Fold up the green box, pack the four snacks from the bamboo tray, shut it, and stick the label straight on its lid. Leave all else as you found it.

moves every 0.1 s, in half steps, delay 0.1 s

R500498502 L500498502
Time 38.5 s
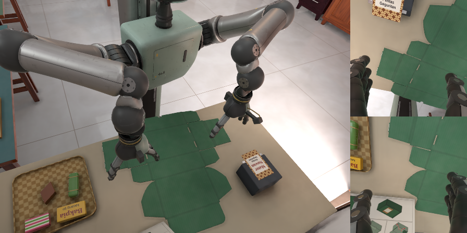C551 R479662330499600501581500559126t500425645i523574647m500574647r477574647e413585361 L562659372500600500419500441126t500576645i523426647m500426647r477426647e595584438

R500496502 L501496504
R501488504e504490499 L501490504e500492498
R501478504e502480500 L501480504e500482498
R499470504e501470498 L499470502e499472496
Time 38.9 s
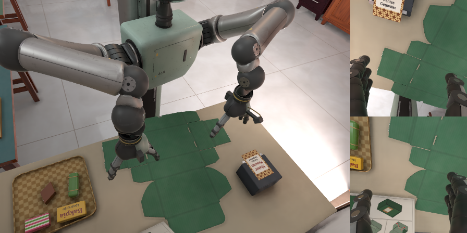C551 R479660330499600501581500559126t500425645i523574647m500574647r477574647e413584361 L562658372500600500419500441126t500576645i523426647m500426647r477426647e595583438

R499462502e503464497 L499462502e499464496
R500454502e504456499 L500454502e498458499
R501448504e504454501 L501448504e496456499
R501446504e504454501 L501448504e496456499
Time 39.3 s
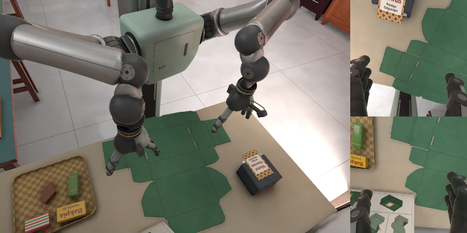C551 R479651330499600501581500559126t500425645i523574647m500574647r477574647e413576361 L562649372500600500419500441126t500576645i523426647m500426647r477426647e595575438

R500454502e504458499 L501456504e498460499
R500460502e503460497 L500460502e500462498
R500458502e503458497 L500456502e499460496
R501456504e503458497 L500456502e499460496
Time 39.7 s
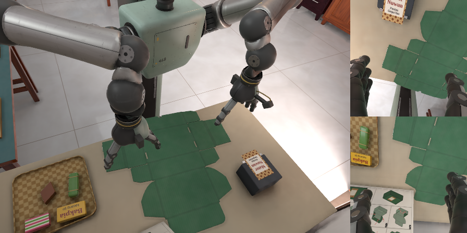C551 R479642329499600501581500559126t500425645i523574647m500574647r477574647e413567361 L562639372500600500419500441126t500576645i523426647m500426647r477426647e595566438

R501454504e504458499 L501456504e498458499
R501458504e504460499 L499458504e498460499
R500460502e503460497 L499460504e500462498
R499460502e503460497 L500462502e501462496
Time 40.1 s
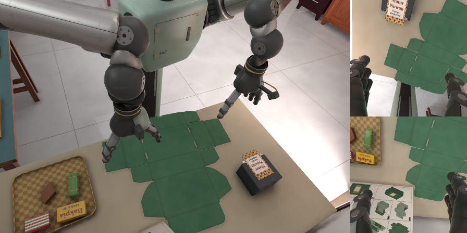C551 R479633330499600501581500559126t500425645i523574647m500574647r477574647e413558361 L562630372500600500419500441126t500576645i523426647m500426647r477426647e594557438

R500456502e503458497 L500458502e499460496
R501456504e504458499 L501456504e498460499
R501458504e504460499 L501458504e498462499
R499460504e504460499 L501460504e500464498
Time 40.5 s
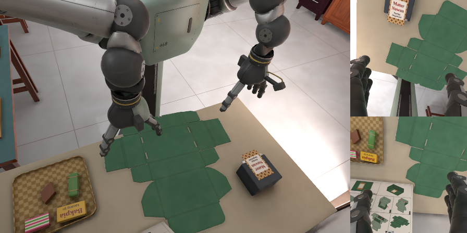C551 R479624329499600501581500559126t500425645i523574647m500574647r477574647e413549361 L562621372500600500419500441126t500576645i523426647m500426647r477426647e594548438

R501462504e503460497 L500462502e499464496
R501460504e503460497 L500462502e499462496
R500458502e503460497 L501460504e500462498
R500456502e504460499 L499456504e500460498
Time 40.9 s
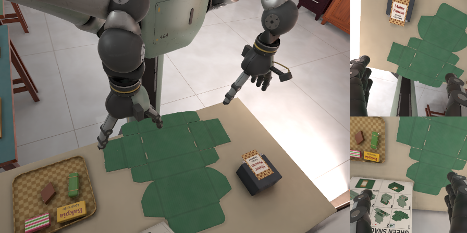C551 R479616330499600501581500559126t500425645i523574647m500574647r477574647e413540361 L562614372500600500419500441126t500576645i523426647m500426647r477426647e595539438

R501456504e504458499 L499456504e498460499
R499458504e504460499 L501458504e499460496
R499458504e503460497 L501460504e499462496
R501458504e503460497 L500460502e499462496
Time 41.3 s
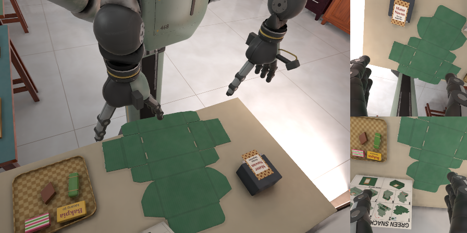C551 R479606330499600501581500559126t500425645i523574647m500574647r477574647e413532361 L562604372500600500419500441126t500576645i523426647m500426647r477426647e594530438

R501460504e503458497 L500462502e499462496
R501468504e503462495 L501468504e503464495
R501478504e503472495 L499478504e503474497
R501486504e503486497 L499486504e501488498
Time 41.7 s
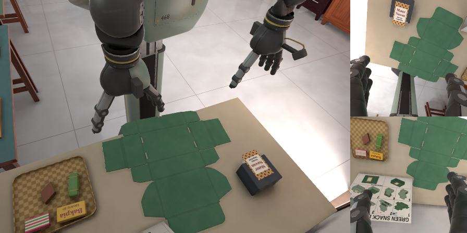C551 R479599330499600501581500559126t500425645i523574647m500574647r477574647e413523361 L562597372500600500419500441126t500576645i523426647m500426647r477426647e595522438

hold
R500496502
L501498504
hold
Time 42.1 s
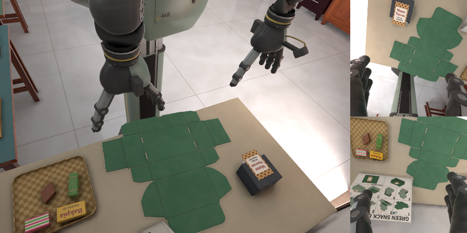C551 R479598329499600501581500559126t500425645i523574647m500574647r477574647e413522360 L562596372500600500419500441126t500576645i523426647m500426647r477426647e595521438

hold
B497499498
B487495493
B474489486
B461484479
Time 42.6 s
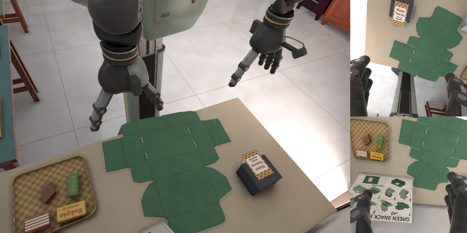C551 R477598330499600501581500558126t500425645i523574647m500574647r477574647e410521363 L560597372499600501419500442126t500576645i523426647m500426647r477426647e593521438

B451481473
B445479470
B444479470
B447480471
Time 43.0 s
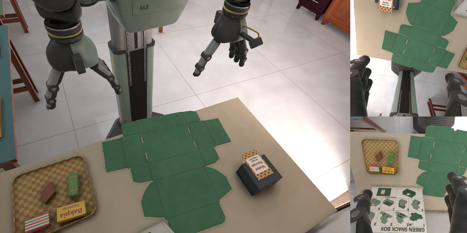C551 R447598344500600501586500552126t500425645i523574647m500574647r477574647e384522381 L533596380500600500414500448126t500576645i523426647m500426647r477426647e573520442

B454482474
B465486480
B477491487
hold
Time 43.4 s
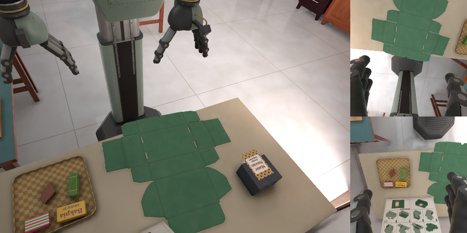C551 R420598360500600501589500545126t500425645i523574647m500574647r477574647e360521400 L508596389500600500411500455126t500576645i523426647m500426647r477426647e553521447

hold
hold
hold
hold
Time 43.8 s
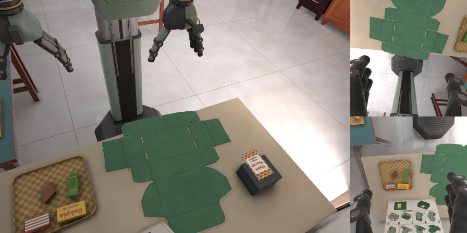C551 R418598361499600501590500544126t500425645i523574647m500574647r477574647e358521403 L507596389500600500410500456126t500576645i523426647m500426647r477426647e550521448

hold
hold
hold
hold
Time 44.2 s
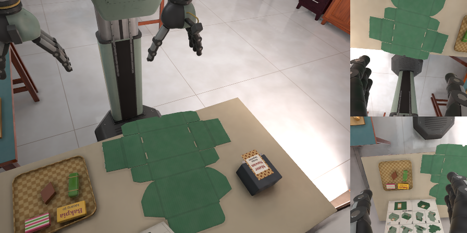C551 R417598362500600501590500544126t500425645i523574647m500574647r477574647e357522403 L505596390500600500410500456126t500576645i523426647m500426647r477426647e550520448

hold
R521534495500502498500t500501500i500499500m500499500r500499500 L528536498501464506500t500498500i500502500m500502500r500502500e520508508
R538570489501504496500t500505500i500495500m500495500r500495500 L552570496503428512500t500495500i500505500m500505500r500505500e543514519
R550586486501504496500t500508500i500492500m500492500r500492500 L568586494504414516500t500492500i500508500m500508500r500508500e553520523
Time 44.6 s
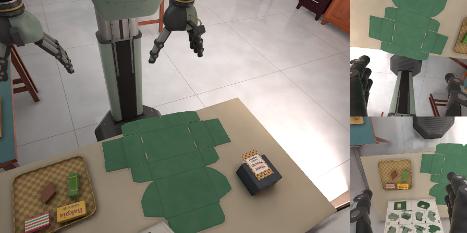C551 R419601360500600501590500544126t500425645i523573647m500573647r477573647e358522402 L508599389499600501415499447126t500575645i523426647m500426647r477426647e552521449

R554584483501504496500t500510500i500490500m500490500r500490500 L572586491502414516500t500490500i500510500m500510500r500510500e560540519
R552584486501504496500t500510500i500490500m500490500r500490500e533544447 L570586492501414514500t500490500i500510500m500510500r500510500e569564513
R548582485499504496500t500508500i500489500m500489500r500489500e530558444 L567584495503414514500t500491500i500511500m500511500r500511500e566574509
R546582485499504494500t500507499i500489499m500489499r500489499e533558447 L562584494507414511500t500493500i500511500m500511500r500511500e557578507
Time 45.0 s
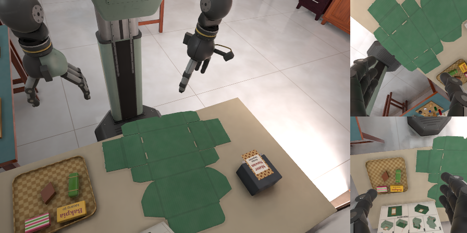C551 R430620357502600503591497541109t500435646i523562647m500562647r477562647e365529391 L523618386487599499465494407109t500565645i523438647m500438647r477438647e565530453

R548582485501504494500t500506499i500489499m500489499r500489499e536556453 L562584494509414510500t500494500i500511500m500511500r500511500e550584505
R548584485501504494500t500506500i500490500m500490500r500490500e541558456 L564584493511412510500t500494500i500511500m500511500r500511500
R548586485499504496500t500507499i500490500m500490500r500490500e539570456 L566586493511410510500t500493500i500511500m500511500r500511500
R550582484499504496500t500509499i500489500m500489500r500489500 L566584493510412508500t500492499i500511500m500511500r500511500
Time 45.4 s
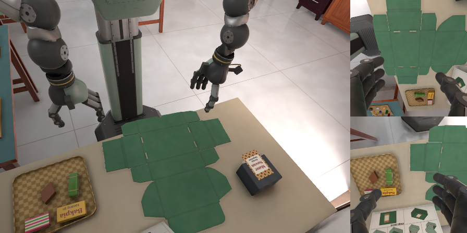C551 R440639353506600504592493538088t500443645i523549646m500549646r477549646e372541381 L536637384481598495529501404088t500557646i523451647m500451647r477451647e576547455

R548582485501506494500t500510500i500488500m500488500r500488500 L564584493512414507500t500491499i500512500m500512500r500512500
R548584485501506494500t500510500i500488500m500488500r500488500 L564586493512412506500t500490500i500512500m500512500r500512500
R548582485t500510500i500489500m500489500r500489500 L562582492511412504500t500490500i500511500m500511500r500511500
R548582485499504496500t500510500i500495500m500495500r500495500 L562582492513412503500t500490500i500505500m500505500r500505500
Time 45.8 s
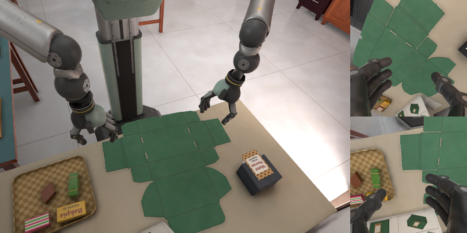C551 R451657349509600504593490534066t500452645i523536647m500536647r477536647e382553373 L550656381480598491582511443066t500548645i523465647m500465647r477465647e582562457

R548584485501504494500t500510500i500496500m500496500r500496500e561550482 L562584492513412503500t500490500i500504500m500504500r500504500
R548584485501504494500t500510500 L562586492513412503500t500489500
R542576486499504496500t500501500i500499500m500499500r500499500 L558578493511418504500t500496500i500501500m500501500r500501500
R527548492499502496500t500508499i500494499m500494499r500494499 L536548498507448503500t500492499i500505499m500505499r500505499
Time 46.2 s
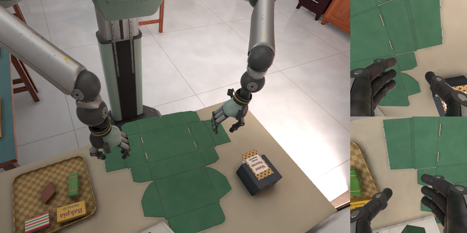C551 R460674345511599505594488532050t500462645i523530647m500530647r477530647e395564369 L562672379483598490599516498050t500539645i523471647m500471647r477471647e581576455

Rt500501500i500499500m500499500r500499500 L511514502502482500500t500498500i500501500m500501500r500501500
Rt500505500 Lt500495500
Rt500505499i500499500m500499500r500499500 Lt500493498i500502499m500502499r500502499
Rt500514497i500493499m500493499r500493499 Lt500497500i500499500m500499500r500499500
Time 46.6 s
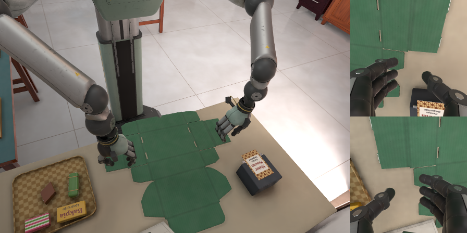C551 R465682344513599504594486531042t500467645i523527646m500527646r477527646e399568368 L569681378485598489594517530041t500532645i523473647m500473647r477473647e580581454

Rt500502500i500501500m500501500r500501500
R500524500 L500524500
R500568502 L500568500
R500594502e537560500 L500592500502500500500e464550467
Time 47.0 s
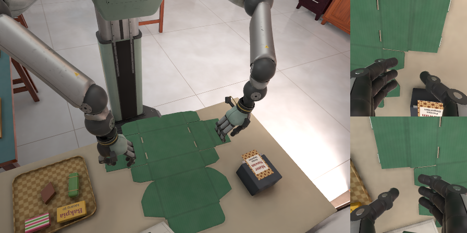C551 R465684343513599504594486531035t500473644i523526646m500526646r477526646e399569368 L569682377486598489594517530039t500529645i523473647m500473647r477473647e579582454

R500592500500502500500e537560502 L500590498
R498568500e523556503 L500566498
R497544505e508544506 L499542504
R499520504e505526505 L499520504
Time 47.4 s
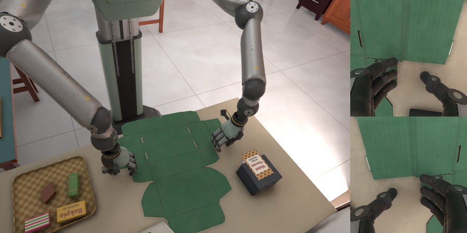C551 R465703343513599505594486530039t500471645i523528646m500528646r477528646e405582369 L569701376485598491594517530039t500529645i523472647m500472647r477472647e573592449

R499510504e507516503
Lt500502501
Rt500498501
hold
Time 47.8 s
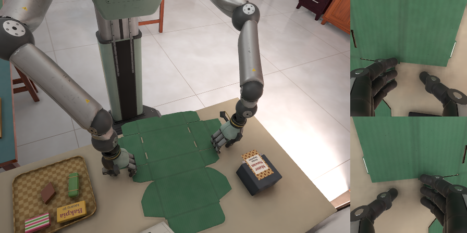C551 R465704343513599504594487530038t500472644i523528646m500528646r477528646e405584369 L570702376487599490594516530038t500528644i523472647m500472647r477472647e571593448

R496508511502496500500t500497502 L489508521503498503500t500503501
R490506527502492500500 L478506554509492502500
R486506538501488498500t500496502 L469506579511488502500t500504501
R484506537501486498500 L465504586507486503500
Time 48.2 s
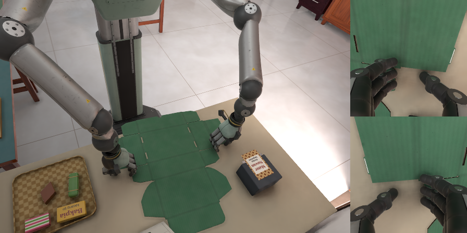C551 R464704345512599504593487533038t500472644i523528646m500528646r477528646e404584369 L568703381487599492593515533038t500528644i523472647m500472647r477472647e574592450

R483508533502486500500t500495502 L463504580502486501500t500504502
R481508533502490500500 L467504571500488502500t500504502
R479508540502494500500t500494502 L469504563501492504500
R474508547 L472504556t500504501
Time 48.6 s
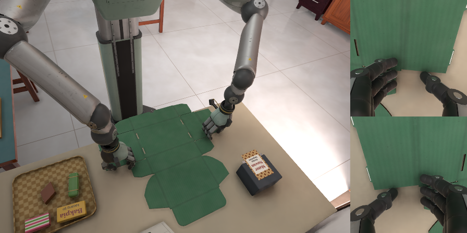C551 R462704351512599505590487542038t500472645i523528646m500528646r477528646e401583369 L561703396488599493590514542039t500529645i523472647m500472647r477472647e583592463

R477508542t500494502 L479504542
hold
hold
hold
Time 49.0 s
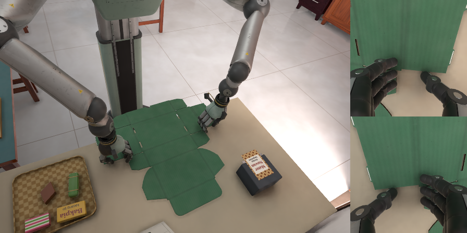C551 R459704357512599505589487543039t500471645i523528646m500528646r477528646e396582369 L557702404488599493589514543040t500530645i523472647m500472647r477472647e587593469

R498474499504502493500t500493501i500502500m500502500r500502500 L495470503499498502500t500499500i500502500m500502500r500502500e506482501
R504442489509504486500t500489501i500505500m500505500r500505500 L484438504497494505500t500495500i500505500m500505500r500505500
R515440476510506473500t500494499 L453438509488484511500t500491498i500504499m500504499r500504499
R517466476514506462500t500499499e449504510 L422470525479474517500t500480494i500509498m500509498r500509498
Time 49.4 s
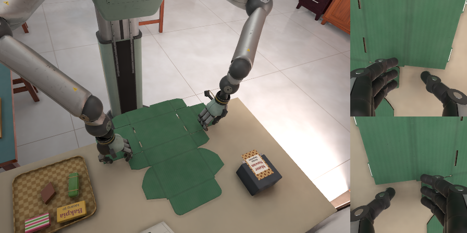C551 R460699356517598508589482541046t500465646i523530646m500530646r477530646e392579370 L556696404486599492588516545038t500530645i523474647m500474647r477474647e588589471

R520482471516508455500t500502499e452520513 L407488532476468520500t500498500i500501500m500501500r500501500
R525488465519510450500 L403492533474468522500t500496499i500502500m500502500r500502500
R524492464519510448500 L401494533474468522500t500507502i500497501m500497501r500497501
R524492464519510448500 L401496533474468522500
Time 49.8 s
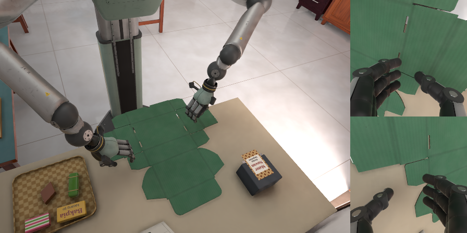C551 R465693350547587516581450532051t500464645i523533646m500533646r477533646e381583372 L537692409477593472573536558023t500520643i523479646m500479646r477479646e593593485

R524490464518510446500t500501500 L401494533474468522500e495542550
R525492467517510449500 L401494533474466522500t500502501e490548545
R522500472516510455500 L399496534474466522500e481562543
R522508479514508462500 L399496534474468522500e468578540
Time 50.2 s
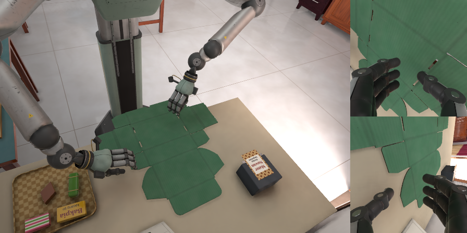C551 R471691341577560522558420518050t500465645i523533646m500533646r477533646e378596376 L515691416472582450550557565029t500524644i523477646m500477646r477477646e592602496

R514524491509506475500 L403500533474470520500e456592533
R510534500503502487500 L417508530477472518500
R507526503 L444532523484480512500
L472558513491490506500
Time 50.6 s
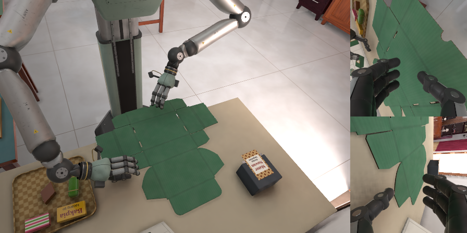C551 R475695338587543523542410510050t500465645i523533646m500533646r477533646e384609379 L495690422473568431525574563030t500525645i523477646m500477646r477477646e584620503

L489554505
L497534503
L500522502
R503498503 L500520502
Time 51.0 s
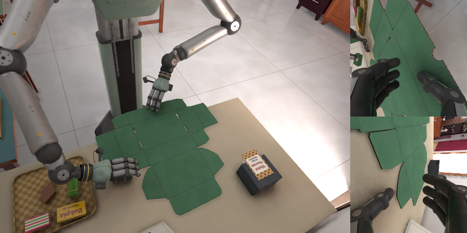C551 R475697338588542523541409510050t500465645i523533646m500533646r477533646e385610380 L492700423475564428520576561029t500524645i523477646m500477646r477477646e577629504

R520498508 L500514502
R541498515 Lt500502500
R550498521
R550498521 Lt500503501
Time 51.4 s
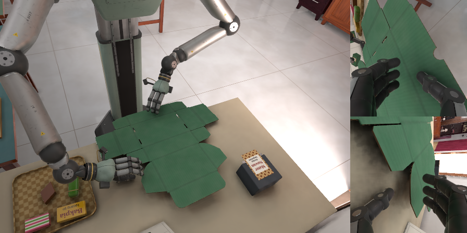C551 R480697340588542523541409510050t500465645i523533646m500533646r477533646e387611380 L492703423475564428521577561028t500523644i523477646m500477646r477477646e576630504

R550498521
R550498521 Lt500504501
R550498521 Lt500504501
R546498522 L499498502t500504501
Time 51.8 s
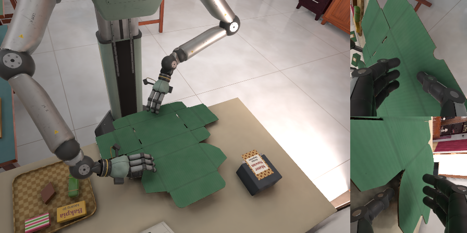C551 R491697344588542523541409510050t500465645i523533646m500533646r477533646e392612379 L492703423475564428521577561029t500523645i523477646m500477646r477477646e576630504

R530498514 L499478502t500504501
L500454500t500504501e514484497
L501444494e517480494
L500448484t500499500e514482489
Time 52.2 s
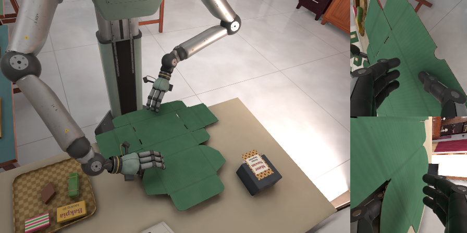C551 R498697346588543523541410510050t500465645i523533646m500533646r477533646e395613379 L492698423475564428521576561032t500526645i523477646m500477646r477477646e578628504

L502464456e509486469
L505480427e505488450
L508490410e500488438
L507494406500500500500e495490435
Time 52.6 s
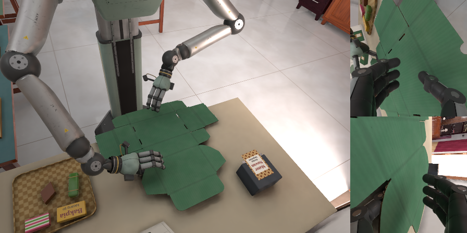C551 R497697346588543522541409510050t500465645i523533646m500533646r477533646e395613379 L493690414475564428521577561031t500526645i523477646m500477646r477477646e580625498

L507498408e491492436
L505502417e487496444
L501524442e480508457
L497550468e475520473
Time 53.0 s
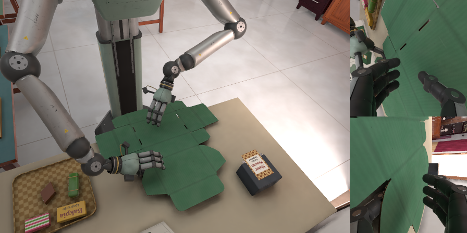C551 R497697346588542523541409510050t500465645i523533646m500533646r477533646e395613379 L494690394475564428521577561031t500526645i523477646m500477646r477477646e578624486

Rt500501499 L495552489e476522487
L498534499e485514495
L499520504t500501500e491508498
Le495504497
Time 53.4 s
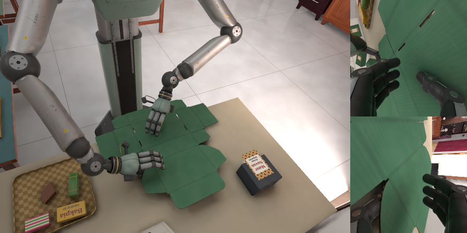C551 R497697346588542522541409510050t500465645i523533646m500533646r477533646e395613379 L493699389475564428520577561027t500522644i523477646m500477646r477477646e574627482

Lt500506501
Rt500502500 Lt500508502
R499494502 Lt500509503
R494478512497500495500 Lt500510503
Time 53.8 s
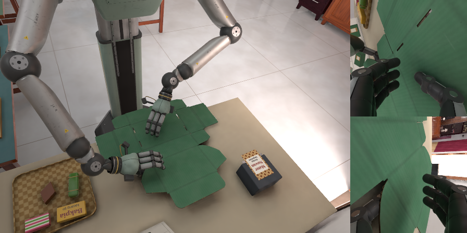C551 R497697346588542523541409510050t500464644i523533646m500533646r477533646e395613379 L493700389475564428520576561025t500519643i523477646m500477646r477477646e573627482

R489460521491496488500 Lt500511503
R483450531480490484500t500503500e454474496 Lt500512503
R482450537468486485500 Lt500513504
R481456543460484487500 Lt500514504
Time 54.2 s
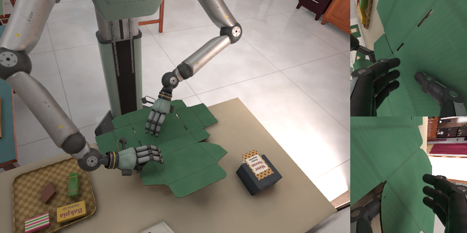C551 R495690350590538522534408519051t500464645i523533646m500533646r477533646e387610379 L493700389475564428520576561025t500520643i523477646m500477646r477477646e573627482

R481466543456484486500 Lt500514504
R481474541453482484500t500504500 Lt500515503
R481482541451482485500 Lt500515503
R480486539452482487500 Lt500515503
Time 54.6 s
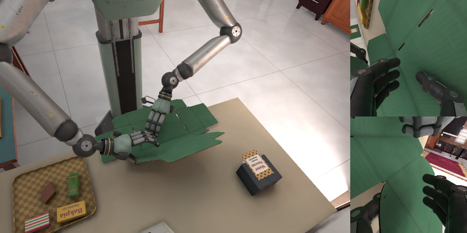C551 R491683358591535522520417552051t500464645i523533646m500533646r477533646e377604379 L493700389475564428520577561027t500522644i523477646m500477646r477477646e573627482

R480490538454480486500t500504500 Lt500515503
R480494536454480486500t500504500
R480498536454478486500 L503508503
R479500534453476484500t500504500e497488497 Lt500515503
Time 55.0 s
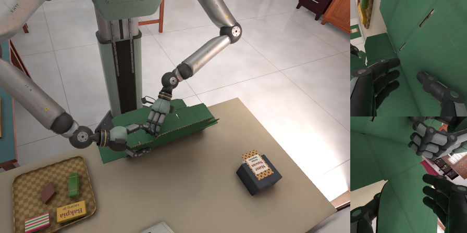C551 R487681366592533522502439579050t500465645i523533646m500533646r477533646e372601380 L493699389475564428520577561029t500524645i523477646m500477646r477477646e573627482

R479504532455476484500
R479506532456474486500
R476508530458472485500
R476510530458470485500
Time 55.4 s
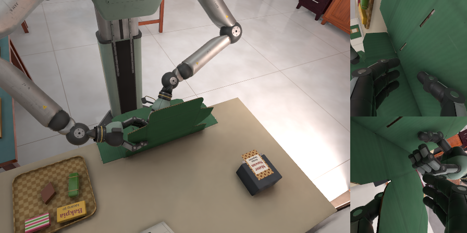C551 R483681373591531528481471594049t500466645i523533646m500533646r477533646e371598380 L493699389475564428520577561030t500524645i523477646m500477646r477477646e573627482

R478512530462472486500
R494502510489492496500e497506503
R513492487523516509500t500502499 Lt500515502
R521488475541528515500
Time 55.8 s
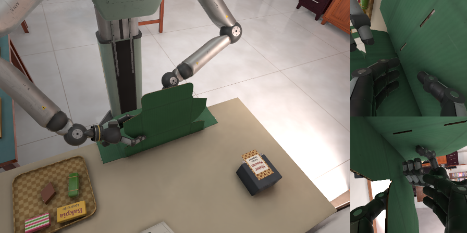C551 R479683377588531535464494593048t500466645i523533646m500533646r477533646e372598379 L493699389475564428520577561030t500524645i523477646m500477646r477477646e573627482

R522490472545528516500
R522490472545528516500 Lt500514502
R524492472545528516500
R522494472544524514500t500501499
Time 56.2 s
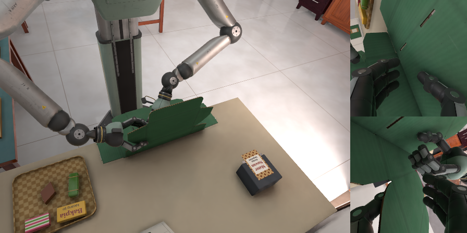C551 R484681371591532527486461591048t500466645i523533646m500533646r477533646e370600381 L493699389475564428520577561030t500525645i523477646m500477646r477477646e573627482

R521496468546522514500t500501500
R519500469547520516500t500500501 Lt500513502
R519502469547520516500t500500501
R519508467546520514500
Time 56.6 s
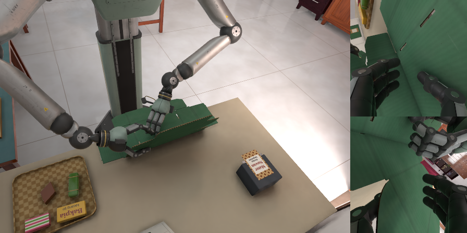C551 R488681364591533523507432573048t500466645i523533646m500533646r477533646e373603381 L493699389475564428520577561030t500525645i523477646m500477646r477477646e573627482

R520512464549520515500e535514492
R512512462543516517500t500500499 Lt500513502
R499512461534510515500
R466510459516498515500t500499499
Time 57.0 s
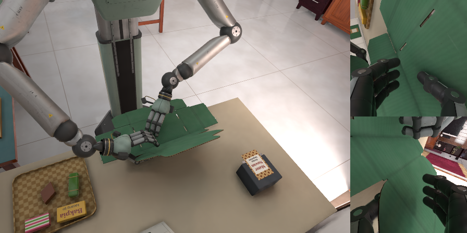C551 R492684356591536523524413544048t500466645i523533646m500533646r477533646e379605380 L493699389475564428520577561030t500524645i523477646m500477646r477477646e573627482

R435508458497488515500
R417504454485482516500t500499500 Lt500512502
R418504458483482514500
R446502472488488511500
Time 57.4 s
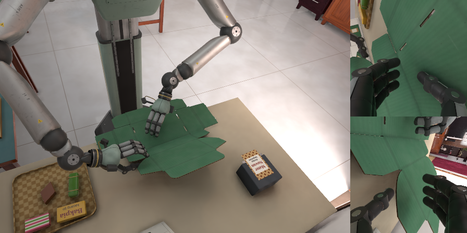C551 R479686347585545529531415543049t500465644i523533646m500533646r477533646e380600377 L493699389475564428520577561030t500524644i523477646m500477646r477477646e573627482

hold
hold
R503498503500498500500
hold
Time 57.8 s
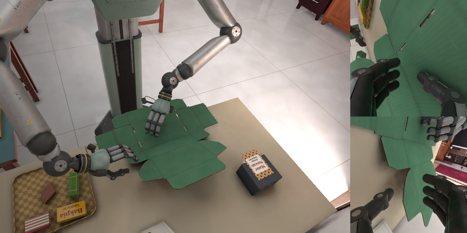C551 R472687343581550531532419549049t500465645i523533646m500533646r477533646e380597376 L493699389475564428520577561029t500524644i523477646m500477646r477477646e573627482

hold
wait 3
R501496504
Lt500511502
R500498502
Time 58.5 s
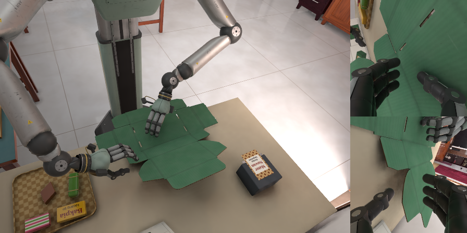C551 R472686344581550531532419549049t500465645i523533646m500533646r477533646e380597376 L493699389475564428520577561029t500524644i523477646m500477646r477477646e573627482

hold
Lt500511503
R496508507492494502500t500503500i500497500m500497500r500497500 L506502507503506495500t500516502i500496500m500496500r500496500
R484524520479482505500t500504500i500496500m500496500r500496500 L513490513513516487500t500518502i500495500m500495500r500495500
R476538530469474509500t500504500i500496500m500496500r500496500 L521482520524526478500t500518501
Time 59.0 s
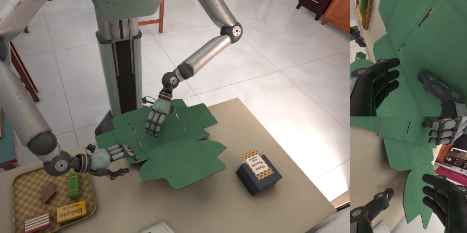C551 R471688344579552532531421554047t500466645i523532646m500532646r477532646e380597376 L493699389474566430524575562033t500526645i523475646m500475646r477475646e574627481

R473542533465472510500i500499500m500499500r500499500 L526486523531534472500t500515501
R478534528471476509500t500510498i500495499m500495499r500495499 L528492522534538469500e506442431
R487516515485486506500t500502500i500499500m500499500r500499500 L528496522536540469500t500504500
Rt500505499i500497500m500497500r500497500 L526496523536538469500t500498500
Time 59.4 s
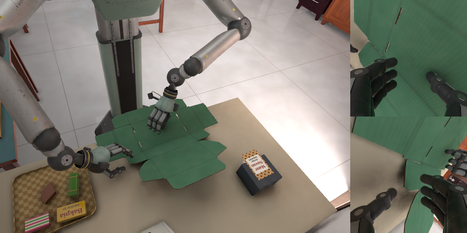C551 R466696350569564533523437574037t500472644i523528646m500528646r477528646e381593374 L499697394475585453554553566051t500541646i523472646m500472646r477472646e578616473

Rt500497501i500501501m500501501r500501501 L523494521534536471500t500490499
L521494520532534472500t500489499
L521496518529530475500
L519504518528530477500
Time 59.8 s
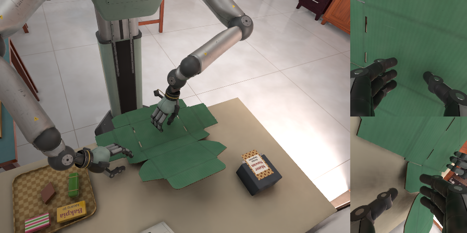C551 R466696350569565534523437574039t500471645i523528647m500528647r477528647e382592374 L504697398485597480578524558044t500533645i523472646m500472646r477472646e573608457

L517518521529532475500t500497500e445476433
R509506504 L514526517526526478500e444472435
R527522508 L508530508514514489500e464484461
R541526519 L505528503e482500486
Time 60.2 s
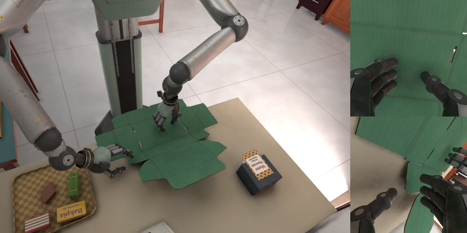C551 R467698350569564533523437574040t500470645i523528647m500528647r477528647e382592374 L508701402499600499590501544040t500530645i523472646m500472646r477472646e563602444

R549514534 L503514503
R536498539
R504486542
R483474543e462474503
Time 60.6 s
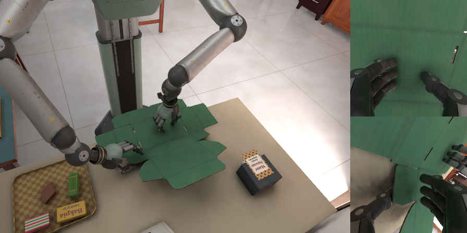C551 R475700357569565534523437574040t500470645i523528647m500528647r477528647e387596374 L508703402500600500590500543040t500529645i523471646m500471646r477472646e561601442

R484462545e458466504 Li500501500
R496456546e464468504
R509458549500500500500t500501500e472474504 Lr500500501
R522466548t500502500e488484501
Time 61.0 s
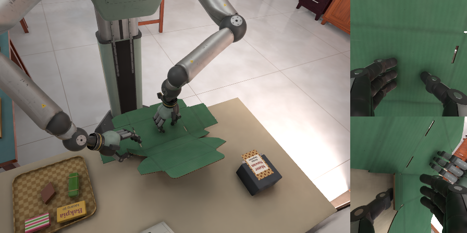C551 R473693365569565533523437575041t500469645i523528647m500528647r477528647e378589375 L508703402500600500590500543040t500530645i523472646m500472646r477472646e561602442

R532476548e503492497 Lm500501501
R543486543t500503500 Li500501501
R553496535
R558510528
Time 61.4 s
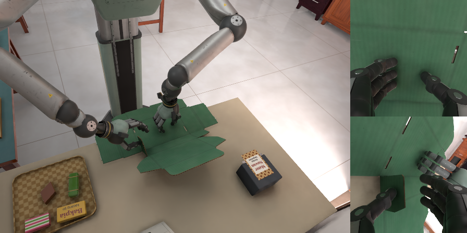C551 R480688376569565533523438575041t500469645i523528647m500528647r477528647e377587374 L508703402500600500590500543040t500530645i523472647m500472647r477472647e561601442

R556522520
R551532509 Li500500499
R545540500t500501499
R534536496
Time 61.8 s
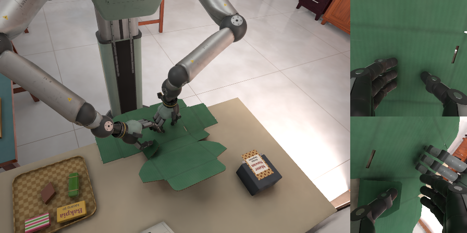C551 R492694378569565533523437575039t500471645i523528647m500528647r477528647e386593373 L508703402499600500590501543040t500530645i523473647m500472647r477472647e561602442

R518518498 Li500499500
Lm500499500
hold
Rt500498501
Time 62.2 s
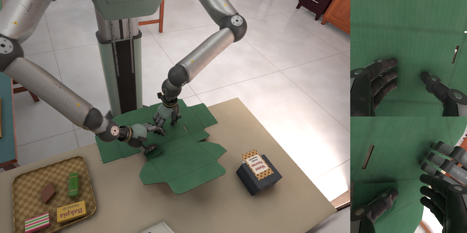C551 R495697378569565533523437575037t500473644i523528647m500528647r477528647e392597373 L508703402499600500590501543040t500530645i523472646m500472647r477472647e561601442

hold
Rt500497501
R500498500
R473480498
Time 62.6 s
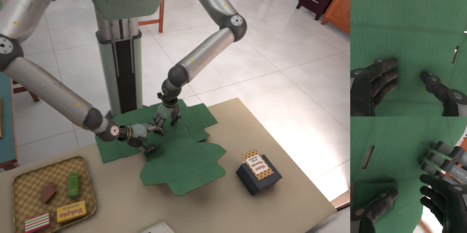C551 R495697378569565533523437575038t500472645i523528647m500528647r477528647e392596373 L508703402499600500590501543040t500530645i523472646m500472647r477472647e561602442

R437456494t500497501e441460502
R414452485e429450504
R412466475t500499500 Lt500501500
R415472489t500501500
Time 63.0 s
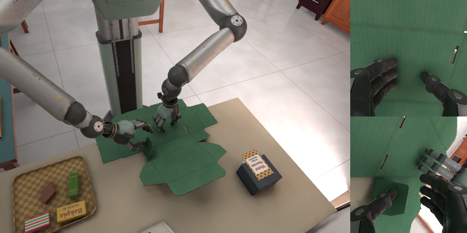C551 R481690375569565532523438575041t500469646i523528647m500528647r477528647e381589374 L508703402500600500590500543040t500529645i523472646m500472647r477472647e561602442

R418468517e420480529
R422464543502504500500e407482542
R423462555506510499500 Lr500499500
R436474558510520500500
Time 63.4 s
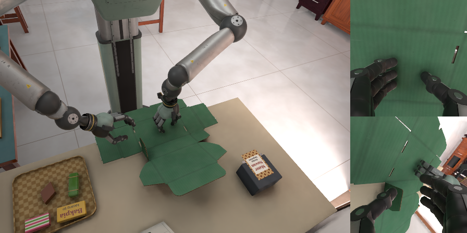C551 R463683380570564531525437573040t500470645i523528647m500528647r477528647e363584380 L508703402499600500590501543040t500530645i523472646m500472646r477472646e561602442

R457490555514528499500
R474502555518538498500 Lt500500501
R479510558522546497500 Lr500499501
R481512560522550497500
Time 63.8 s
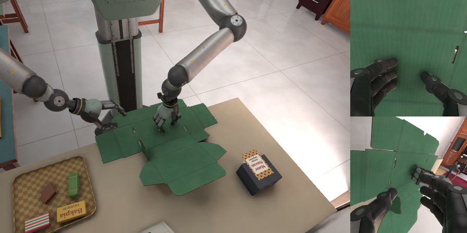C551 R455681392577560521540429558040t500470645i523528647m500528647r477528647e347583392 L508703402500600500590500543040t500530645i523472646m500472646r477472646e561602442

R482512562524552496500
R484512561524554496500
R486514563524554496500
R488516562522552497500e494538520
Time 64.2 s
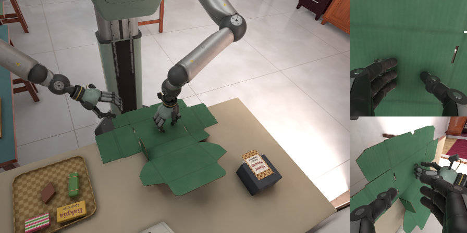C551 R451684404582557499555420525040t500470645i523528647m500528647r477528647e339587401 L508703402500600500590500543040t500529645i523472646m500472647r477472647e561602442

R489516558521550495500e502550518
R497522556519544495500
R506528554516538498500
R526542551512528499500 Lt500501500m500500501
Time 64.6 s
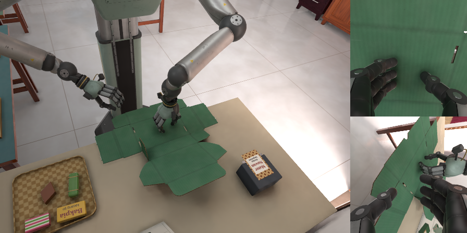C551 R449688416580557479556418492040t500470645i523528647m500528647r477528647e340597404 L508703402500600500590500543040t500529645i523472646m500472647r477472647e561601442

R545558551508518498500
R560566548502510500500
R568568544
R571552524e569572504
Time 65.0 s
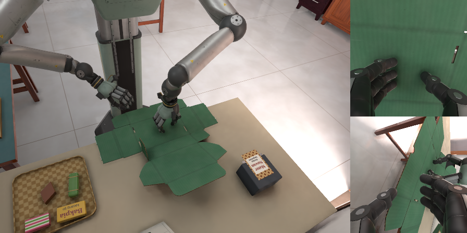C551 R459701426577557473554418481040t500470645i523528647m500528647r477528647e352618405 L508703402499600500590501543040t500530645i523472646m500472647r477472647e561601442

R574526501500500500500e562544492
R569502486
R558486482
R538468485
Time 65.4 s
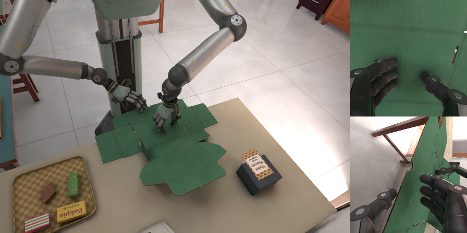C551 R474706426577557472554418481040t500470645i523528647m500528647r477528647e365630405 L508703402499600500590501543040t500530645i523472646m500472647r477472647e561601442

R517454492 Lm500499500
R506448492t500501499 Lm500499500
R509446488e493476479 Lm500499500
R513450478 Lm500500501
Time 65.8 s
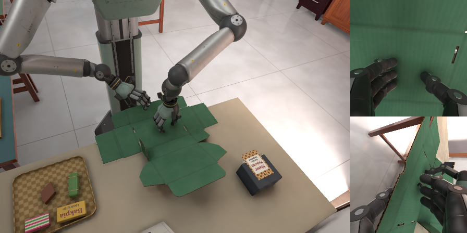C551 R478697424577557473554418481043t500467646i523528647m500528647r477528647e366628403 L508703402499600500590501543040t500530645i523472646m500472646r477472647e561601442

R518454471t500505499 Lt500501501m500500501r500499500
R520462464t500507499 Li500500501
R523470458t500509498
R526478453t500510498
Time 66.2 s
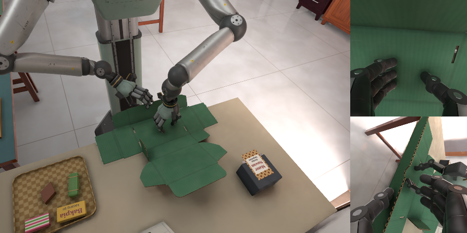C551 R481689417577558473554418481045t500465646i523528647m500528647r477528647e365623398 L508703401499600500590500543040t500529645i523472646m500472647r477472647e561601442

R525488451t500511498
R495506481t500511498e498486490 L500510508500500500500m500499500r500501500
R453524525e475500516
R425532538504498499500t500506499e453490525
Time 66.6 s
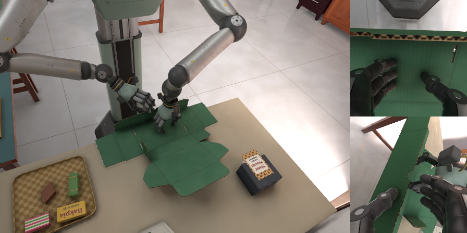C551 R482688411577558473554418481037t500473644i523528647m500528647r477528647e365618394 L508703401500600500590500543039t500529645i523472647m500472647r477472647e561601442

R420532527512496499500t500502500e444466517
R426528501522492497500e443438501 Lt500502500
R429526480532490495500t500496501
R431524469536488496500t500495501
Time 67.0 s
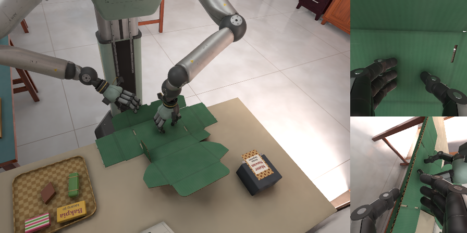C551 R466694415579559483553420473034t500476644i523528647m500528647r477528647e354612398 L508703401500600500590500543039t500530645i523472647m500472647r477472647e561601442

R428522465538488497500t500495501
R440516463534490498500
R458506461526492498500
R480500474514494499500
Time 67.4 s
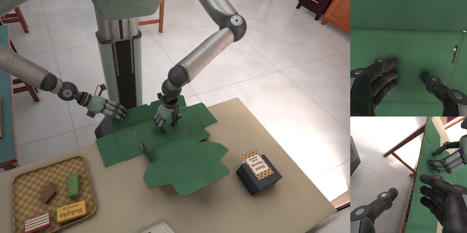C551 R452699408581558504554427457038t500472645i523528647m500528647r477528647e345598399 L508703401500600500590501543039t500530645i523472647m500473646r477472647e561602442

R493498489506496501500t500499500
hold
Lt500501501
Lm500498500r500499500
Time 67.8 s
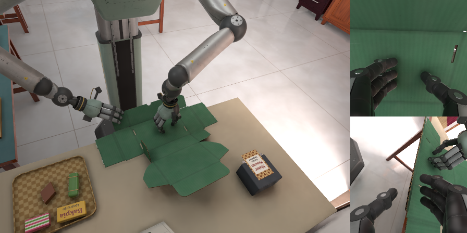C551 R450699405581557509555429455039t500471645i523528647m500528647r477528647e344596398 L508703401500600500590501543039t500530645i523472647m500473646r477472647e561602442

R507490486
R517476467
R525466459
R534464461e510486483 Lm500500501
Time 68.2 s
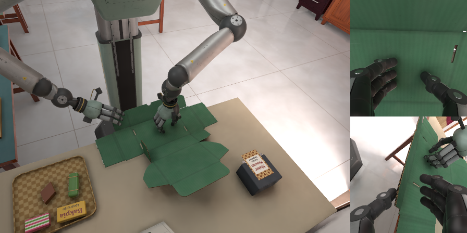C551 R452695400581557508554429455039t500471645i523528647m500528647r477528647e344595398 L508703401500600500590500543041t500530645i523472647m500471646r477472646e561602442

R544468467e520494479
R552474478e527502475
R557480491
R559486507
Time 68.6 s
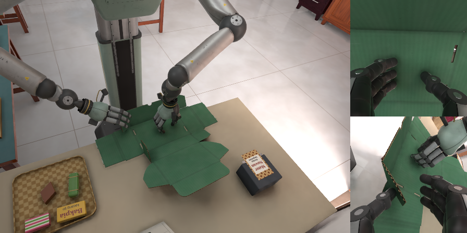C551 R461690394581558509555429455040t500470645i523528647m500528647r477528647e348593394 L508703401500600500590500543040t500530645i523472647m500472647r477472646e561601442

R556492522 Li500499500
R551502533 Lm500501500
R544512541t500501501
R537522545t500501501
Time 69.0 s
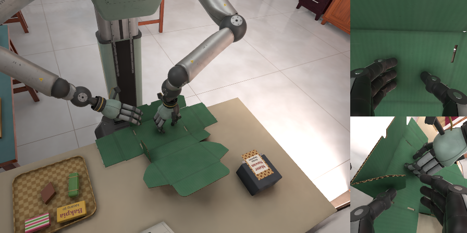C551 R473689398581558509555429455040t500470645i523528647m500528647r477528647e355598390 L508703401500600500590500543040t500530645i523472647m500471647r477472646e561601442

R527532547
R519540545e530538497
R509530531e522526499
Re508510500
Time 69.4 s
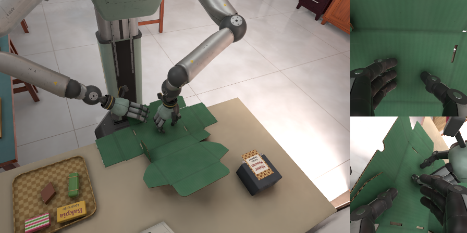C551 R478696407581558509555429455038t500472645i523528647m500528647r477528647e361606389 L508703401500600500590500543040t500530645i523472646m500471647r477472646e561602442

R486486483t500498500
R464462451t500497500
R444456435t500497500 Lt500502500m500502500
R427470441
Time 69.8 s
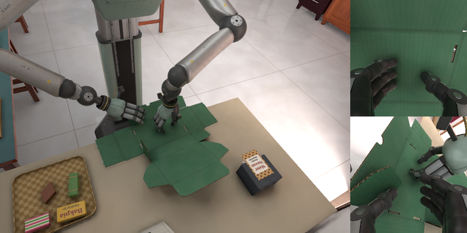C551 R473692401581557508555429455039t500471645i523528647m500528647r477528647e358602389 L508703401500600500590500543040t500530645i523472646m500471647r477472646e561601442

R413488463t500499500e443454530
R405500489e447460535 Li500499501
R399508505498500500500e448466541 Lr500500501
R397510508494498499500e452468542
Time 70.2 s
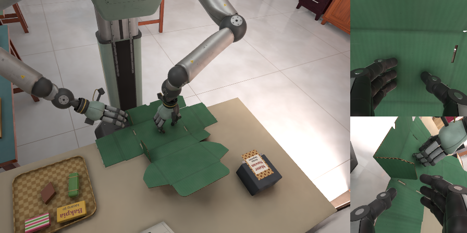C551 R453690395581558508555429455040t500470645i523528647m500528647r477528647e345592396 L508703401500600500590500543041t500530645i523472646m500472646r477472646e561601442

R407516499481490498500
R416524485469484499500 Lt500501501
R431530475458480497500
R435536468452476497500 Li500498501
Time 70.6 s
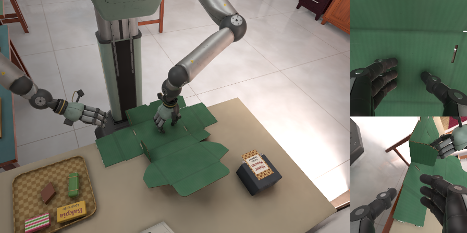C551 R434694393581558505557423472040t500470645i523528647m500528647r477528647e337586404 L508703401499600499590501543039t500530645i523472647m500473647r477472647e561602442

R460550470461480499500 Lm500499500
R492564475475488500500 Lt500501500
R529552477488494501500
R558522476 Lr500500499
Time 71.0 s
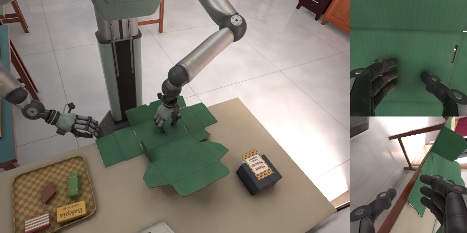C551 R427706387582557501557418500040t500470645i523528647m500528647r477528647e340591402 L508703401500600500590501543040t500530645i523472647m500472647r477472647e561602442

R556478483
R534440494 Li500498500
R519420502
R518412508
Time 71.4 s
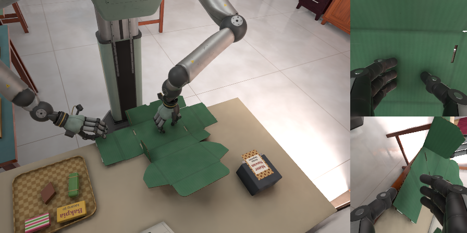C551 R437702383582558501558418501040t500470645i523528647m500528647r477528647e342592399 L508703401499600500590501543040t500530645i523472647m500472646r477472646e561602442

R527414510t500501500 Lt500501501r500500501
R538416514 Li500498501
R548424520t500502499
R554430522
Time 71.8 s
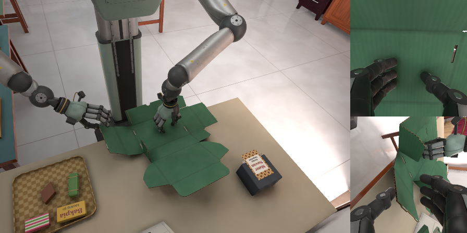C551 R443682385581558501558419500041t500469645i523528647m500528647r477528647e336584404 L508703401500600500590500543040t500530645i523472646m500472646r477472646e561602442

R564440526
R571448531500500498500e519500475
R576460534t500502500
R578470533
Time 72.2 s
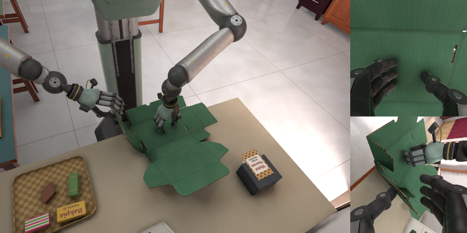C551 R457670391582558501558418501040t500470645i523528647m500528647r477528647e337582403 L508703401500600500590500543040t500529645i523472647m500472646r477472647e561602442

R531492517t500502500
R458514489
R411530471 Li500499501
R402534469 Lr500501500
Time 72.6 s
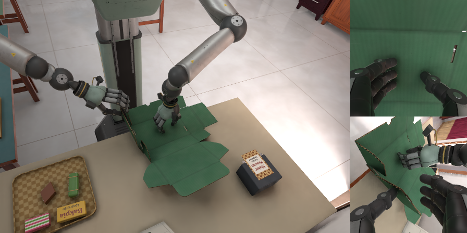C551 R458669391582558500558418501039t500471645i523528647m500528647r477528647e339583401 L508703401500600500590500543040t500529645i523472647m500472646r477472647e561601442

R435524478
R475508491t500499500
hold
hold
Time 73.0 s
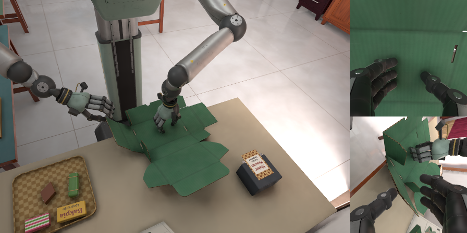C551 R446674387582557501557418501039t500471645i523528647m500528647r477528647e334580407 L508703401500600500590500543040t500530645i523472647m500472646r477472647e561601442

R469488517
R439472531 L502502508
R451442526 L500464508
R486418511499498502500 L499420506i500499500e515434486
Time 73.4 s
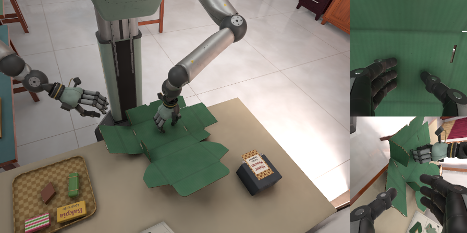C551 R438670391582557500557418500040t500470645i523528647m500528647r477528647e329576414 L508702402500600500590500543040t500530645i523471647m500472646r477472647e561601442

R517422504498494509500 L506396501498500500500i500501499e518396479
R540444503496492517500 L513400501497502503500t500499499e526408496
R565476505495488530500 L533418501490510511500e556442536
R584502507491484541500 L556442501484516518500e583466575
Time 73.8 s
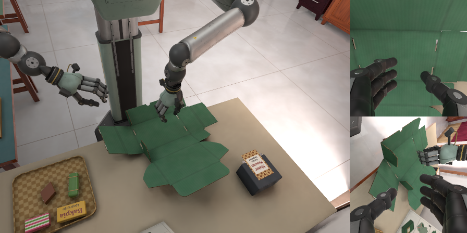C551 R443656392576565503565424505040t500470645i523528647m500528647r477528647e326572420 L509682402498600497591503542040t500530645i523472647m500472646r477472647e566585441

R590514508490482544500 L577468503479520525500
R588518508489482542500e638518351 L584484501476524528500
R584520507489482542500e662508359 L587492502474526529500e577518634
R580520508489482542500e683506379 L587492502472526529500e559518630
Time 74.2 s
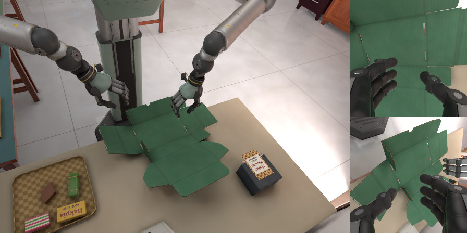C551 R461660393552585506583448519040t500470645i523528647m500528647r477528647e347579392 L525675401478596484594525524040t500529645i523472646m500472646r477472647e585581461

R582520510489484542500 L589492502472526529500e543508613
R582522510489484542500 L588492500472526529500
R585524511489482542500 L590494499470526530500
R579534512491484539500e701484488 L588500500470526530500
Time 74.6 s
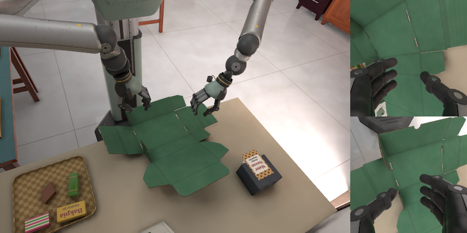C551 R478665394523597504591477534040t500470645i523528647m500528647r477528647e388578370 L544673400454584472588548499040t500529645i523472646m500472646r477472647e595583486

R569546513491486533500e679476510 L586506498472526529500
R547566508493490524500 L566524493475522524500
R521584503497494513500e578526519 L536550487483514516500
R504594499 L508572480492508508500
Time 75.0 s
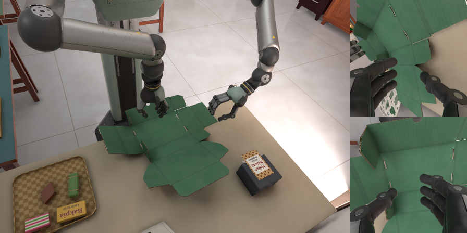C551 R491677395500600500590500543040t500470645i523528647m500528647r477528647e425576370 L561677399433566467574562474040t500529645i523472646m500472646r477473647e596587491

R498600499 L489592478
R496594501 L473588473
R497582503 L464568469
R499564504 L454540470
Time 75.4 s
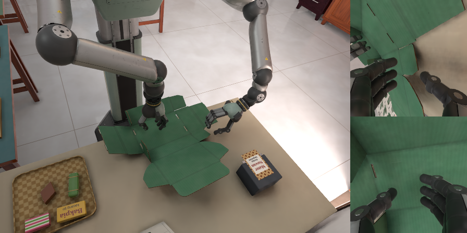C551 R491696394499600500590500543040t500470645i523528647m500528647r477528647e430587373 L559693394430564467572563471040t500529645i523472646m500472646r477473647e590598479

R499546502 L440514473
R498524500 L444494497
R494518499 L464484529
L479474540
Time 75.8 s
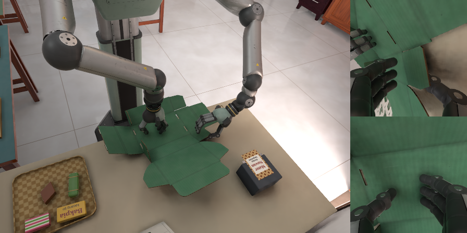C551 R491704395500600500590500543040t500470644i523527646m500527646r477527646e431593375 L547698391431564467572563471040t500530645i523472646m500472646r477473647e586602475

L478462536
Ri500501501r500501500 L466456529
Rt500501501i500502501 L456458521t500499500
Rm500502501 L447466512e508486515
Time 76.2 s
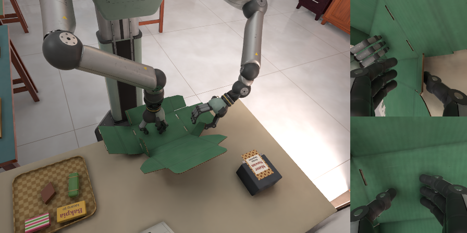C551 R491704395500600500590500543040t500470644i523527646m500527646r477527646e431593375 L541690398431564467573563471041t500531645i523472646m500472646r477473647e591599485

Rr500502501 L441474502500500502500e502492501
L438486490t500498500
Ri500502501 L439498477
L446512470t500497500
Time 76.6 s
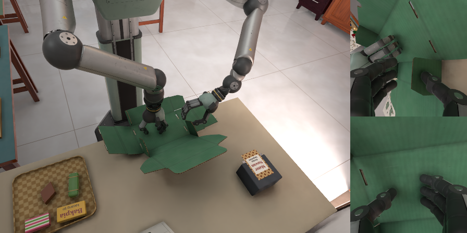C551 R491704395500600500590500543040t500470645i523528646m500528646r477528646e432593375 L529686398431564467572563471041t500531645i523472646m500472646r477473647e592597486

L453524466
Rt500500502 L463536464
L472542461
L483534471
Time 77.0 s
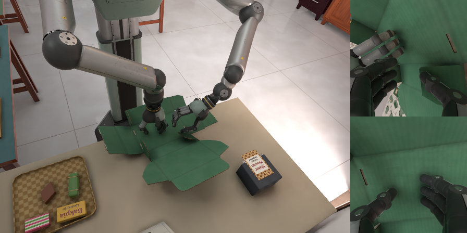C551 R491704395500600500590500543039t500471645i523528646m500528646r477528647e432593375 L520692391431564467572563471039t500528645i523472646m500472646r477473647e587603478

R496518501500500500500i500502501 L493516487
Lt500501500
Rt500499501
hold
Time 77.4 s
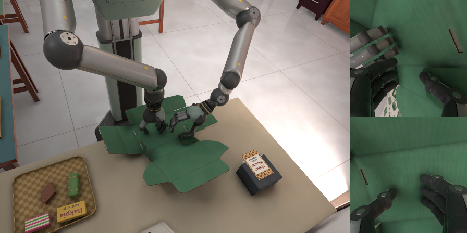C551 R491704395499600500590501543039t500471645i523528646m500528647r477528647e432593375 L518695388431564467572563471038t500528645i523472646m500472646r477473647e584606474

Lt500502500
hold
L503496503
Rt500498500 L524476523t500502501
L548452548
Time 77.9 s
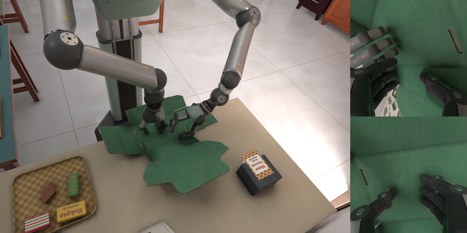C551 R491704395499600500590501543039t500471645i523528646m500528647r477528647e432593375 L519695388431564467572563471039t500529645i523472646m500472646r477473647e585606474

L567454556
Ri500502502 L574470555503496503500e530462559
L560478556512484509500t500499499
R494518499 L541478560520470516500
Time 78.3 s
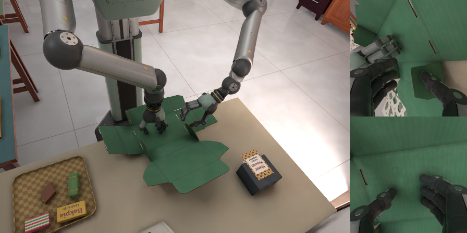C551 R491704395500600500590500543039t500470645i523527646m500528646r477527647e432593375 L532687399431564466572564473041t500531646i523472646m500472646r477473647e592598487

Ri500503502 L525480570527460520500
Rr500503501 L517480574530456522500
L511488573530456524500
Ri500504502m500502501 L503502573531456526500
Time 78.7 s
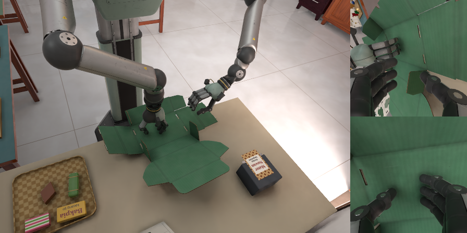C551 R491704395500600500590500543039t500470645i523527647m500527647r477527647e431593375 L540682414433562459566575505040t500529645i523472646m500472646r477473647e596594507

L494520571529456526500
L488532571527456529500
Rr500503500 L483540570527458529500
Rm500503501 L484544572529458528500
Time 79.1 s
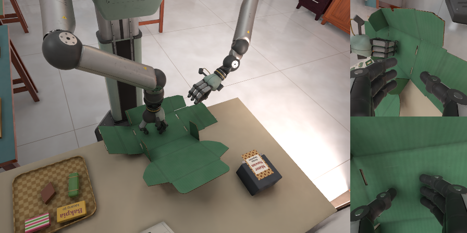C551 R491704395500600501590500543039t500470645i523527647m500528647r477527647e431593375 L539686429436559451542581541040t500529645i523472646m500472646r477473647e595592522

Ri500504501r500503500 L481542568527458527500
Ri500505501 L478542565525458527500
Rt500499501 L464532539519470520500
L451518509513482511500
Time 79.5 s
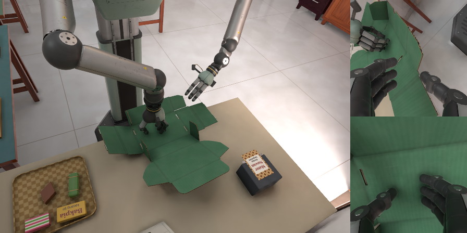C551 R491704395500600501590500543039t500470645i523527647m500528647r477529647e431593375 L536695444441557443509575566040t500529645i523472646m500472646r477473647e593593530

L450504479505492505500e499522478
Rr500500501 L459494466e501518471
L484480457
L510472455
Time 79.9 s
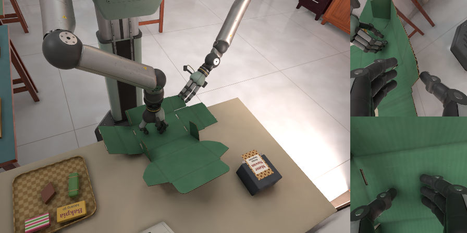C551 R491704395500600500590500543039t500471645i523528646m500528647r477530647e432593375 L526697442442557441498571570040t500529645i523472646m500472646r477473647e592597527

Rr500499500 L519468450
L514466447
Rr500498500 L501468444
L487474444
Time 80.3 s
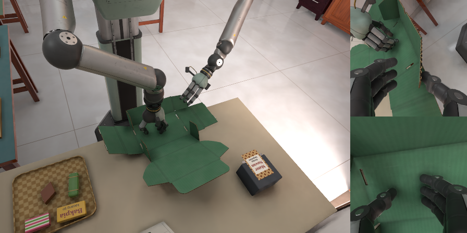C551 R491704395500600500590500543039t500471645i523528646m500528647r477530647e431593375 L529690431442557441499571570041t500530645i523472646m500472646r477473647e593596524

Ri500505502 L471480447t500499500
L458486454
Rr500497500 L448496469
Rm500503501 L440504479
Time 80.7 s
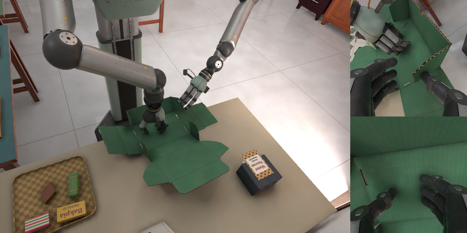C551 R491704395500600500590500543039t500470645i523528646m500528647r477529647e432593375 L524686421442557442499571571041t500530645i523472646m500472646r477473647e593600517

L440514491t500498501
Ri500506502r500497500 L444524499
L447534508e487534478
Rt500498501r500497500 L453538511e485532481
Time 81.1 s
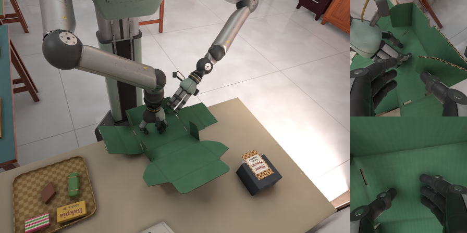C551 R491704395500600500590500543039t500470645i523528647m500528647r477529647e432593375 L511689418442557442499571570039t500529645i523472646m500472646r477473647e591607512

L471528509
Lt500501500
Rm500504501 Lt500502500
hold
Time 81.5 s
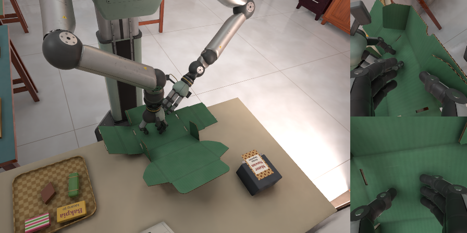C551 R491704395500600500590500543039t500470645i523528647m500528647r477528647e432593375 L505694420442557442499571570038t500528645i523472646m500472646r477473647e589611509

hold
Lt500503499
L504498501
Ri500507502 L533480499
Rr500499500 L567460497
L583460503
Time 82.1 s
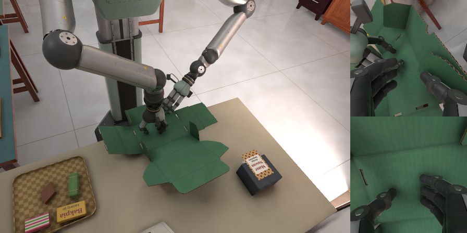C551 R491704395500600500590500543039t500471645i523528647m500528647r477527647e432593375 L508693420442557442499571570040t500530644i523472646m500472646r477473647e590609511

L583468513t500500501
L571458520
L556442520503498503500t500501500i500498500m500498500r500497500
L536442504512498516500t500505500i500494500m500494500r500494500
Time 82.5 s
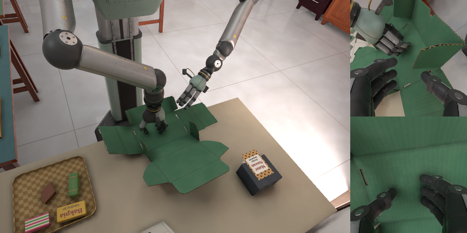C551 R491704395500600500590500543039t500471645i523528647m500528647r477527647e432593375 L524686422443557442499571570041t500531645i523472646m500472646r477473647e594597520

L520454487521496528500t500508500i500491500m500491500r500490500
L509468475524496533500t500511500i500489500m500489500r500489500
L504480474525496535500t500512500i500488500m500488500r500488500
Rr500500499 L502488473528494539500t500513500i500488500m500488500r500488500
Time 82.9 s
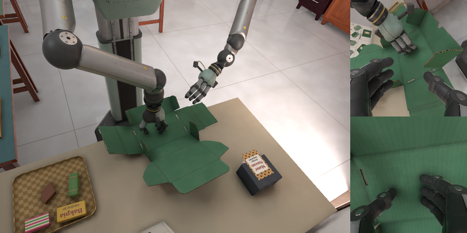C551 R491704395500600500590500543039t500471645i523528647m500528647r477527647e432593375 L531674421434554447486560579055t500537645i523464647m500464647r477464647e595592521

Rr500500499 L501490469530494542500t500513500i500488500m500488500r500488500e502516454
Ri500507501r500501500 L501490467533494544500t500513500i500488500m500488500r500488500
L502490467533494544500t500513500i500488500m500488500r500488500
Rt500497502 L501492467533494546500t500513500i500489500m500488500r500488500
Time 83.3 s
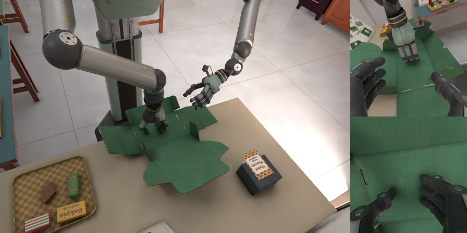C551 R491704395500600500590500543039t500471645i523528647m500528647r477527646e432593375 L532671415422543455467534588084t500551645i523449647m500450647r477450647e595596513

L499492467533492546500t500512500i500489500m500489500r500489500
L499494469533492544500t500511500i500489500m500489500r500489500
L501494469533494544500t500510500i500489500m500490500r500490500
Rt500496501 L501492467531494544500t500508501i500492500m500491500r500491500
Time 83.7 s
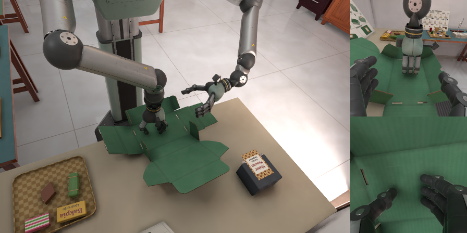C551 R491704395499600500590501543039t500471645i523529646m500529647r477528646e432593375 L532669409412525460458497590112t500565645i523435647m500435647r477435647e592604504

L499492469530492542500t500506500i500495500
Ri500506502 L497496480521494528500t500505499
Rm500503501 L498498492507498511500i500499500
Rt500495501
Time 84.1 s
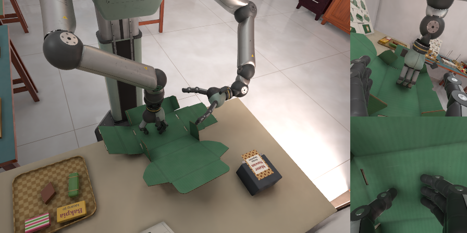C551 R491704395499600500590500543040t500471645i523529646m500529646r477528646e432593375 L532668403409509460459466585126t500574646i523426647m500426647r477426647e588612499

hold
Rm500503501
Ri500506502
Rm500503501 L496500499
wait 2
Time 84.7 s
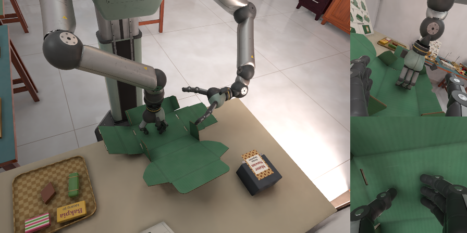C551 R491704395500600500590500543040t500471645i523528646m500528646r477528646e432593375 L532667403409508459459466585126t500576645i523426647m500426647r477426647e588612499

hold
Lt500501499i500499499m500499499r500499499
Rt500495501 Lt500508496i500492496m500492496r500492496
Lt500518489i500482490m500482490r500482490
Lt500523483i500476485m500476485r500476485
Lt500521483i500479485m500479485r500479485
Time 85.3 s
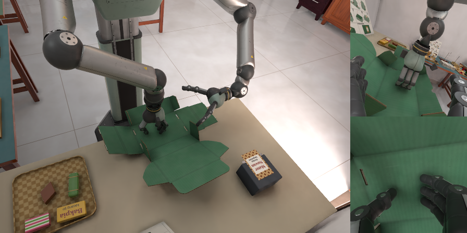C551 R491704395500600500590500543040t500470645i523528646m500528646r477528646e432593375 L532667402409508459459466585126t500585639i523415641m500415641r477415641e588612499

Rr500500501 Li500487490
Lt500508493
hold
hold
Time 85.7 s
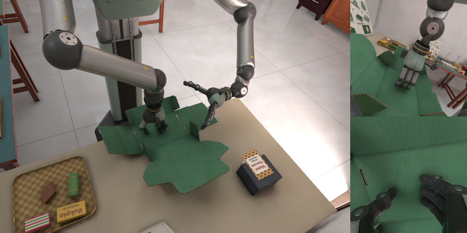C551 R491704395500600500590500543040t500470645i523528646m500528646r477528647e432593375 L532667402409508459459466585126t500602626i523398629m500399630r477398629e588612499

L488516460503498497500m500499499
Rr500501500 L478532425507496496500
Ri500507502 L475538430509496496500
Rt500496502 L480538459
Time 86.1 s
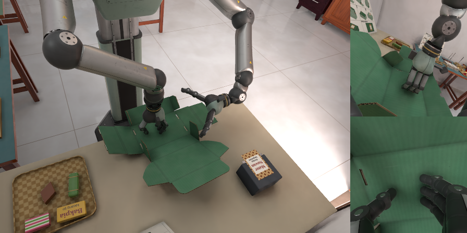C551 R491704395500600500590500543040t500470645i523528646m500528646r477527647e431593375 L529672393410510458458464583126t500602625i523398629m500399630r477398629e585615492

Ri500507502 L482534494503498497500
Rr500501501 L483528516500500498500
Ri500507502 L482518529490500494500
Rr500501500 L480510536483500490500
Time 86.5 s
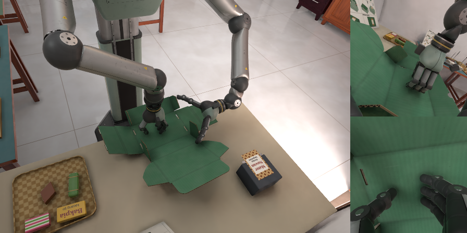C551 R491704395500600500590500543040t500470645i523528647m500528647r477528647e432593375 L526679392410512458456464582126t500602625i523398629m500399630r477398629e582619487

L478504538481498488500e513494538
L475504541481500488500
L475502541484500492500
L475502543486500493500
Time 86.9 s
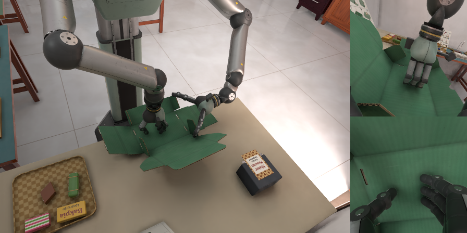C551 R491704395500600500590500543040t500471645i523528647m500528647r477528647e432593375 L521679399412514456454482587126t500602625i523398629m500399630r477398629e585617495

Rt500495501r500499500 L475504543491500496500
L477504540493500497500
L477508540491500496500
L478514538488500494500
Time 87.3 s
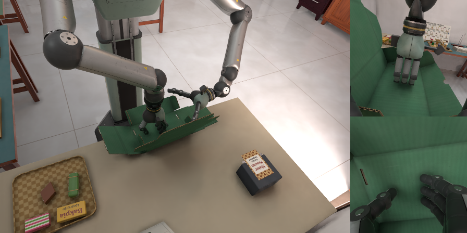C551 R491704395500600500590500543040t500470645i523528647m500528647r477528647e432593375 L517680408412514454453493588126t500602625i523398629m500399630r477398629e586617502

Rm500502501 L480522536486500493500
L481526531482500492500
L482532529477500489500
L487534522476498487500t500498502i500502502m500502501r500502502
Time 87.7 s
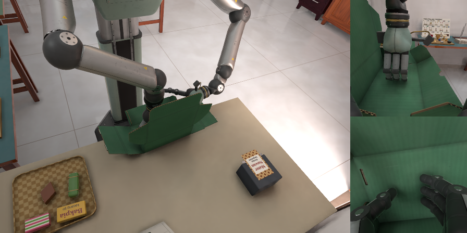C551 R491704395500600500590500543040t500470645i523528647m500528647r477528647e432593375 L513684415413513452453508588126t500602625i523398629m500399630r477398629e586617507

Ri500508502 L491524512486498491500i500501501m500501501r500501501
L499510504t500494505i500503503m500503502r500503503
L502504501t500492506i500504503m500503503r500506505
L504504499t500497502i500502501m500502501r500504503
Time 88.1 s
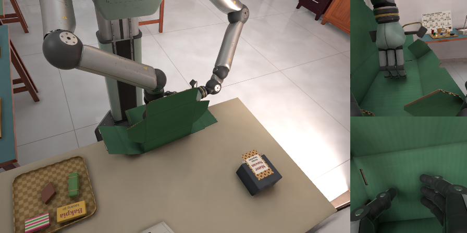C551 R491704395500600500590500543040t500470645i523528647m500528647r477528647e432593375 L512687417414513450453520586126t500599628i523400631m500402631r477398629e585619508

L503504497t500498502i500501501m500501501r500504503
Rt500496501 L503502497505500503500t500499501i500501500m500501500
L505502497r500503502
L505502497m500501501
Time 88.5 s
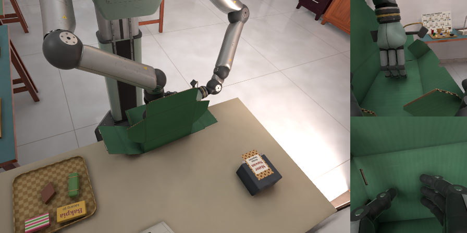C551 R491704395500600500590500543040t500470645i523528647m500528647r477528647e432593375 L513687417414514451454519587126t500597630i523403632m500404633r477401631e585619508

L505502497505500503500t500498502i500501501m500502501r500503502
L505502497i500501501
L507502496505500503500t500498502r500502501
L507502496t500497502i500502501m500502501r500503502
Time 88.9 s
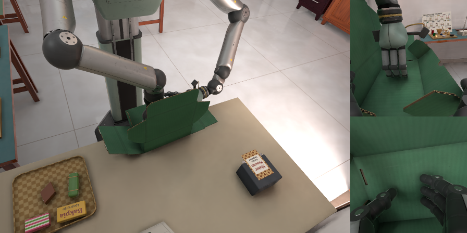C551 R491704395500600500590500543040t500470645i523528647m500528647r477528647e432593375 L514687416414514451453518587126t500595631i523404633m500406634r477403632e585618508

L505500497505500503500i500503501r500503502
Rt500497501 L505500497505500505500t500497502m500502501r500503502
L505502497505500505500i500502501
Ri500509502r500501500 L505502497t500497502m500502501r500503502
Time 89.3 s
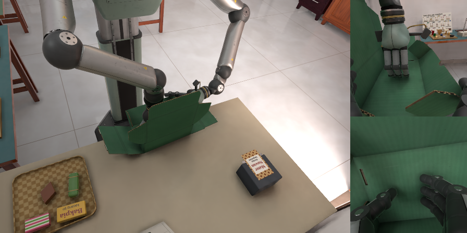C551 R491704395500600500590500543040t500470645i523528647m500528647r477528647e432593375 L515686416414514451453517587126t500593633i523407634m500408635r477405634e585618508

L505502497507500503500i500501501
L505502497507500504500i500501501m500502501
L503502497r500503501
L501504498t500498502i500501501
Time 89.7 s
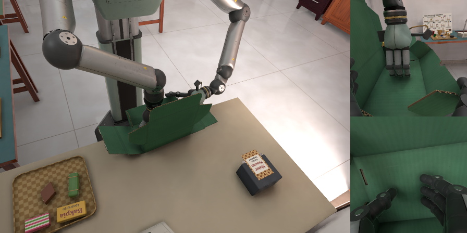C551 R491704395500600500590500543040t500470645i523528647m500528647r477528647e432593375 L516685415414514451453515587126t500591634i523408635m500409636r477407634e585618508

Lt500497502i500502501m500502501r500503501
Lt500498502
Lt500498502i500503501m500502502r500503502
hold
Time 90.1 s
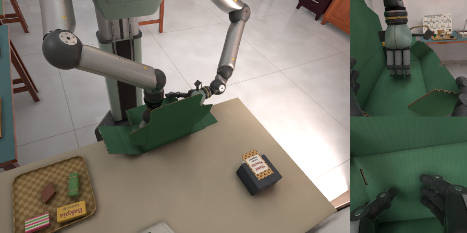C551 R491704395500600500590500543040t500470645i523528647m500528647r477528647e432593375 L516685415414514451453515587126t500590636i523410636m500411636r477409635e585618508

Lt500497502i500502501m500502502
Lt500496502i500502501m500503502r500504503
L501506498
hold
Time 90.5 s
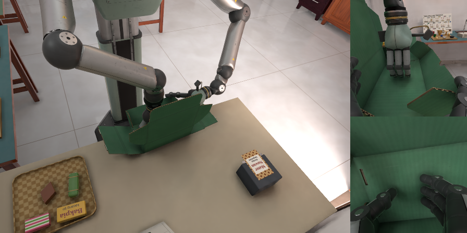C551 R491704395500600500590500543040t500470645i523528647m500528647r477528647e432593375 L516685415414514451453515587126t500587637i523413637m500413639r477410636e585618508

Rt500498501 L501506496i500501501
L501506496
L501506496
L501506496t500498501m500501500r500502501
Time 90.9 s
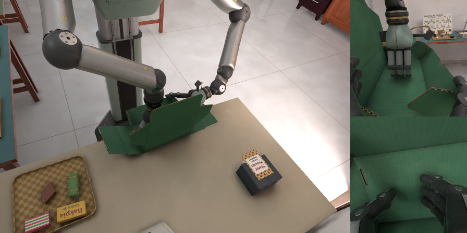C551 R491704395500600500590500543040t500471645i523528647m500528647r477528647e432593375 L517685414414514451453515587126t500586638i523413638m500414639r477412637e585618507

L501506496t500497502i500501501m500502501r500503502
Rm500501501 L501506496
L501506496t500496503i500502501r500503502
L501508494t500495503i500503501m500502501r500504502
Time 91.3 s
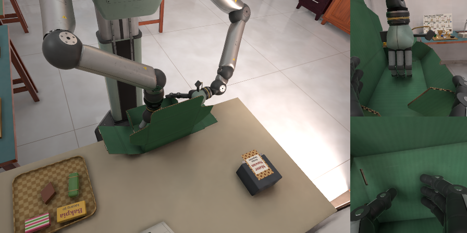C551 R491704395500600500590500543040t500471645i523528647m500528647r477528647e432593375 L517685414414514451453515587126t500585638i523414639m500416640r477413638e585618507

L501508494t500494504i500504502m500503502r500505503
L501508496t500493503m500504502r500505503
L503508495t500493503i500504502m500504502r500505503
Lt500492503i500504502m500505502r500506503
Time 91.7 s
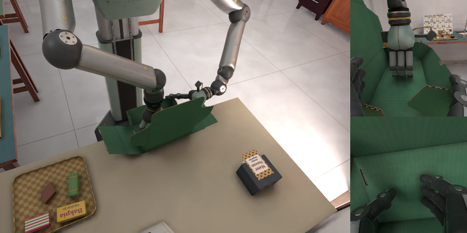C551 R491704395500600500590500543040t500471645i523528647m500528647r477528647e432593375 L517685413414514451453515587126t500580641i523418641m500419641r477416640e585618507

L501508496t500493503i500504502m500504502
Rt500497501 L501508494t500493503i500503502m500503502r500505503
Lt500490504i500506503m500505503r500508504
L503510495500500502500t500489504i500506503m500506503r500508504
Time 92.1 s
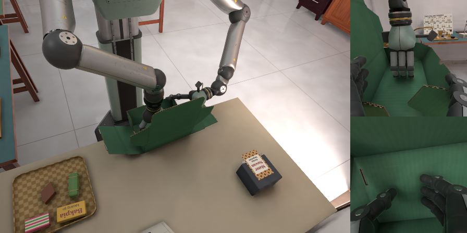C551 R491704395500600500590500543040t500471645i523528647m500528647r477528647e432593375 L517684412414514451453515587126t500574644i523422643m500423644r477420642e585618506

L503510495t500486505i500509504m500510504r500511505
L501510494500500500500t500484506i500511505m500511505r500513506
L501512494498500500500t500482503i500513504m500513503r500515505e499502488
L501512496498500499500t500485502i500510503m500510502r500513504e499502488
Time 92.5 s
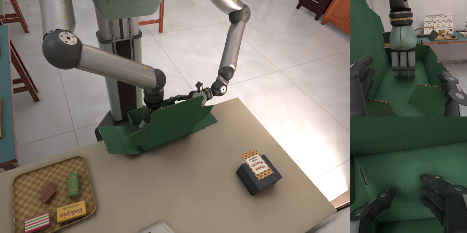C551 R491704395500600500590500543040t500471645i523528647m500528647r477528647e432593375 L517684411414514451453516587110t500562649i523433648m500434649r477430647e585618506

Rm500500501 L501512498498500499500t500488501i500507502m500507501
L501512498496500499500t500490500i500506501m500505500r500508501
L501512496496500499500t500491499i500506500m500506500r500508501
L501512496496500499500t500491498i500506499m500506499r500509500
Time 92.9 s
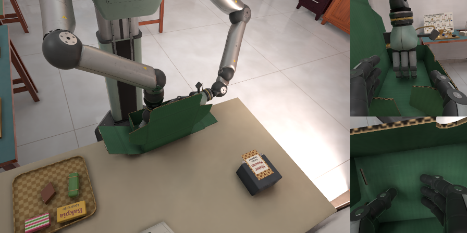C551 R491704395500600500590500543040t500471645i523528647m500528647r477528647e432593375 L518685411414514451454519587086t500547650i523442650m500444650r477440650e586617504

L501510498496500499500t500490497i500507499m500507499r500509500
L501510498495500497500t500490497i500508499m500508499r500510499
Ri500509502 Lt500489496i500509499m500509499r500511499
L500510498496498499500t500489495i500510498m500510498r500512498
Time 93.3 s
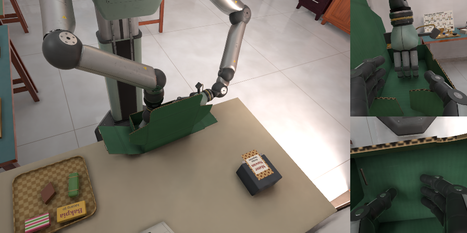C551 R491704395500600500590500543040t500471645i523528647m500528647r477528647e432593375 L518685410414514451454522586066t500536647i523452649m500452649r477450649e585618504

Lt500485494i500518497m500517497r500520497
L498510499500500500500t500478492i500522496m500522496r500525496
Lt500484494m500517497
Lt500497499i500506499m500506499r500509499
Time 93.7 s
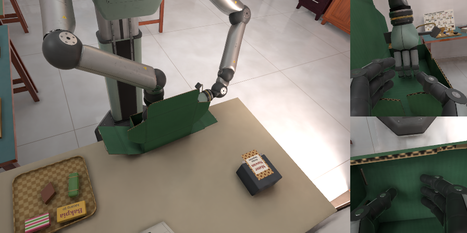C551 R491704395500600500590500543040t500470645i523528647m500528647r477528647e432593375 L518685410414514450454523586028t500518641i523472646m500472645r477470646e585618504

L500506500t500510503i500496500m500496501r500498500
Rm500500501 Lt500514504i500493501m500493501r500496501
R494492501m500500501 Lt500514504i500493501m500493501r500495501
R494450501m500500501 Lt500511503i500495501m500494501r500496501
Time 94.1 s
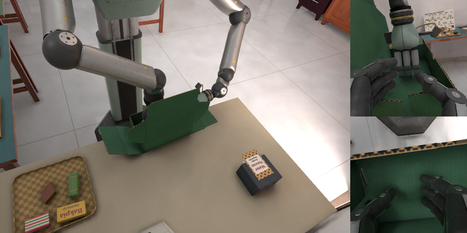C551 R491704395500600500590500543040t500470645i523529647m500528647r477528647e432593375 L518685409414514450454523586033t500522642i523471645m500472645r477470646e585618504

R498410500t500500501i500502500m500500499 Lt500510502i500496501
R496396501t500501499i500498498m500498499 Lt500508501r500498500
R485404499501502496500t500505499i500493498m500494499r500496500 Lt500507501i500498500m500498500
R469420491504502489500t500507499i500491499r500493500 Lr500499500
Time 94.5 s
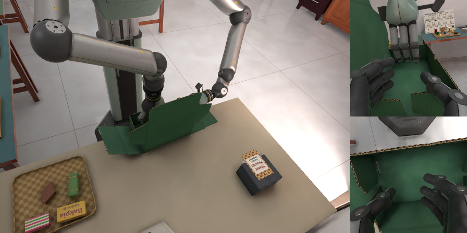C551 R490686395501600500590499543040t500469646i523534647m500527647r477528647e429585372 L518685409414514450454523586045t500530644i523467647m500467646r477465646e585618504

R446440480508504482500i500489500m500495500r500490500 Li500499500m500498500
R423458471512506473500t500505500i500488500m500495500r500495500 Lt500505500i500499500
R408468466513506468500t500505500i500495500m500495500r500495500e306496506
R402474465515506466500t500505500i500495500e296496531
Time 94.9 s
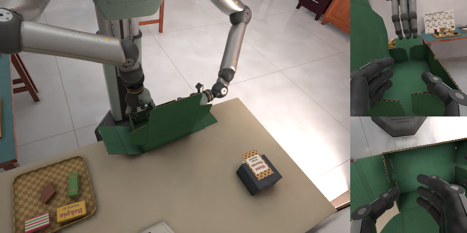C551 R478674390517598506590482539028t500475645i523522647m500521647r477520647e404578368 L518685409414514450454523586049t500532644i523466646m500465646r477464646e585618504

R404476467514508464500t500503499i500498499m500499499e306498558 Li500499500
R404476465516508463500t500510497i500494499m500495499r500495499
R405482465516508463500t500501500i500499500m500499500r500499500
R405496465514510462500t500505498i500497499m500497499r500497499
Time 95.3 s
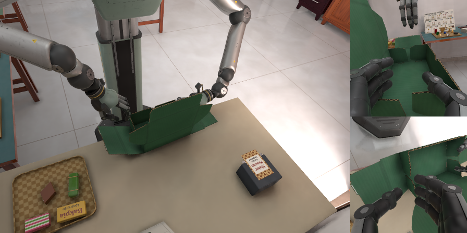C551 R458669383543589515584455531017t500482644i523517646m500517646r477516646e362578380 L518685409414514450454523586050t500533644i523465646m500465646r477464646e585618504

R408510466513514458500t500498502i500501501m500502501r500502501
R413522469514516454500t500498501r500502500
R417536468513516452500m500502501
R423548471512516454500r500501500
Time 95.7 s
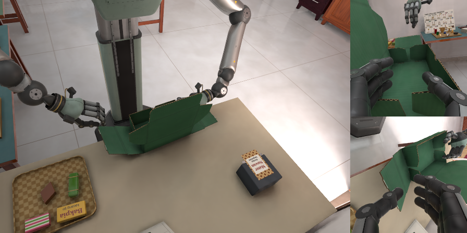C551 R439671376571569516567427517019t500481645i523518647m500518647r477517646e338578401 L518685409414514450454523586050t500533644i523465646m500465646r477463646e585618504

R441562475509514461500
R467578483505510468500
R489592488504506472500
R504598491503502479500r500501500
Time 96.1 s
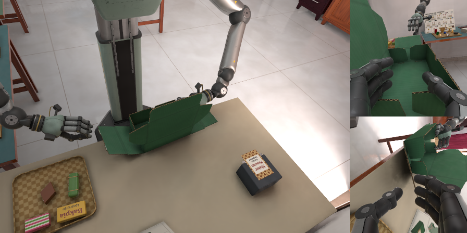C551 R428686371588546513545411507020t500481645i523518647m500518647r477518646e337584403 L518685409414514450454523586050t500533644i523465646m500465646r477463646e585618504

R528574504503500485500t500496500i500504499m500504500r500504500e555578471
R557530517t500498500i500502499m500502500r500502500e536540479
R571492520498500500500t500496500i500503500m500503500r500503500e519504483
R569468521499496504500
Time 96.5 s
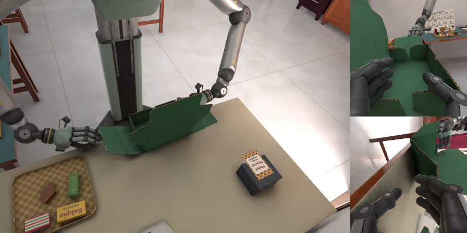C551 R436698372592537514537407506024t500478645i523520646m500520647r477520647e348599396 L518685409414514450454523586050t500533644i523465646m500465646r477463646e585618504

R564454518499488506500t500496500i500504500m500504500r500504500
R558448513498480511500i500503500m500503500r500503500
R560448513497476513500t500497500i500504500m500503500r500503500
R565454516495474514500i500504500
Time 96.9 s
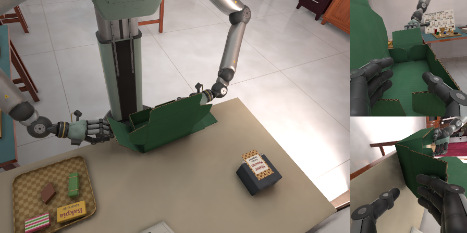C551 R449688375588543523541410511031t500475645i523523646m500523647r477524647e349593393 L518685409414514450454523586050t500533644i523465646m500465646r477463646e585618504

R570462519495472514500t500497500i500506500m500503500r500503500
R572472520495472514500i500506500r500502500
R571482522492478518500t500497500i500507500m500503500r500503500e561480455
R568490527487488526500t500494500i500510500m500506500r500506500
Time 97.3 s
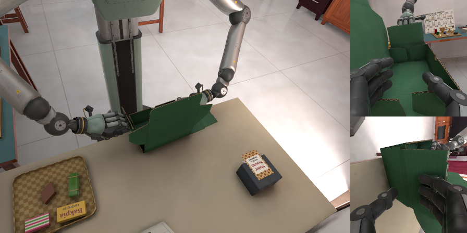C551 R463682379577552537547415523036t500472645i523527646m500526647r477526647e357589385 L518685409414514450454523586050t500533644i523465646m500465646r477463646e585618504

R558500530483496533500t500491500i500513500m500509500r500509500
R552510529480498539500t500490500i500515500m500510500r500510500
R545522524477500542500i500514500m500509500
R538536522474502545500t500499500i500506500m500504500r500501500
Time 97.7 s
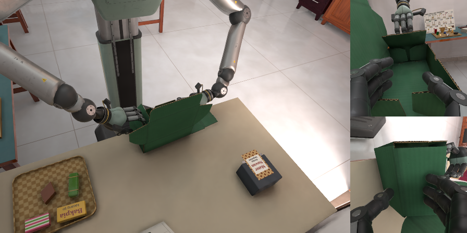C551 R475683384559574532565433535052t500464645i523540646m500533646r477535647e370584377 L518685409414514450454523586050t500533644i523465646m500465646r477463646e585618504

R526538516476502545500t500499500i500496500m500504500r500499500e609486466
R514534509479502540500i500497500r500499500e605482473
R507530504482500535500i500497500m500497500r500497500e592488483
R501528504484500530500i500496500m500495500r500496500
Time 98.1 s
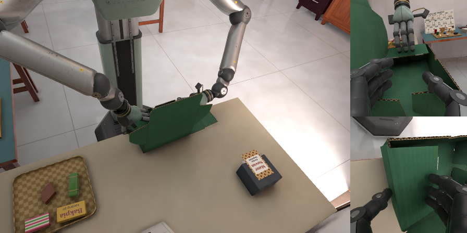C551 R479691386534592518581462544058t500462645i523541646m500538646r477536647e390581370 L518685409414514450454523586050t500533644i523465646m500465646r477463646e585618504

R499522502487500524500i500492500r500500501
R496518501490502519500i500489500m500500501r500501500
R496516499493502514500t500501500i500497500m500500501r500499500
R496514499493500512500t500506499m500497500r500496499
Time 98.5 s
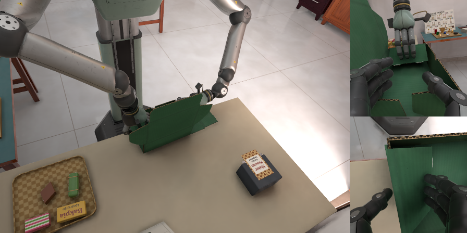C551 R479695386518598509586479546055t500462645i523534646m500535647r477535647e404581369 L518685409414514450454523586050t500533644i523465646m500465646r477463646e585618504

R494512499494500512500i500502500
R494510499494500510500t500506499i500500501m500496499r500496499
R496508499496500507500t500505500i500499500m500496500r500496500
Ri500498500m500496500r500496500
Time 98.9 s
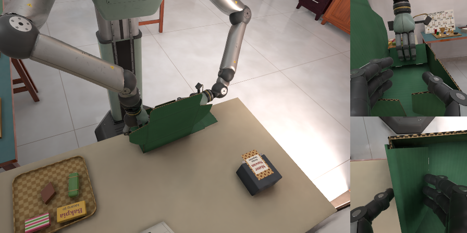C551 R478697386511599505587488547047t500468644i523535647m500532646r477532646e410581369 L518685409414514450454523586050t500533644i523465646m500465646r477464646e585618504

Rt500503500i500497500m500496500r500496501
Rt500503500i500497500m500496500r500496500
Rt500503500i500497500m500496500r500496500
Rt500503500i500497500m500496500r500496500
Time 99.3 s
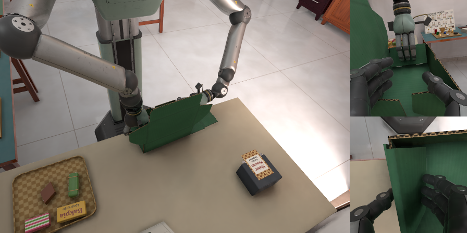C551 R478698386511599505587488547040t500471644i523532647m500529646r477529646e411582369 L518685409414514450454523586050t500533644i523465646m500465646r477464646e585618504

R496502501499500504500t500503500i500497500m500496500r500496500
R494506499496500507500t500504500r500496500
R493506497496500507500i500498499m500495499r500495499
R493504497t500503499i500497499
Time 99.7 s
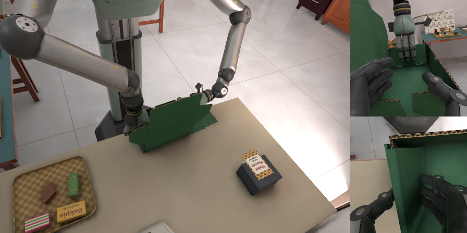C551 R477699385507600503588492547035t500474644i523529647m500527647r477526646e413582369 L518685409414514450454523586050t500533644i523465646m500465646r477464646e585618504

R493502497t500503500i500497500m500496500r500496500
R491500496m500496500r500496500
R491498496t500502500r500496500
R493498497t500502500i500498500m500495499r500495499
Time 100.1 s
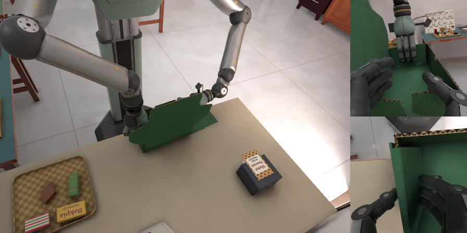C551 R476699385506600503588493547030t500477644i523526646m500525647r477525647e413582369 L518685409414514450454523586050t500533644i523465646m500465646r477464646e585618504

R493498497501500498500t500503499i500497500m500494499r500494499
Rt500504499i500497500m500494499r500494499
R496498499503502495500t500505499i500496500m500494499r500493499
R498498499503500493500t500505499m500494499r500493499
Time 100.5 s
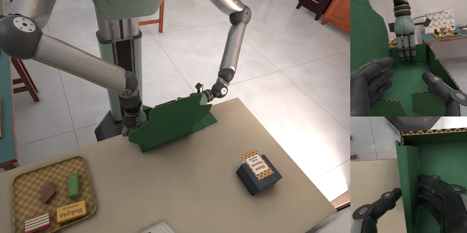C551 R475699384507600504588492547025t500480643i523524646m500522647r477522647e412582369 L518685409414514450454523586050t500533644i523465646m500465646r477464646e585618504

R498500499503500493500t500506498i500496499m500493498r500493498
R498500499503500495500t500506498i500496499m500493498r500493498
Rt500506498i500495499m500492498r500492498
Rt500506498
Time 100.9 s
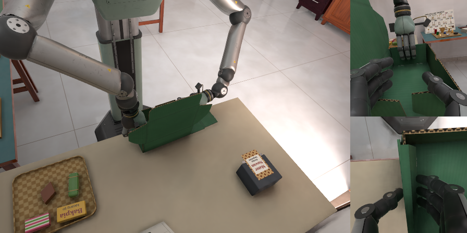C551 R475699384511599506587487547019t500484642i523521646m500520646r477520646e408582369 L518685409414514450454523586050t500533644i523465646m500465646r477464646e585618504

Rt500507498m500492498r500492498
Rt500509498i500495499m500492498r500491498
Rt500510497m500491498
Rt500511496i500494498m500490497r500490497
Rt500512496i500493498m500489497r500489497
Rt500512495
Rt500513495i500492498r500488497
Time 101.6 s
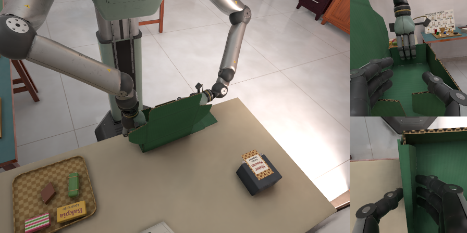C551 R475699384511599506587487547017t500484643i523520646m500519647r477519647e408582369 L518685409414514450454523586050t500533644i523465646m500465646r477464646e585618504

Rt500514494m500488496r500488496
hold
Rt500516493i500492497r500487495
hold
Rt500517492i500491497m500487495
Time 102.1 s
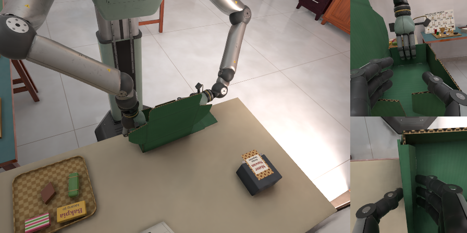C551 R475699384512599506587487547017t500484643i523519646m500519647r477518647e408582369 L518685409414514450454523586050t500533644i523465646m500465646r477464646e585618504

hold
Rt500519491i500490497m500486495r500486495
hold
Rt500520490i500490497m500486495r500485495
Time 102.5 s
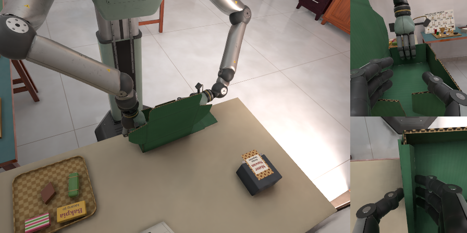C551 R475699384511599506587487547014t500485643i523518646m500517646r477517646e408582369 L518685409414514450454523586050t500533644i523465646m500465646r477464646e585618504

hold
Rt500521489i500490497m500486495r500486495
Rt500522489r500486495
Rt500523488m500487495
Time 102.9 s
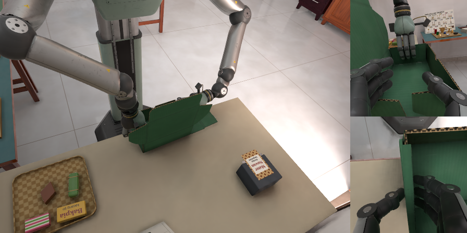C551 R475699384511599506587487547010t500486643i523515645m500514646r477514646e408582369 L518685409414514450454523586050t500533644i523465646m500465646r477464646e585618504

hold
Rt500521488i500491496m500488496r500488495
Rt500522488i500490496r500487495
hold
hold
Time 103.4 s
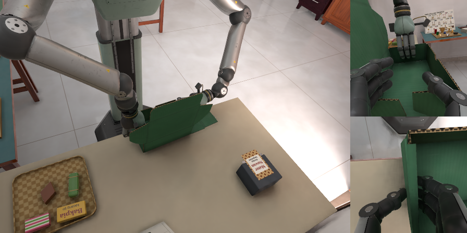C551 R474699384511599506587487547003t500490642i523511644m500511645r477511645e408582369 L518685409414514450454523586050t500533644i523465646m500465646r477464646e585618504

hold
R503500505493500512500
R506500507486502526500
R510500506483502533500e610494515
R510500506484500530500t500517491i500492497m500491497r500490497e605494521
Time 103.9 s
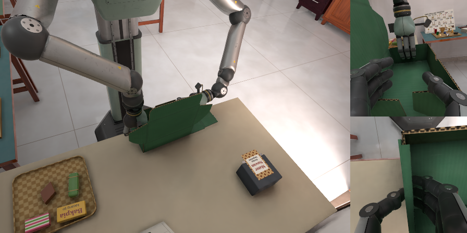C551 R474699384502600501588498547003t500490642i523511644m500511645r477511645e416582369 L518685409414514450454523586050t500533644i523465646m500465646r477464646e585618504

R507496504488500519500t500507497i500498499m500497499r500497499e570498517
R503494503t500501499i500501500m500501500r500501500
R501494504t500501499i500502500m500502500r500502500
Ri500502500m500502500r500502500
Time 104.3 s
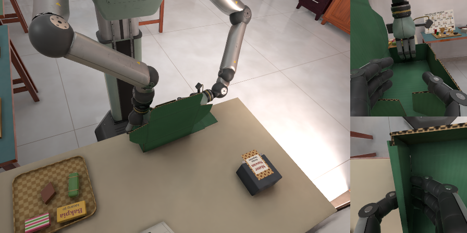C551 R475699384488599493587514547007t500487644i523511644m500511645r477511645e429581372 L518685409414514450454523586050t500533644i523465646m500465646r477464646e585618504

R500486502t500501498i500502500m500502500r500502500
R500472502503500497500t500500498i500504500m500503500r500503500
R498462500512500481500t500494500i500508502m500508501r500508501
R493458497520500464500t500491501i500508502m500509501r500509501
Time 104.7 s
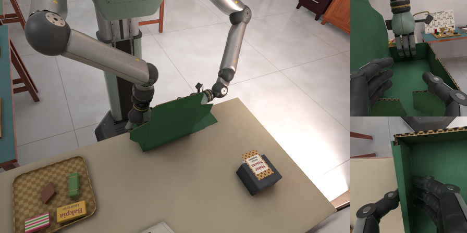C551 R476695385490599495588511547012t500484643i523514644m500514645r477514645e428579371 L518685409414514450454523586050t500533644i523465646m500465646r477464646e585617504

R491454496524500453500t500490501i500506502
R491456498525500451500t500492502i500504501
R496458499527498449500t500497501r500502500e357506513
R500462500529498448500m500501500e370514524
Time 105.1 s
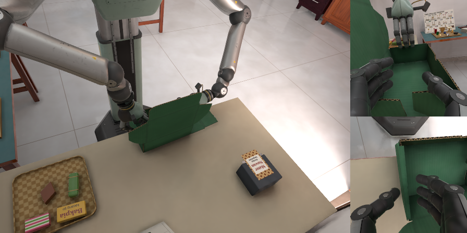C551 R475685385524596512585473545029t500475644i523522646m500522646r477522646e398577368 L518685409414514450454523586050t500533644i523465646m500465646r477465646e585618504

R505470503529500448500e390528530
R508480506527500450500e417536530
R514492509527500450500e444542525
R519500510526500453500
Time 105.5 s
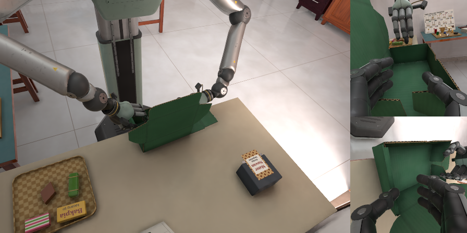C551 R478679386557576530567436536030t500475645i523522647m500523646r477523646e375581374 L518685409414514450454523586050t500533644i523465646m500465646r477465646e585618504

R510514508516500470500
R503524503
R500526502
R501526504
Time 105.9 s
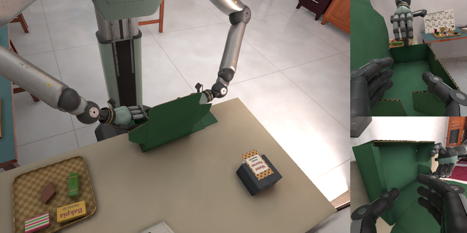C551 R480682387570562537554421530028t500477644i523522647m500523646r477523646e371589377 L518685409414514450454523586050t500533644i523465646m500465646r477465646e585618504

R499522502
Rt500492503
Rt500489504
Rt500487504
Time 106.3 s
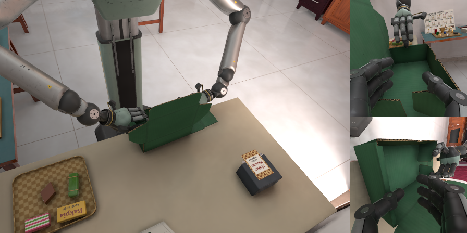C551 R480683387570562536554421530021t500484642i523522647m500523646r477523646e371590377 L518685409414514450454523586050t500533644i523465646m500465646r477465646e585618503

Rt500485504
Rt500484504
Rt500482504
Rt500481505
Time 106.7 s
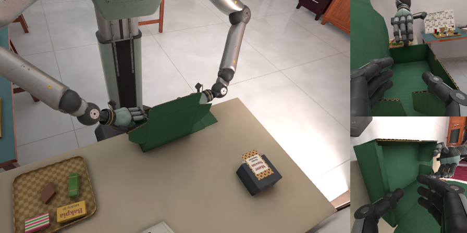C551 R480683387570562536554422530022t500482643i523522647m500523646r477523646e371590377 L518685409414514450454523586050t500533644i523465646m500465646r477465646e585618503

Rt500480504
Rt500480504
Rt500479504 L499510504
R499510502t500478504 L492510500
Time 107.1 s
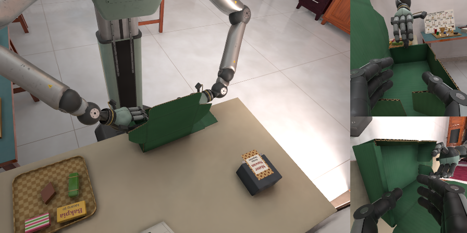C551 R480683387570562536554422530025t500480644i523522647m500523646r477523646e371590377 L518685409414514450454523586050t500533644i523465646m500465646r477465646e585618503

R499508502t500478504 L485506497
R497510503t500478503 L487488499t500505500i500499500m500499500r500499500
L499468506495500497500t500499500i500502500m500502500r500502500
L522452524488500484500t500496500i500505500m500505500r500505500
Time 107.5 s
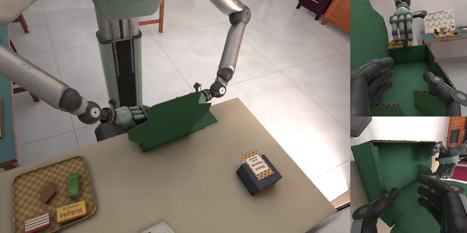C551 R481682387569562536554422530029t500476645i523522647m500523646r477523646e371589377 L516683409414514450454523586053t500535644i523465646m500465646r477464646e585618503

L543454545482502465500
L557470567474504449500i500505500m500504500r500505500
L563486578467504438500t500500501i500500501m500500501r500500501
L567494583464504434500t500488498i500506499m500506499r500506499
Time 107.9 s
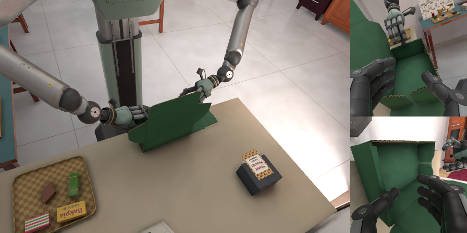C551 R481682387570562536554422530030t500475645i523522647m500523646r477523646e371589377 L524676418419528448463544582044t500532644i523469646m500469646r477469646e592604515

L565498583466506434500t500499500i500502500m500501500r500501500
L561508578467506438500t500495499i500504499m500503499r500504499
Rt500483501 L556524573470508443500t500503501i500500501m500500501r500500501
L549546562475510453500
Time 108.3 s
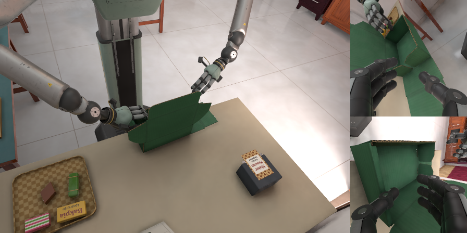C551 R481682387570562536554422530030t500474645i523522647m500523646r477523646e371589377 L541678437438550439499577564037t500527644i523473646m500472646r477472646e593587533

L545564553478510460500i500499500
L542578546482512465500
Rt500484502 L535586537485512471500
L518586506489508480500
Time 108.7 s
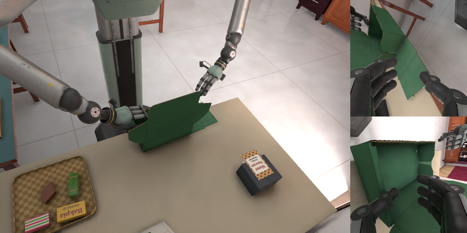C551 R481682387570562536554422530031t500474645i523522647m500523646r477523646e371589377 L551692448448556435527582550039t500529645i523472646m500472647r477472647e592585537

L501576477e500562455
Rt500485502 L490546447499500496500e501550451
L488506433
L487464452
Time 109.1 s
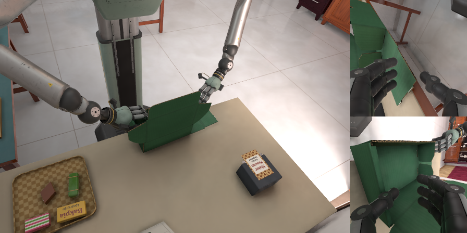C551 R481682387569562536554422530030t500474645i523522647m500523646r477523646e371589377 L552705441450557434534582545039t500529645i523472646m500472647r477472647e592597529

L487432478
L485414489
Rt500485502 L479412490
L472416484
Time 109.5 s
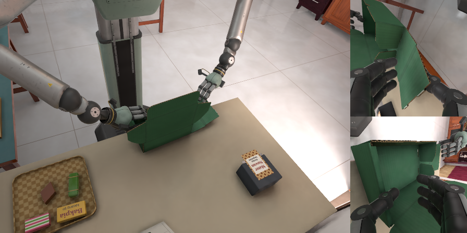C551 R481682387569562536554422530030t500474645i523522647m500523646r477523646e371589377 L549691436451557434534582546040t500530645i523472646m500472647r477472647e593591531

Rt500486502 L464420478
Rt500486503 L456426471
L447434465
Rt500487503 L439442461
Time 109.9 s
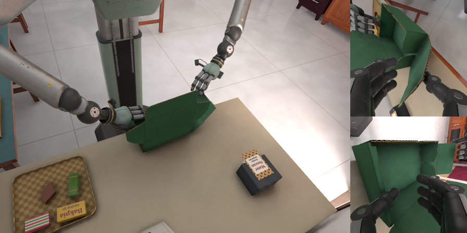C551 R480682387569562536555422530030t500474645i523522647m500523646r477523646e371589377 L540674431451558434534582546041t500531645i523472646m500472647r477472647e593584535

L435452458
L428462455t500498500
Rt500487502 L432474456
L459488475e504520466
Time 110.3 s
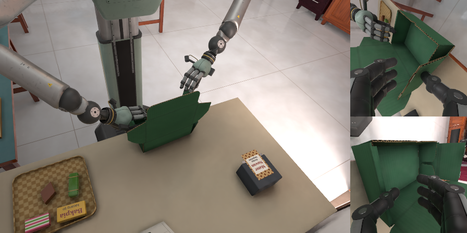C551 R481682387569562536555422530029t500475645i523522647m500523646r477523646e371589377 L526665422451557435534582546040t500530645i523472646m500472647r477472647e594587530

L486494493e503502487
Le501496498
hold
Lt500499499
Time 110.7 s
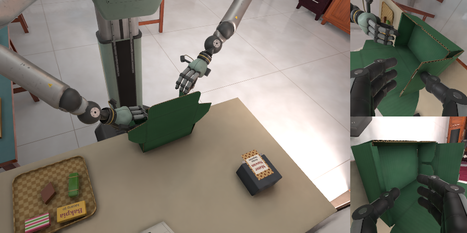C551 R481682387569562536554422530029t500476645i523522647m500523646r477523646e371589377 L523664420451557435534582546040t500530645i523472646m500472647r477472647e595590525

L507504504
L535516525
L565528549
L579532557498500500500
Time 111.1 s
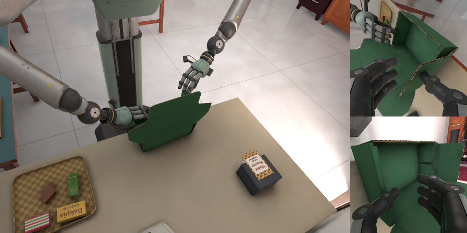C551 R481682387570562536554422530029t500476645i523522647m500523646r477523646e371589377 L528666424451557435534582546039t500529644i523472646m500472647r477472647e595588528

L583530557499502502500t500501500i500502500m500503499r500503499
Rt500487501 L586528552497506503500i500505500m500506499r500506499
L587524547493508504500t500501501i500508501m500506500r500506500
L586524544491510506500i500504500r500505500
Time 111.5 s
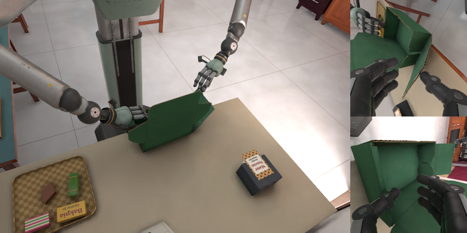C551 R481682387570562536554422530029t500476645i523522647m500523646r477523646e371589377 L547672435448555434534584543036t500529644i523475646m500476646r477475646e593581538

L581530539492508508500i500505500m500504500r500505500
L556552522490506509500t500499500i500501500m500501500r500501500
R494512501 L530576507488504511500t500490498i500506499m500504499r500504499
L514592497486502511500t500498500i500502500m500502500r500501500
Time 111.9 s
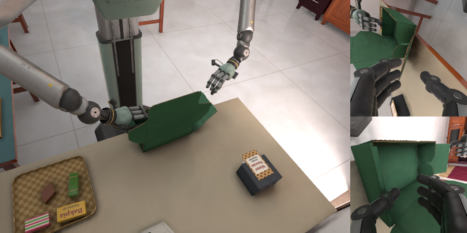C551 R481682387570562536554422530029t500476644i523522647m500523646r477523646e371589377 L561682442441547434531589535032t500529645i523479647m500479647r477480646e592582538

L498592490486500511500t500497500i500497500m500498500r500497500
Rt500486503 L471556472e494564456
L449512457t500500501i500495500m500495500r500495500e501526467
L445478451501502498500t500501500i500496500m500496500
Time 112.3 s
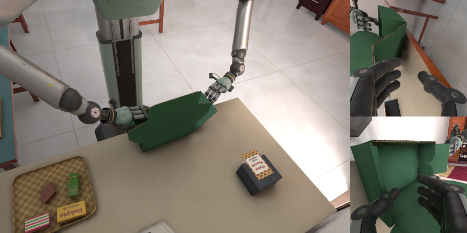C551 R481682387569562536554422530029t500476644i523522647m500523646r477523646e371589377 L559696437438537431525593528029t500525645i523478647m500478647r477478646e592599527

L451462456503508497500
L457450457504516493500t500504500i500495500m500495500r500495500
L459446456508524490500t500502500i500498500m500498500r500498500
Rt500487502 L457450455510526489500t500505500i500494500m500496500r500495500
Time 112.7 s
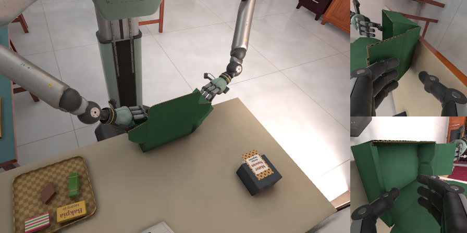C551 R481682387570562536554422530029t500475645i523522647m500523646r477523646e371589377 L549688428434541438530591528036t500527645i523474647m500474647r477474646e593597524

L450458454510526489500t500502500i500497500m500499500r500499500
L445468449508528490500t500505500i500493500m500495500r500496500
L445478449509526488500t500502500i500495500m500498500r500499500
L444486455514516480500t500505500i500492500m500495500r500495500
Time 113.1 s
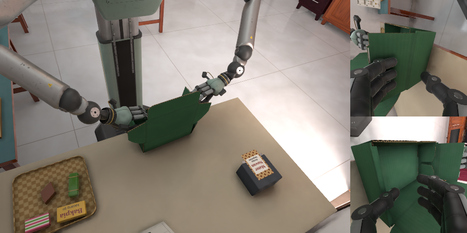C551 R481682387570562536554422530029t500475645i523522647m500523646r477523646e371589377 L538680418426550455543586526043t500531645i523470646m500470647r477471646e595595514

L446494463518508471500t500507500i500489500m500493500r500493500
L448504471520504464500t500508500i500488500m500493500r500492500e499490426
Rt500488502 L450516473521502460500i500489500
L458530477525500457500i500492500m500496500
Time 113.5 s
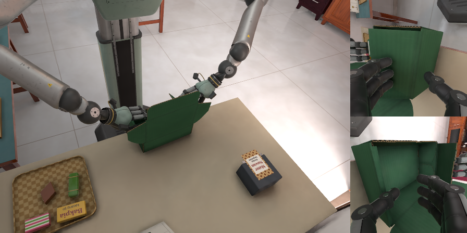C551 R481682387569562536554422530029t500475645i523522647m500523646r477523646e371589377 L527681411438571467562571534054t500537645i523461646m500465646r477464646e595594500

L465538483524500455500t500499500i500501500m500499500r500501500
L477536491523500458500i500504500
Rt500488503 L489532496520500462500t500499500i500507500m500503500r500504500
L496528499517500467500m500504500r500505500
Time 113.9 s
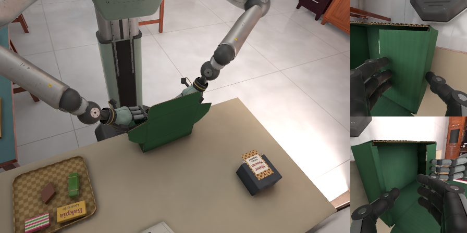C551 R481682387570562536554421530029t500476645i523522647m500523646r477523646e371589377 L522688408463591480580542543057t500539645i523459646m500464646r477463646e591594479

L498526500514498474500i500506500m500500501r500501500
L500522502512498481500i500505500m500499500r500499500
Rt500487502 L501516504508500484500i500506500m500498500
Rt500486502 L503514503507500486500i500501500
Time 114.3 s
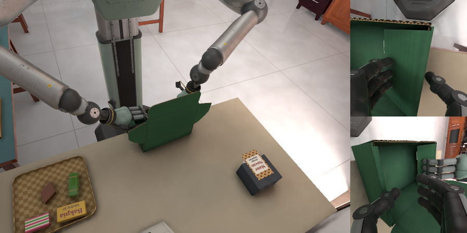C551 R481682387570562536554421530028t500477645i523522647m500523646r477523646e371589377 L522693408480597489586523546056t500539645i523465646m500465646r477465646e584595466

L505512503507500488500t500494499i500502500m500504500r500503500
L505512503506500490500m500504500
L503510503506500490500t500494499i500502500m500504500r500504500
L505510505506500488500t500495500i500503500m500504500r500504500
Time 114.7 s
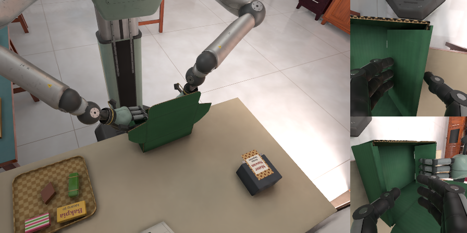C551 R481682387570562536554421530028t500476645i523522647m500523646r477523646e371589377 L523696408488599493587514547050t500534644i523466646m500466646r477466646e581595460

L503506503504500491500t500496500i500503500m500504500r500504500
L505506505503500493500t500496500i500504500m500504500r500504500
L505504505503500497500t500497500i500504500m500504500r500504500
Rt500485501 L508502506t500497500i500504500m500504500r500504500
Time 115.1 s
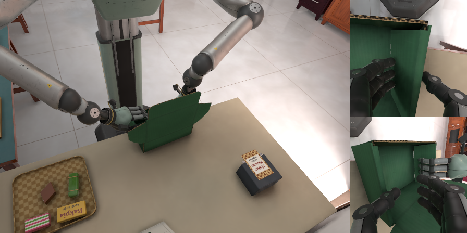C551 R481682387570562536554421530028t500476645i523522647m500523646r477523646e371589377 L524697409493600496588508547043t500530644i523469646m500469647r477469646e578595457

L508502506t500497500i500504500m500505500r500504500
L508500506t500497500i500504500r500505500e502494501
L505498505i500504499m500505499e504490501
L503498503499500502500t500497499i500504499m500505499r500505499
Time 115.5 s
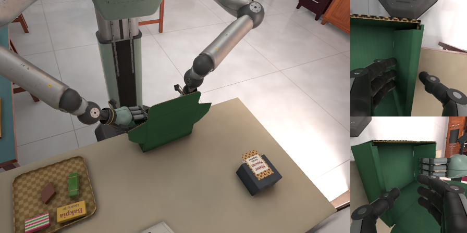C551 R481682387570562537554421530029t500476644i523522647m500523646r477523646e371589377 L525697410493600497588507547038t500527644i523472647m500471647r477471647e579595457

L502500501497500503500t500497499i500505499m500505499r500505499
Lt500496499m500505499r500505499
Lt500496499i500505499m500505499r500505499
Lt500495499m500505499r500505499
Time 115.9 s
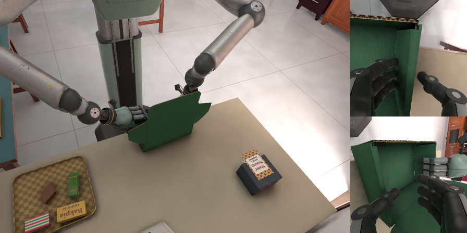C551 R481682387570562537554421530029t500476644i523522647m500523646r477523646e371589377 L525697410492600495588509547032t500524643i523474646m500474646r477474646e580594458

Lt500495499i500505499m500506499r500506499
Lt500495499i500505499m500506499r500506499
Rt500485503 L503498503499500502500t500495499i500506499m500506499r500506499
L503498503499500504500t500494499i500506500m500506499r500506499
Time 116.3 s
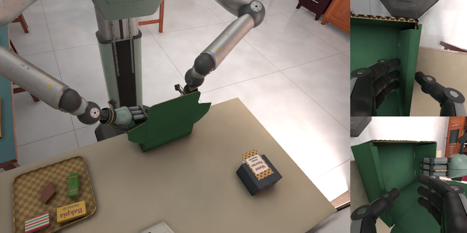C551 R481682387570562536554421530029t500476644i523522647m500523646r477523646e371589377 L525697410492600495588509547023t500519642i523478645m500478646r477478646e580594458

L503498503497500505500t500494499i500506500m500507499r500507499
L502500501497500507500t500494499i500507499m500508499r500508499
L500500502497500505500t500492498i500508498m500509498r500509498
Rt500486502 L500498502t500491497i500509498m500509498r500509498
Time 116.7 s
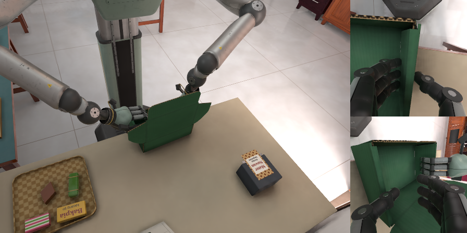C551 R481682387570562536554421530029t500475645i523522647m500523646r477523646e371589377 L525697410488599494587513547019t500517643i523480646m500480647r477480647e581595461

Lt500489496m500509497r500509497
Li500509497m500510497r500510497
Lt500487495i500510497
Lm500511497r500511497
Lt500486495i500511497
Rt500487502 Lt500485494m500512496
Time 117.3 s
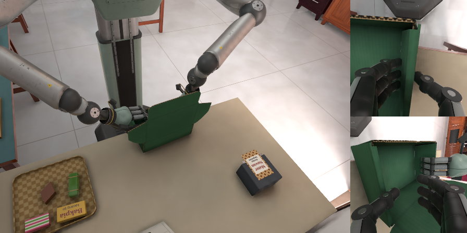C551 R481682387570562536554421530029t500475645i523522647m500523646r477523646e371589377 L525697410488599493587514547018t500516643i523481646m500481647r477481647e582595461

hold
Lt500484493i500512496r500512496
hold
Lt500482492m500513496r500513496
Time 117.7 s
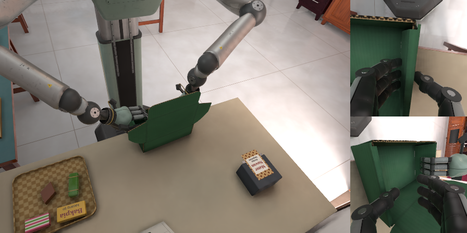C551 R481682387570562536554421530029t500475645i523522647m500523646r477523646e371589377 L525697410488599493587514547017t500516643i523481647m500481647r477481647e582595461

Lt500482491i500513495m500513495r500513495
hold
Lt500480490i500514495m500514495r500514495
hold
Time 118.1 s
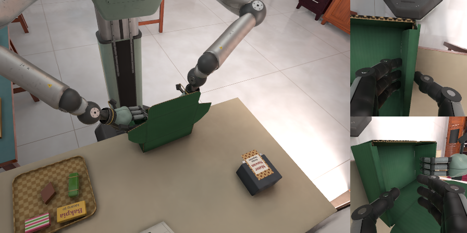C551 R481682387570562536554421530029t500475645i523522647m500523646r477523646e371589377 L525697410488599493587514547017t500516643i523481646m500481647r477481647e582595461

hold
Lt500479489i500515494m500515494r500515494
Lt500477488i500515494m500516494r500516494
hold
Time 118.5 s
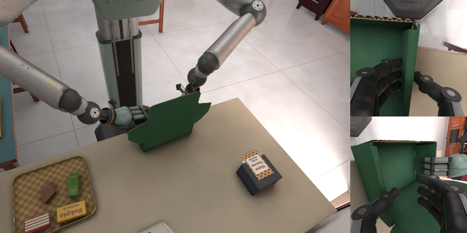C551 R481682387570562536554421530029t500475645i523522647m500523646r477523646e371589377 L526697410488599493587514547015t500515643i523483646m500483646r477483646e582595461

Lt500476488i500514495
Rt500488503
hold
Lt500480489i500511497m500511497r500511497
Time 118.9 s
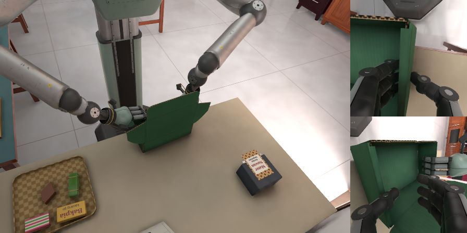C551 R481682387570562536554422530030t500475645i523522647m500523646r477523646e371589377 L526697410488599493587514547003t500510641i523489644m500489644r477489644e582595462

L496500499506500492500i500511496
L493500497513500478500
L491502496517500469500t500479488i500512495m500512495
Rt500489501 L491502496517500467500t500480489i500511496m500511496e426488413
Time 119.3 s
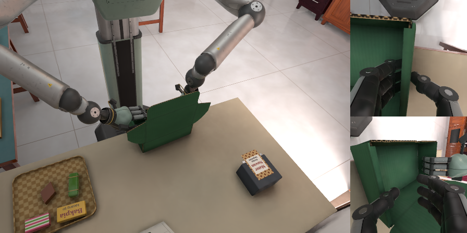C551 R481682387569562536555422530030t500475646i523522647m500523646r477523646e371589377 L526697410495600498588506547003t500510641i523489645m500489645r477489645e578594456

L493496497513500474500t500490496i500505499m500504499r500504499e441482434
L496492499t500499499i500499500m500499500r500499500e469480464
L498494500t500499499i500498500e489488486
L500496500t500499498i500498500m500498500r500498500e497492495
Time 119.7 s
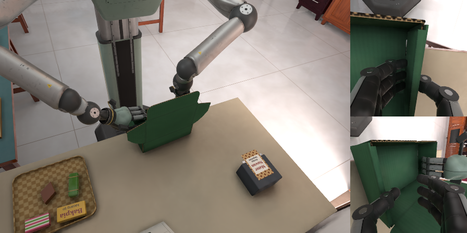C551 R480682387570562536554422530029t500476645i523522647m500523646r477523646e371589377 L525697410512599506587486547006t500513643i523490645m500489645r477489645e567591444

L500488500i500498500m500498500r500498500
L500476500499500502500t500500498i500497500m500497500r500497500
L502466501491500514500t500504500i500494501m500493501r500493501
L505460503483500531500t500509501i500492501m500491501r500491501
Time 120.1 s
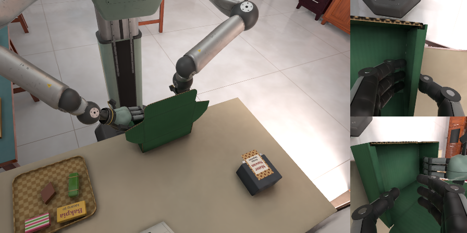C551 R480682387569562536554422530029t500475645i523522647m500523646r477523646e371589377 L525695410511599506587487547010t500514642i523487645m500487645r477487645e568589443

L507456504477500544500t500511502i500493501
L508456506475500549500t500508502i500495501m500495501
L505458505473498551500t500504502i500497501
L500462502471500552500t500501501r500498500
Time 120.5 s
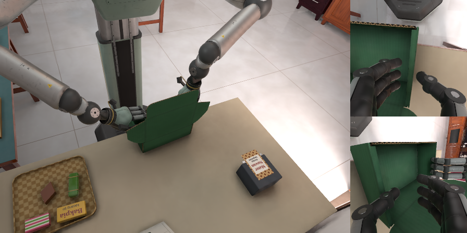C551 R481682387569562536554422530029t500475645i523522647m500523646r477523646e371589377 L525686410483598491586519546027t500524644i523479646m500479646r477479646e586587464

L496468499471500552500
L491476496473500550500i500499500e522516593
L486488491473500550500e510522570
L481498490473500550500
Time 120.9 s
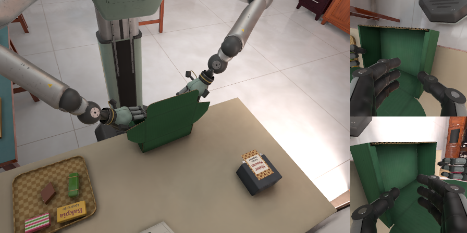C551 R481682387570562536554422530029t500475645i523522647m500523646r477523646e371589377 L523678409449581473572558539029t500525645i523478647m500478647r477477646e595589489

L486510493480500536500
L493520497
L496528501
L499530502
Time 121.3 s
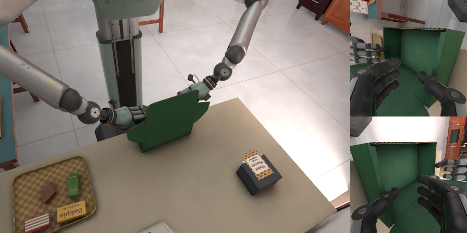C551 R481682387569562536554422530029t500475645i523522647m500523646r477523646e371589377 L521679407431562463555579529029t500525645i523477647m500477647r477477646e594595496

L499522502
L499516502t500506502
Lt500509503
Lt500511504
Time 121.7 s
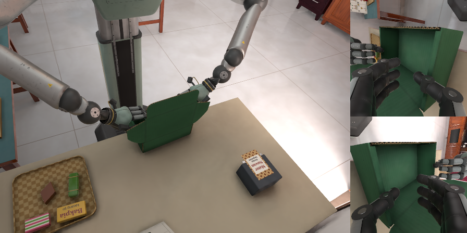C551 R481682387570562536554422530029t500475645i523522647m500523646r477523646e371589377 L521682407431562463555579529022t500517642i523477647m500477647r477477646e594597495

Lt500513504
L497512503500500502500t500515504
Lt500516504
Lt500517504
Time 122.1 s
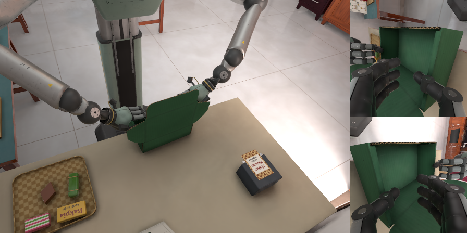C551 R481682387570562536554422530029t500475645i523522647m500523646r477523646e371589377 L521682407431562463555579529022t500518643i523477647m500477647r477477646e594597495

R493512497 L495512497t500518504
R484512475 L485512473t500519504
R471512447 L475512444t500520504
R463510431502504500500 L470512431500502502500t500519503
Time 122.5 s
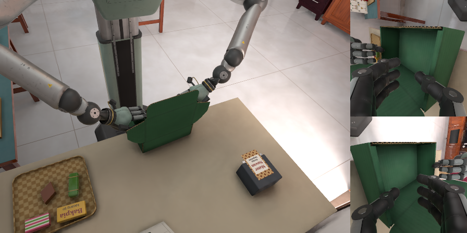C551 R480682386569562537554422530029t500475645i523522647m500523646r477523646e371589377 L520681405431562462555579529025t500521644i523477647m500477647r477477646e593597493

R463510431 L471512429t500519503
R463510431500504502500t500489501 L469512429500502500500t500519503
R464510432 L470512431500504500500
R463508431 L471512431t500518502e467508428
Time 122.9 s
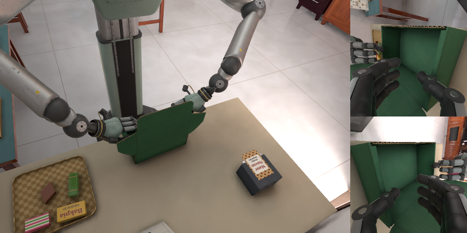C551 R474682372570561536554421529029t500476645i523522647m500523646r477523646e370588378 L514681390430562464555579528028t500524645i523477647m500477647r477477646e589600479

R463508431500504502500 L471512431500502502500e464510432
R463506431 L471512431e460512435
R467506438t500488502 L473512438500502500500e460512442
R478506460500502502500 L485512462t500513501
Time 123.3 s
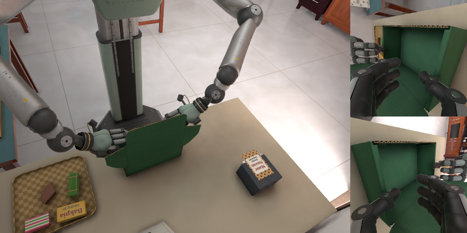C551 R467682357571562534555421528029t500476644i523522647m500523646r477523646e371587377 L507680375429561465555579527032t500528646i523477647m500477647r477477646e582601465

R488508484
L500514502t500510501
Rt500489502
Lt500508501
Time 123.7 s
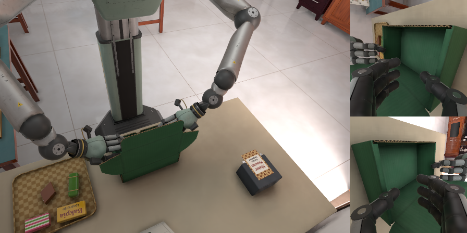C551 R465682352571561534555421527030t500475645i523522647m500523646r477523646e372587376 L505680370429562466556579526034t500529646i523477647m500477647r477477646e579601460

R494510501 L501514506 B501499500
R496510507t500490502 L504514509t500507501 B502498500
R496510511 L506514515t500506502 B504496500
R498510517 L505512519t500506502 B506494500
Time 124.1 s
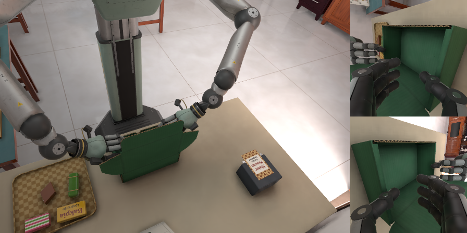C551 R465682352571562534555421528030t500475645i523522647m500523646r477523646e372587376 L505680370429562466556579526033t500528645i523477647m500477647r477477646e579601460

R499510521 L505512521t500506502 B507493500
R501510522e500496500 L506512525t500506501 B508492500
R502508526t500490502e498498500 L507512529500500502500t500506501 B510491500
R502508528 L507510531t500506501 B511490500
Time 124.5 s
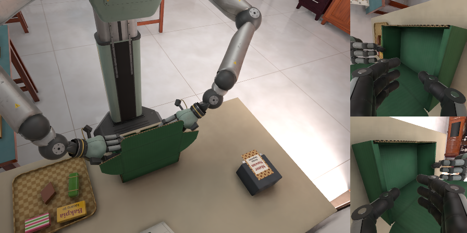C551 R465682352571562534555421528029t500476645i523522647m500523646r477523646e369586372 L505680370429562465556579526031t500526646i523477647m500477647r477477646e580601460

R502508528 L507510531t500506501 B511490500
R503508530 L507510531t500505501 B511489500
R503508530 L507510531 B511489500
R502508528 L507510531 B511489500
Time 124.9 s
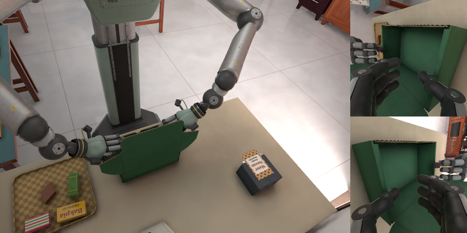C551 R465682352571562534555421528029t500476645i523522647m500523646r477523646e365586367 L505680370429562466556579527031t500526646i523477647m500477647r477477646e581601459

R502508526 L507510529 B511490500
R502508524t500491502 L506510527t500505500 B510491500
R501508520 L505510523t500504500 B508492500
R502508518 L505508519 B507493500
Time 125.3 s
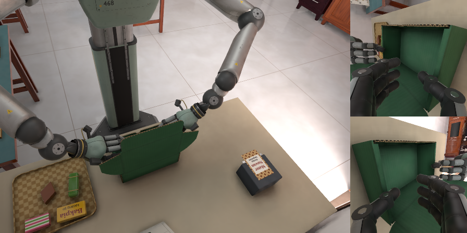C551 R465682352571562534555421527029t500476645i523522647m500523646r477523646e362587362 L505680370429562466556579527030t500525645i523477647m500477647r477477646e582600458

R499508515 L502508516 B506495500
R498508511t500490502 L501508512 B504497500
L502508508 B502498500
hold
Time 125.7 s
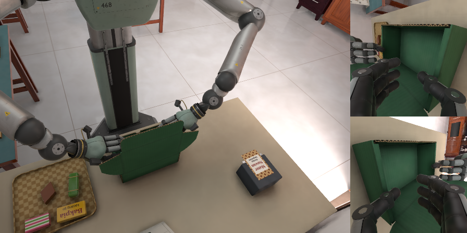C551 R465682352571562534555421527028t500476645i523522647m500523646r477523646e361587359 L505681370429562466556579527029t500525645i523477647m500477647r477477646e582600458

hold
R492466500499500504500t500489501i500501500m500501500r500501500 L505466505500500500500t500507501i500498500m500498500r500499500
R477438499496502511500t500485501i500505500m500505500r500504500 L515436511501500498500t500511501i500495500m500494500r500495500
R448456488488506529500t500490499i500508500m500508500r500508500 L537438528t500509500i500492500m500491500r500492500
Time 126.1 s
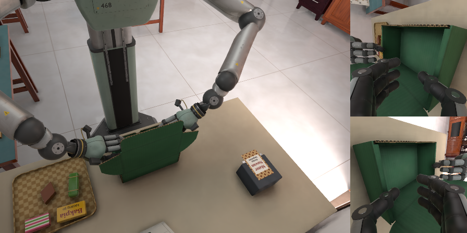C551 R464680352570563534557422527033t500472646i523523647m500523646r477523646e359586359 L506679370429562466556578527032t500527645i523477647m500477647r477477646e583599459

R420500474480508548500t500496499i500509500m500509500r500509500 L561466549503502495500t500507499i500490500m500489500r500490500
R417522460479508552500t500500499e510460491 L575480556503502493500t500508499i500489500m500489500r500489500
R421534453479508552500t500502500 L579482556503500493500t500509500i500488500m500489500r500488500
R429536449481508552500 L577484556505500495500t500508500i500490500m500491500r500490500e516464558
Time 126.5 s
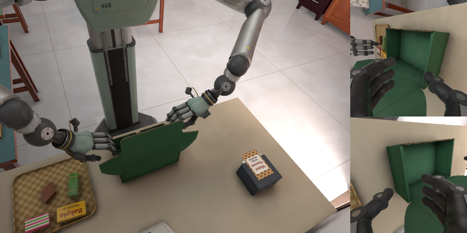C551 R449677346551583522577444531050t500464645i523531647m500531646r477531646e355576360 L517669378432565467559576528053t500537645i523467647m500466647r477467646e588591469

R429534451481510550500t500501500i500501500 L577482556504502493500i500494500e512464553
R418528441478510554500 L575482556504502493500e509470549
R412522438479510558500 L568484554505500495500e507474546
R443510460484506539500 L543490533
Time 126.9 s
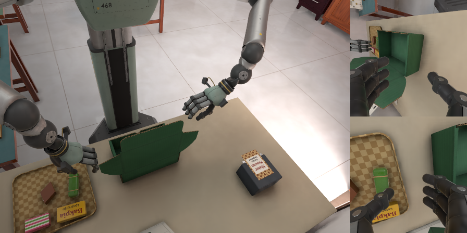C551 R432685334517598507593481531050t500465645i523533647m500533646r477533646e363572356 L534666390435569469563572530068t500544645i523458647m500458647r477457646e591584482

R478502485e522506491 Le501496504
R495500497497500505500 L498500500500502498500
hold
R499500502
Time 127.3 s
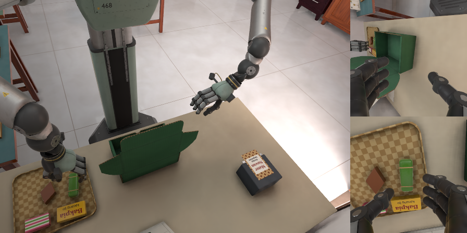C551 R424686329500600500596500529050t500465645i523533647m500533646r477533646e368572354 L540664394436571469564571530069t500544645i523458647m500458647r477457646e592582486

hold
hold
L501498504
hold
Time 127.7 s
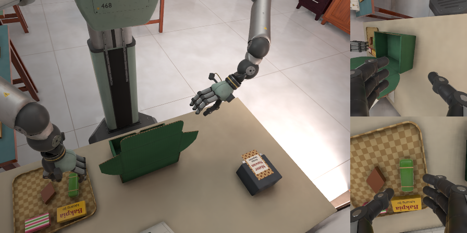C551 R424686329500600500596500529050t500465645i523533647m500533646r477533646e368572354 L540664394436571470564571530069t500544645i523458647m500458647r477457646e592582486

hold
hold
R497532505500504500500
R494564510500508500500
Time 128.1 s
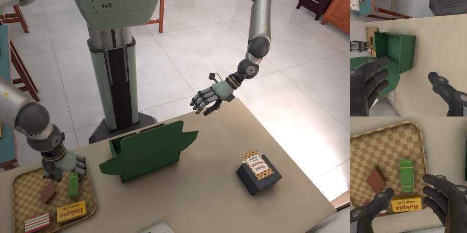C551 R424686328500600500596500529050t500465645i523533647m500533646r477533646e368572354 L540664394436571470564571530069t500544645i523458647m500458647r477457646e592582486

R492566508
R497548503500502500500
R499540502 L499498502
R499536502
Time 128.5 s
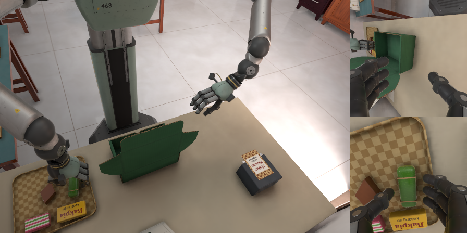C551 R424700330500600500597500526050t500465645i523533647m500533646r477533646e371579353 L540664394436571470564571530069t500544645i523458647m500458647r477457646e592582486

R499520502
R498506500
hold
Rt500502500i500498500m500499500r500499500
Rt500506500i500495500m500495500r500495500
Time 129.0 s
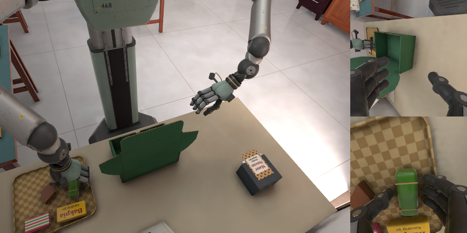C551 R423704330500600500597500526050t500465645i523533647m500533646r477533646e372582353 L540664394436571470564571530069t500544645i523458647m500458647r477457646e592582487

R500498502t500509500i500491500m500492500r500492500
Rt500511500i500489500m500489500r500489500
Rt500502499i500499500m500499500r500499500
Rt500506499i500498500m500498500r500498500
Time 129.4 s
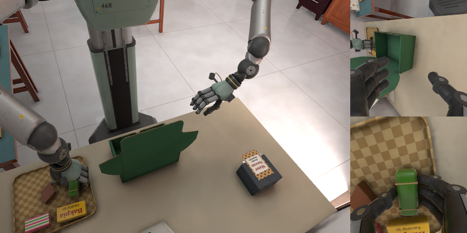C551 R424704330500600500597500526033t500473645i523524647m500524646r477524646e372582353 L540664394436571470564571530069t500544645i523458647m500458647r477457646e592582487

Rt500501500m500498500r500498500
Rt500500501i500499500m500495500r500495500
Rt500499500r500495500
Rt500504499i500498500m500501500r500500499
Rt500508497i500497499m500500499r500500499
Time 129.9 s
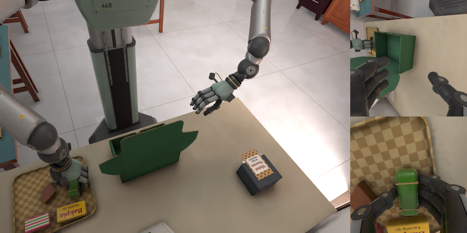C551 R424704330500600500597500526032t500473645i523524647m500523647r477522647e372582353 L540664394436571470564571530069t500544645i523458647m500458647r477457646e592582487

Rt500511497i500495499m500498499r500499499
Ri500496499r500497499
Rt500508498i500495499m500496499r500496499
hold
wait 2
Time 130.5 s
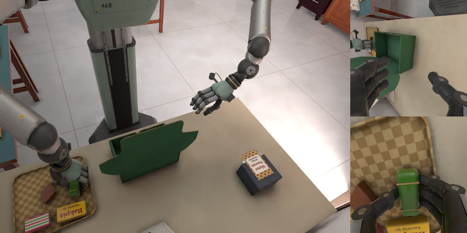C551 R423704330500600500597500526030t500476644i523524647m500524646r477524646e372582353 L540664394436571470564571530069t500544645i523458647m500458647r477457646e592582487

hold
R498498500
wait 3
R499462502e496476499
R504428507
R527422529500498500500
R551434552500496500500
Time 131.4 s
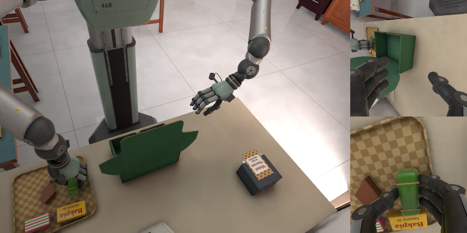C551 R424696330500600500597500526030t500476644i523524647m500524646r477524646e370577353 L540664394436571470564571530069t500544645i523458647m500458647r477457646e592581486

R569442566500494500500
R577448572500492500500e548480485
R574456569500492500500e556480483
R574464561500494500500e568484484 Le500500498
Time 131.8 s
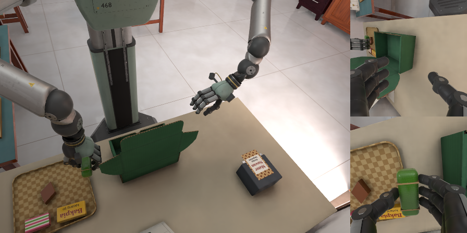C551 R437684343500600500595500530030t500476644i523524647m500524646r477524646e375572351 L540664394436571470564571530069t500544645i523458647m500458647r477457646e592581486

R601474552502494500500e601494485
R630482546502492500500e631502488
R628490538502492500500e626506495
R606498533500492500500e607510502
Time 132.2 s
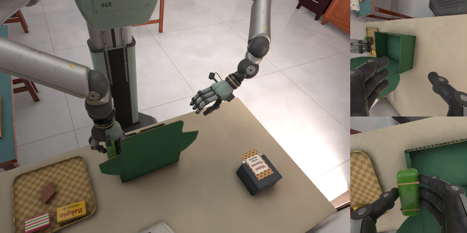C551 R459678354500600500594500535030t500476644i523524647m500524646r477524646e395570348 L540664394436571470564571530069t500544645i523458647m500458647r477457646e592581486

R600498532500492500500e605508508
R603496536500494500500e609510518
R599504536500494498500e602512523
R590518534500494498500
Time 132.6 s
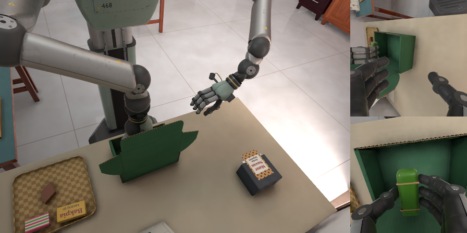C551 R483678360499600500592501540030t500476644i523524647m500524646r477524646e419572350 L540664394436571470564571530069t500544645i523458647m500458647r477457646e592581486

R556548520
R523578509
R500588500
R494582499
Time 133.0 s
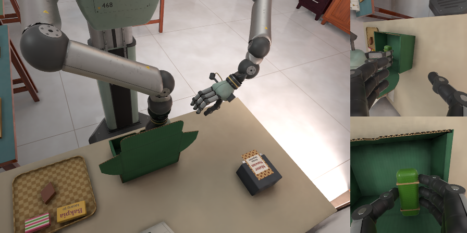C551 R497688365499600500591501542030t500476644i523524647m500524646r477524646e433579355 L541665394436571470564571530069t500544645i523458647m500458647r477457646e592581486

R496566499
R498546500t500506499i500496499
R499524502t500502500i500499500m500499500r500499500
Rt500499500i500501500m500501500r500501500
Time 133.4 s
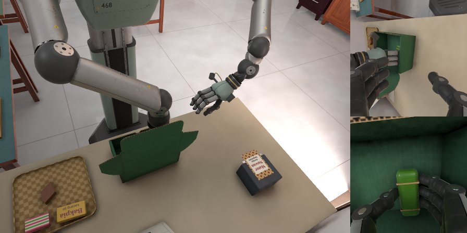C551 R497703365500600500591500542030t500476645i523524647m500524646r477524646e435589357 L540664394436571470564571530069t500544645i523458647m500458647r477457646e592581486

hold
Ri500501500m500501500r500501500
Rt500499500i500501500m500501500r500501500
Rt500497500i500503500m500503500r500503500
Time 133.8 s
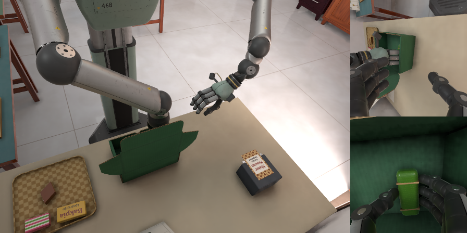C551 R497704365500600500591500542033t500474645i523525647m500525647r477525646e435590358 L540664394436571470564571530069t500544645i523458647m500458647r477457646e592581486

Rt500496500i500503500m500504500r500504500
Ri500503500m500502500r500502500
Rm500501500r500501500
hold
Rt500499500
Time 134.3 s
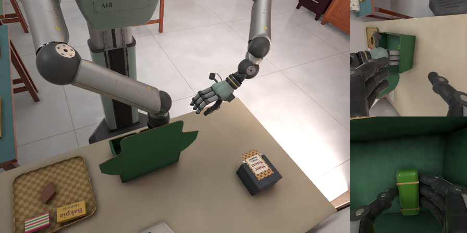C551 R497704365500600500591500542040t500470645i523529647m500528647r477528647e435590358 L540664394436571470564571530069t500544645i523458647m500458647r477457646e592581486

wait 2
R498454500e498468492
R498412500e488440484
R496396499500498500500e488434484
R485402499500494500500t500498500i500501500m500502500r500502500
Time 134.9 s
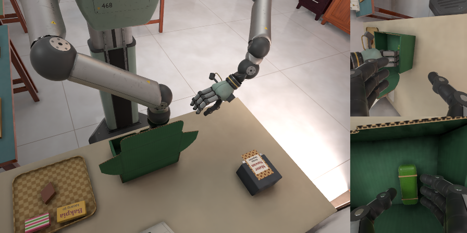C551 R497695365500600500591500542040t500470645i523529647m500528647r477528647e434583356 L540664394436571470564571530069t500544645i523458647m500458647r477457646e592581486

R461422491500484500500t500495500i500505500m500505500r500505500
R432440483500472502500t500492500i500508500m500509500r500509500
R407456472500458502500t500490500i500510500m500510500r500510500
R391470466500450500500e403456480
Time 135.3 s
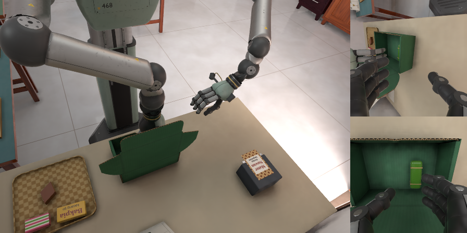C551 R489677363500600500585500553048t500466645i523532647m500532647r477532647e424571351 L540664394436571470564571530069t500544645i523458647m500458647r477457646e592581486

R388482460500450500500
R391490454500450502500
R394498451500450502500
R397502444500450500500
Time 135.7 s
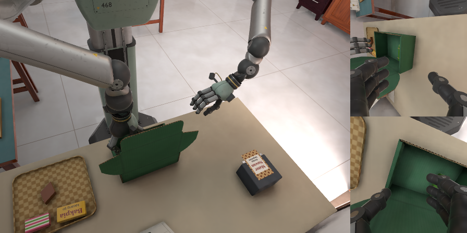C551 R466673355500600500560500580062t500459645i523539647m500539647r477539647e402564348 L540664394436571470564571530069t500544645i523458647m500458647r477457646e592581486

R403508436500450500500e420490508
R411516428499448502500
R426520421499448502500e450516507
R437524414500450500500e460526505
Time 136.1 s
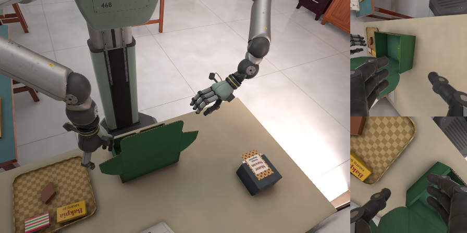C551 R445675341500600500525500597063t500459645i523540647m500539647r477540647e383562350 L540664394436571470564571530069t500544645i523458647m500458647r477457646e592581486

R445528406500450500500e480532503 Le501504494
R450532399498450500500e501526498
R456536399498450500500e515536494
R463530404498452500500e529532491
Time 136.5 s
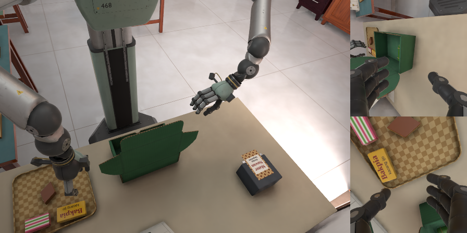C551 R432682321500600501488499599063t500459645i523540647m500540647r477540647e378568351 L540665394436571470564571530069t500544645i523458647m500458647r477457646e592581486

R475520444498470500500e523518493
R491504479e511506495
R499498502498498500500e504506499
R499498504e506504501
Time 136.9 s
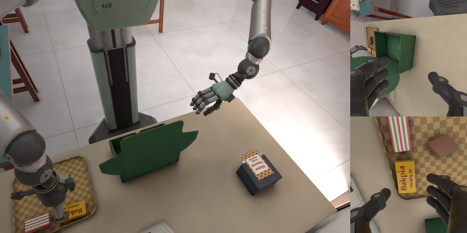C551 R427686307500600501466500594063t500459645i523540647m500540647r477540647e381572350 L540664394436571470564571530069t500544645i523458647m500458647r477457646e592581486

hold
R500504502
R500536500
R500566498
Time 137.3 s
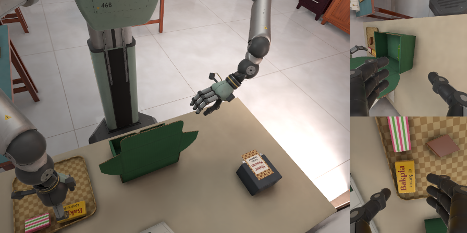C551 R427687307500600500466500594063t500459645i523540647m500540647r477540647e381572350 L540664394436571470564571530069t500544645i523458647m500458647r477457646e592581486

R498570500
R499556504
R493528516
R490510527
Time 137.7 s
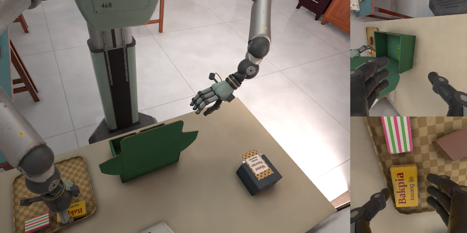C551 R427700307500600501466499594063t500459645i523540647m500540647r477540647e386581349 L540664394436571470564571530069t500544645i523458647m500458647r477457646e592581486

R492506518
R497512505
R500510498
R500504500
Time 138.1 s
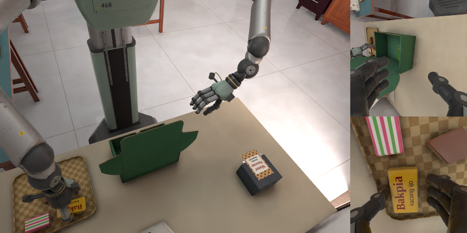C551 R426703310500600500466500594063t500459645i523540647m500540647r477540647e384582350 L540664394436571469564571530069t500544645i523458647m500458647r477457646e592581487

hold
Rt500502500i500498500m500498500r500498500
Rt500505500i500495500m500495500r500495500
Rt500509500i500491500m500491500r500491500
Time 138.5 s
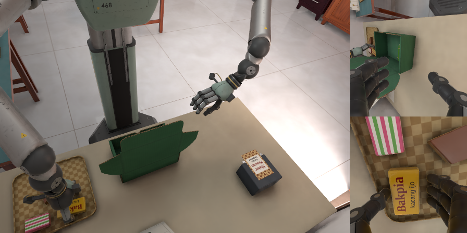C551 R426704310500600500466500594063t500459645i523539647m500539647r477539647e384582350 L540664394436571470564571530069t500544645i523458647m500458647r477457646e592581486

Rt500511500i500489500m500489500r500489500
Rt500502500i500499500m500499500r500499500
Rt500506499i500497499m500497499r500497499
Rt500508498i500496498m500497499r500497499
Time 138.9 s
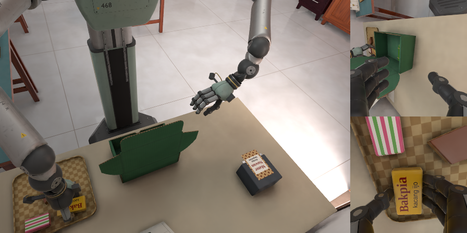C551 R426704310500600500466500594046t500467645i523531647m500531647r477530647e384582350 L540664394436571470564571530069t500544645i523458647m500458647r477457646e592581486

Rt500510498i500494499m500495499r500495499
hold
Rm500495500r500496500
Ri500494499
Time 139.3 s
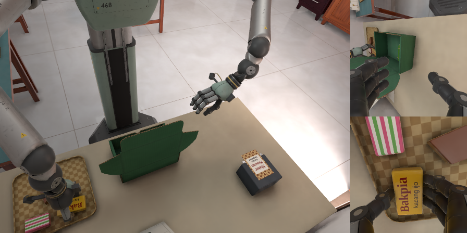C551 R426704310500600500466500594044t500469645i523531647m500531646r477530646e384582350 L540664394436571470564571530069t500544645i523458647m500458647r477457646e592581486

hold
hold
R500462502
R502428510500506500500
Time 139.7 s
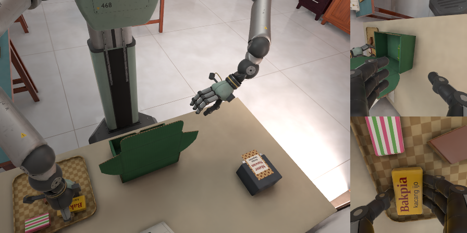C551 R426703310500600500466500594044t500468645i523531647m500530647r477530647e384582350 L540664394436571470564571530069t500544645i523458647m500458647r477457646e592581486

R513422540500524500500
R524438577500542500500e468468505
R534448595500554500500
R540454602500562500500
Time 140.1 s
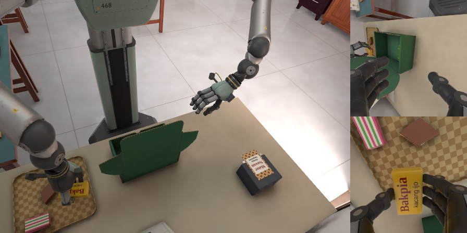C551 R430688321500600500487500599044t500468645i523530647m500530647r477530647e377574351 L540664394436571470564571530069t500544645i523458647m500458647r477457646e592581487

R549460604502566500500
R561462601502568500500
R584470587502570500500e562502483
R605478570502570500500
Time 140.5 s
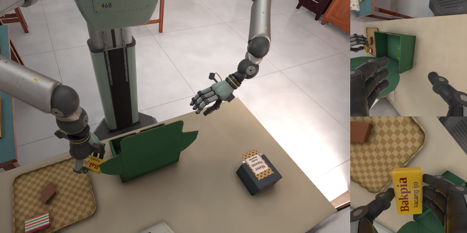C551 R442680342500600500536500593044t500468645i523530647m500530647r477530647e376573351 L540664394436571470564571530069t500544645i523458647m500458647r477457646e592581486

R611486552502568500500
R609492542502564500500
R610500538501562498500
R605508535501558498500e606514506
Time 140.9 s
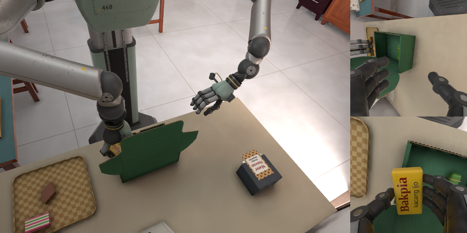C551 R466678353499600500576500566044t500468645i523530647m500530647r477530647e396576348 L540664394436571470564571530069t500544645i523458647m500458647r477457646e592582487

R574538526500542500500e585520511
R536568514500522500500e552542512
R509590504e527556512
R498592499500502498500e519554512
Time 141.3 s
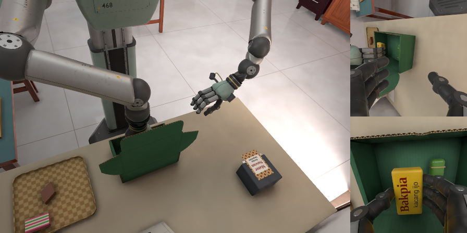C551 R481688357499600501590500544044t500468645i523530647m500530647r477530647e414582350 L541664394436571469564571530069t500544645i523458647m500458647r477457646e592581486

R496574499
R499552502
R510524508
R520508514
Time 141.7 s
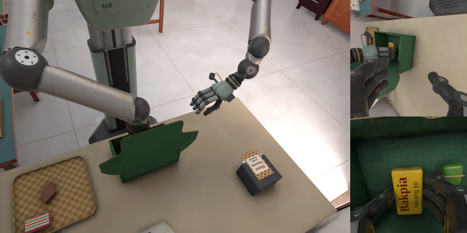C551 R481703357499600501590500543044t500468645i523530647m500530647r477530647e417591352 L540664394436571470564571530069t500544645i523458647m500458647r477457646e592581487

R528500514
R528500514
R526500516
R524500515t500506499i500497500m500496499
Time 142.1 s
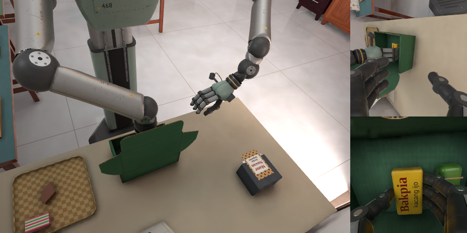C551 R487703360500600500590500544044t500468645i523530647m500530647r477530647e423593354 L540664394436571470564571530069t500544645i523458647m500458647r477457646e592581487

R515500511t500502500i500499500m500499500r500499500
Rt500499500i500501500m500501500r500501500
hold
Rt500499500i500501500m500501500r500501500
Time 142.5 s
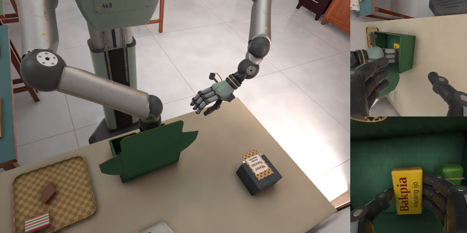C551 R490703362500600500590500543046t500467645i523531647m500531647r477530647e426594355 L540664394436571470564571530069t500544645i523458647m500458647r477457646e592581486

Ri500501500m500501500r500502500
Rt500497500i500504500m500504500r500504500
Rt500496500i500504500r500505500
Rt500497500r500503500
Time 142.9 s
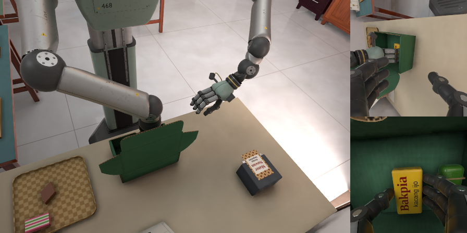C551 R490703362500600500590500543050t500466645i523533647m500533647r477533647e426594355 L540664394436571470564571530069t500544645i523458647m500458647r477457646e592581486

hold
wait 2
R499456502
R499414502
R496400499e488440484
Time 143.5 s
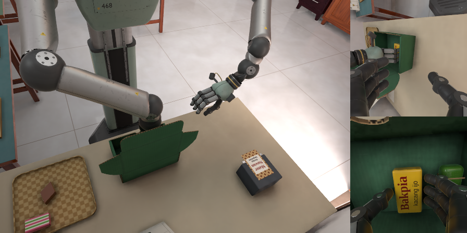C551 R490700362500600500590500544053t500463645i523535647m500535647r477535647e426592354 L540665394436571470564571530069t500544645i523458647m500458647r477457646e592582487

R487406499t500498500i500501500m500502500r500502500e482442486
R461426493500498500500t500495500i500505500m500505500r500505500e459454483
R432452483500496500500m500505500r500505500e440454481
R399474470500494500500t500496500r500504500e413454481
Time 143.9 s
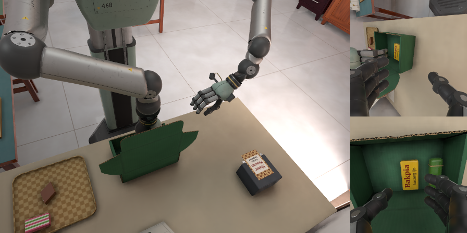C551 R487681361500600500590500544057t500462645i523537647m500536647r477536647e419580350 L541665394436571470564571530069t500544645i523458647m500458647r477457646e592581486

R376488463500494500500e392466484
R379496467500494500500
R396498469500494502500
R400500466500494502500
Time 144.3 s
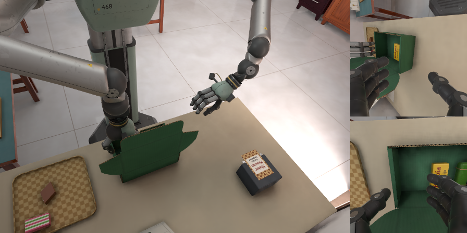C551 R463677354501600500588500548063t500459645i523540647m500540647r477540647e397573348 L540665394436571470564571530069t500544645i523458647m500458647r477457646e592582487

R397502464500494502500
R399502462500494500500
R400504458500494500500
R398508450500494500500
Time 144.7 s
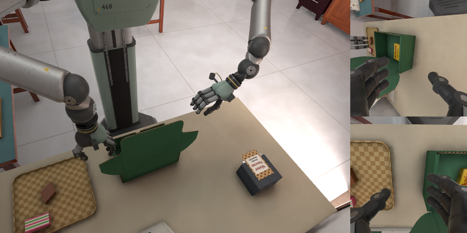C551 R442678347500600500585500552063t500459645i523540647m500540647r477540647e376572351 L540664394436571470564571530069t500544645i523458647m500458647r477457646e592582487

R397514444500494500500
R399520437500494502500
R406524430499494502500e463500519
R413526426498494500500
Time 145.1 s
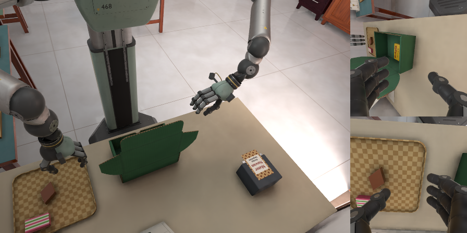C551 R420681335500600501583499556063t500459645i523540647m500540647r477540647e359573358 L540664394436571470564571530069t500544645i523458647m500458647r477457646e592582487

R420526430498494500500
R449518458
R485504487
hold
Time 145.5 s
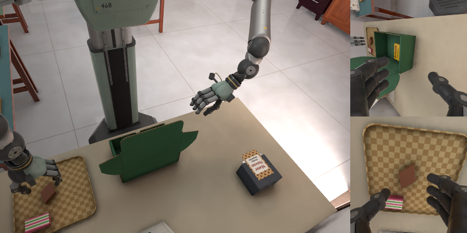C551 R404686321500600500581500559063t500459645i523540647m500540647r477540647e355574360 L540664394436571470564571530069t500544645i523458647m500458647r477457646e592581486

hold
hold
R499498502
R499516502500498500500
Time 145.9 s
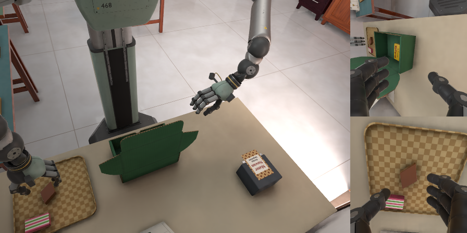C551 R404686321500600500581500559063t500459645i523540647m500540647r477540647e355574360 L540664394436571470564571530069t500544645i523458647m500458647r477457646e592581486

R499548504500494500500
R499562504500494500500
R499556504
R500544502
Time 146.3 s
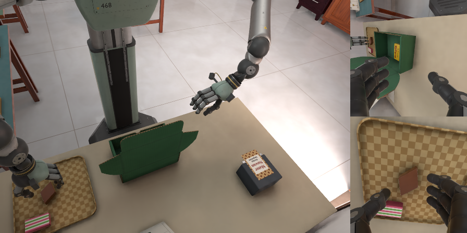C551 R404695321499600500579500562063t500459645i523540647m500540647r477540647e357578359 L540664394436571470564571530069t500544645i523458647m500458647r477457646e592581486

R500538502
R499528502
hold
hold
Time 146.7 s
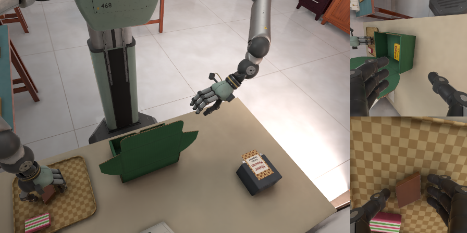C551 R404703321500600500579500562063t500459645i523540647m500540647r477540647e360582358 L540664394436571470564571530069t500544645i523458647m500458647r477457646e592581486

hold
R500498502t500504500i500497500m500496500r500496500
Rt500507500i500493500m500493500r500493500
Rt500510500i500490500m500490500r500490500
Rt500512500i500488500m500489500r500489500
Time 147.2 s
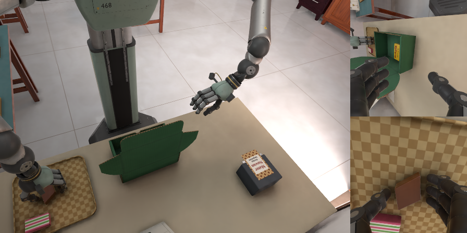C551 R404704321500600500579500562058t500461645i523538647m500537647r477537647e360583358 L540664394436571470564571530069t500544645i523458647m500458647r477457646e592581486

R499498502500498500500t500509500i500492500m500493500r500493500
Rt500504499i500498499m500498499r500498499
Ri500499500m500499500r500499500
Rr500496500
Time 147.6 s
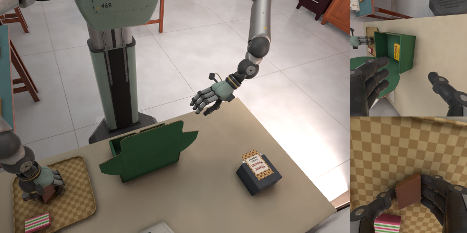C551 R404704321500600500578500562040t500470645i523528647m500528647r477528647e360583358 L540664394436571470564571530069t500544645i523458647m500458647r477457646e592581486

Rt500503500i500498500m500498500r500499500
Rt500506499i500497499m500497499r500498499
Rt500509498i500495499m500495499r500498499
hold
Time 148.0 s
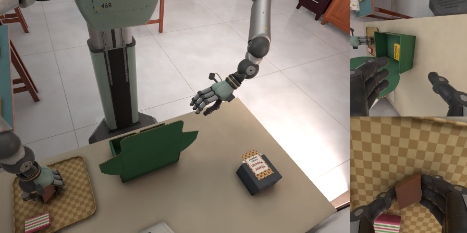C551 R404704321500600500578500562039t500471645i523528647m500528647r477526646e360583358 L540664394436571470564571530069t500544645i523458647m500458647r477457646e592581486

Rt500508498i500495499m500494499r500498500
hold
hold
R503462503i500494499r500499500e496478499
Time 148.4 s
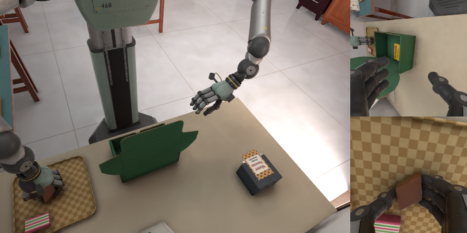C551 R404704321500600500578500562038t500472644i523528647m500528647r477524646e360583358 L540664394436571470564571530069t500544645i523458647m500458647r477457646e592581486

R510426508500504500500e484464504
R539422526499512502500e498468499
R569438548499520504500e525478486
R592448559497524507500e551484474
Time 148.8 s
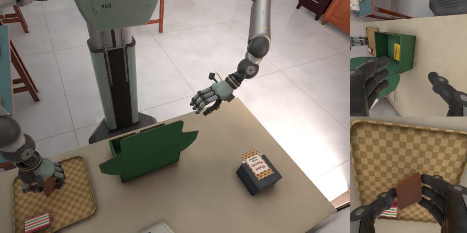C551 R409691325499600499582501557038t500472644i523528647m500528647r477523646e358577359 L540664394436571470564571530069t500544645i523458647m500458647r477457646e592582487

R601454563498526509500
R599460565497528507500
R597464564497528507500
R601472573499528506500e608490471
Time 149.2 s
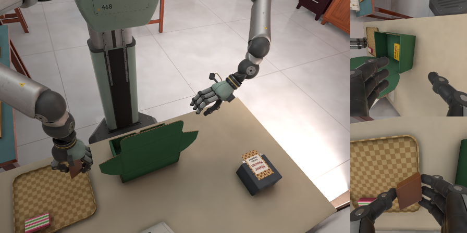C551 R431682338493600498591507540038t500472644i523528647m500528647r477523646e370574353 L540664394436571470564571530069t500544645i523458647m500458647r477457646e592582487

R609474579499530506500e629474474
R602480577497530507500e636468485 Le500492492
R595490574497528507500e631478496
R596498576499528506500e634494510
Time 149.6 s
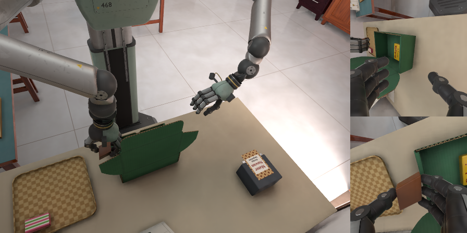C551 R453677353487599498597513520038t500472644i523528647m500528647r477523646e395570348 L540665394436571470564571530069t500544645i523458647m500458647r477457646e592581486

R593506575499526506500e625512516
R564538553499518504500
R529572526500510500500
R504590507
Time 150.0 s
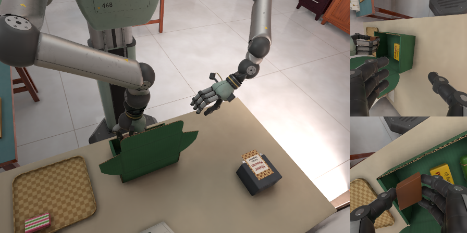C551 R470683366482598499598518504038t500472644i523528647m500528647r477523646e421572350 L541665395436571470564571530069t500544645i523458647m500458647r477457646e592581486

R498590500
R496574499
R498550500t500505499i500496499m500495499e516526508
R498524500498500500500t500502500i500499500m500498500e512512506
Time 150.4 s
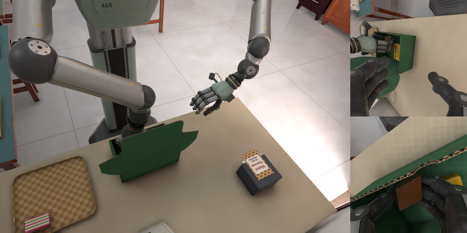C551 R470700367483598500598517503038t500472644i523528647m500528647r477523646e425585353 L540664394436571470564571530069t500544645i523458647m500458647r477457646e592581486

Rt500499500i500501500m500501500e505506503
Rr500501500
Rt500499500i500501500m500502500r500502500
Ri500501500m500502500
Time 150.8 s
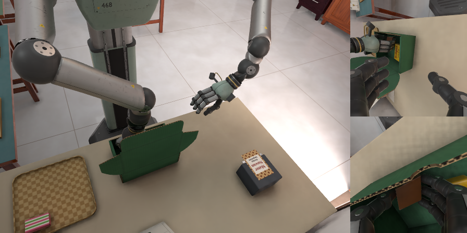C551 R470702367483598499598517503040t500470645i523529647m500529647r477523646e426586353 L540664394436571470564571530069t500544645i523458647m500458647r477457646e592581486

Rt500497500i500503500m500504500r500504500
Rt500496500i500504500m500505500r500504500
Ri500503500m500505500
Rt500499500m500503500
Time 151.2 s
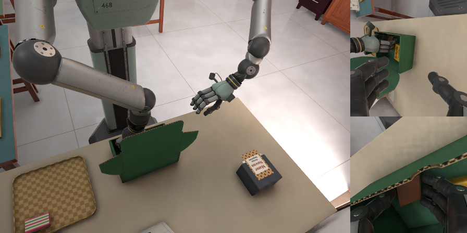C551 R470702367482598499598518503047t500468645i523532647m500532647r477527646e426586353 L540664394436571470564571530069t500544645i523458647m500458647r477457646e592581486

Rm500501500
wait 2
R499454502m500499500r500503500
R499410502
R496392499501498498500t500499500r500503501
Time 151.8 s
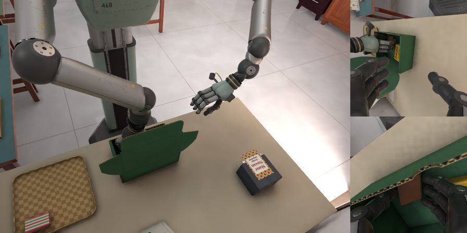C551 R470699367482598499598518503049t500467645i523532647m500534647r477529646e425585353 L540665394436571470564571530069t500544645i523458647m500458647r477457646e592581486

R486402493501492498500t500498500i500501500m500501500r500503501e474422487
R465428471501474498500t500495500i500504500m500503500r500505500e460426489
R441454448501454496500r500504500e434446489
R416480423503436493500m500502500e398462487
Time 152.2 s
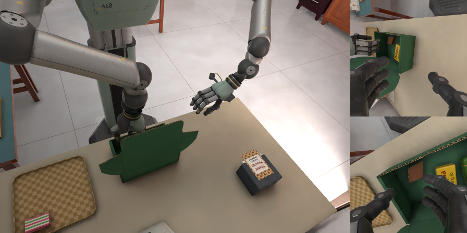C551 R467679364484599498598516512051t500466645i523533647m500534647r477533647e418569350 L540664394436571470564571530069t500544645i523458647m500458647r477457646e592581486

R402496408502426491500i500501500e377476492
R413502416502430491500e381496499
R423504428502438491500e393510507
R430504430503442493500e404518512
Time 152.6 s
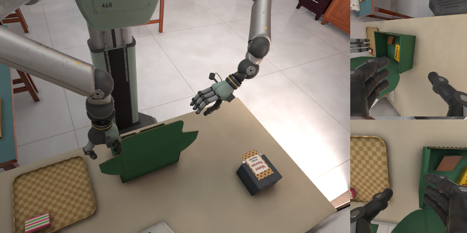C551 R451677348491599494584510553055t500463645i523536647m500536647r477535646e393563348 L540664394436571470564571530069t500544645i523458647m500458647r477457646e592581486

R427506427501440494500e410520517
R425506427500438492500e421514521
R425506425500438492500e425516522
R430508430503442493500e447518519 Le499500494
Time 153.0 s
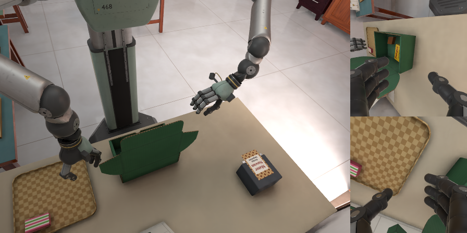C551 R434679330501600495548504587055t500463645i523536647m500536647r477535646e372566352 L540664394436571469564571530069t500544645i523458647m500458647r477457646e592582487

R430510430503442493500e464508513
R421514418502432491500e485504508
R416514403502424489500e503504497
R416522403500424490500e522526491
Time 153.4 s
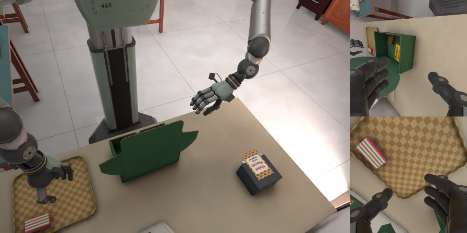C551 R418681314509600500504499600055t500463645i523536647m500536647r477535646e364568356 L540664394436571469564571530069t500544645i523458647m500458647r477457646e592582486

R429524416500432492500e543540484
R458516450499458496500e538532485
hold
R498496500498498500500
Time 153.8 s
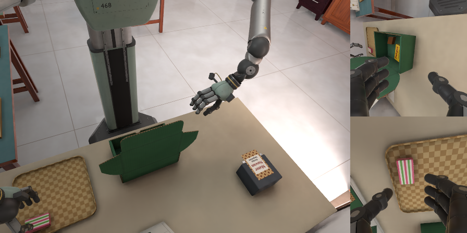C551 R404686297514599507459499591055t500463645i523536647m500536647r477535646e370574353 L540664394436571470564571530069t500544645i523458647m500458647r477457646e592581486

R499496504
hold
R500504502
R499536502500504500500
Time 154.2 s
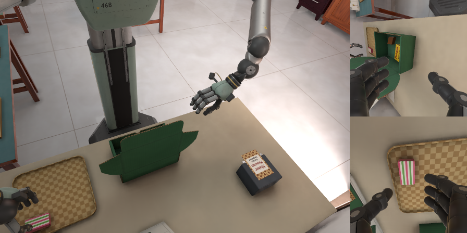C551 R403685297514599507458500591055t500463645i523536647m500536647r477535646e369575353 L540664394436571469564571530069t500544645i523458647m500458647r477457646e592581487

R499566504500508500500
R499570506
R499554504
R497528507
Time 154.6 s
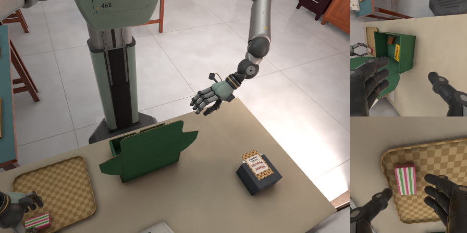C551 R403697297514599507462499592055t500463645i523536647m500536647r477535646e373582353 L540664394436571470564571530069t500544645i523458647m500458647r477457646e592581486

R496510509
R497508507
R500512502
R501508498
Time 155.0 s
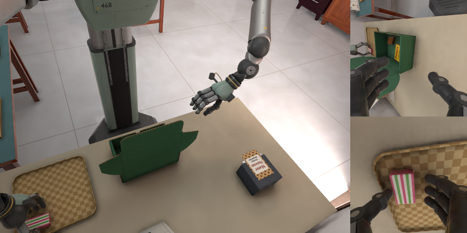C551 R403702298514599506462500592055t500463645i523536647m500536647r477535646e373584353 L540664394436571470564571530069t500544645i523458647m500458647r477457646e592581487

hold
hold
R499498504t500502500i500498500m500498500r500498500
Rt500505500i500495500m500495500r500495500
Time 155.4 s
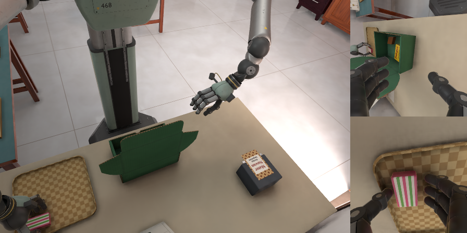C551 R403703297514599506462500592055t500463645i523536647m500536647r477535646e375586353 L540664394436571470564571530069t500544645i523458647m500458647r477457646e592581486

Rt500508500i500491500m500491500r500492500
Rt500511500i500489500m500489500r500489500
Rt500501500i500499500m500499500r500499500
Rt500505499i500498499m500498499r500498499
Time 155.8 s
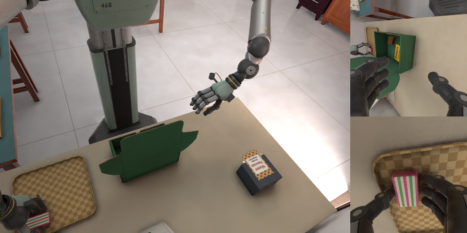C551 R403703298514599506462500592042t500469645i523528647m500528647r477528647e374586353 L540664394436571470564571530069t500544645i523458647m500458647r477457646e592581486

Rt500508498i500497499m500497499r500497499
Rt500510498i500495499m500494499r500495499
hold
Ri500495499r500495499
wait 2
R501464504
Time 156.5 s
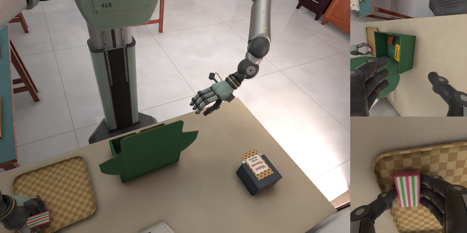C551 R403703298514599506462500592036t500472644i523526646m500526646r477526646e374586353 L540664394436571470564571530069t500544645i523458647m500458647r477457646e592581486

R506432509500504500500
R526426531496520501500
R547442559496534501500
R563456578494544501500
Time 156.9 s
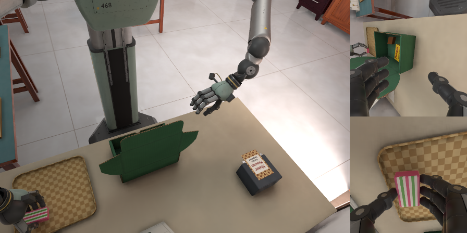C551 R406693300514599504468501595036t500472644i523526646m500526646r477526646e367579354 L540664394436571470564571530069t500544645i523458647m500458647r477457646e592581486

R573462586494550501500e468484514
R571468584494548501500
R566470581496548501500
R564472596496554501500
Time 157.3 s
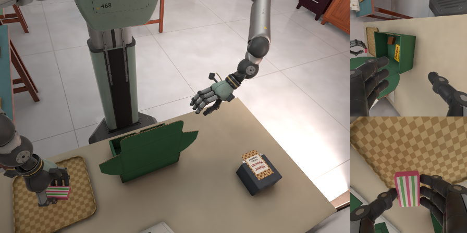C551 R421684317512599494502506600036t500472644i523526646m500526646r477526646e358575358 L540664394436571470564571530069t500544645i523458647m500458647r477457646e592582487

R567470610494560501500
R580474596492560502500e571500469
R595482574494560501500e613498457
R601488552495556503500
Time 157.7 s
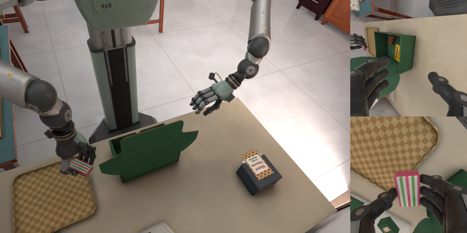C551 R436679337507599485542511590036t500472644i523526646m500526646r477526646e365575355 L540664394436571470564571530069t500544645i523458647m500458647r477457646e592582486

R602490542497552503500e642496467
R607492537496550501500e664472482
R611492536494552501500e678458497 Le500500498
R604498533494550501500e661480514
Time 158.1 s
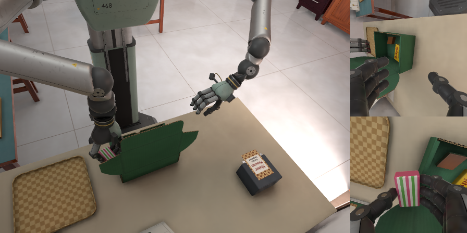C551 R458677347498598480573515566036t500472644i523526646m500526646r477526646e396573348 L540665394436571470564571530069t500544645i523458647m500458647r477457646e592582486

R589512530494542501500e626516522
R554546518496526501500
R520576508500512500500
R502586500
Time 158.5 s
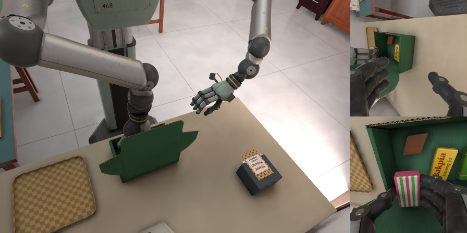C551 R477681352489597478589519541036t500472644i523526646m500526646r477526646e424574351 L541665395436571470564571530069t500544645i523458647m500458647r477457646e592582487

R496580499500500498500
R496566501
R499546502t500505499i500497500m500497500r500497500
R499524502t500502500i500499500m500499500r500499500
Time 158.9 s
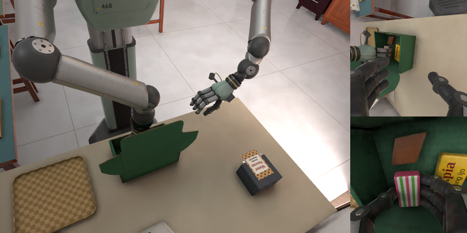C551 R477698352489597478590519540036t500472644i523526646m500526646r477526646e427586353 L540664394436571470564571530069t500544645i523458647m500458647r477457646e592582487

Rt500499500i500501500m500501500r500501500
hold
Rt500499500i500502500m500501500r500501500
Ri500502500m500501500r500501500
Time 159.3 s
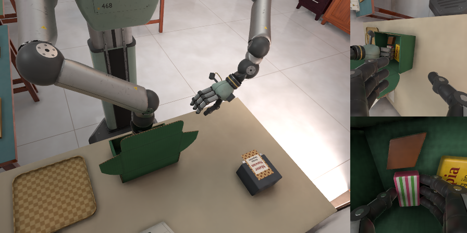C551 R478701352490597478590518540039t500471645i523526646m500527647r477527646e427588354 L540664394436571470564571530069t500544645i523458647m500458647r477457646e592582487

Rt500497500i500505500m500503500r500503500
R498500500i500507500m500504500r500504500
Rr500503500
Ri500505500
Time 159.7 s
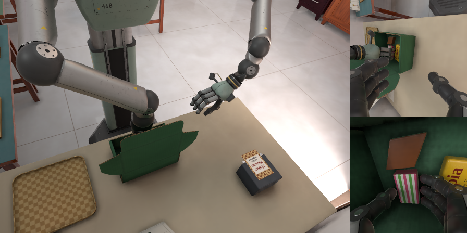C551 R478701352490597478590518540043t500469645i523529646m500529647r477529646e427588354 L540664394436571470564571530069t500544645i523458647m500458647r477457646e592582487

hold
hold
hold
R499456502e501470496
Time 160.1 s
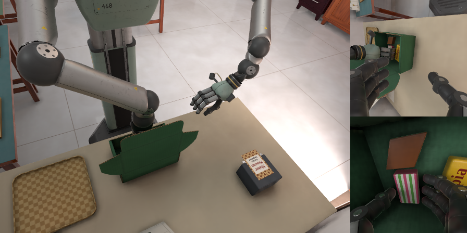C551 R478701352489597478590519540045t500468645i523533646m500531647r477531646e427588354 L540664394436571470564571530069t500544645i523458647m500458647r477457646e592582487

R499414502i500500501e493444489
R498398500t500499500i500498500m500501500e493424489
R493400504501498498500t500498500i500499500m500502500r500502500e489416490
R485396506504490491500t500494500i500503500m500506500r500506500e454418486
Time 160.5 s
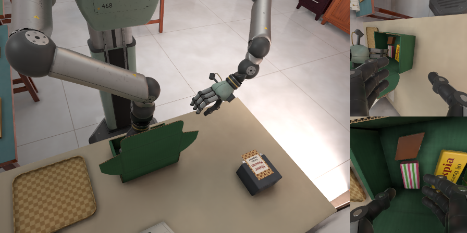C551 R478687352490597478590519540046t500468645i523534647m500531647r477531646e426577352 L540665394436571470564571530069t500544645i523458647m500458647r477457646e592582487

R476394510508480484500t500491500i500507500m500509500r500509500e412430482 L495494495500502498500
R466392512513472476500t500489500i500510500m500510500r500510500e373436484 L485470462487520489500
R458392512514466472500 L474442424474540477500
R455398502516464470500 L470428406471548472500
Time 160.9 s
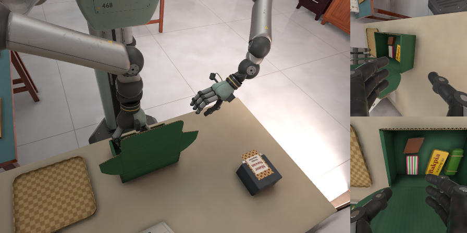C551 R474665354503598483585506552061t500460645i523539646m500539647r477539646e408561349 L540662391437571471568570523069t500544645i523458647m500458647r477457646e592581483

R454404488516464470500 L469428404469550472500
R449412467516462470500 L472430408469550472500
R447424449517462467500 L475436418471546474500
R451448431517462467500e395514541 L484456448481528482500
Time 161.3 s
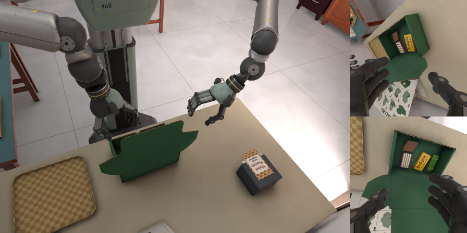C551 R465644352528596498567482572069t500456645i523543646m500543647r477542646e373556354 L534648371442578476581555481069t500544645i523458647m500457647r477457646e589573462

R459482419515462468500 L492484485
R471522412516462470500
R481550418514466472500
R490540447508478482500
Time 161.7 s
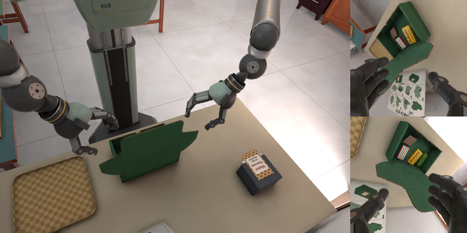C551 R456639336548585520537459583070t500455645i523543646m500543647r477542646e357561359 L531642365445580476582546466069t500544645i523458647m500457647r477457646e586569455

R496514482
L499496504
hold
hold
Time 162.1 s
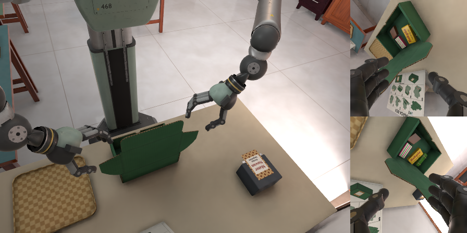C551 R455645328553580529525453585070t500455645i523543646m500543647r477542646e360564358 L531642364445580476582546467069t500544645i523458647m500457647r477457646e586569455

hold
R502500501
R503500503 L500500500
hold
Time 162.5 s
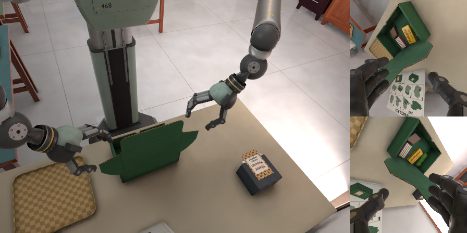C551 R455645329553580528525454585070t500455645i523543646m500543647r477542646e360564358 L531642364445580476582546467069t500544645i523458647m500457647r477457646e586569455

hold
hold
hold
R516520508 L485522495500502500500
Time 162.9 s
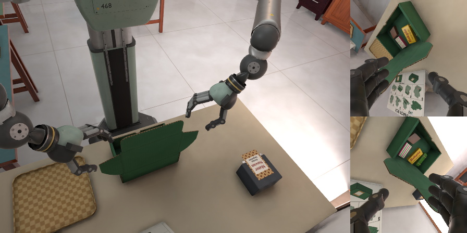C551 R455645329553580528525454585070t500455645i523543646m500543647r477542646e360564358 L531642364445580476582546467069t500544645i523458647m500457647r477457646e586569455

R530542516 L470546486
R535552518 L463556482
R533548517502504501500 L465550483502498501500
R519526518512516509500 L475526498515484505500e487510472
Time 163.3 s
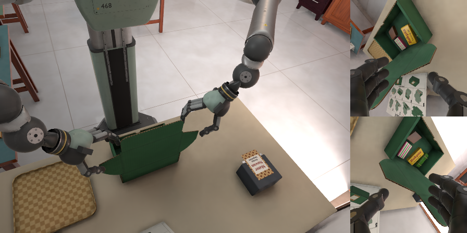C551 R460652331553580528525453585070t500455645i523543646m500543647r477542646e364567355 L526650361445580477582547466069t500544645i523458647m500457647r477457646e584574450

R502502518525528519500 L486502509530472507500
R496492519534534521500 L490492517535466510500
R495496522537534518500 L489498521537466516500
R498498525538532512500 L484498520534466523500
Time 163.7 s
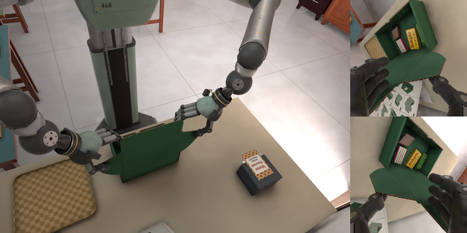C551 R462655335549581533545444570070t500455645i523543646m500543647r477542646e368569354 L522653362444581483583555490069t500544645i523458647m500457647r477457646e582575446

R501500529539534507500 L477500518531466528500
R508500533539534501500 L469500516526466531500
R517502539540536495500 L459502510520466534500
R529502538537534483500e468544520 L453502501509466539500
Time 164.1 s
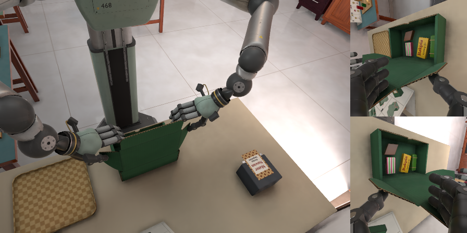C551 R463655340554573542562432539070t500455645i523543646m500543647r477543646e366574355 L518653365433573485569568524070t500545645i523457647m500457647r477456646e583581449

R528502531529528475500t500500501i500502500m500502500r500502501 L460502497497470538500t500501501i500498500m500498500r500499501
R484500502504516481500t500495501i500505500m500505500r500507501 L509502512487484513500t500505501i500494500m500494500r500495501
R440500471479502490500t500491501i500508500m500509500r500511500 L562500529481498490500t500510500i500491500m500491500r500490500
R438504455483500498500t500486500i500511500m500511500r500513499 L575502522489500488500t500514499i500489500m500489500r500488500
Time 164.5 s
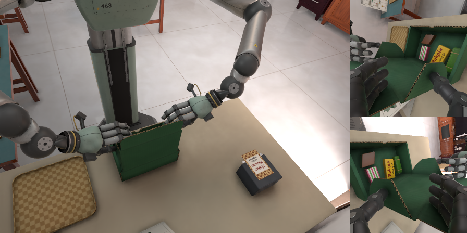C551 R467655346569558543559420513072t500454645i523544646m500544647r477544647e357581360 L511654365423558473547580537071t500546645i523457647m500457647r477456647e585592459

R460514454505502503500i500510500m500510500 L563514504504498501500t500513499i500490500m500490500r500490500
R491524453529508508500t500494499r500504500 L544524479523492519500t500506500i500494500r500495500e487504462
R512530454547512509500i500503500r500501500 L530530462536488531500
R521532458554512510500 L521532458541488536500
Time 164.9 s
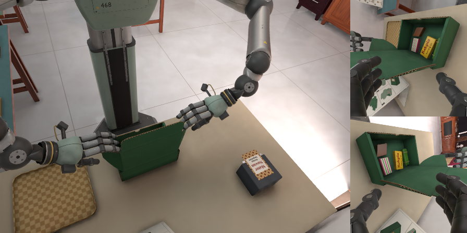C551 R456658335570558540560421511097t500441645i523556647m500556647r477557646e357581359 L526656367424558471546579539098t500559645i523444647m500444647r477443647e586590461

R520528462551512509500 L518530463539488534500
R511514479532508505500 L510516479523492521500
hold
R497496507 L497496507500498500500
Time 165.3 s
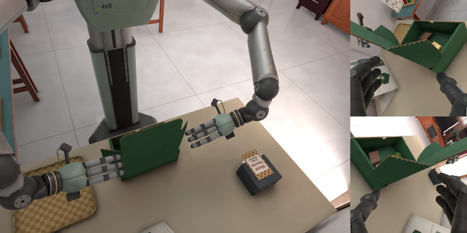C551 R460664326571546553564426479098t500441645i523557647m500557647r477557646e376587353 L530662358414546479525574562098t500559645i523444647m500443647r477443647e579594446

hold
hold
hold
hold
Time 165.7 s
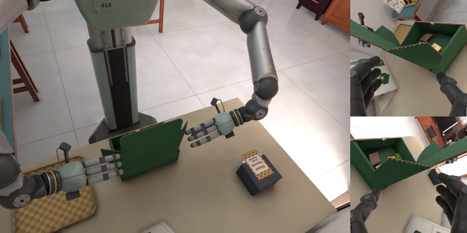C551 R460663327571546553564426479098t500441645i523557647m500557647r477557646e376588353 L530662359414546478524574563099t500559645i523444647m500443647r477443647e579595447

R499498502
L499496504
R499498502
hold
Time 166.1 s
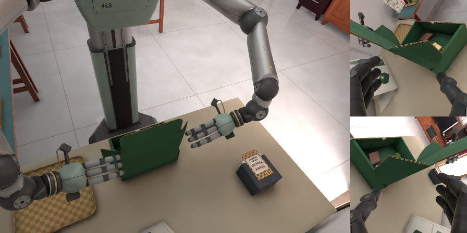C551 R460664327571546553564426479098t500441645i523557647m500557647r477557646e376587353 L530662359414546478524574563099t500559645i523444647m500443647r477443647e579595447

R500498502
hold
R511506512499496506500 L485506497505504497500
R533520527501490520500 L461520491516512488500
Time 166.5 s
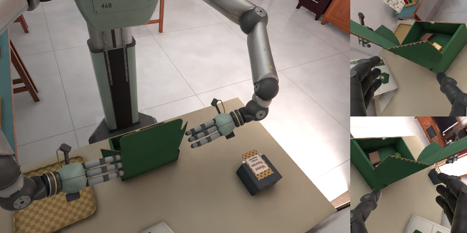C551 R460664326571546553564426479098t500441645i523557647m500557647r477557646e376587352 L530662359414546478524574563099t500559645i523444647m500443647r477443647e579595447

R547528536502488526500 L443526487522514487500
R548526538505490523500 L439524485522510489500
R541520542510500516500 L443520495518500498500
R533510544514510505500 L447510502512490507500t500499500
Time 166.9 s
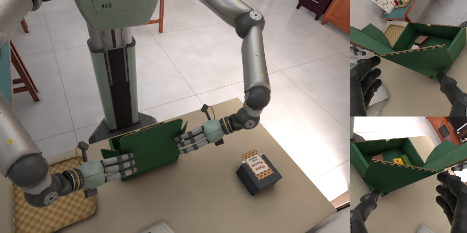C551 R468669333559555559576437483098t500441645i523557647m500557647r477557646e388587350 L520667356417555492535563570099t500559645i523444647m500443647r477443647e570593433

R519504537512512499500 L461506509509486510500
R509500521506508499500t500501501 L479500507
Rt500502501
Rt500503501
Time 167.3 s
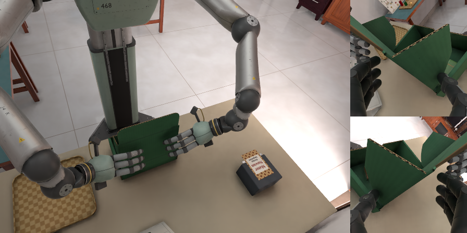C551 R473671339561552559576441473100t500439644i523557647m500557647r477557646e386591351 L512669357415552491528559576100t500561645i523444647m500443647r477443647e570598435

Rt500504501 Lt500496501
R499498506499500496500 L495498505496500501500
R495500515496498491500t500505501 L493500512490502502500
R492502520494494485500 L490504519482506504500t500495501
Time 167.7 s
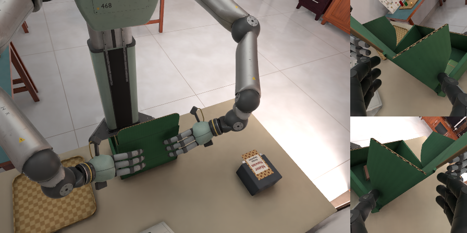C551 R473671339561552560576441473099t500440645i523557647m500557647r477557646e385592351 L512669356415552490528559576100t500561645i523444647m500443647r477443647e570598436

R489506521491490479500 L491506523477510505500t500496500
R489508521490488476500 L493508522473512508500t500496500
R488510519489488472500 L494510520471514509500
R490510517487486472500 L494510520471514509500
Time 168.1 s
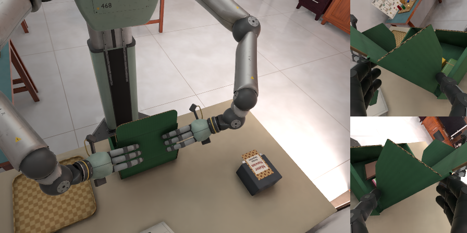C551 R471672343564547561569430482097t500442645i523557647m500557647r477557646e381593353 L511670360413547489530571564096t500557645i523444647m500443647r477443647e572601440

R489512515488486474500 L496510519473514508500t500499500
R493510516484486483500 L492508518477514499500t500500501
R499506523475484498500t500501500 L485506514483516481500t500501501
R504500528466480506500t500499500e502458491 L477500514484520469500t500501500i500501500
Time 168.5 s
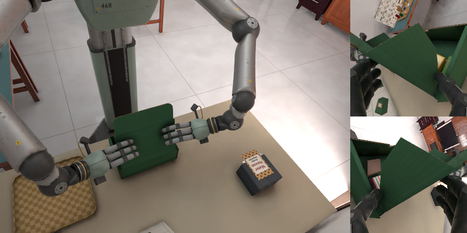C551 R468675346565543563557418496095t500444645i523558646m500557647r477557646e380595353 L510672364410542490534582546095t500556645i523442647m500443647r477443647e573602442

R503500532459478508500i500498501 L474498519481522463500t500501500
R502502534452476505500t500498500 L474502522474524461500e510454489
R496504536449474500500t500497500 L477504526468526458500i500501500e512458497
R494506534448476496500i500498500 L480504527464524461500t500501500i500501500e514466505
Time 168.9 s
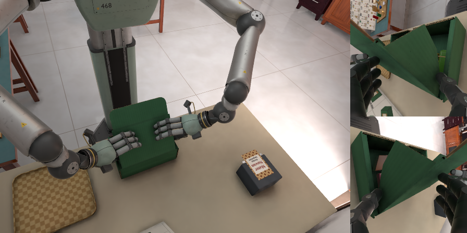C551 R469675351553563557559425529095t500444645i523558647m500557647r477557646e377585352 L505673367422563496560576527097t500558645i523443647m500443647r477443647e575593440

R491510533445478494500i500498500 L482506527460522462500e515474511
R494508526455482494500t500496499 L484506520468518470500t500502500i500501500e508486508
Rt500495499i500497500 L492504510e500498502
R499504502t500495499 Lt500502500
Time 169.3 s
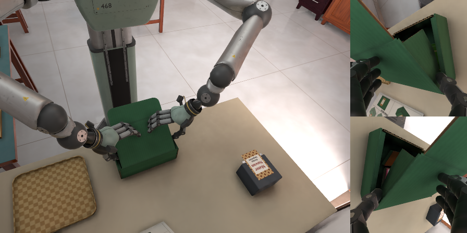C551 R468677357548578540550438560095t500444646i523558646m500557647r477557646e371580353 L502675372439578488579561500097t500557645i523443646m500443647r477443647e578588442

R498504500498498500500
Rt500495499i500497501
R493494489495496497500t500491499i500500501m500503500r500503500 L498502499498500500500
R483478469492494494500t500486498i500505501m500507500r500507500
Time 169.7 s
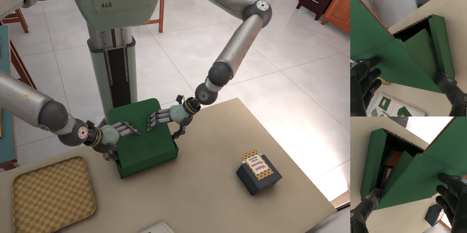C551 R467677358548579538549440564096t500443645i523558646m500557647r477557646e371580353 L502675373441580488581559497098t500558645i523443646m500443647r477443647e578587442

R484474457488490484500t500483498i500508501m500508500r500508500
R500490463482486475500t500489499 L500500502t500500499i500503501
R513510476479482470500t500499501i500503500
R520518481481480470500t500504501 Lt500499500i500504501
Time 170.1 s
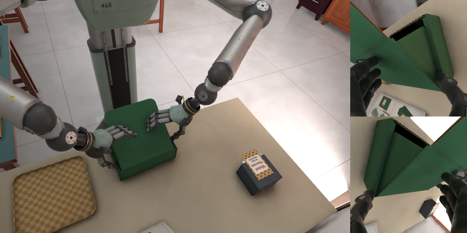C551 R466674350554577535538441572118t500428644i523565647m500565647r477565647e367579355 L501675372442580487581558496099t500560645i523442646m500443647r477443647e578588442

R526522488487482470500
R533522502496484474500
R539522520505488478500 Li500504501
R547520532515490484500
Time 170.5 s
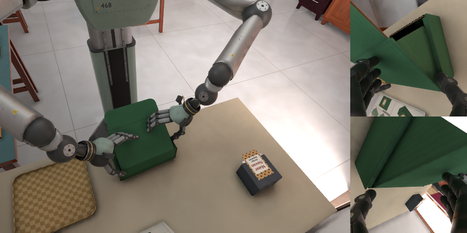C551 R471679348564567537514442581115t500432645i523565647m500565647r477565647e369585354 L502675372441580487581559496098t500559645i523442646m500443647r477443647e578588443

R537522536510490491500 L509484514t500497500i500504500m500502499r500502499
R517520527493492496500i500499500e521508495 L524452533t500495500i500504499m500506499r500506499
R500518518477494497500 L518440549503498493500m500504500r500504500
R496516517470494497500i500498500 L487456560508494482500i500504500m500506500r500505500
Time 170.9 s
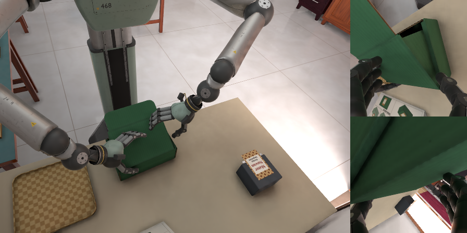C551 R478683353566560544504438579115t500432645i523567646m500565647r477565647e375590353 L504671375441580487581559496093t500557645i523447647m500445646r477445646e581585446

R495518514470496497500i500498500 L451482561512488471500t500498500i500504500m500505500r500505500
R493522512472496496500i500498500 L427502558516486461500t500497500m500504500e459478423
R494518508479496497500t500501501 L413512559516484455500t500497500e428476383
L409516558516484453500t500498500
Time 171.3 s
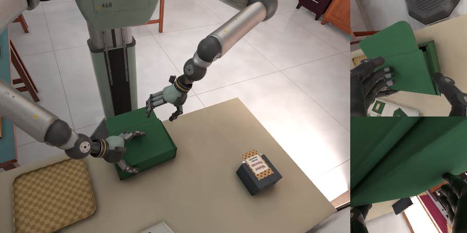C551 R478686355567566535499454589115t500432645i523566646m500565647r477565647e373589354 L499666386456589489589545505085t500554645i523451647m500451646r477450646e579580442

R497504503496500501500 L412516555515484458500t500489500i500506500m500506500r500506500
Ri500498501 L414518547514486462500t500499500i500501500m500501500r500500501e352478376
Rt500501500 L420526529512488471500t500499500i500499500m500499500r500499500e344462397
Ri500497501 L427536503506492482500e367472431
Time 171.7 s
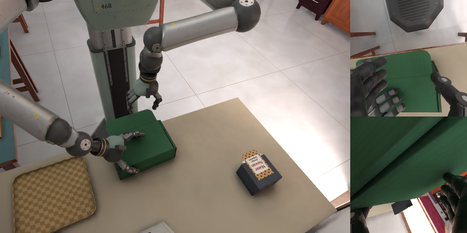C551 R478688356567568531498460592115t500432645i523566646m500565647r477565647e373589354 L479671399491600497597509521075t500548645i523455646m500455646r477454647e552576414

Rt500502500i500497501 L439544485502496491500e405508461
L459548485501500498500e442532481
Rt500501500i500497501 L480550492e474542494
L493550497e494546501
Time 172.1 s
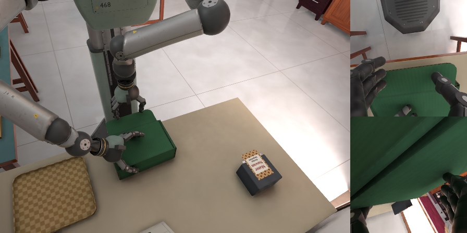C551 R477688356567568531498460592114t500434645i523566646m500565647r477565647e373589354 L466680398501600500597499524079t500549645i523452646m500452646r477452646e530575404

Ri500497501 L501548496e499542504
Ri500499500 L506548490
L499538504
Rt500499500 L483508541r500499501
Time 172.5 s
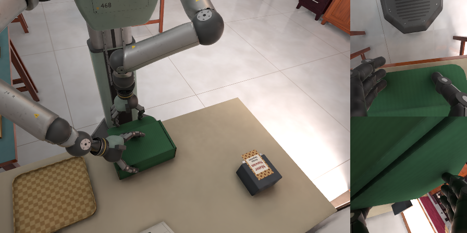C551 R477688356566568531498460592114t500433645i523565647m500565647r477565647e373589354 L465690396501600500597499524080t500550645i523452646m500452646r477453646e528584404

R500494500504502501500i500499500 L475468559e490482494
R501486498515504503500i500499501 L480430546e494448491
R504480493525506502500 L490424521e499446494
R506478492527506502500 L500456508
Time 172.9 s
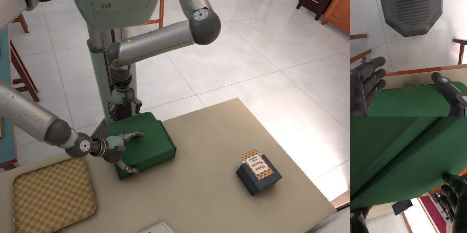C551 R477687355566567534499455589115t500433645i523565647m500565647r477565647e373589354 L461685404500600500597500524080t500550645i523452646m500452646r477451647e526580403

R505482495523504503500i500499500
R503490497i500500499
hold
Ri500501500
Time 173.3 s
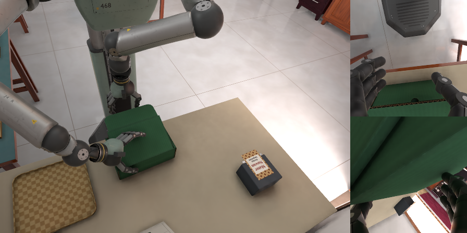C551 R478684354566562542503441581115t500432645i523565647m500565647r477565647e375590353 L461680405500600500597500524080t500550645i523452646m500452646r477452647e526577403

Ri500501500
hold
L500498500
R498494499504498501500 L495494489500496500500
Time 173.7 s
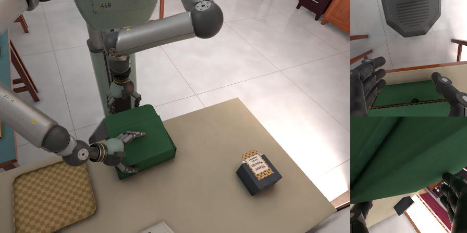C551 R478684354566562542503442581115t500432645i523566647m500565647r477565647e375590353 L461680405500600500597500524080t500550645i523452646m500452646r477452647e526577403

R492490494511498502500 L490490476500494500500
R494486491517500502500 L495494468500494500500
R498484492521504503500 L505502470
R504484493523508503500 L514510470
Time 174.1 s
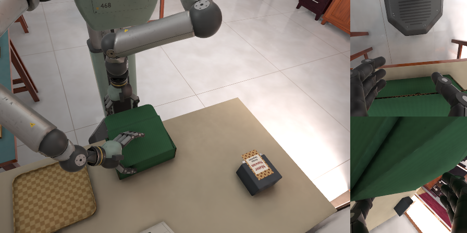C551 R477682352566558548503434575115t500432645i523566647m500565647r477565647e376590353 L460679399500600501596499528080t500550645i523452646m500452646r477452647e525576402

R506484492523508503500 L518514471498500500500
R505488495523508503500 L520516471r500501499
R504492499524510505500t500505502 L519514469498498499500
R501494504517506504500t500508502 L520510464493498497500
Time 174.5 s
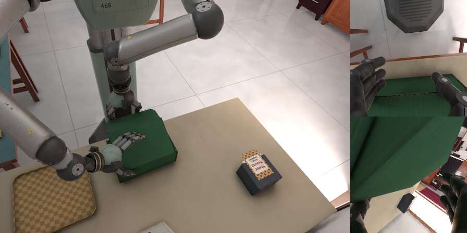C551 R478679349568551553509423563121t500426643i523566647m500565647r477565647e378592353 L463682393500600500596500527080t500550645i523452646m500452646r477451647e527577403

Rt500510503 L520506464489498498500
Rt500511503 L521502466489498498500
Rt500512503 L521500466489498496500e502488500
Rt500512503 L521500466487498497500
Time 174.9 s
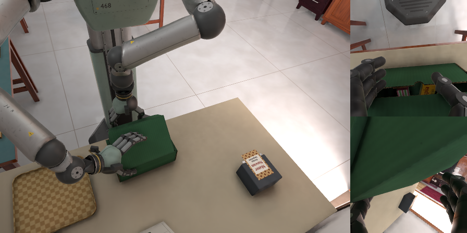C551 R478678349568549554511420559118t500429644i523566647m500565647r477565647e379593353 L467683386502600494596500527080t500550645i523452646m500452646r477452646e528577403

L519500467487498497500
Rt500509502 L513500478
Lr500500501
Lt500500501
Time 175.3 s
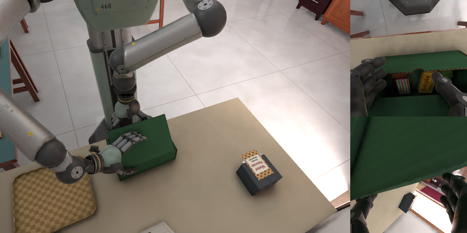C551 R478678349568549554511420559113t500435645i523566646m500565647r477565647e379593353 L469684380504599487596500528080t500550645i523452646m500452646r477452646e528575403

L502498501
Rt500505501
hold
Rt500504501i500499500 Lr500501500
R500500508498500500500t500503501 L502498501498500500500
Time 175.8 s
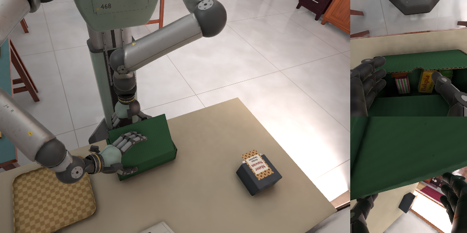C551 R478678349568549554511420559112t500435645i523566646m500565647r477565647e379593353 L470684380504599487596500528080t500550646i523452646m500452646r477451647e528575403

R500504508487498499500 L506498499498502499500t500500499
R498508511477494497500t500502501 L509496496498502499500
R495516515475490498500t500499500 L507494496498502500500t500500499r500502500
R495518515473490498500t500496499i500496502 L502494501
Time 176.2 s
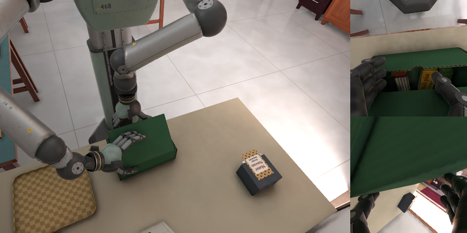C551 R478679350568553551508426567110t500437646i523568646m500565647r477565647e377592353 L471684379505599486596499526079t500549645i523452646m500452646r477452647e528575403

R495516514475492498500e498486499 L499494506498500500500
R495514514479492497500t500497499i500494502 L496492509
R496512511481494498500t500498499i500494502 L496492511
R496512509483496498500i500494502 L493488514502500501500
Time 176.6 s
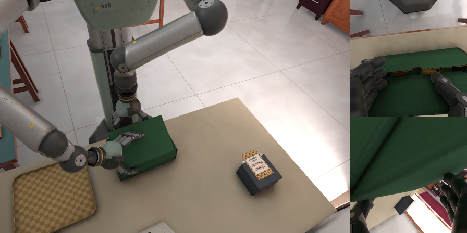C551 R477682352566560546502438578114t500434645i523568646m500565647r477565647e377589353 L470683380504599485597500526079t500549645i523452646m500452646r477452647e529574403

Ri500493502 L486472530509500502500r500501499
R497506505492498500500 L476460549515498505500
R498510509485496499500i500494501 L472456558520498506500
R496514511477496497500 L476458555520500506500r500499500
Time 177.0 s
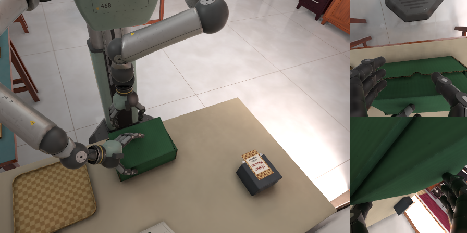C551 R477684352566563542501444583115t500433645i523565647m500565647r477565647e375589353 L466677388502600493596500526079t500549645i523452646m500452646r477453646e529573403

R497516513474496496500 L485474534
R495518514472496496500
R494518512472496496500t500501501i500497500 L499500504
R496516511477498497500i500498500
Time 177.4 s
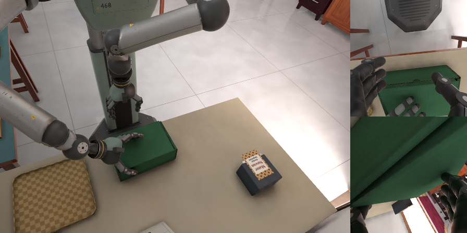C551 R476688354566568532496460592115t500432644i523564647m500565647r477565647e373589354 L464672394500600500597500526080t500549645i523452646m500452646r477453646e529571403

R498510509485498497500
Ri500498501
hold
Rt500501500
Ri500498501
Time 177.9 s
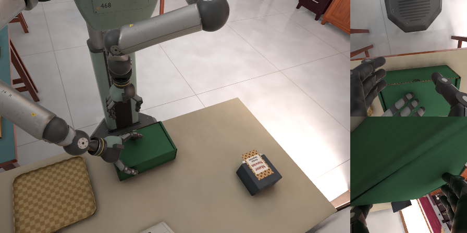C551 R476689354567569527495468594115t500433645i523565646m500565647r477565647e371589354 L464673394500600500597500526080t500549645i523452646m500452646r477453646e529571403

Rt500501500
L501496504
L499496504
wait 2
R497500505r500499500 L508498506i500501500m500501500r500501500
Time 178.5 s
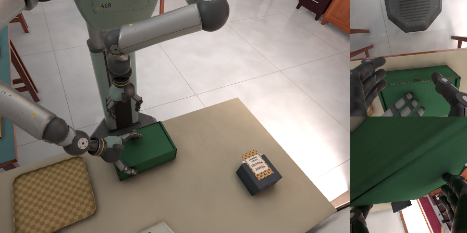C551 R476689354567569527495467594114t500433645i523565646m500565647r477565647e371589354 L463672394500600500597500526080t500549645i523452646m500452646r477453646e529571403

R495464497496500501500i500495500m500497500r500496500 L540494521t500496500i500504500m500504500r500504500e540490513
R493422487493498504500i500492500m500494500r500493500e481450498 L577488538t500493500i500508500m500508500r500508500e577482529
R492406485484492510500i500491500m500491500r500490500e488430494 L595486539495494503500t500490500i500510500m500510500r500511500e603480544
R490420494476486520500i500490500m500489500r500489500 L603490527489486507500t500490500i500511500m500511500r500512500
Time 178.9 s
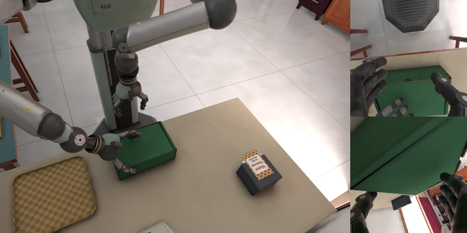C551 R475681353566570526495469595111t500433645i523560647m500562647r477561647e368584355 L471671397500600500597500526074t500547645i523456646m500455646r477456646e537569406

R488438503471482527500i500489500m500489500r500489500 L608496504478474513500t500491500i500512500m500512500r500512500
R486446503466478531500i500489500m500489500r500489500 L611498482469464517500t500490500i500512500m500512500r500512500
R483450506463476533500i500489500m500489500r500489500 L611500472466460520500t500489500i500512500m500512500r500512500
R481450508461476536500i500489500m500489500r500488500 L610502468464460521500t500488500i500511500m500511500r500510500e619524647
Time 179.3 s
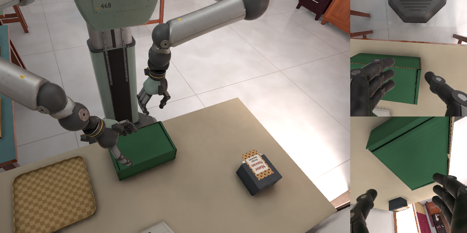C551 R472667351549585517486488598098t500433645i523548647m500550647r477548647e370569353 L494670398492598484590514542050t500536645i523469647m500469647r477470646e565569424

R481450508461476536500i500488500m500489500r500488500 L614498467460456522500t500488500i500505500m500505500r500504500e600522666
R481450508461476536500i500488500m500488500r500488500 L619492466456452525500t500495500i500504500m500504500r500503500e585532688
R481452508461476536500i500488500m500488500r500488500e584424501 L626494467454448525500t500495500
R481456508463478533500i500488500m500488500r500488500e590428508 L630500470454448525500t500497499i500503500m500503500r500502500
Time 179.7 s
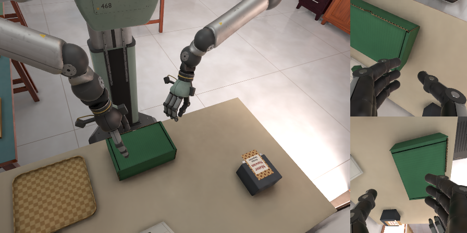C551 R467657352525597498469510594085t500433645i523535647m500536647r477535647e382554351 L518669389486587453567543560029t500524645i523478647m500478647r477478646e588574459

R487470505474486522500i500488500m500488500r500488500e565454507 L622504476458454522500t500499500i500501500m500501500r500501500
R494488501490494511500i500488500m500488500r500488500 L606504477461460519500t500498500i500501500m500501500
Ri500489500m500488500r500489500 L599504475463460519500t500493498i500504499m500504499r500503499
R496500499500500500500t500499500i500494500m500494500r500495500 L604504472462458521500t500501500i500501500m500501500r500499500
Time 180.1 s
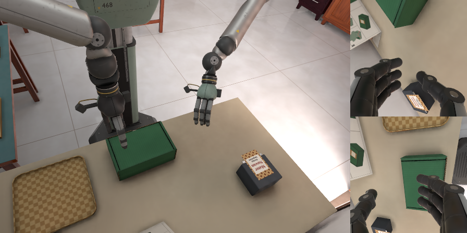C551 R464650353509598481456521587071t500433645i523521647m500522647r477521647e394544353 L544669383494567426535570561025t500523645i523480647m500480647r477480646e592583488

R498500500i500496500m500494500r500496500 L611506472458456522500t500501500i500499500m500499500r500500501
Rt500523500i500495498m500495498r500495498 L615506473456454523500t500502501
Rt500511500i500498500m500498500r500499500 L613506472456454523500e490550467
Rt500511499m500499500r500499500 L604506470459456520500e490550455
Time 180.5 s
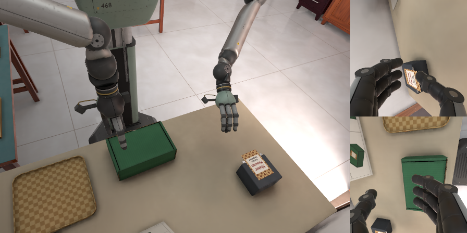C551 R464651352509598481456521587060t500436646i523513647m500514647r477514646e394544353 L569670377512544411504589545023t500521644i523481646m500481646r477480647e590590493

Rt500506499 L562502477474472512500
Rt500509499 L520500489
Rt500511500 L497496497496498501500
Rt500512500
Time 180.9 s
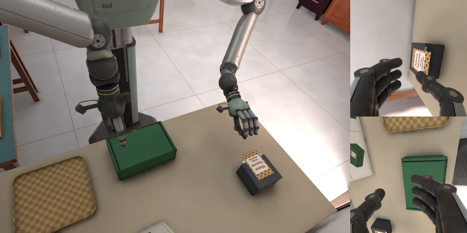C551 R464651352509598481456521587046t500450645i523513647m500513647r477513646e394544353 L585671372527530409487595527024t500522645i523480646m500480646r477480647e589597487

Rt500512500
Rt500512500
Rt500512500 L495500497
R497500503t500512500 L495500495
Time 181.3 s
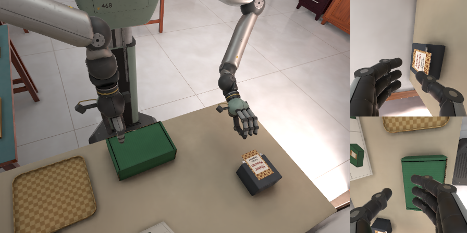C551 R464651353509598481456521587033t500463645i523513647m500513647r477513646e394544353 L585671372528529408487596526024t500522645i523480646m500480646r477480647e589597487

Rt500512500 L495498495
Rt500512500
R496498501t500512500
Rt500509497i500495498m500495498r500495498
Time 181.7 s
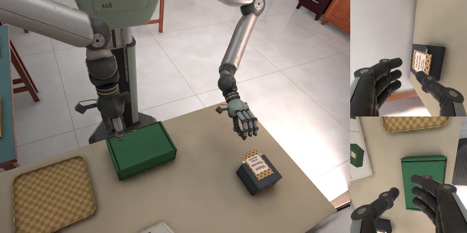C551 R464651353509598481456521587019t500476645i523513647m500513647r477513646e394544353 L584671371528529408487596526024t500522645i523480646m500480646r477480647e588598486

Rt500501500i500500499m500500499r500501500
Rt500502500i500501500m500501500r500501500 L500510500
Rt500502499i500501500m500500501r500500501 L505546495500502500500
Rt500513495i500494498m500494498r500494498 L508574490500504500500
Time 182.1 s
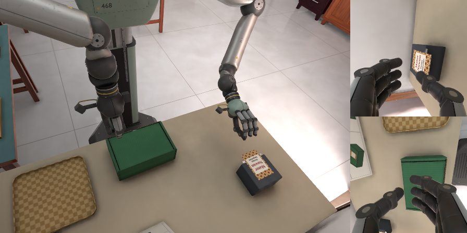C551 R464651353509598481456521587012t500482644i523512646m500512646r477512646e394544353 L584672371527529408487596526024t500522645i523480646m500480646r477480647e588598486

Rt500501500i500501500m500501500r500501500 L511576485
Rt500500501i500501500m500501500r500501500 L514558480500502500500e480538457
Rt500496503i500504502m500504502r500504502 L514530474e487520464
Rt500498502i500502501m500502501r500502501 L514508470e493508471
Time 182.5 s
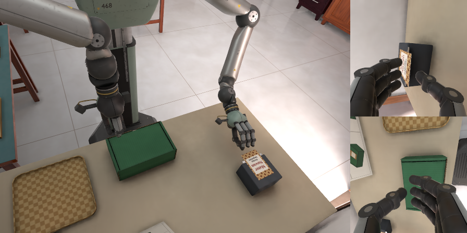C551 R464651353509598481456521587006t500487643i523511645m500511646r477511646e394544353 L587687367525529408487596526024t500522645i523480646m500480646r477480647e584607478

L513498468
L514496470
L507498484
L501496496
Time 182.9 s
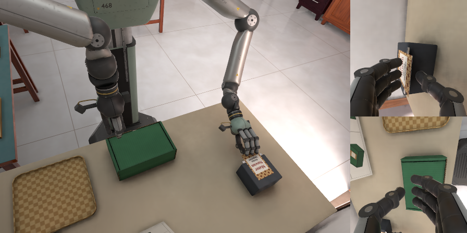C551 R464651353509598481456521587010t500485645i523513647m500513647r477513647e394544353 L590688361525529408487596527024t500522645i523480646m500480646r477480647e583608473

hold
Lt500498500i500502500m500502500r500504499
Lt500496500i500505500m500505500r500506499
Lt500496500
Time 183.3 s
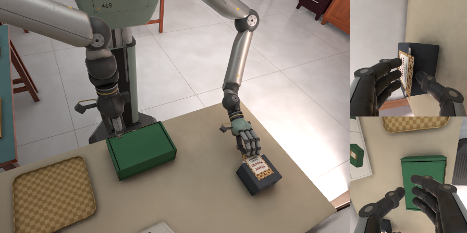C551 R464651353509598481456521587010t500485645i523513647m500513647r477513647e394544353 L591688360525529408487596527023t500521645i523480646m500480646r477481647e583608473

Lt500496500i500505500m500505500r500505500
Lt500496500i500505500m500505500r500504500
Lt500496500i500505500m500505500r500504500
Lt500496500i500505500m500505500r500505500
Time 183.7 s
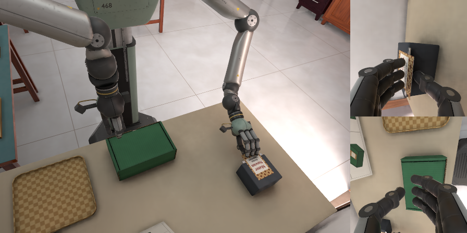C551 R464651353509598481456521587010t500485645i523513647m500513647r477513647e394544353 L591688360525529408487595527013t500517645i523486647m500486646r477487646e583608473

Lt500496500i500505500m500505500r500505500
Lt500496500i500505500m500505500r500505500
Lt500496500i500505500m500505500r500505500
Lt500496500i500504500m500504500r500500499
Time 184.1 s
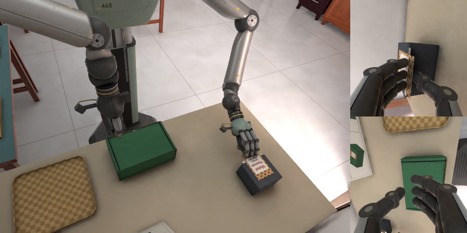C551 R464651353509598481456521587010t500485645i523513647m500513647r477513647e394544353 L591688360525529408487596527003t500513645i523492647m500492647r477492647e583608473

Lt500499500i500501500m500501500r500501500
Lt500497499i500501499m500501499r500503499
Lt500495497i500502498m500503498r500505498
Lt500492496i500503498m500504498r500506498
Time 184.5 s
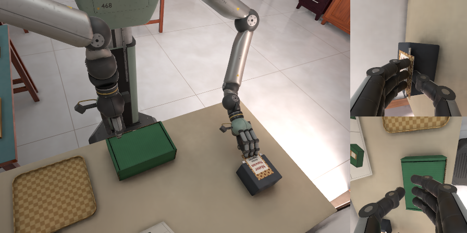C551 R464651353509598481456521587010t500485645i523513647m500513647r477513647e394544353 L591688360525529408487596527000t500511645i523494647m500493647r477492647e583608473

hold
Li500503499m500505498r500506498
hold
hold
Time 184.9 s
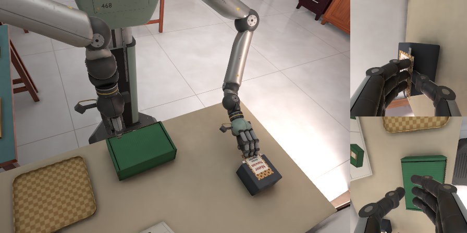C551 R464651353509598481456521587010t500485645i523513647m500513647r477513647e394544353 L591688360525529408487596527000t500510644i523495646m500494646r477493647e583608473

L499488502
L499476502
L497466505
L496460507
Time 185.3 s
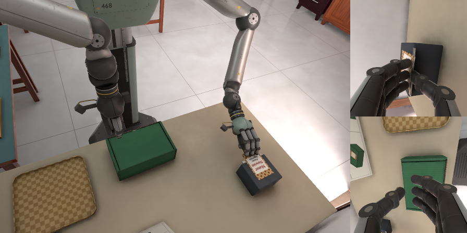C551 R464651352509598481456521587010t500485645i523513647m500513647r477513647e394544353 L591685360525529408487596527000t500509644i523497645m500495646r477496646e584607474

L496450507t500495498r500501499
L495446505r500501499e514466515
L494440508m500505498e515462519
L488440509r500501500
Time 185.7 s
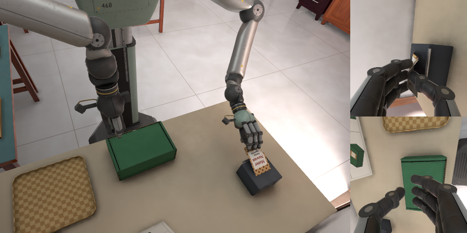C551 R464651353509598481456521587010t500485645i523513647m500513647r477513647e394544353 L590675361525529408487596527000t500508643i523498645m500494646r477498645e587601478

L451460509498500499500
L412482508
L391496509498500499500i500501500e490526476
L393496509m500506498e486532468
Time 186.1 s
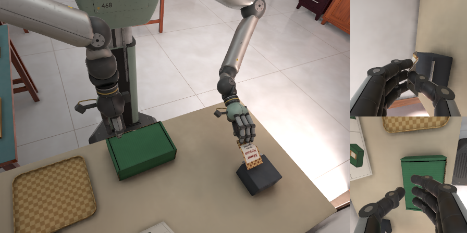C551 R464651353509598481456521587010t500485645i523513647m500513647r477513647e394544353 L578668363526528408488596526000t500508643i523498645m500494646r477498645e588598481

L391498509498500499500e482540465
L391500509498500499500e474550461
L392500511e467556456
L394498510496498499500e463560455
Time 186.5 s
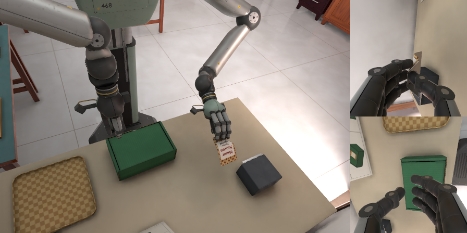C551 R464651353509598481456521587010t500485645i523513647m500513647r477513647e394544353 L555668365526527407488596525000t500508643i523498645m500494647r477498645e584606475

L393498509e453572464
L389500509498500499500e439590485
L390498511498500499500e427600505
L392498511e415602514
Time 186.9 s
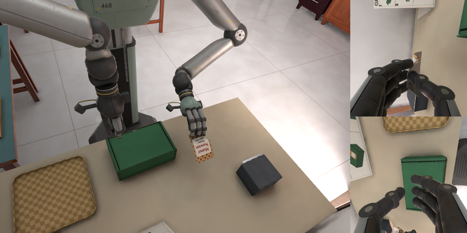C551 R464651352509598481456521587010t500485645i523513647m500513647r477513647e394544353 L532668367526525407489597523000t500508643i523498645m500494647r477498645e574622468

L394496510496500499500e402598521
L394496510495500497500e393590527
L394498510e384582531
R505500505 L393498509498498499500t500496499m500507497e377572535
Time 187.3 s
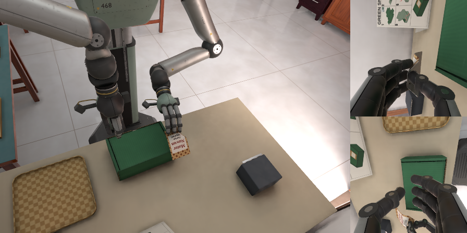C551 R464651353509598481456521587010t500485645i523513647m500513647r477513647e394544353 L509667370527523406490597521000t500508643i523498645m500494647r477498645e554642473

R531500519 L394498510e371560538
R559498533 L396498512496500499500e372548542
R574498542 L410506511i500501500r500501500e386532541
R578498543 L426514509498500499500t500495498e402520537
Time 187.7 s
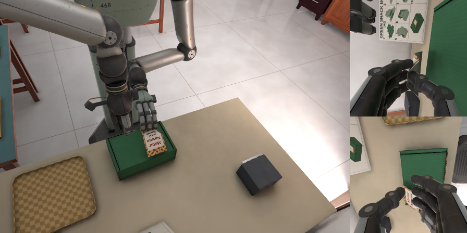C551 R472651357509598481456521587010t500485645i523513647m500513647r477513647e402543352 L486668372528521406490598519000t500508644i523498645m500494647r477498645e527656482

R577498541 L456528506e436508533
R568498537 L484538504e468502528
R543500525 L497528503e488500517
R515500511
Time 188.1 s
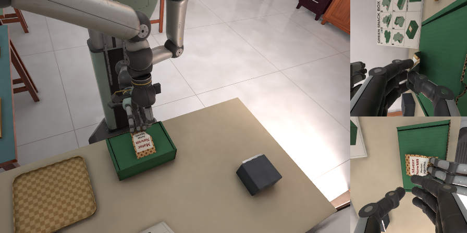C551 R487651365509598481456521587010t500485645i523513647m500513647r477513647e420543355 L479674372529521406491598519000t500508644i523499645m500494647r477499645e511658490

hold
hold
hold
hold
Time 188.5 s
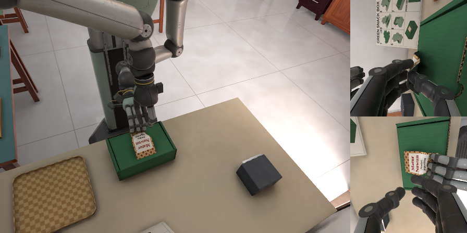C551 R488651365509598481456521587010t500485645i523513647m500513647r477513647e422544355 L478675372528521406491598519000t500508644i523499645m500494647r477499645e511659490

R500496502 L503498503
R500496502 L503498505
hold
hold
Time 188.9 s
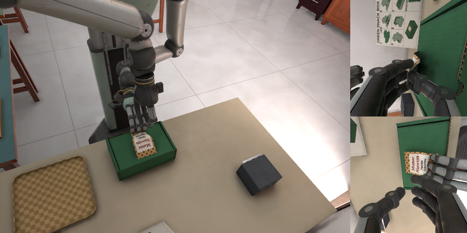C551 R488651365509598481456521587010t500485645i523513647m500513647r477513647e422544355 L479675373528521406491598519000t500508644i523499645m500494647r477499645e511658491

R500504498
R500534484504500501500 L500498498
R500568465507500504500 L501498494500498500500
R500584455510502506500 L500500492
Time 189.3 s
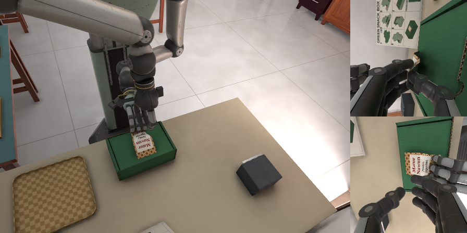C551 R488656363509598483456519588010t500485645i523513647m500513647r477513647e422546355 L479674373528521406491598519000t500508644i523499645m500494647r477499645e511658491

R502584454509502504500
R500576465507500503500 L499498502m500508497
R498568474505500503500e514546497
R499550486e515530501
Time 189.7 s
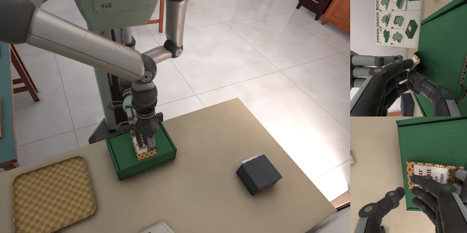C551 R488674354505599490456511589010t500485645i523513647m500513647r477513647e424559352 L479675371529521407491598519000t500508644i523499645m500494647r477499645e510659490

R499534496500500500500
R499526502
R499524504
R499526504
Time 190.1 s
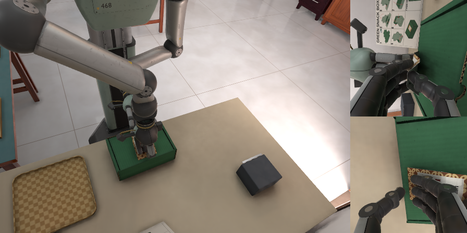C551 R488682352504599491456510589010t500485645i523513647m500513647r477513647e426564352 L479675372529521407491598519000t500508644i523499645m500494647r477499645e510659490

R497524505
R499514504
Lr500501500
Ri500502501m500503501r500502501 Li500501500m500508496
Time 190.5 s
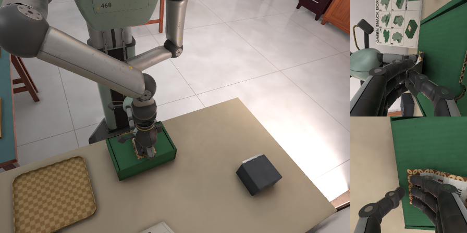C551 R488685353504599491456510589008t500485645i523511646m500511646r477511646e426567352 L479675372529521407491598519000t500509645i523499645m500494647r477499645e510659490

hold
Ri500503502m500504502r500503502 Lt500495498m500506497
Lt500498499i500499500m500502499
Ri500503502m500504502r500504502 Lt500501500m500499500r500499500
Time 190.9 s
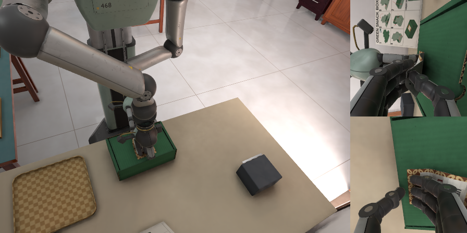C551 R488685353504599491456510589009t500485645i523512646m500511646r477512646e426567352 L479675372529521407491598519000t500509645i523500645m500494647r477500645e510659490

Ri500503502m500504502
Rm500504502 Lt500500499i500498500m500499500r500498500
Ri500504502 Lt500500499i500498500m500498500r500498500
Rm500504502r500504502 Lt500501499i500496500m500496500r500496500
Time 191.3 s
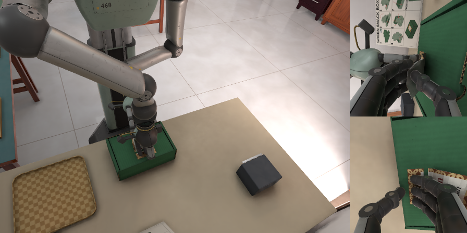C551 R488685353504599491456510589009t500485645i523512646m500512646r477512646e426567352 L479675372529521407491598519001t500513645i523498645m500493647r477498645e510659490

Rm500505502 Lt500505499i500490501m500492500r500490501
Lt500507499i500489501r500489501
R499508502 Lt500507499i500491501r500491501
Lt500506500i500495501
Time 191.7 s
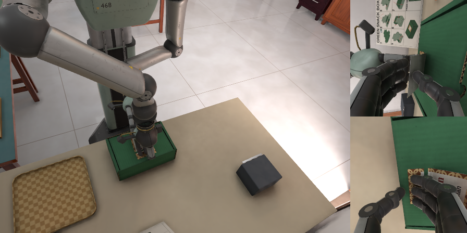C551 R488685353504599490456511589010t500485645i523512647m500512647r477513647e427567352 L479674372529521407491598519013t500517644i523489646m500486647r477489646e510659490

Ri500504501 Lr500497501
Rr500504501
Li500499500
Rm500505502 L499498504t500500501
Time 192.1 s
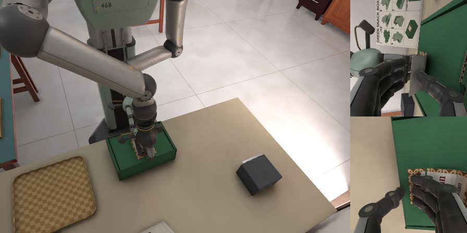C551 R488685353505599490456511589010t500485645i523513646m500513647r477513647e426567352 L479674372529521407491598519018t500522644i523486646m500485647r477486647e510659490

L494498520t500499500
L490496537t500498500e492498535
L492494545t500497500e485496551
L496492546t500501500i500496500m500496500r500496500
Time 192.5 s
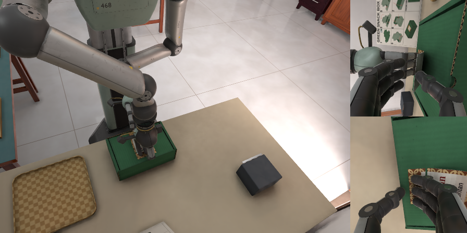C551 R488685353504599491456510589010t500485645i523513646m500513647r477513647e426567352 L477674377529521407491598519018t500521645i523485646m500485647r477485647e509659493

Rm500505502 L513488546t500505500i500492500m500492500r500492500
R497508503i500504502 L536480549t500509500i500489500m500490500r500489500
R485506506 L555472551t500511500i500488500m500489500r500488500
R474506510 L566470552t500512500i500488500m500488500r500488500
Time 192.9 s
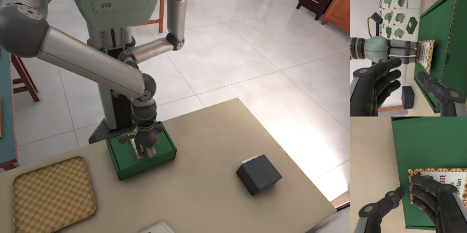C551 R488685353505599490456511589010t500485645i523513646m500513647r477513647e426567352 L482671387529521407490598519031t500526645i523477646m500477647r477477647e512657503

R467506526 L570468552t500512500i500488500m500488500r500488500
R467506543 L571468551t500510500i500490500m500490499r500490500
R469506552 L569470550t500506500i500494500e559462560
R470506554 L566470546
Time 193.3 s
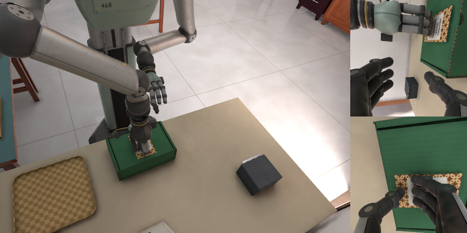C551 R482685359505599490456511589010t500485645i523513647m500513647r477513646e423567351 L498664398529521407490598519056t500538645i523464646m500464647r477464647e528651514

R470508554m500506502r500503502 L540480532
R472508554 L513492511m500499500
R479508550e504506501
R488508546e515502505
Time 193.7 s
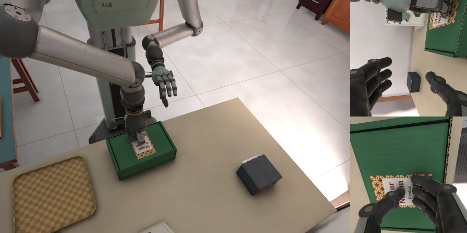C551 R477685369505599490456511589010t500485645i523513647m500513647r477513647e421567351 L505661403529521406490598519059t500540645i523463646m500462646r477462647e536645522

R509506531
R528506514i500506502
R534504486 L500498502
R530504462r500504501
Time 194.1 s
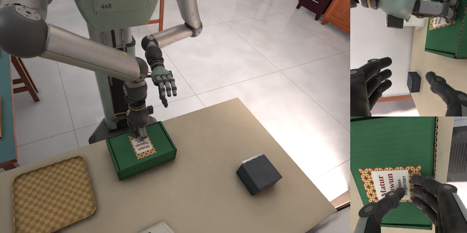C551 R480685374504599490455510589012t500485645i523514647m500515647r477513647e426568352 L505661403529521407491598519060t500540645i523463646m500462646r477462647e535647522

R527506450
R525506447i500499500m500500501r500501500
R524506445m500498500
R524506445i500496499m500497499r500498499
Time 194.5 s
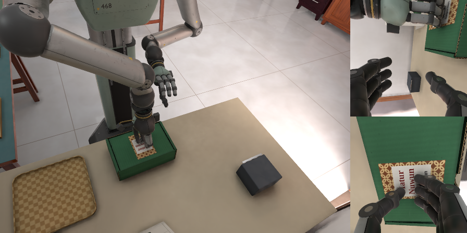C551 R486685364504600491455509589016t500485645i523518648m500518648r477516648e427568352 L505661403529521407491598519060t500540645i523463646m500462646r477462647e535646522

R523506447i500496499m500496499r500497499
R521506450i500496499m500496499r500497499
R514504470m500497500
R504504489m500498500r500498500
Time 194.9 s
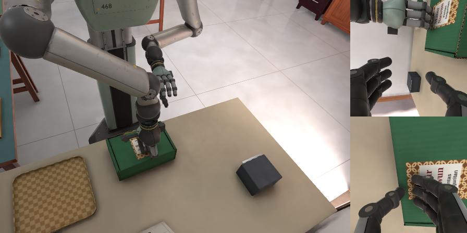C551 R491685354504600491456510589012t500485645i523513646m500514646r477514647e428568353 L505661403529521407491598519060t500540645i523463646m500462646r477462647e535647522

Ri500499500
Rm500499500
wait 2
Rm500499501 L498500500
hold
L498500499
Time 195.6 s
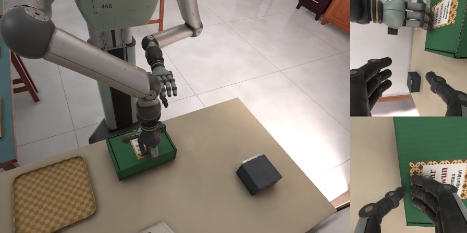C551 R491685353504599491456510589010t500485645i523513646m500512646r477512646e429568353 L505661403529521407491598519060t500540645i523463646m500462646r477462647e535647522

Ri500500501m500500501r500501500
hold
hold
R496478509498500499500t500497499i500504500m500504500r500504500e498478500
R494450518495500497500t500494500i500509500m500509500r500507500
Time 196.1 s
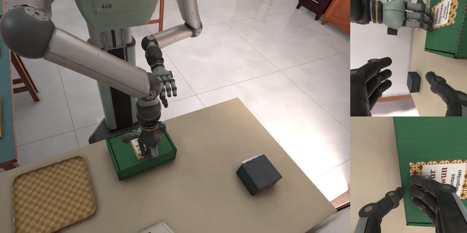C551 R491685353504599491456510589009t500485645i523512647m500512647r477513646e429568353 L505661403529521407491598519060t500540645i523463646m500462646r477462647e535647522

R493434524495500497500t500491500i500511500m500511500r500510500
R492432527495500497500t500489500i500511500m500512500r500511500
R491432525495500497500t500488500i500511500m500511500r500512500
R491434525495500497500t500487500i500511500m500511500r500512500
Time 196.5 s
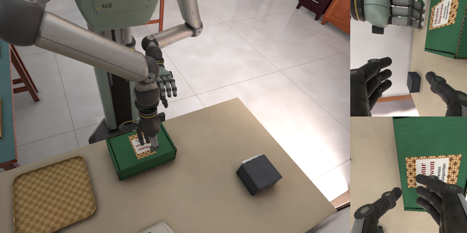C551 R490673357506599487456514589027t500477645i523523647m500522647r477522646e426559353 L505661403529521407491598519060t500540645i523463646m500462646r477462647e535646522

R493436524495500497500t500487500i500512500m500511500r500512500
R493436524496500499500t500490500i500509500m500509500r500509500
R493436524496500499500e494452512
R493440522496500499500
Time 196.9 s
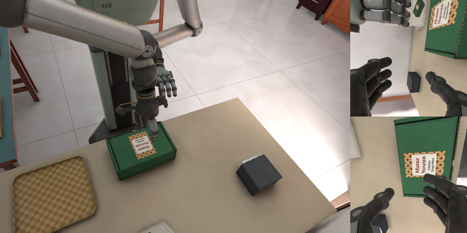C551 R489659362508598484456518588053t500464645i523535647m500535647r477535647e423550354 L505661403529521407491598519060t500540645i523463646m500462646r477462647e535646522

R495462514
hold
R498498500500500500500
hold
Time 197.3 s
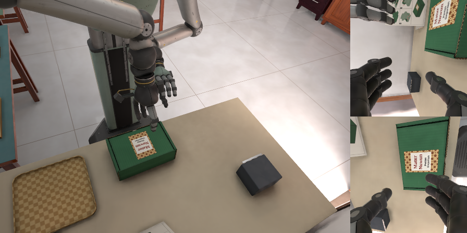C551 R488650365509598482456520588059t500461645i523538647m500537647r477538646e422544355 L505661403529521407491598519060t500540645i523463646m500462646r477462647e535646522

hold
R499500502
hold
hold
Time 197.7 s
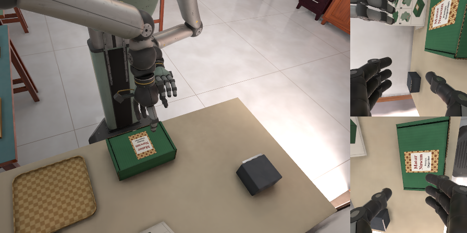C551 R488651365509598481456521588059t500461645i523538647m500537647r477538646e422544355 L505661403529521407491598519060t500540645i523463646m500462646r477462647e535646522

hold
hold
hold
hold
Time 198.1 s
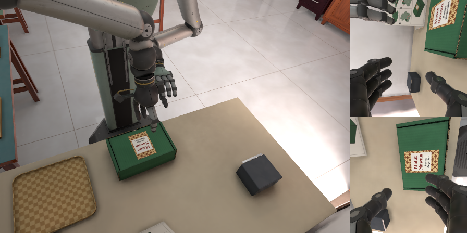C551 R488651365509598481456521588059t500461645i523538647m500537647r477538646e422544355 L505661403529521407491598519060t500540645i523463646m500462646r477462647e535646522

hold
hold
hold
hold
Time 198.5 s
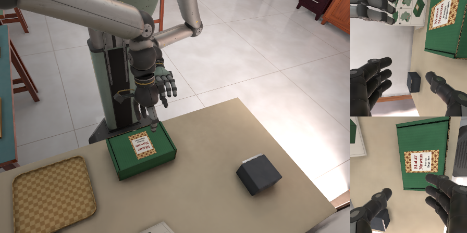C551 R488651365509598481456521588059t500461645i523538647m500537647r477538646e422544355 L505661403529521407491598519060t500540645i523463646m500462646r477462647e535646522

done
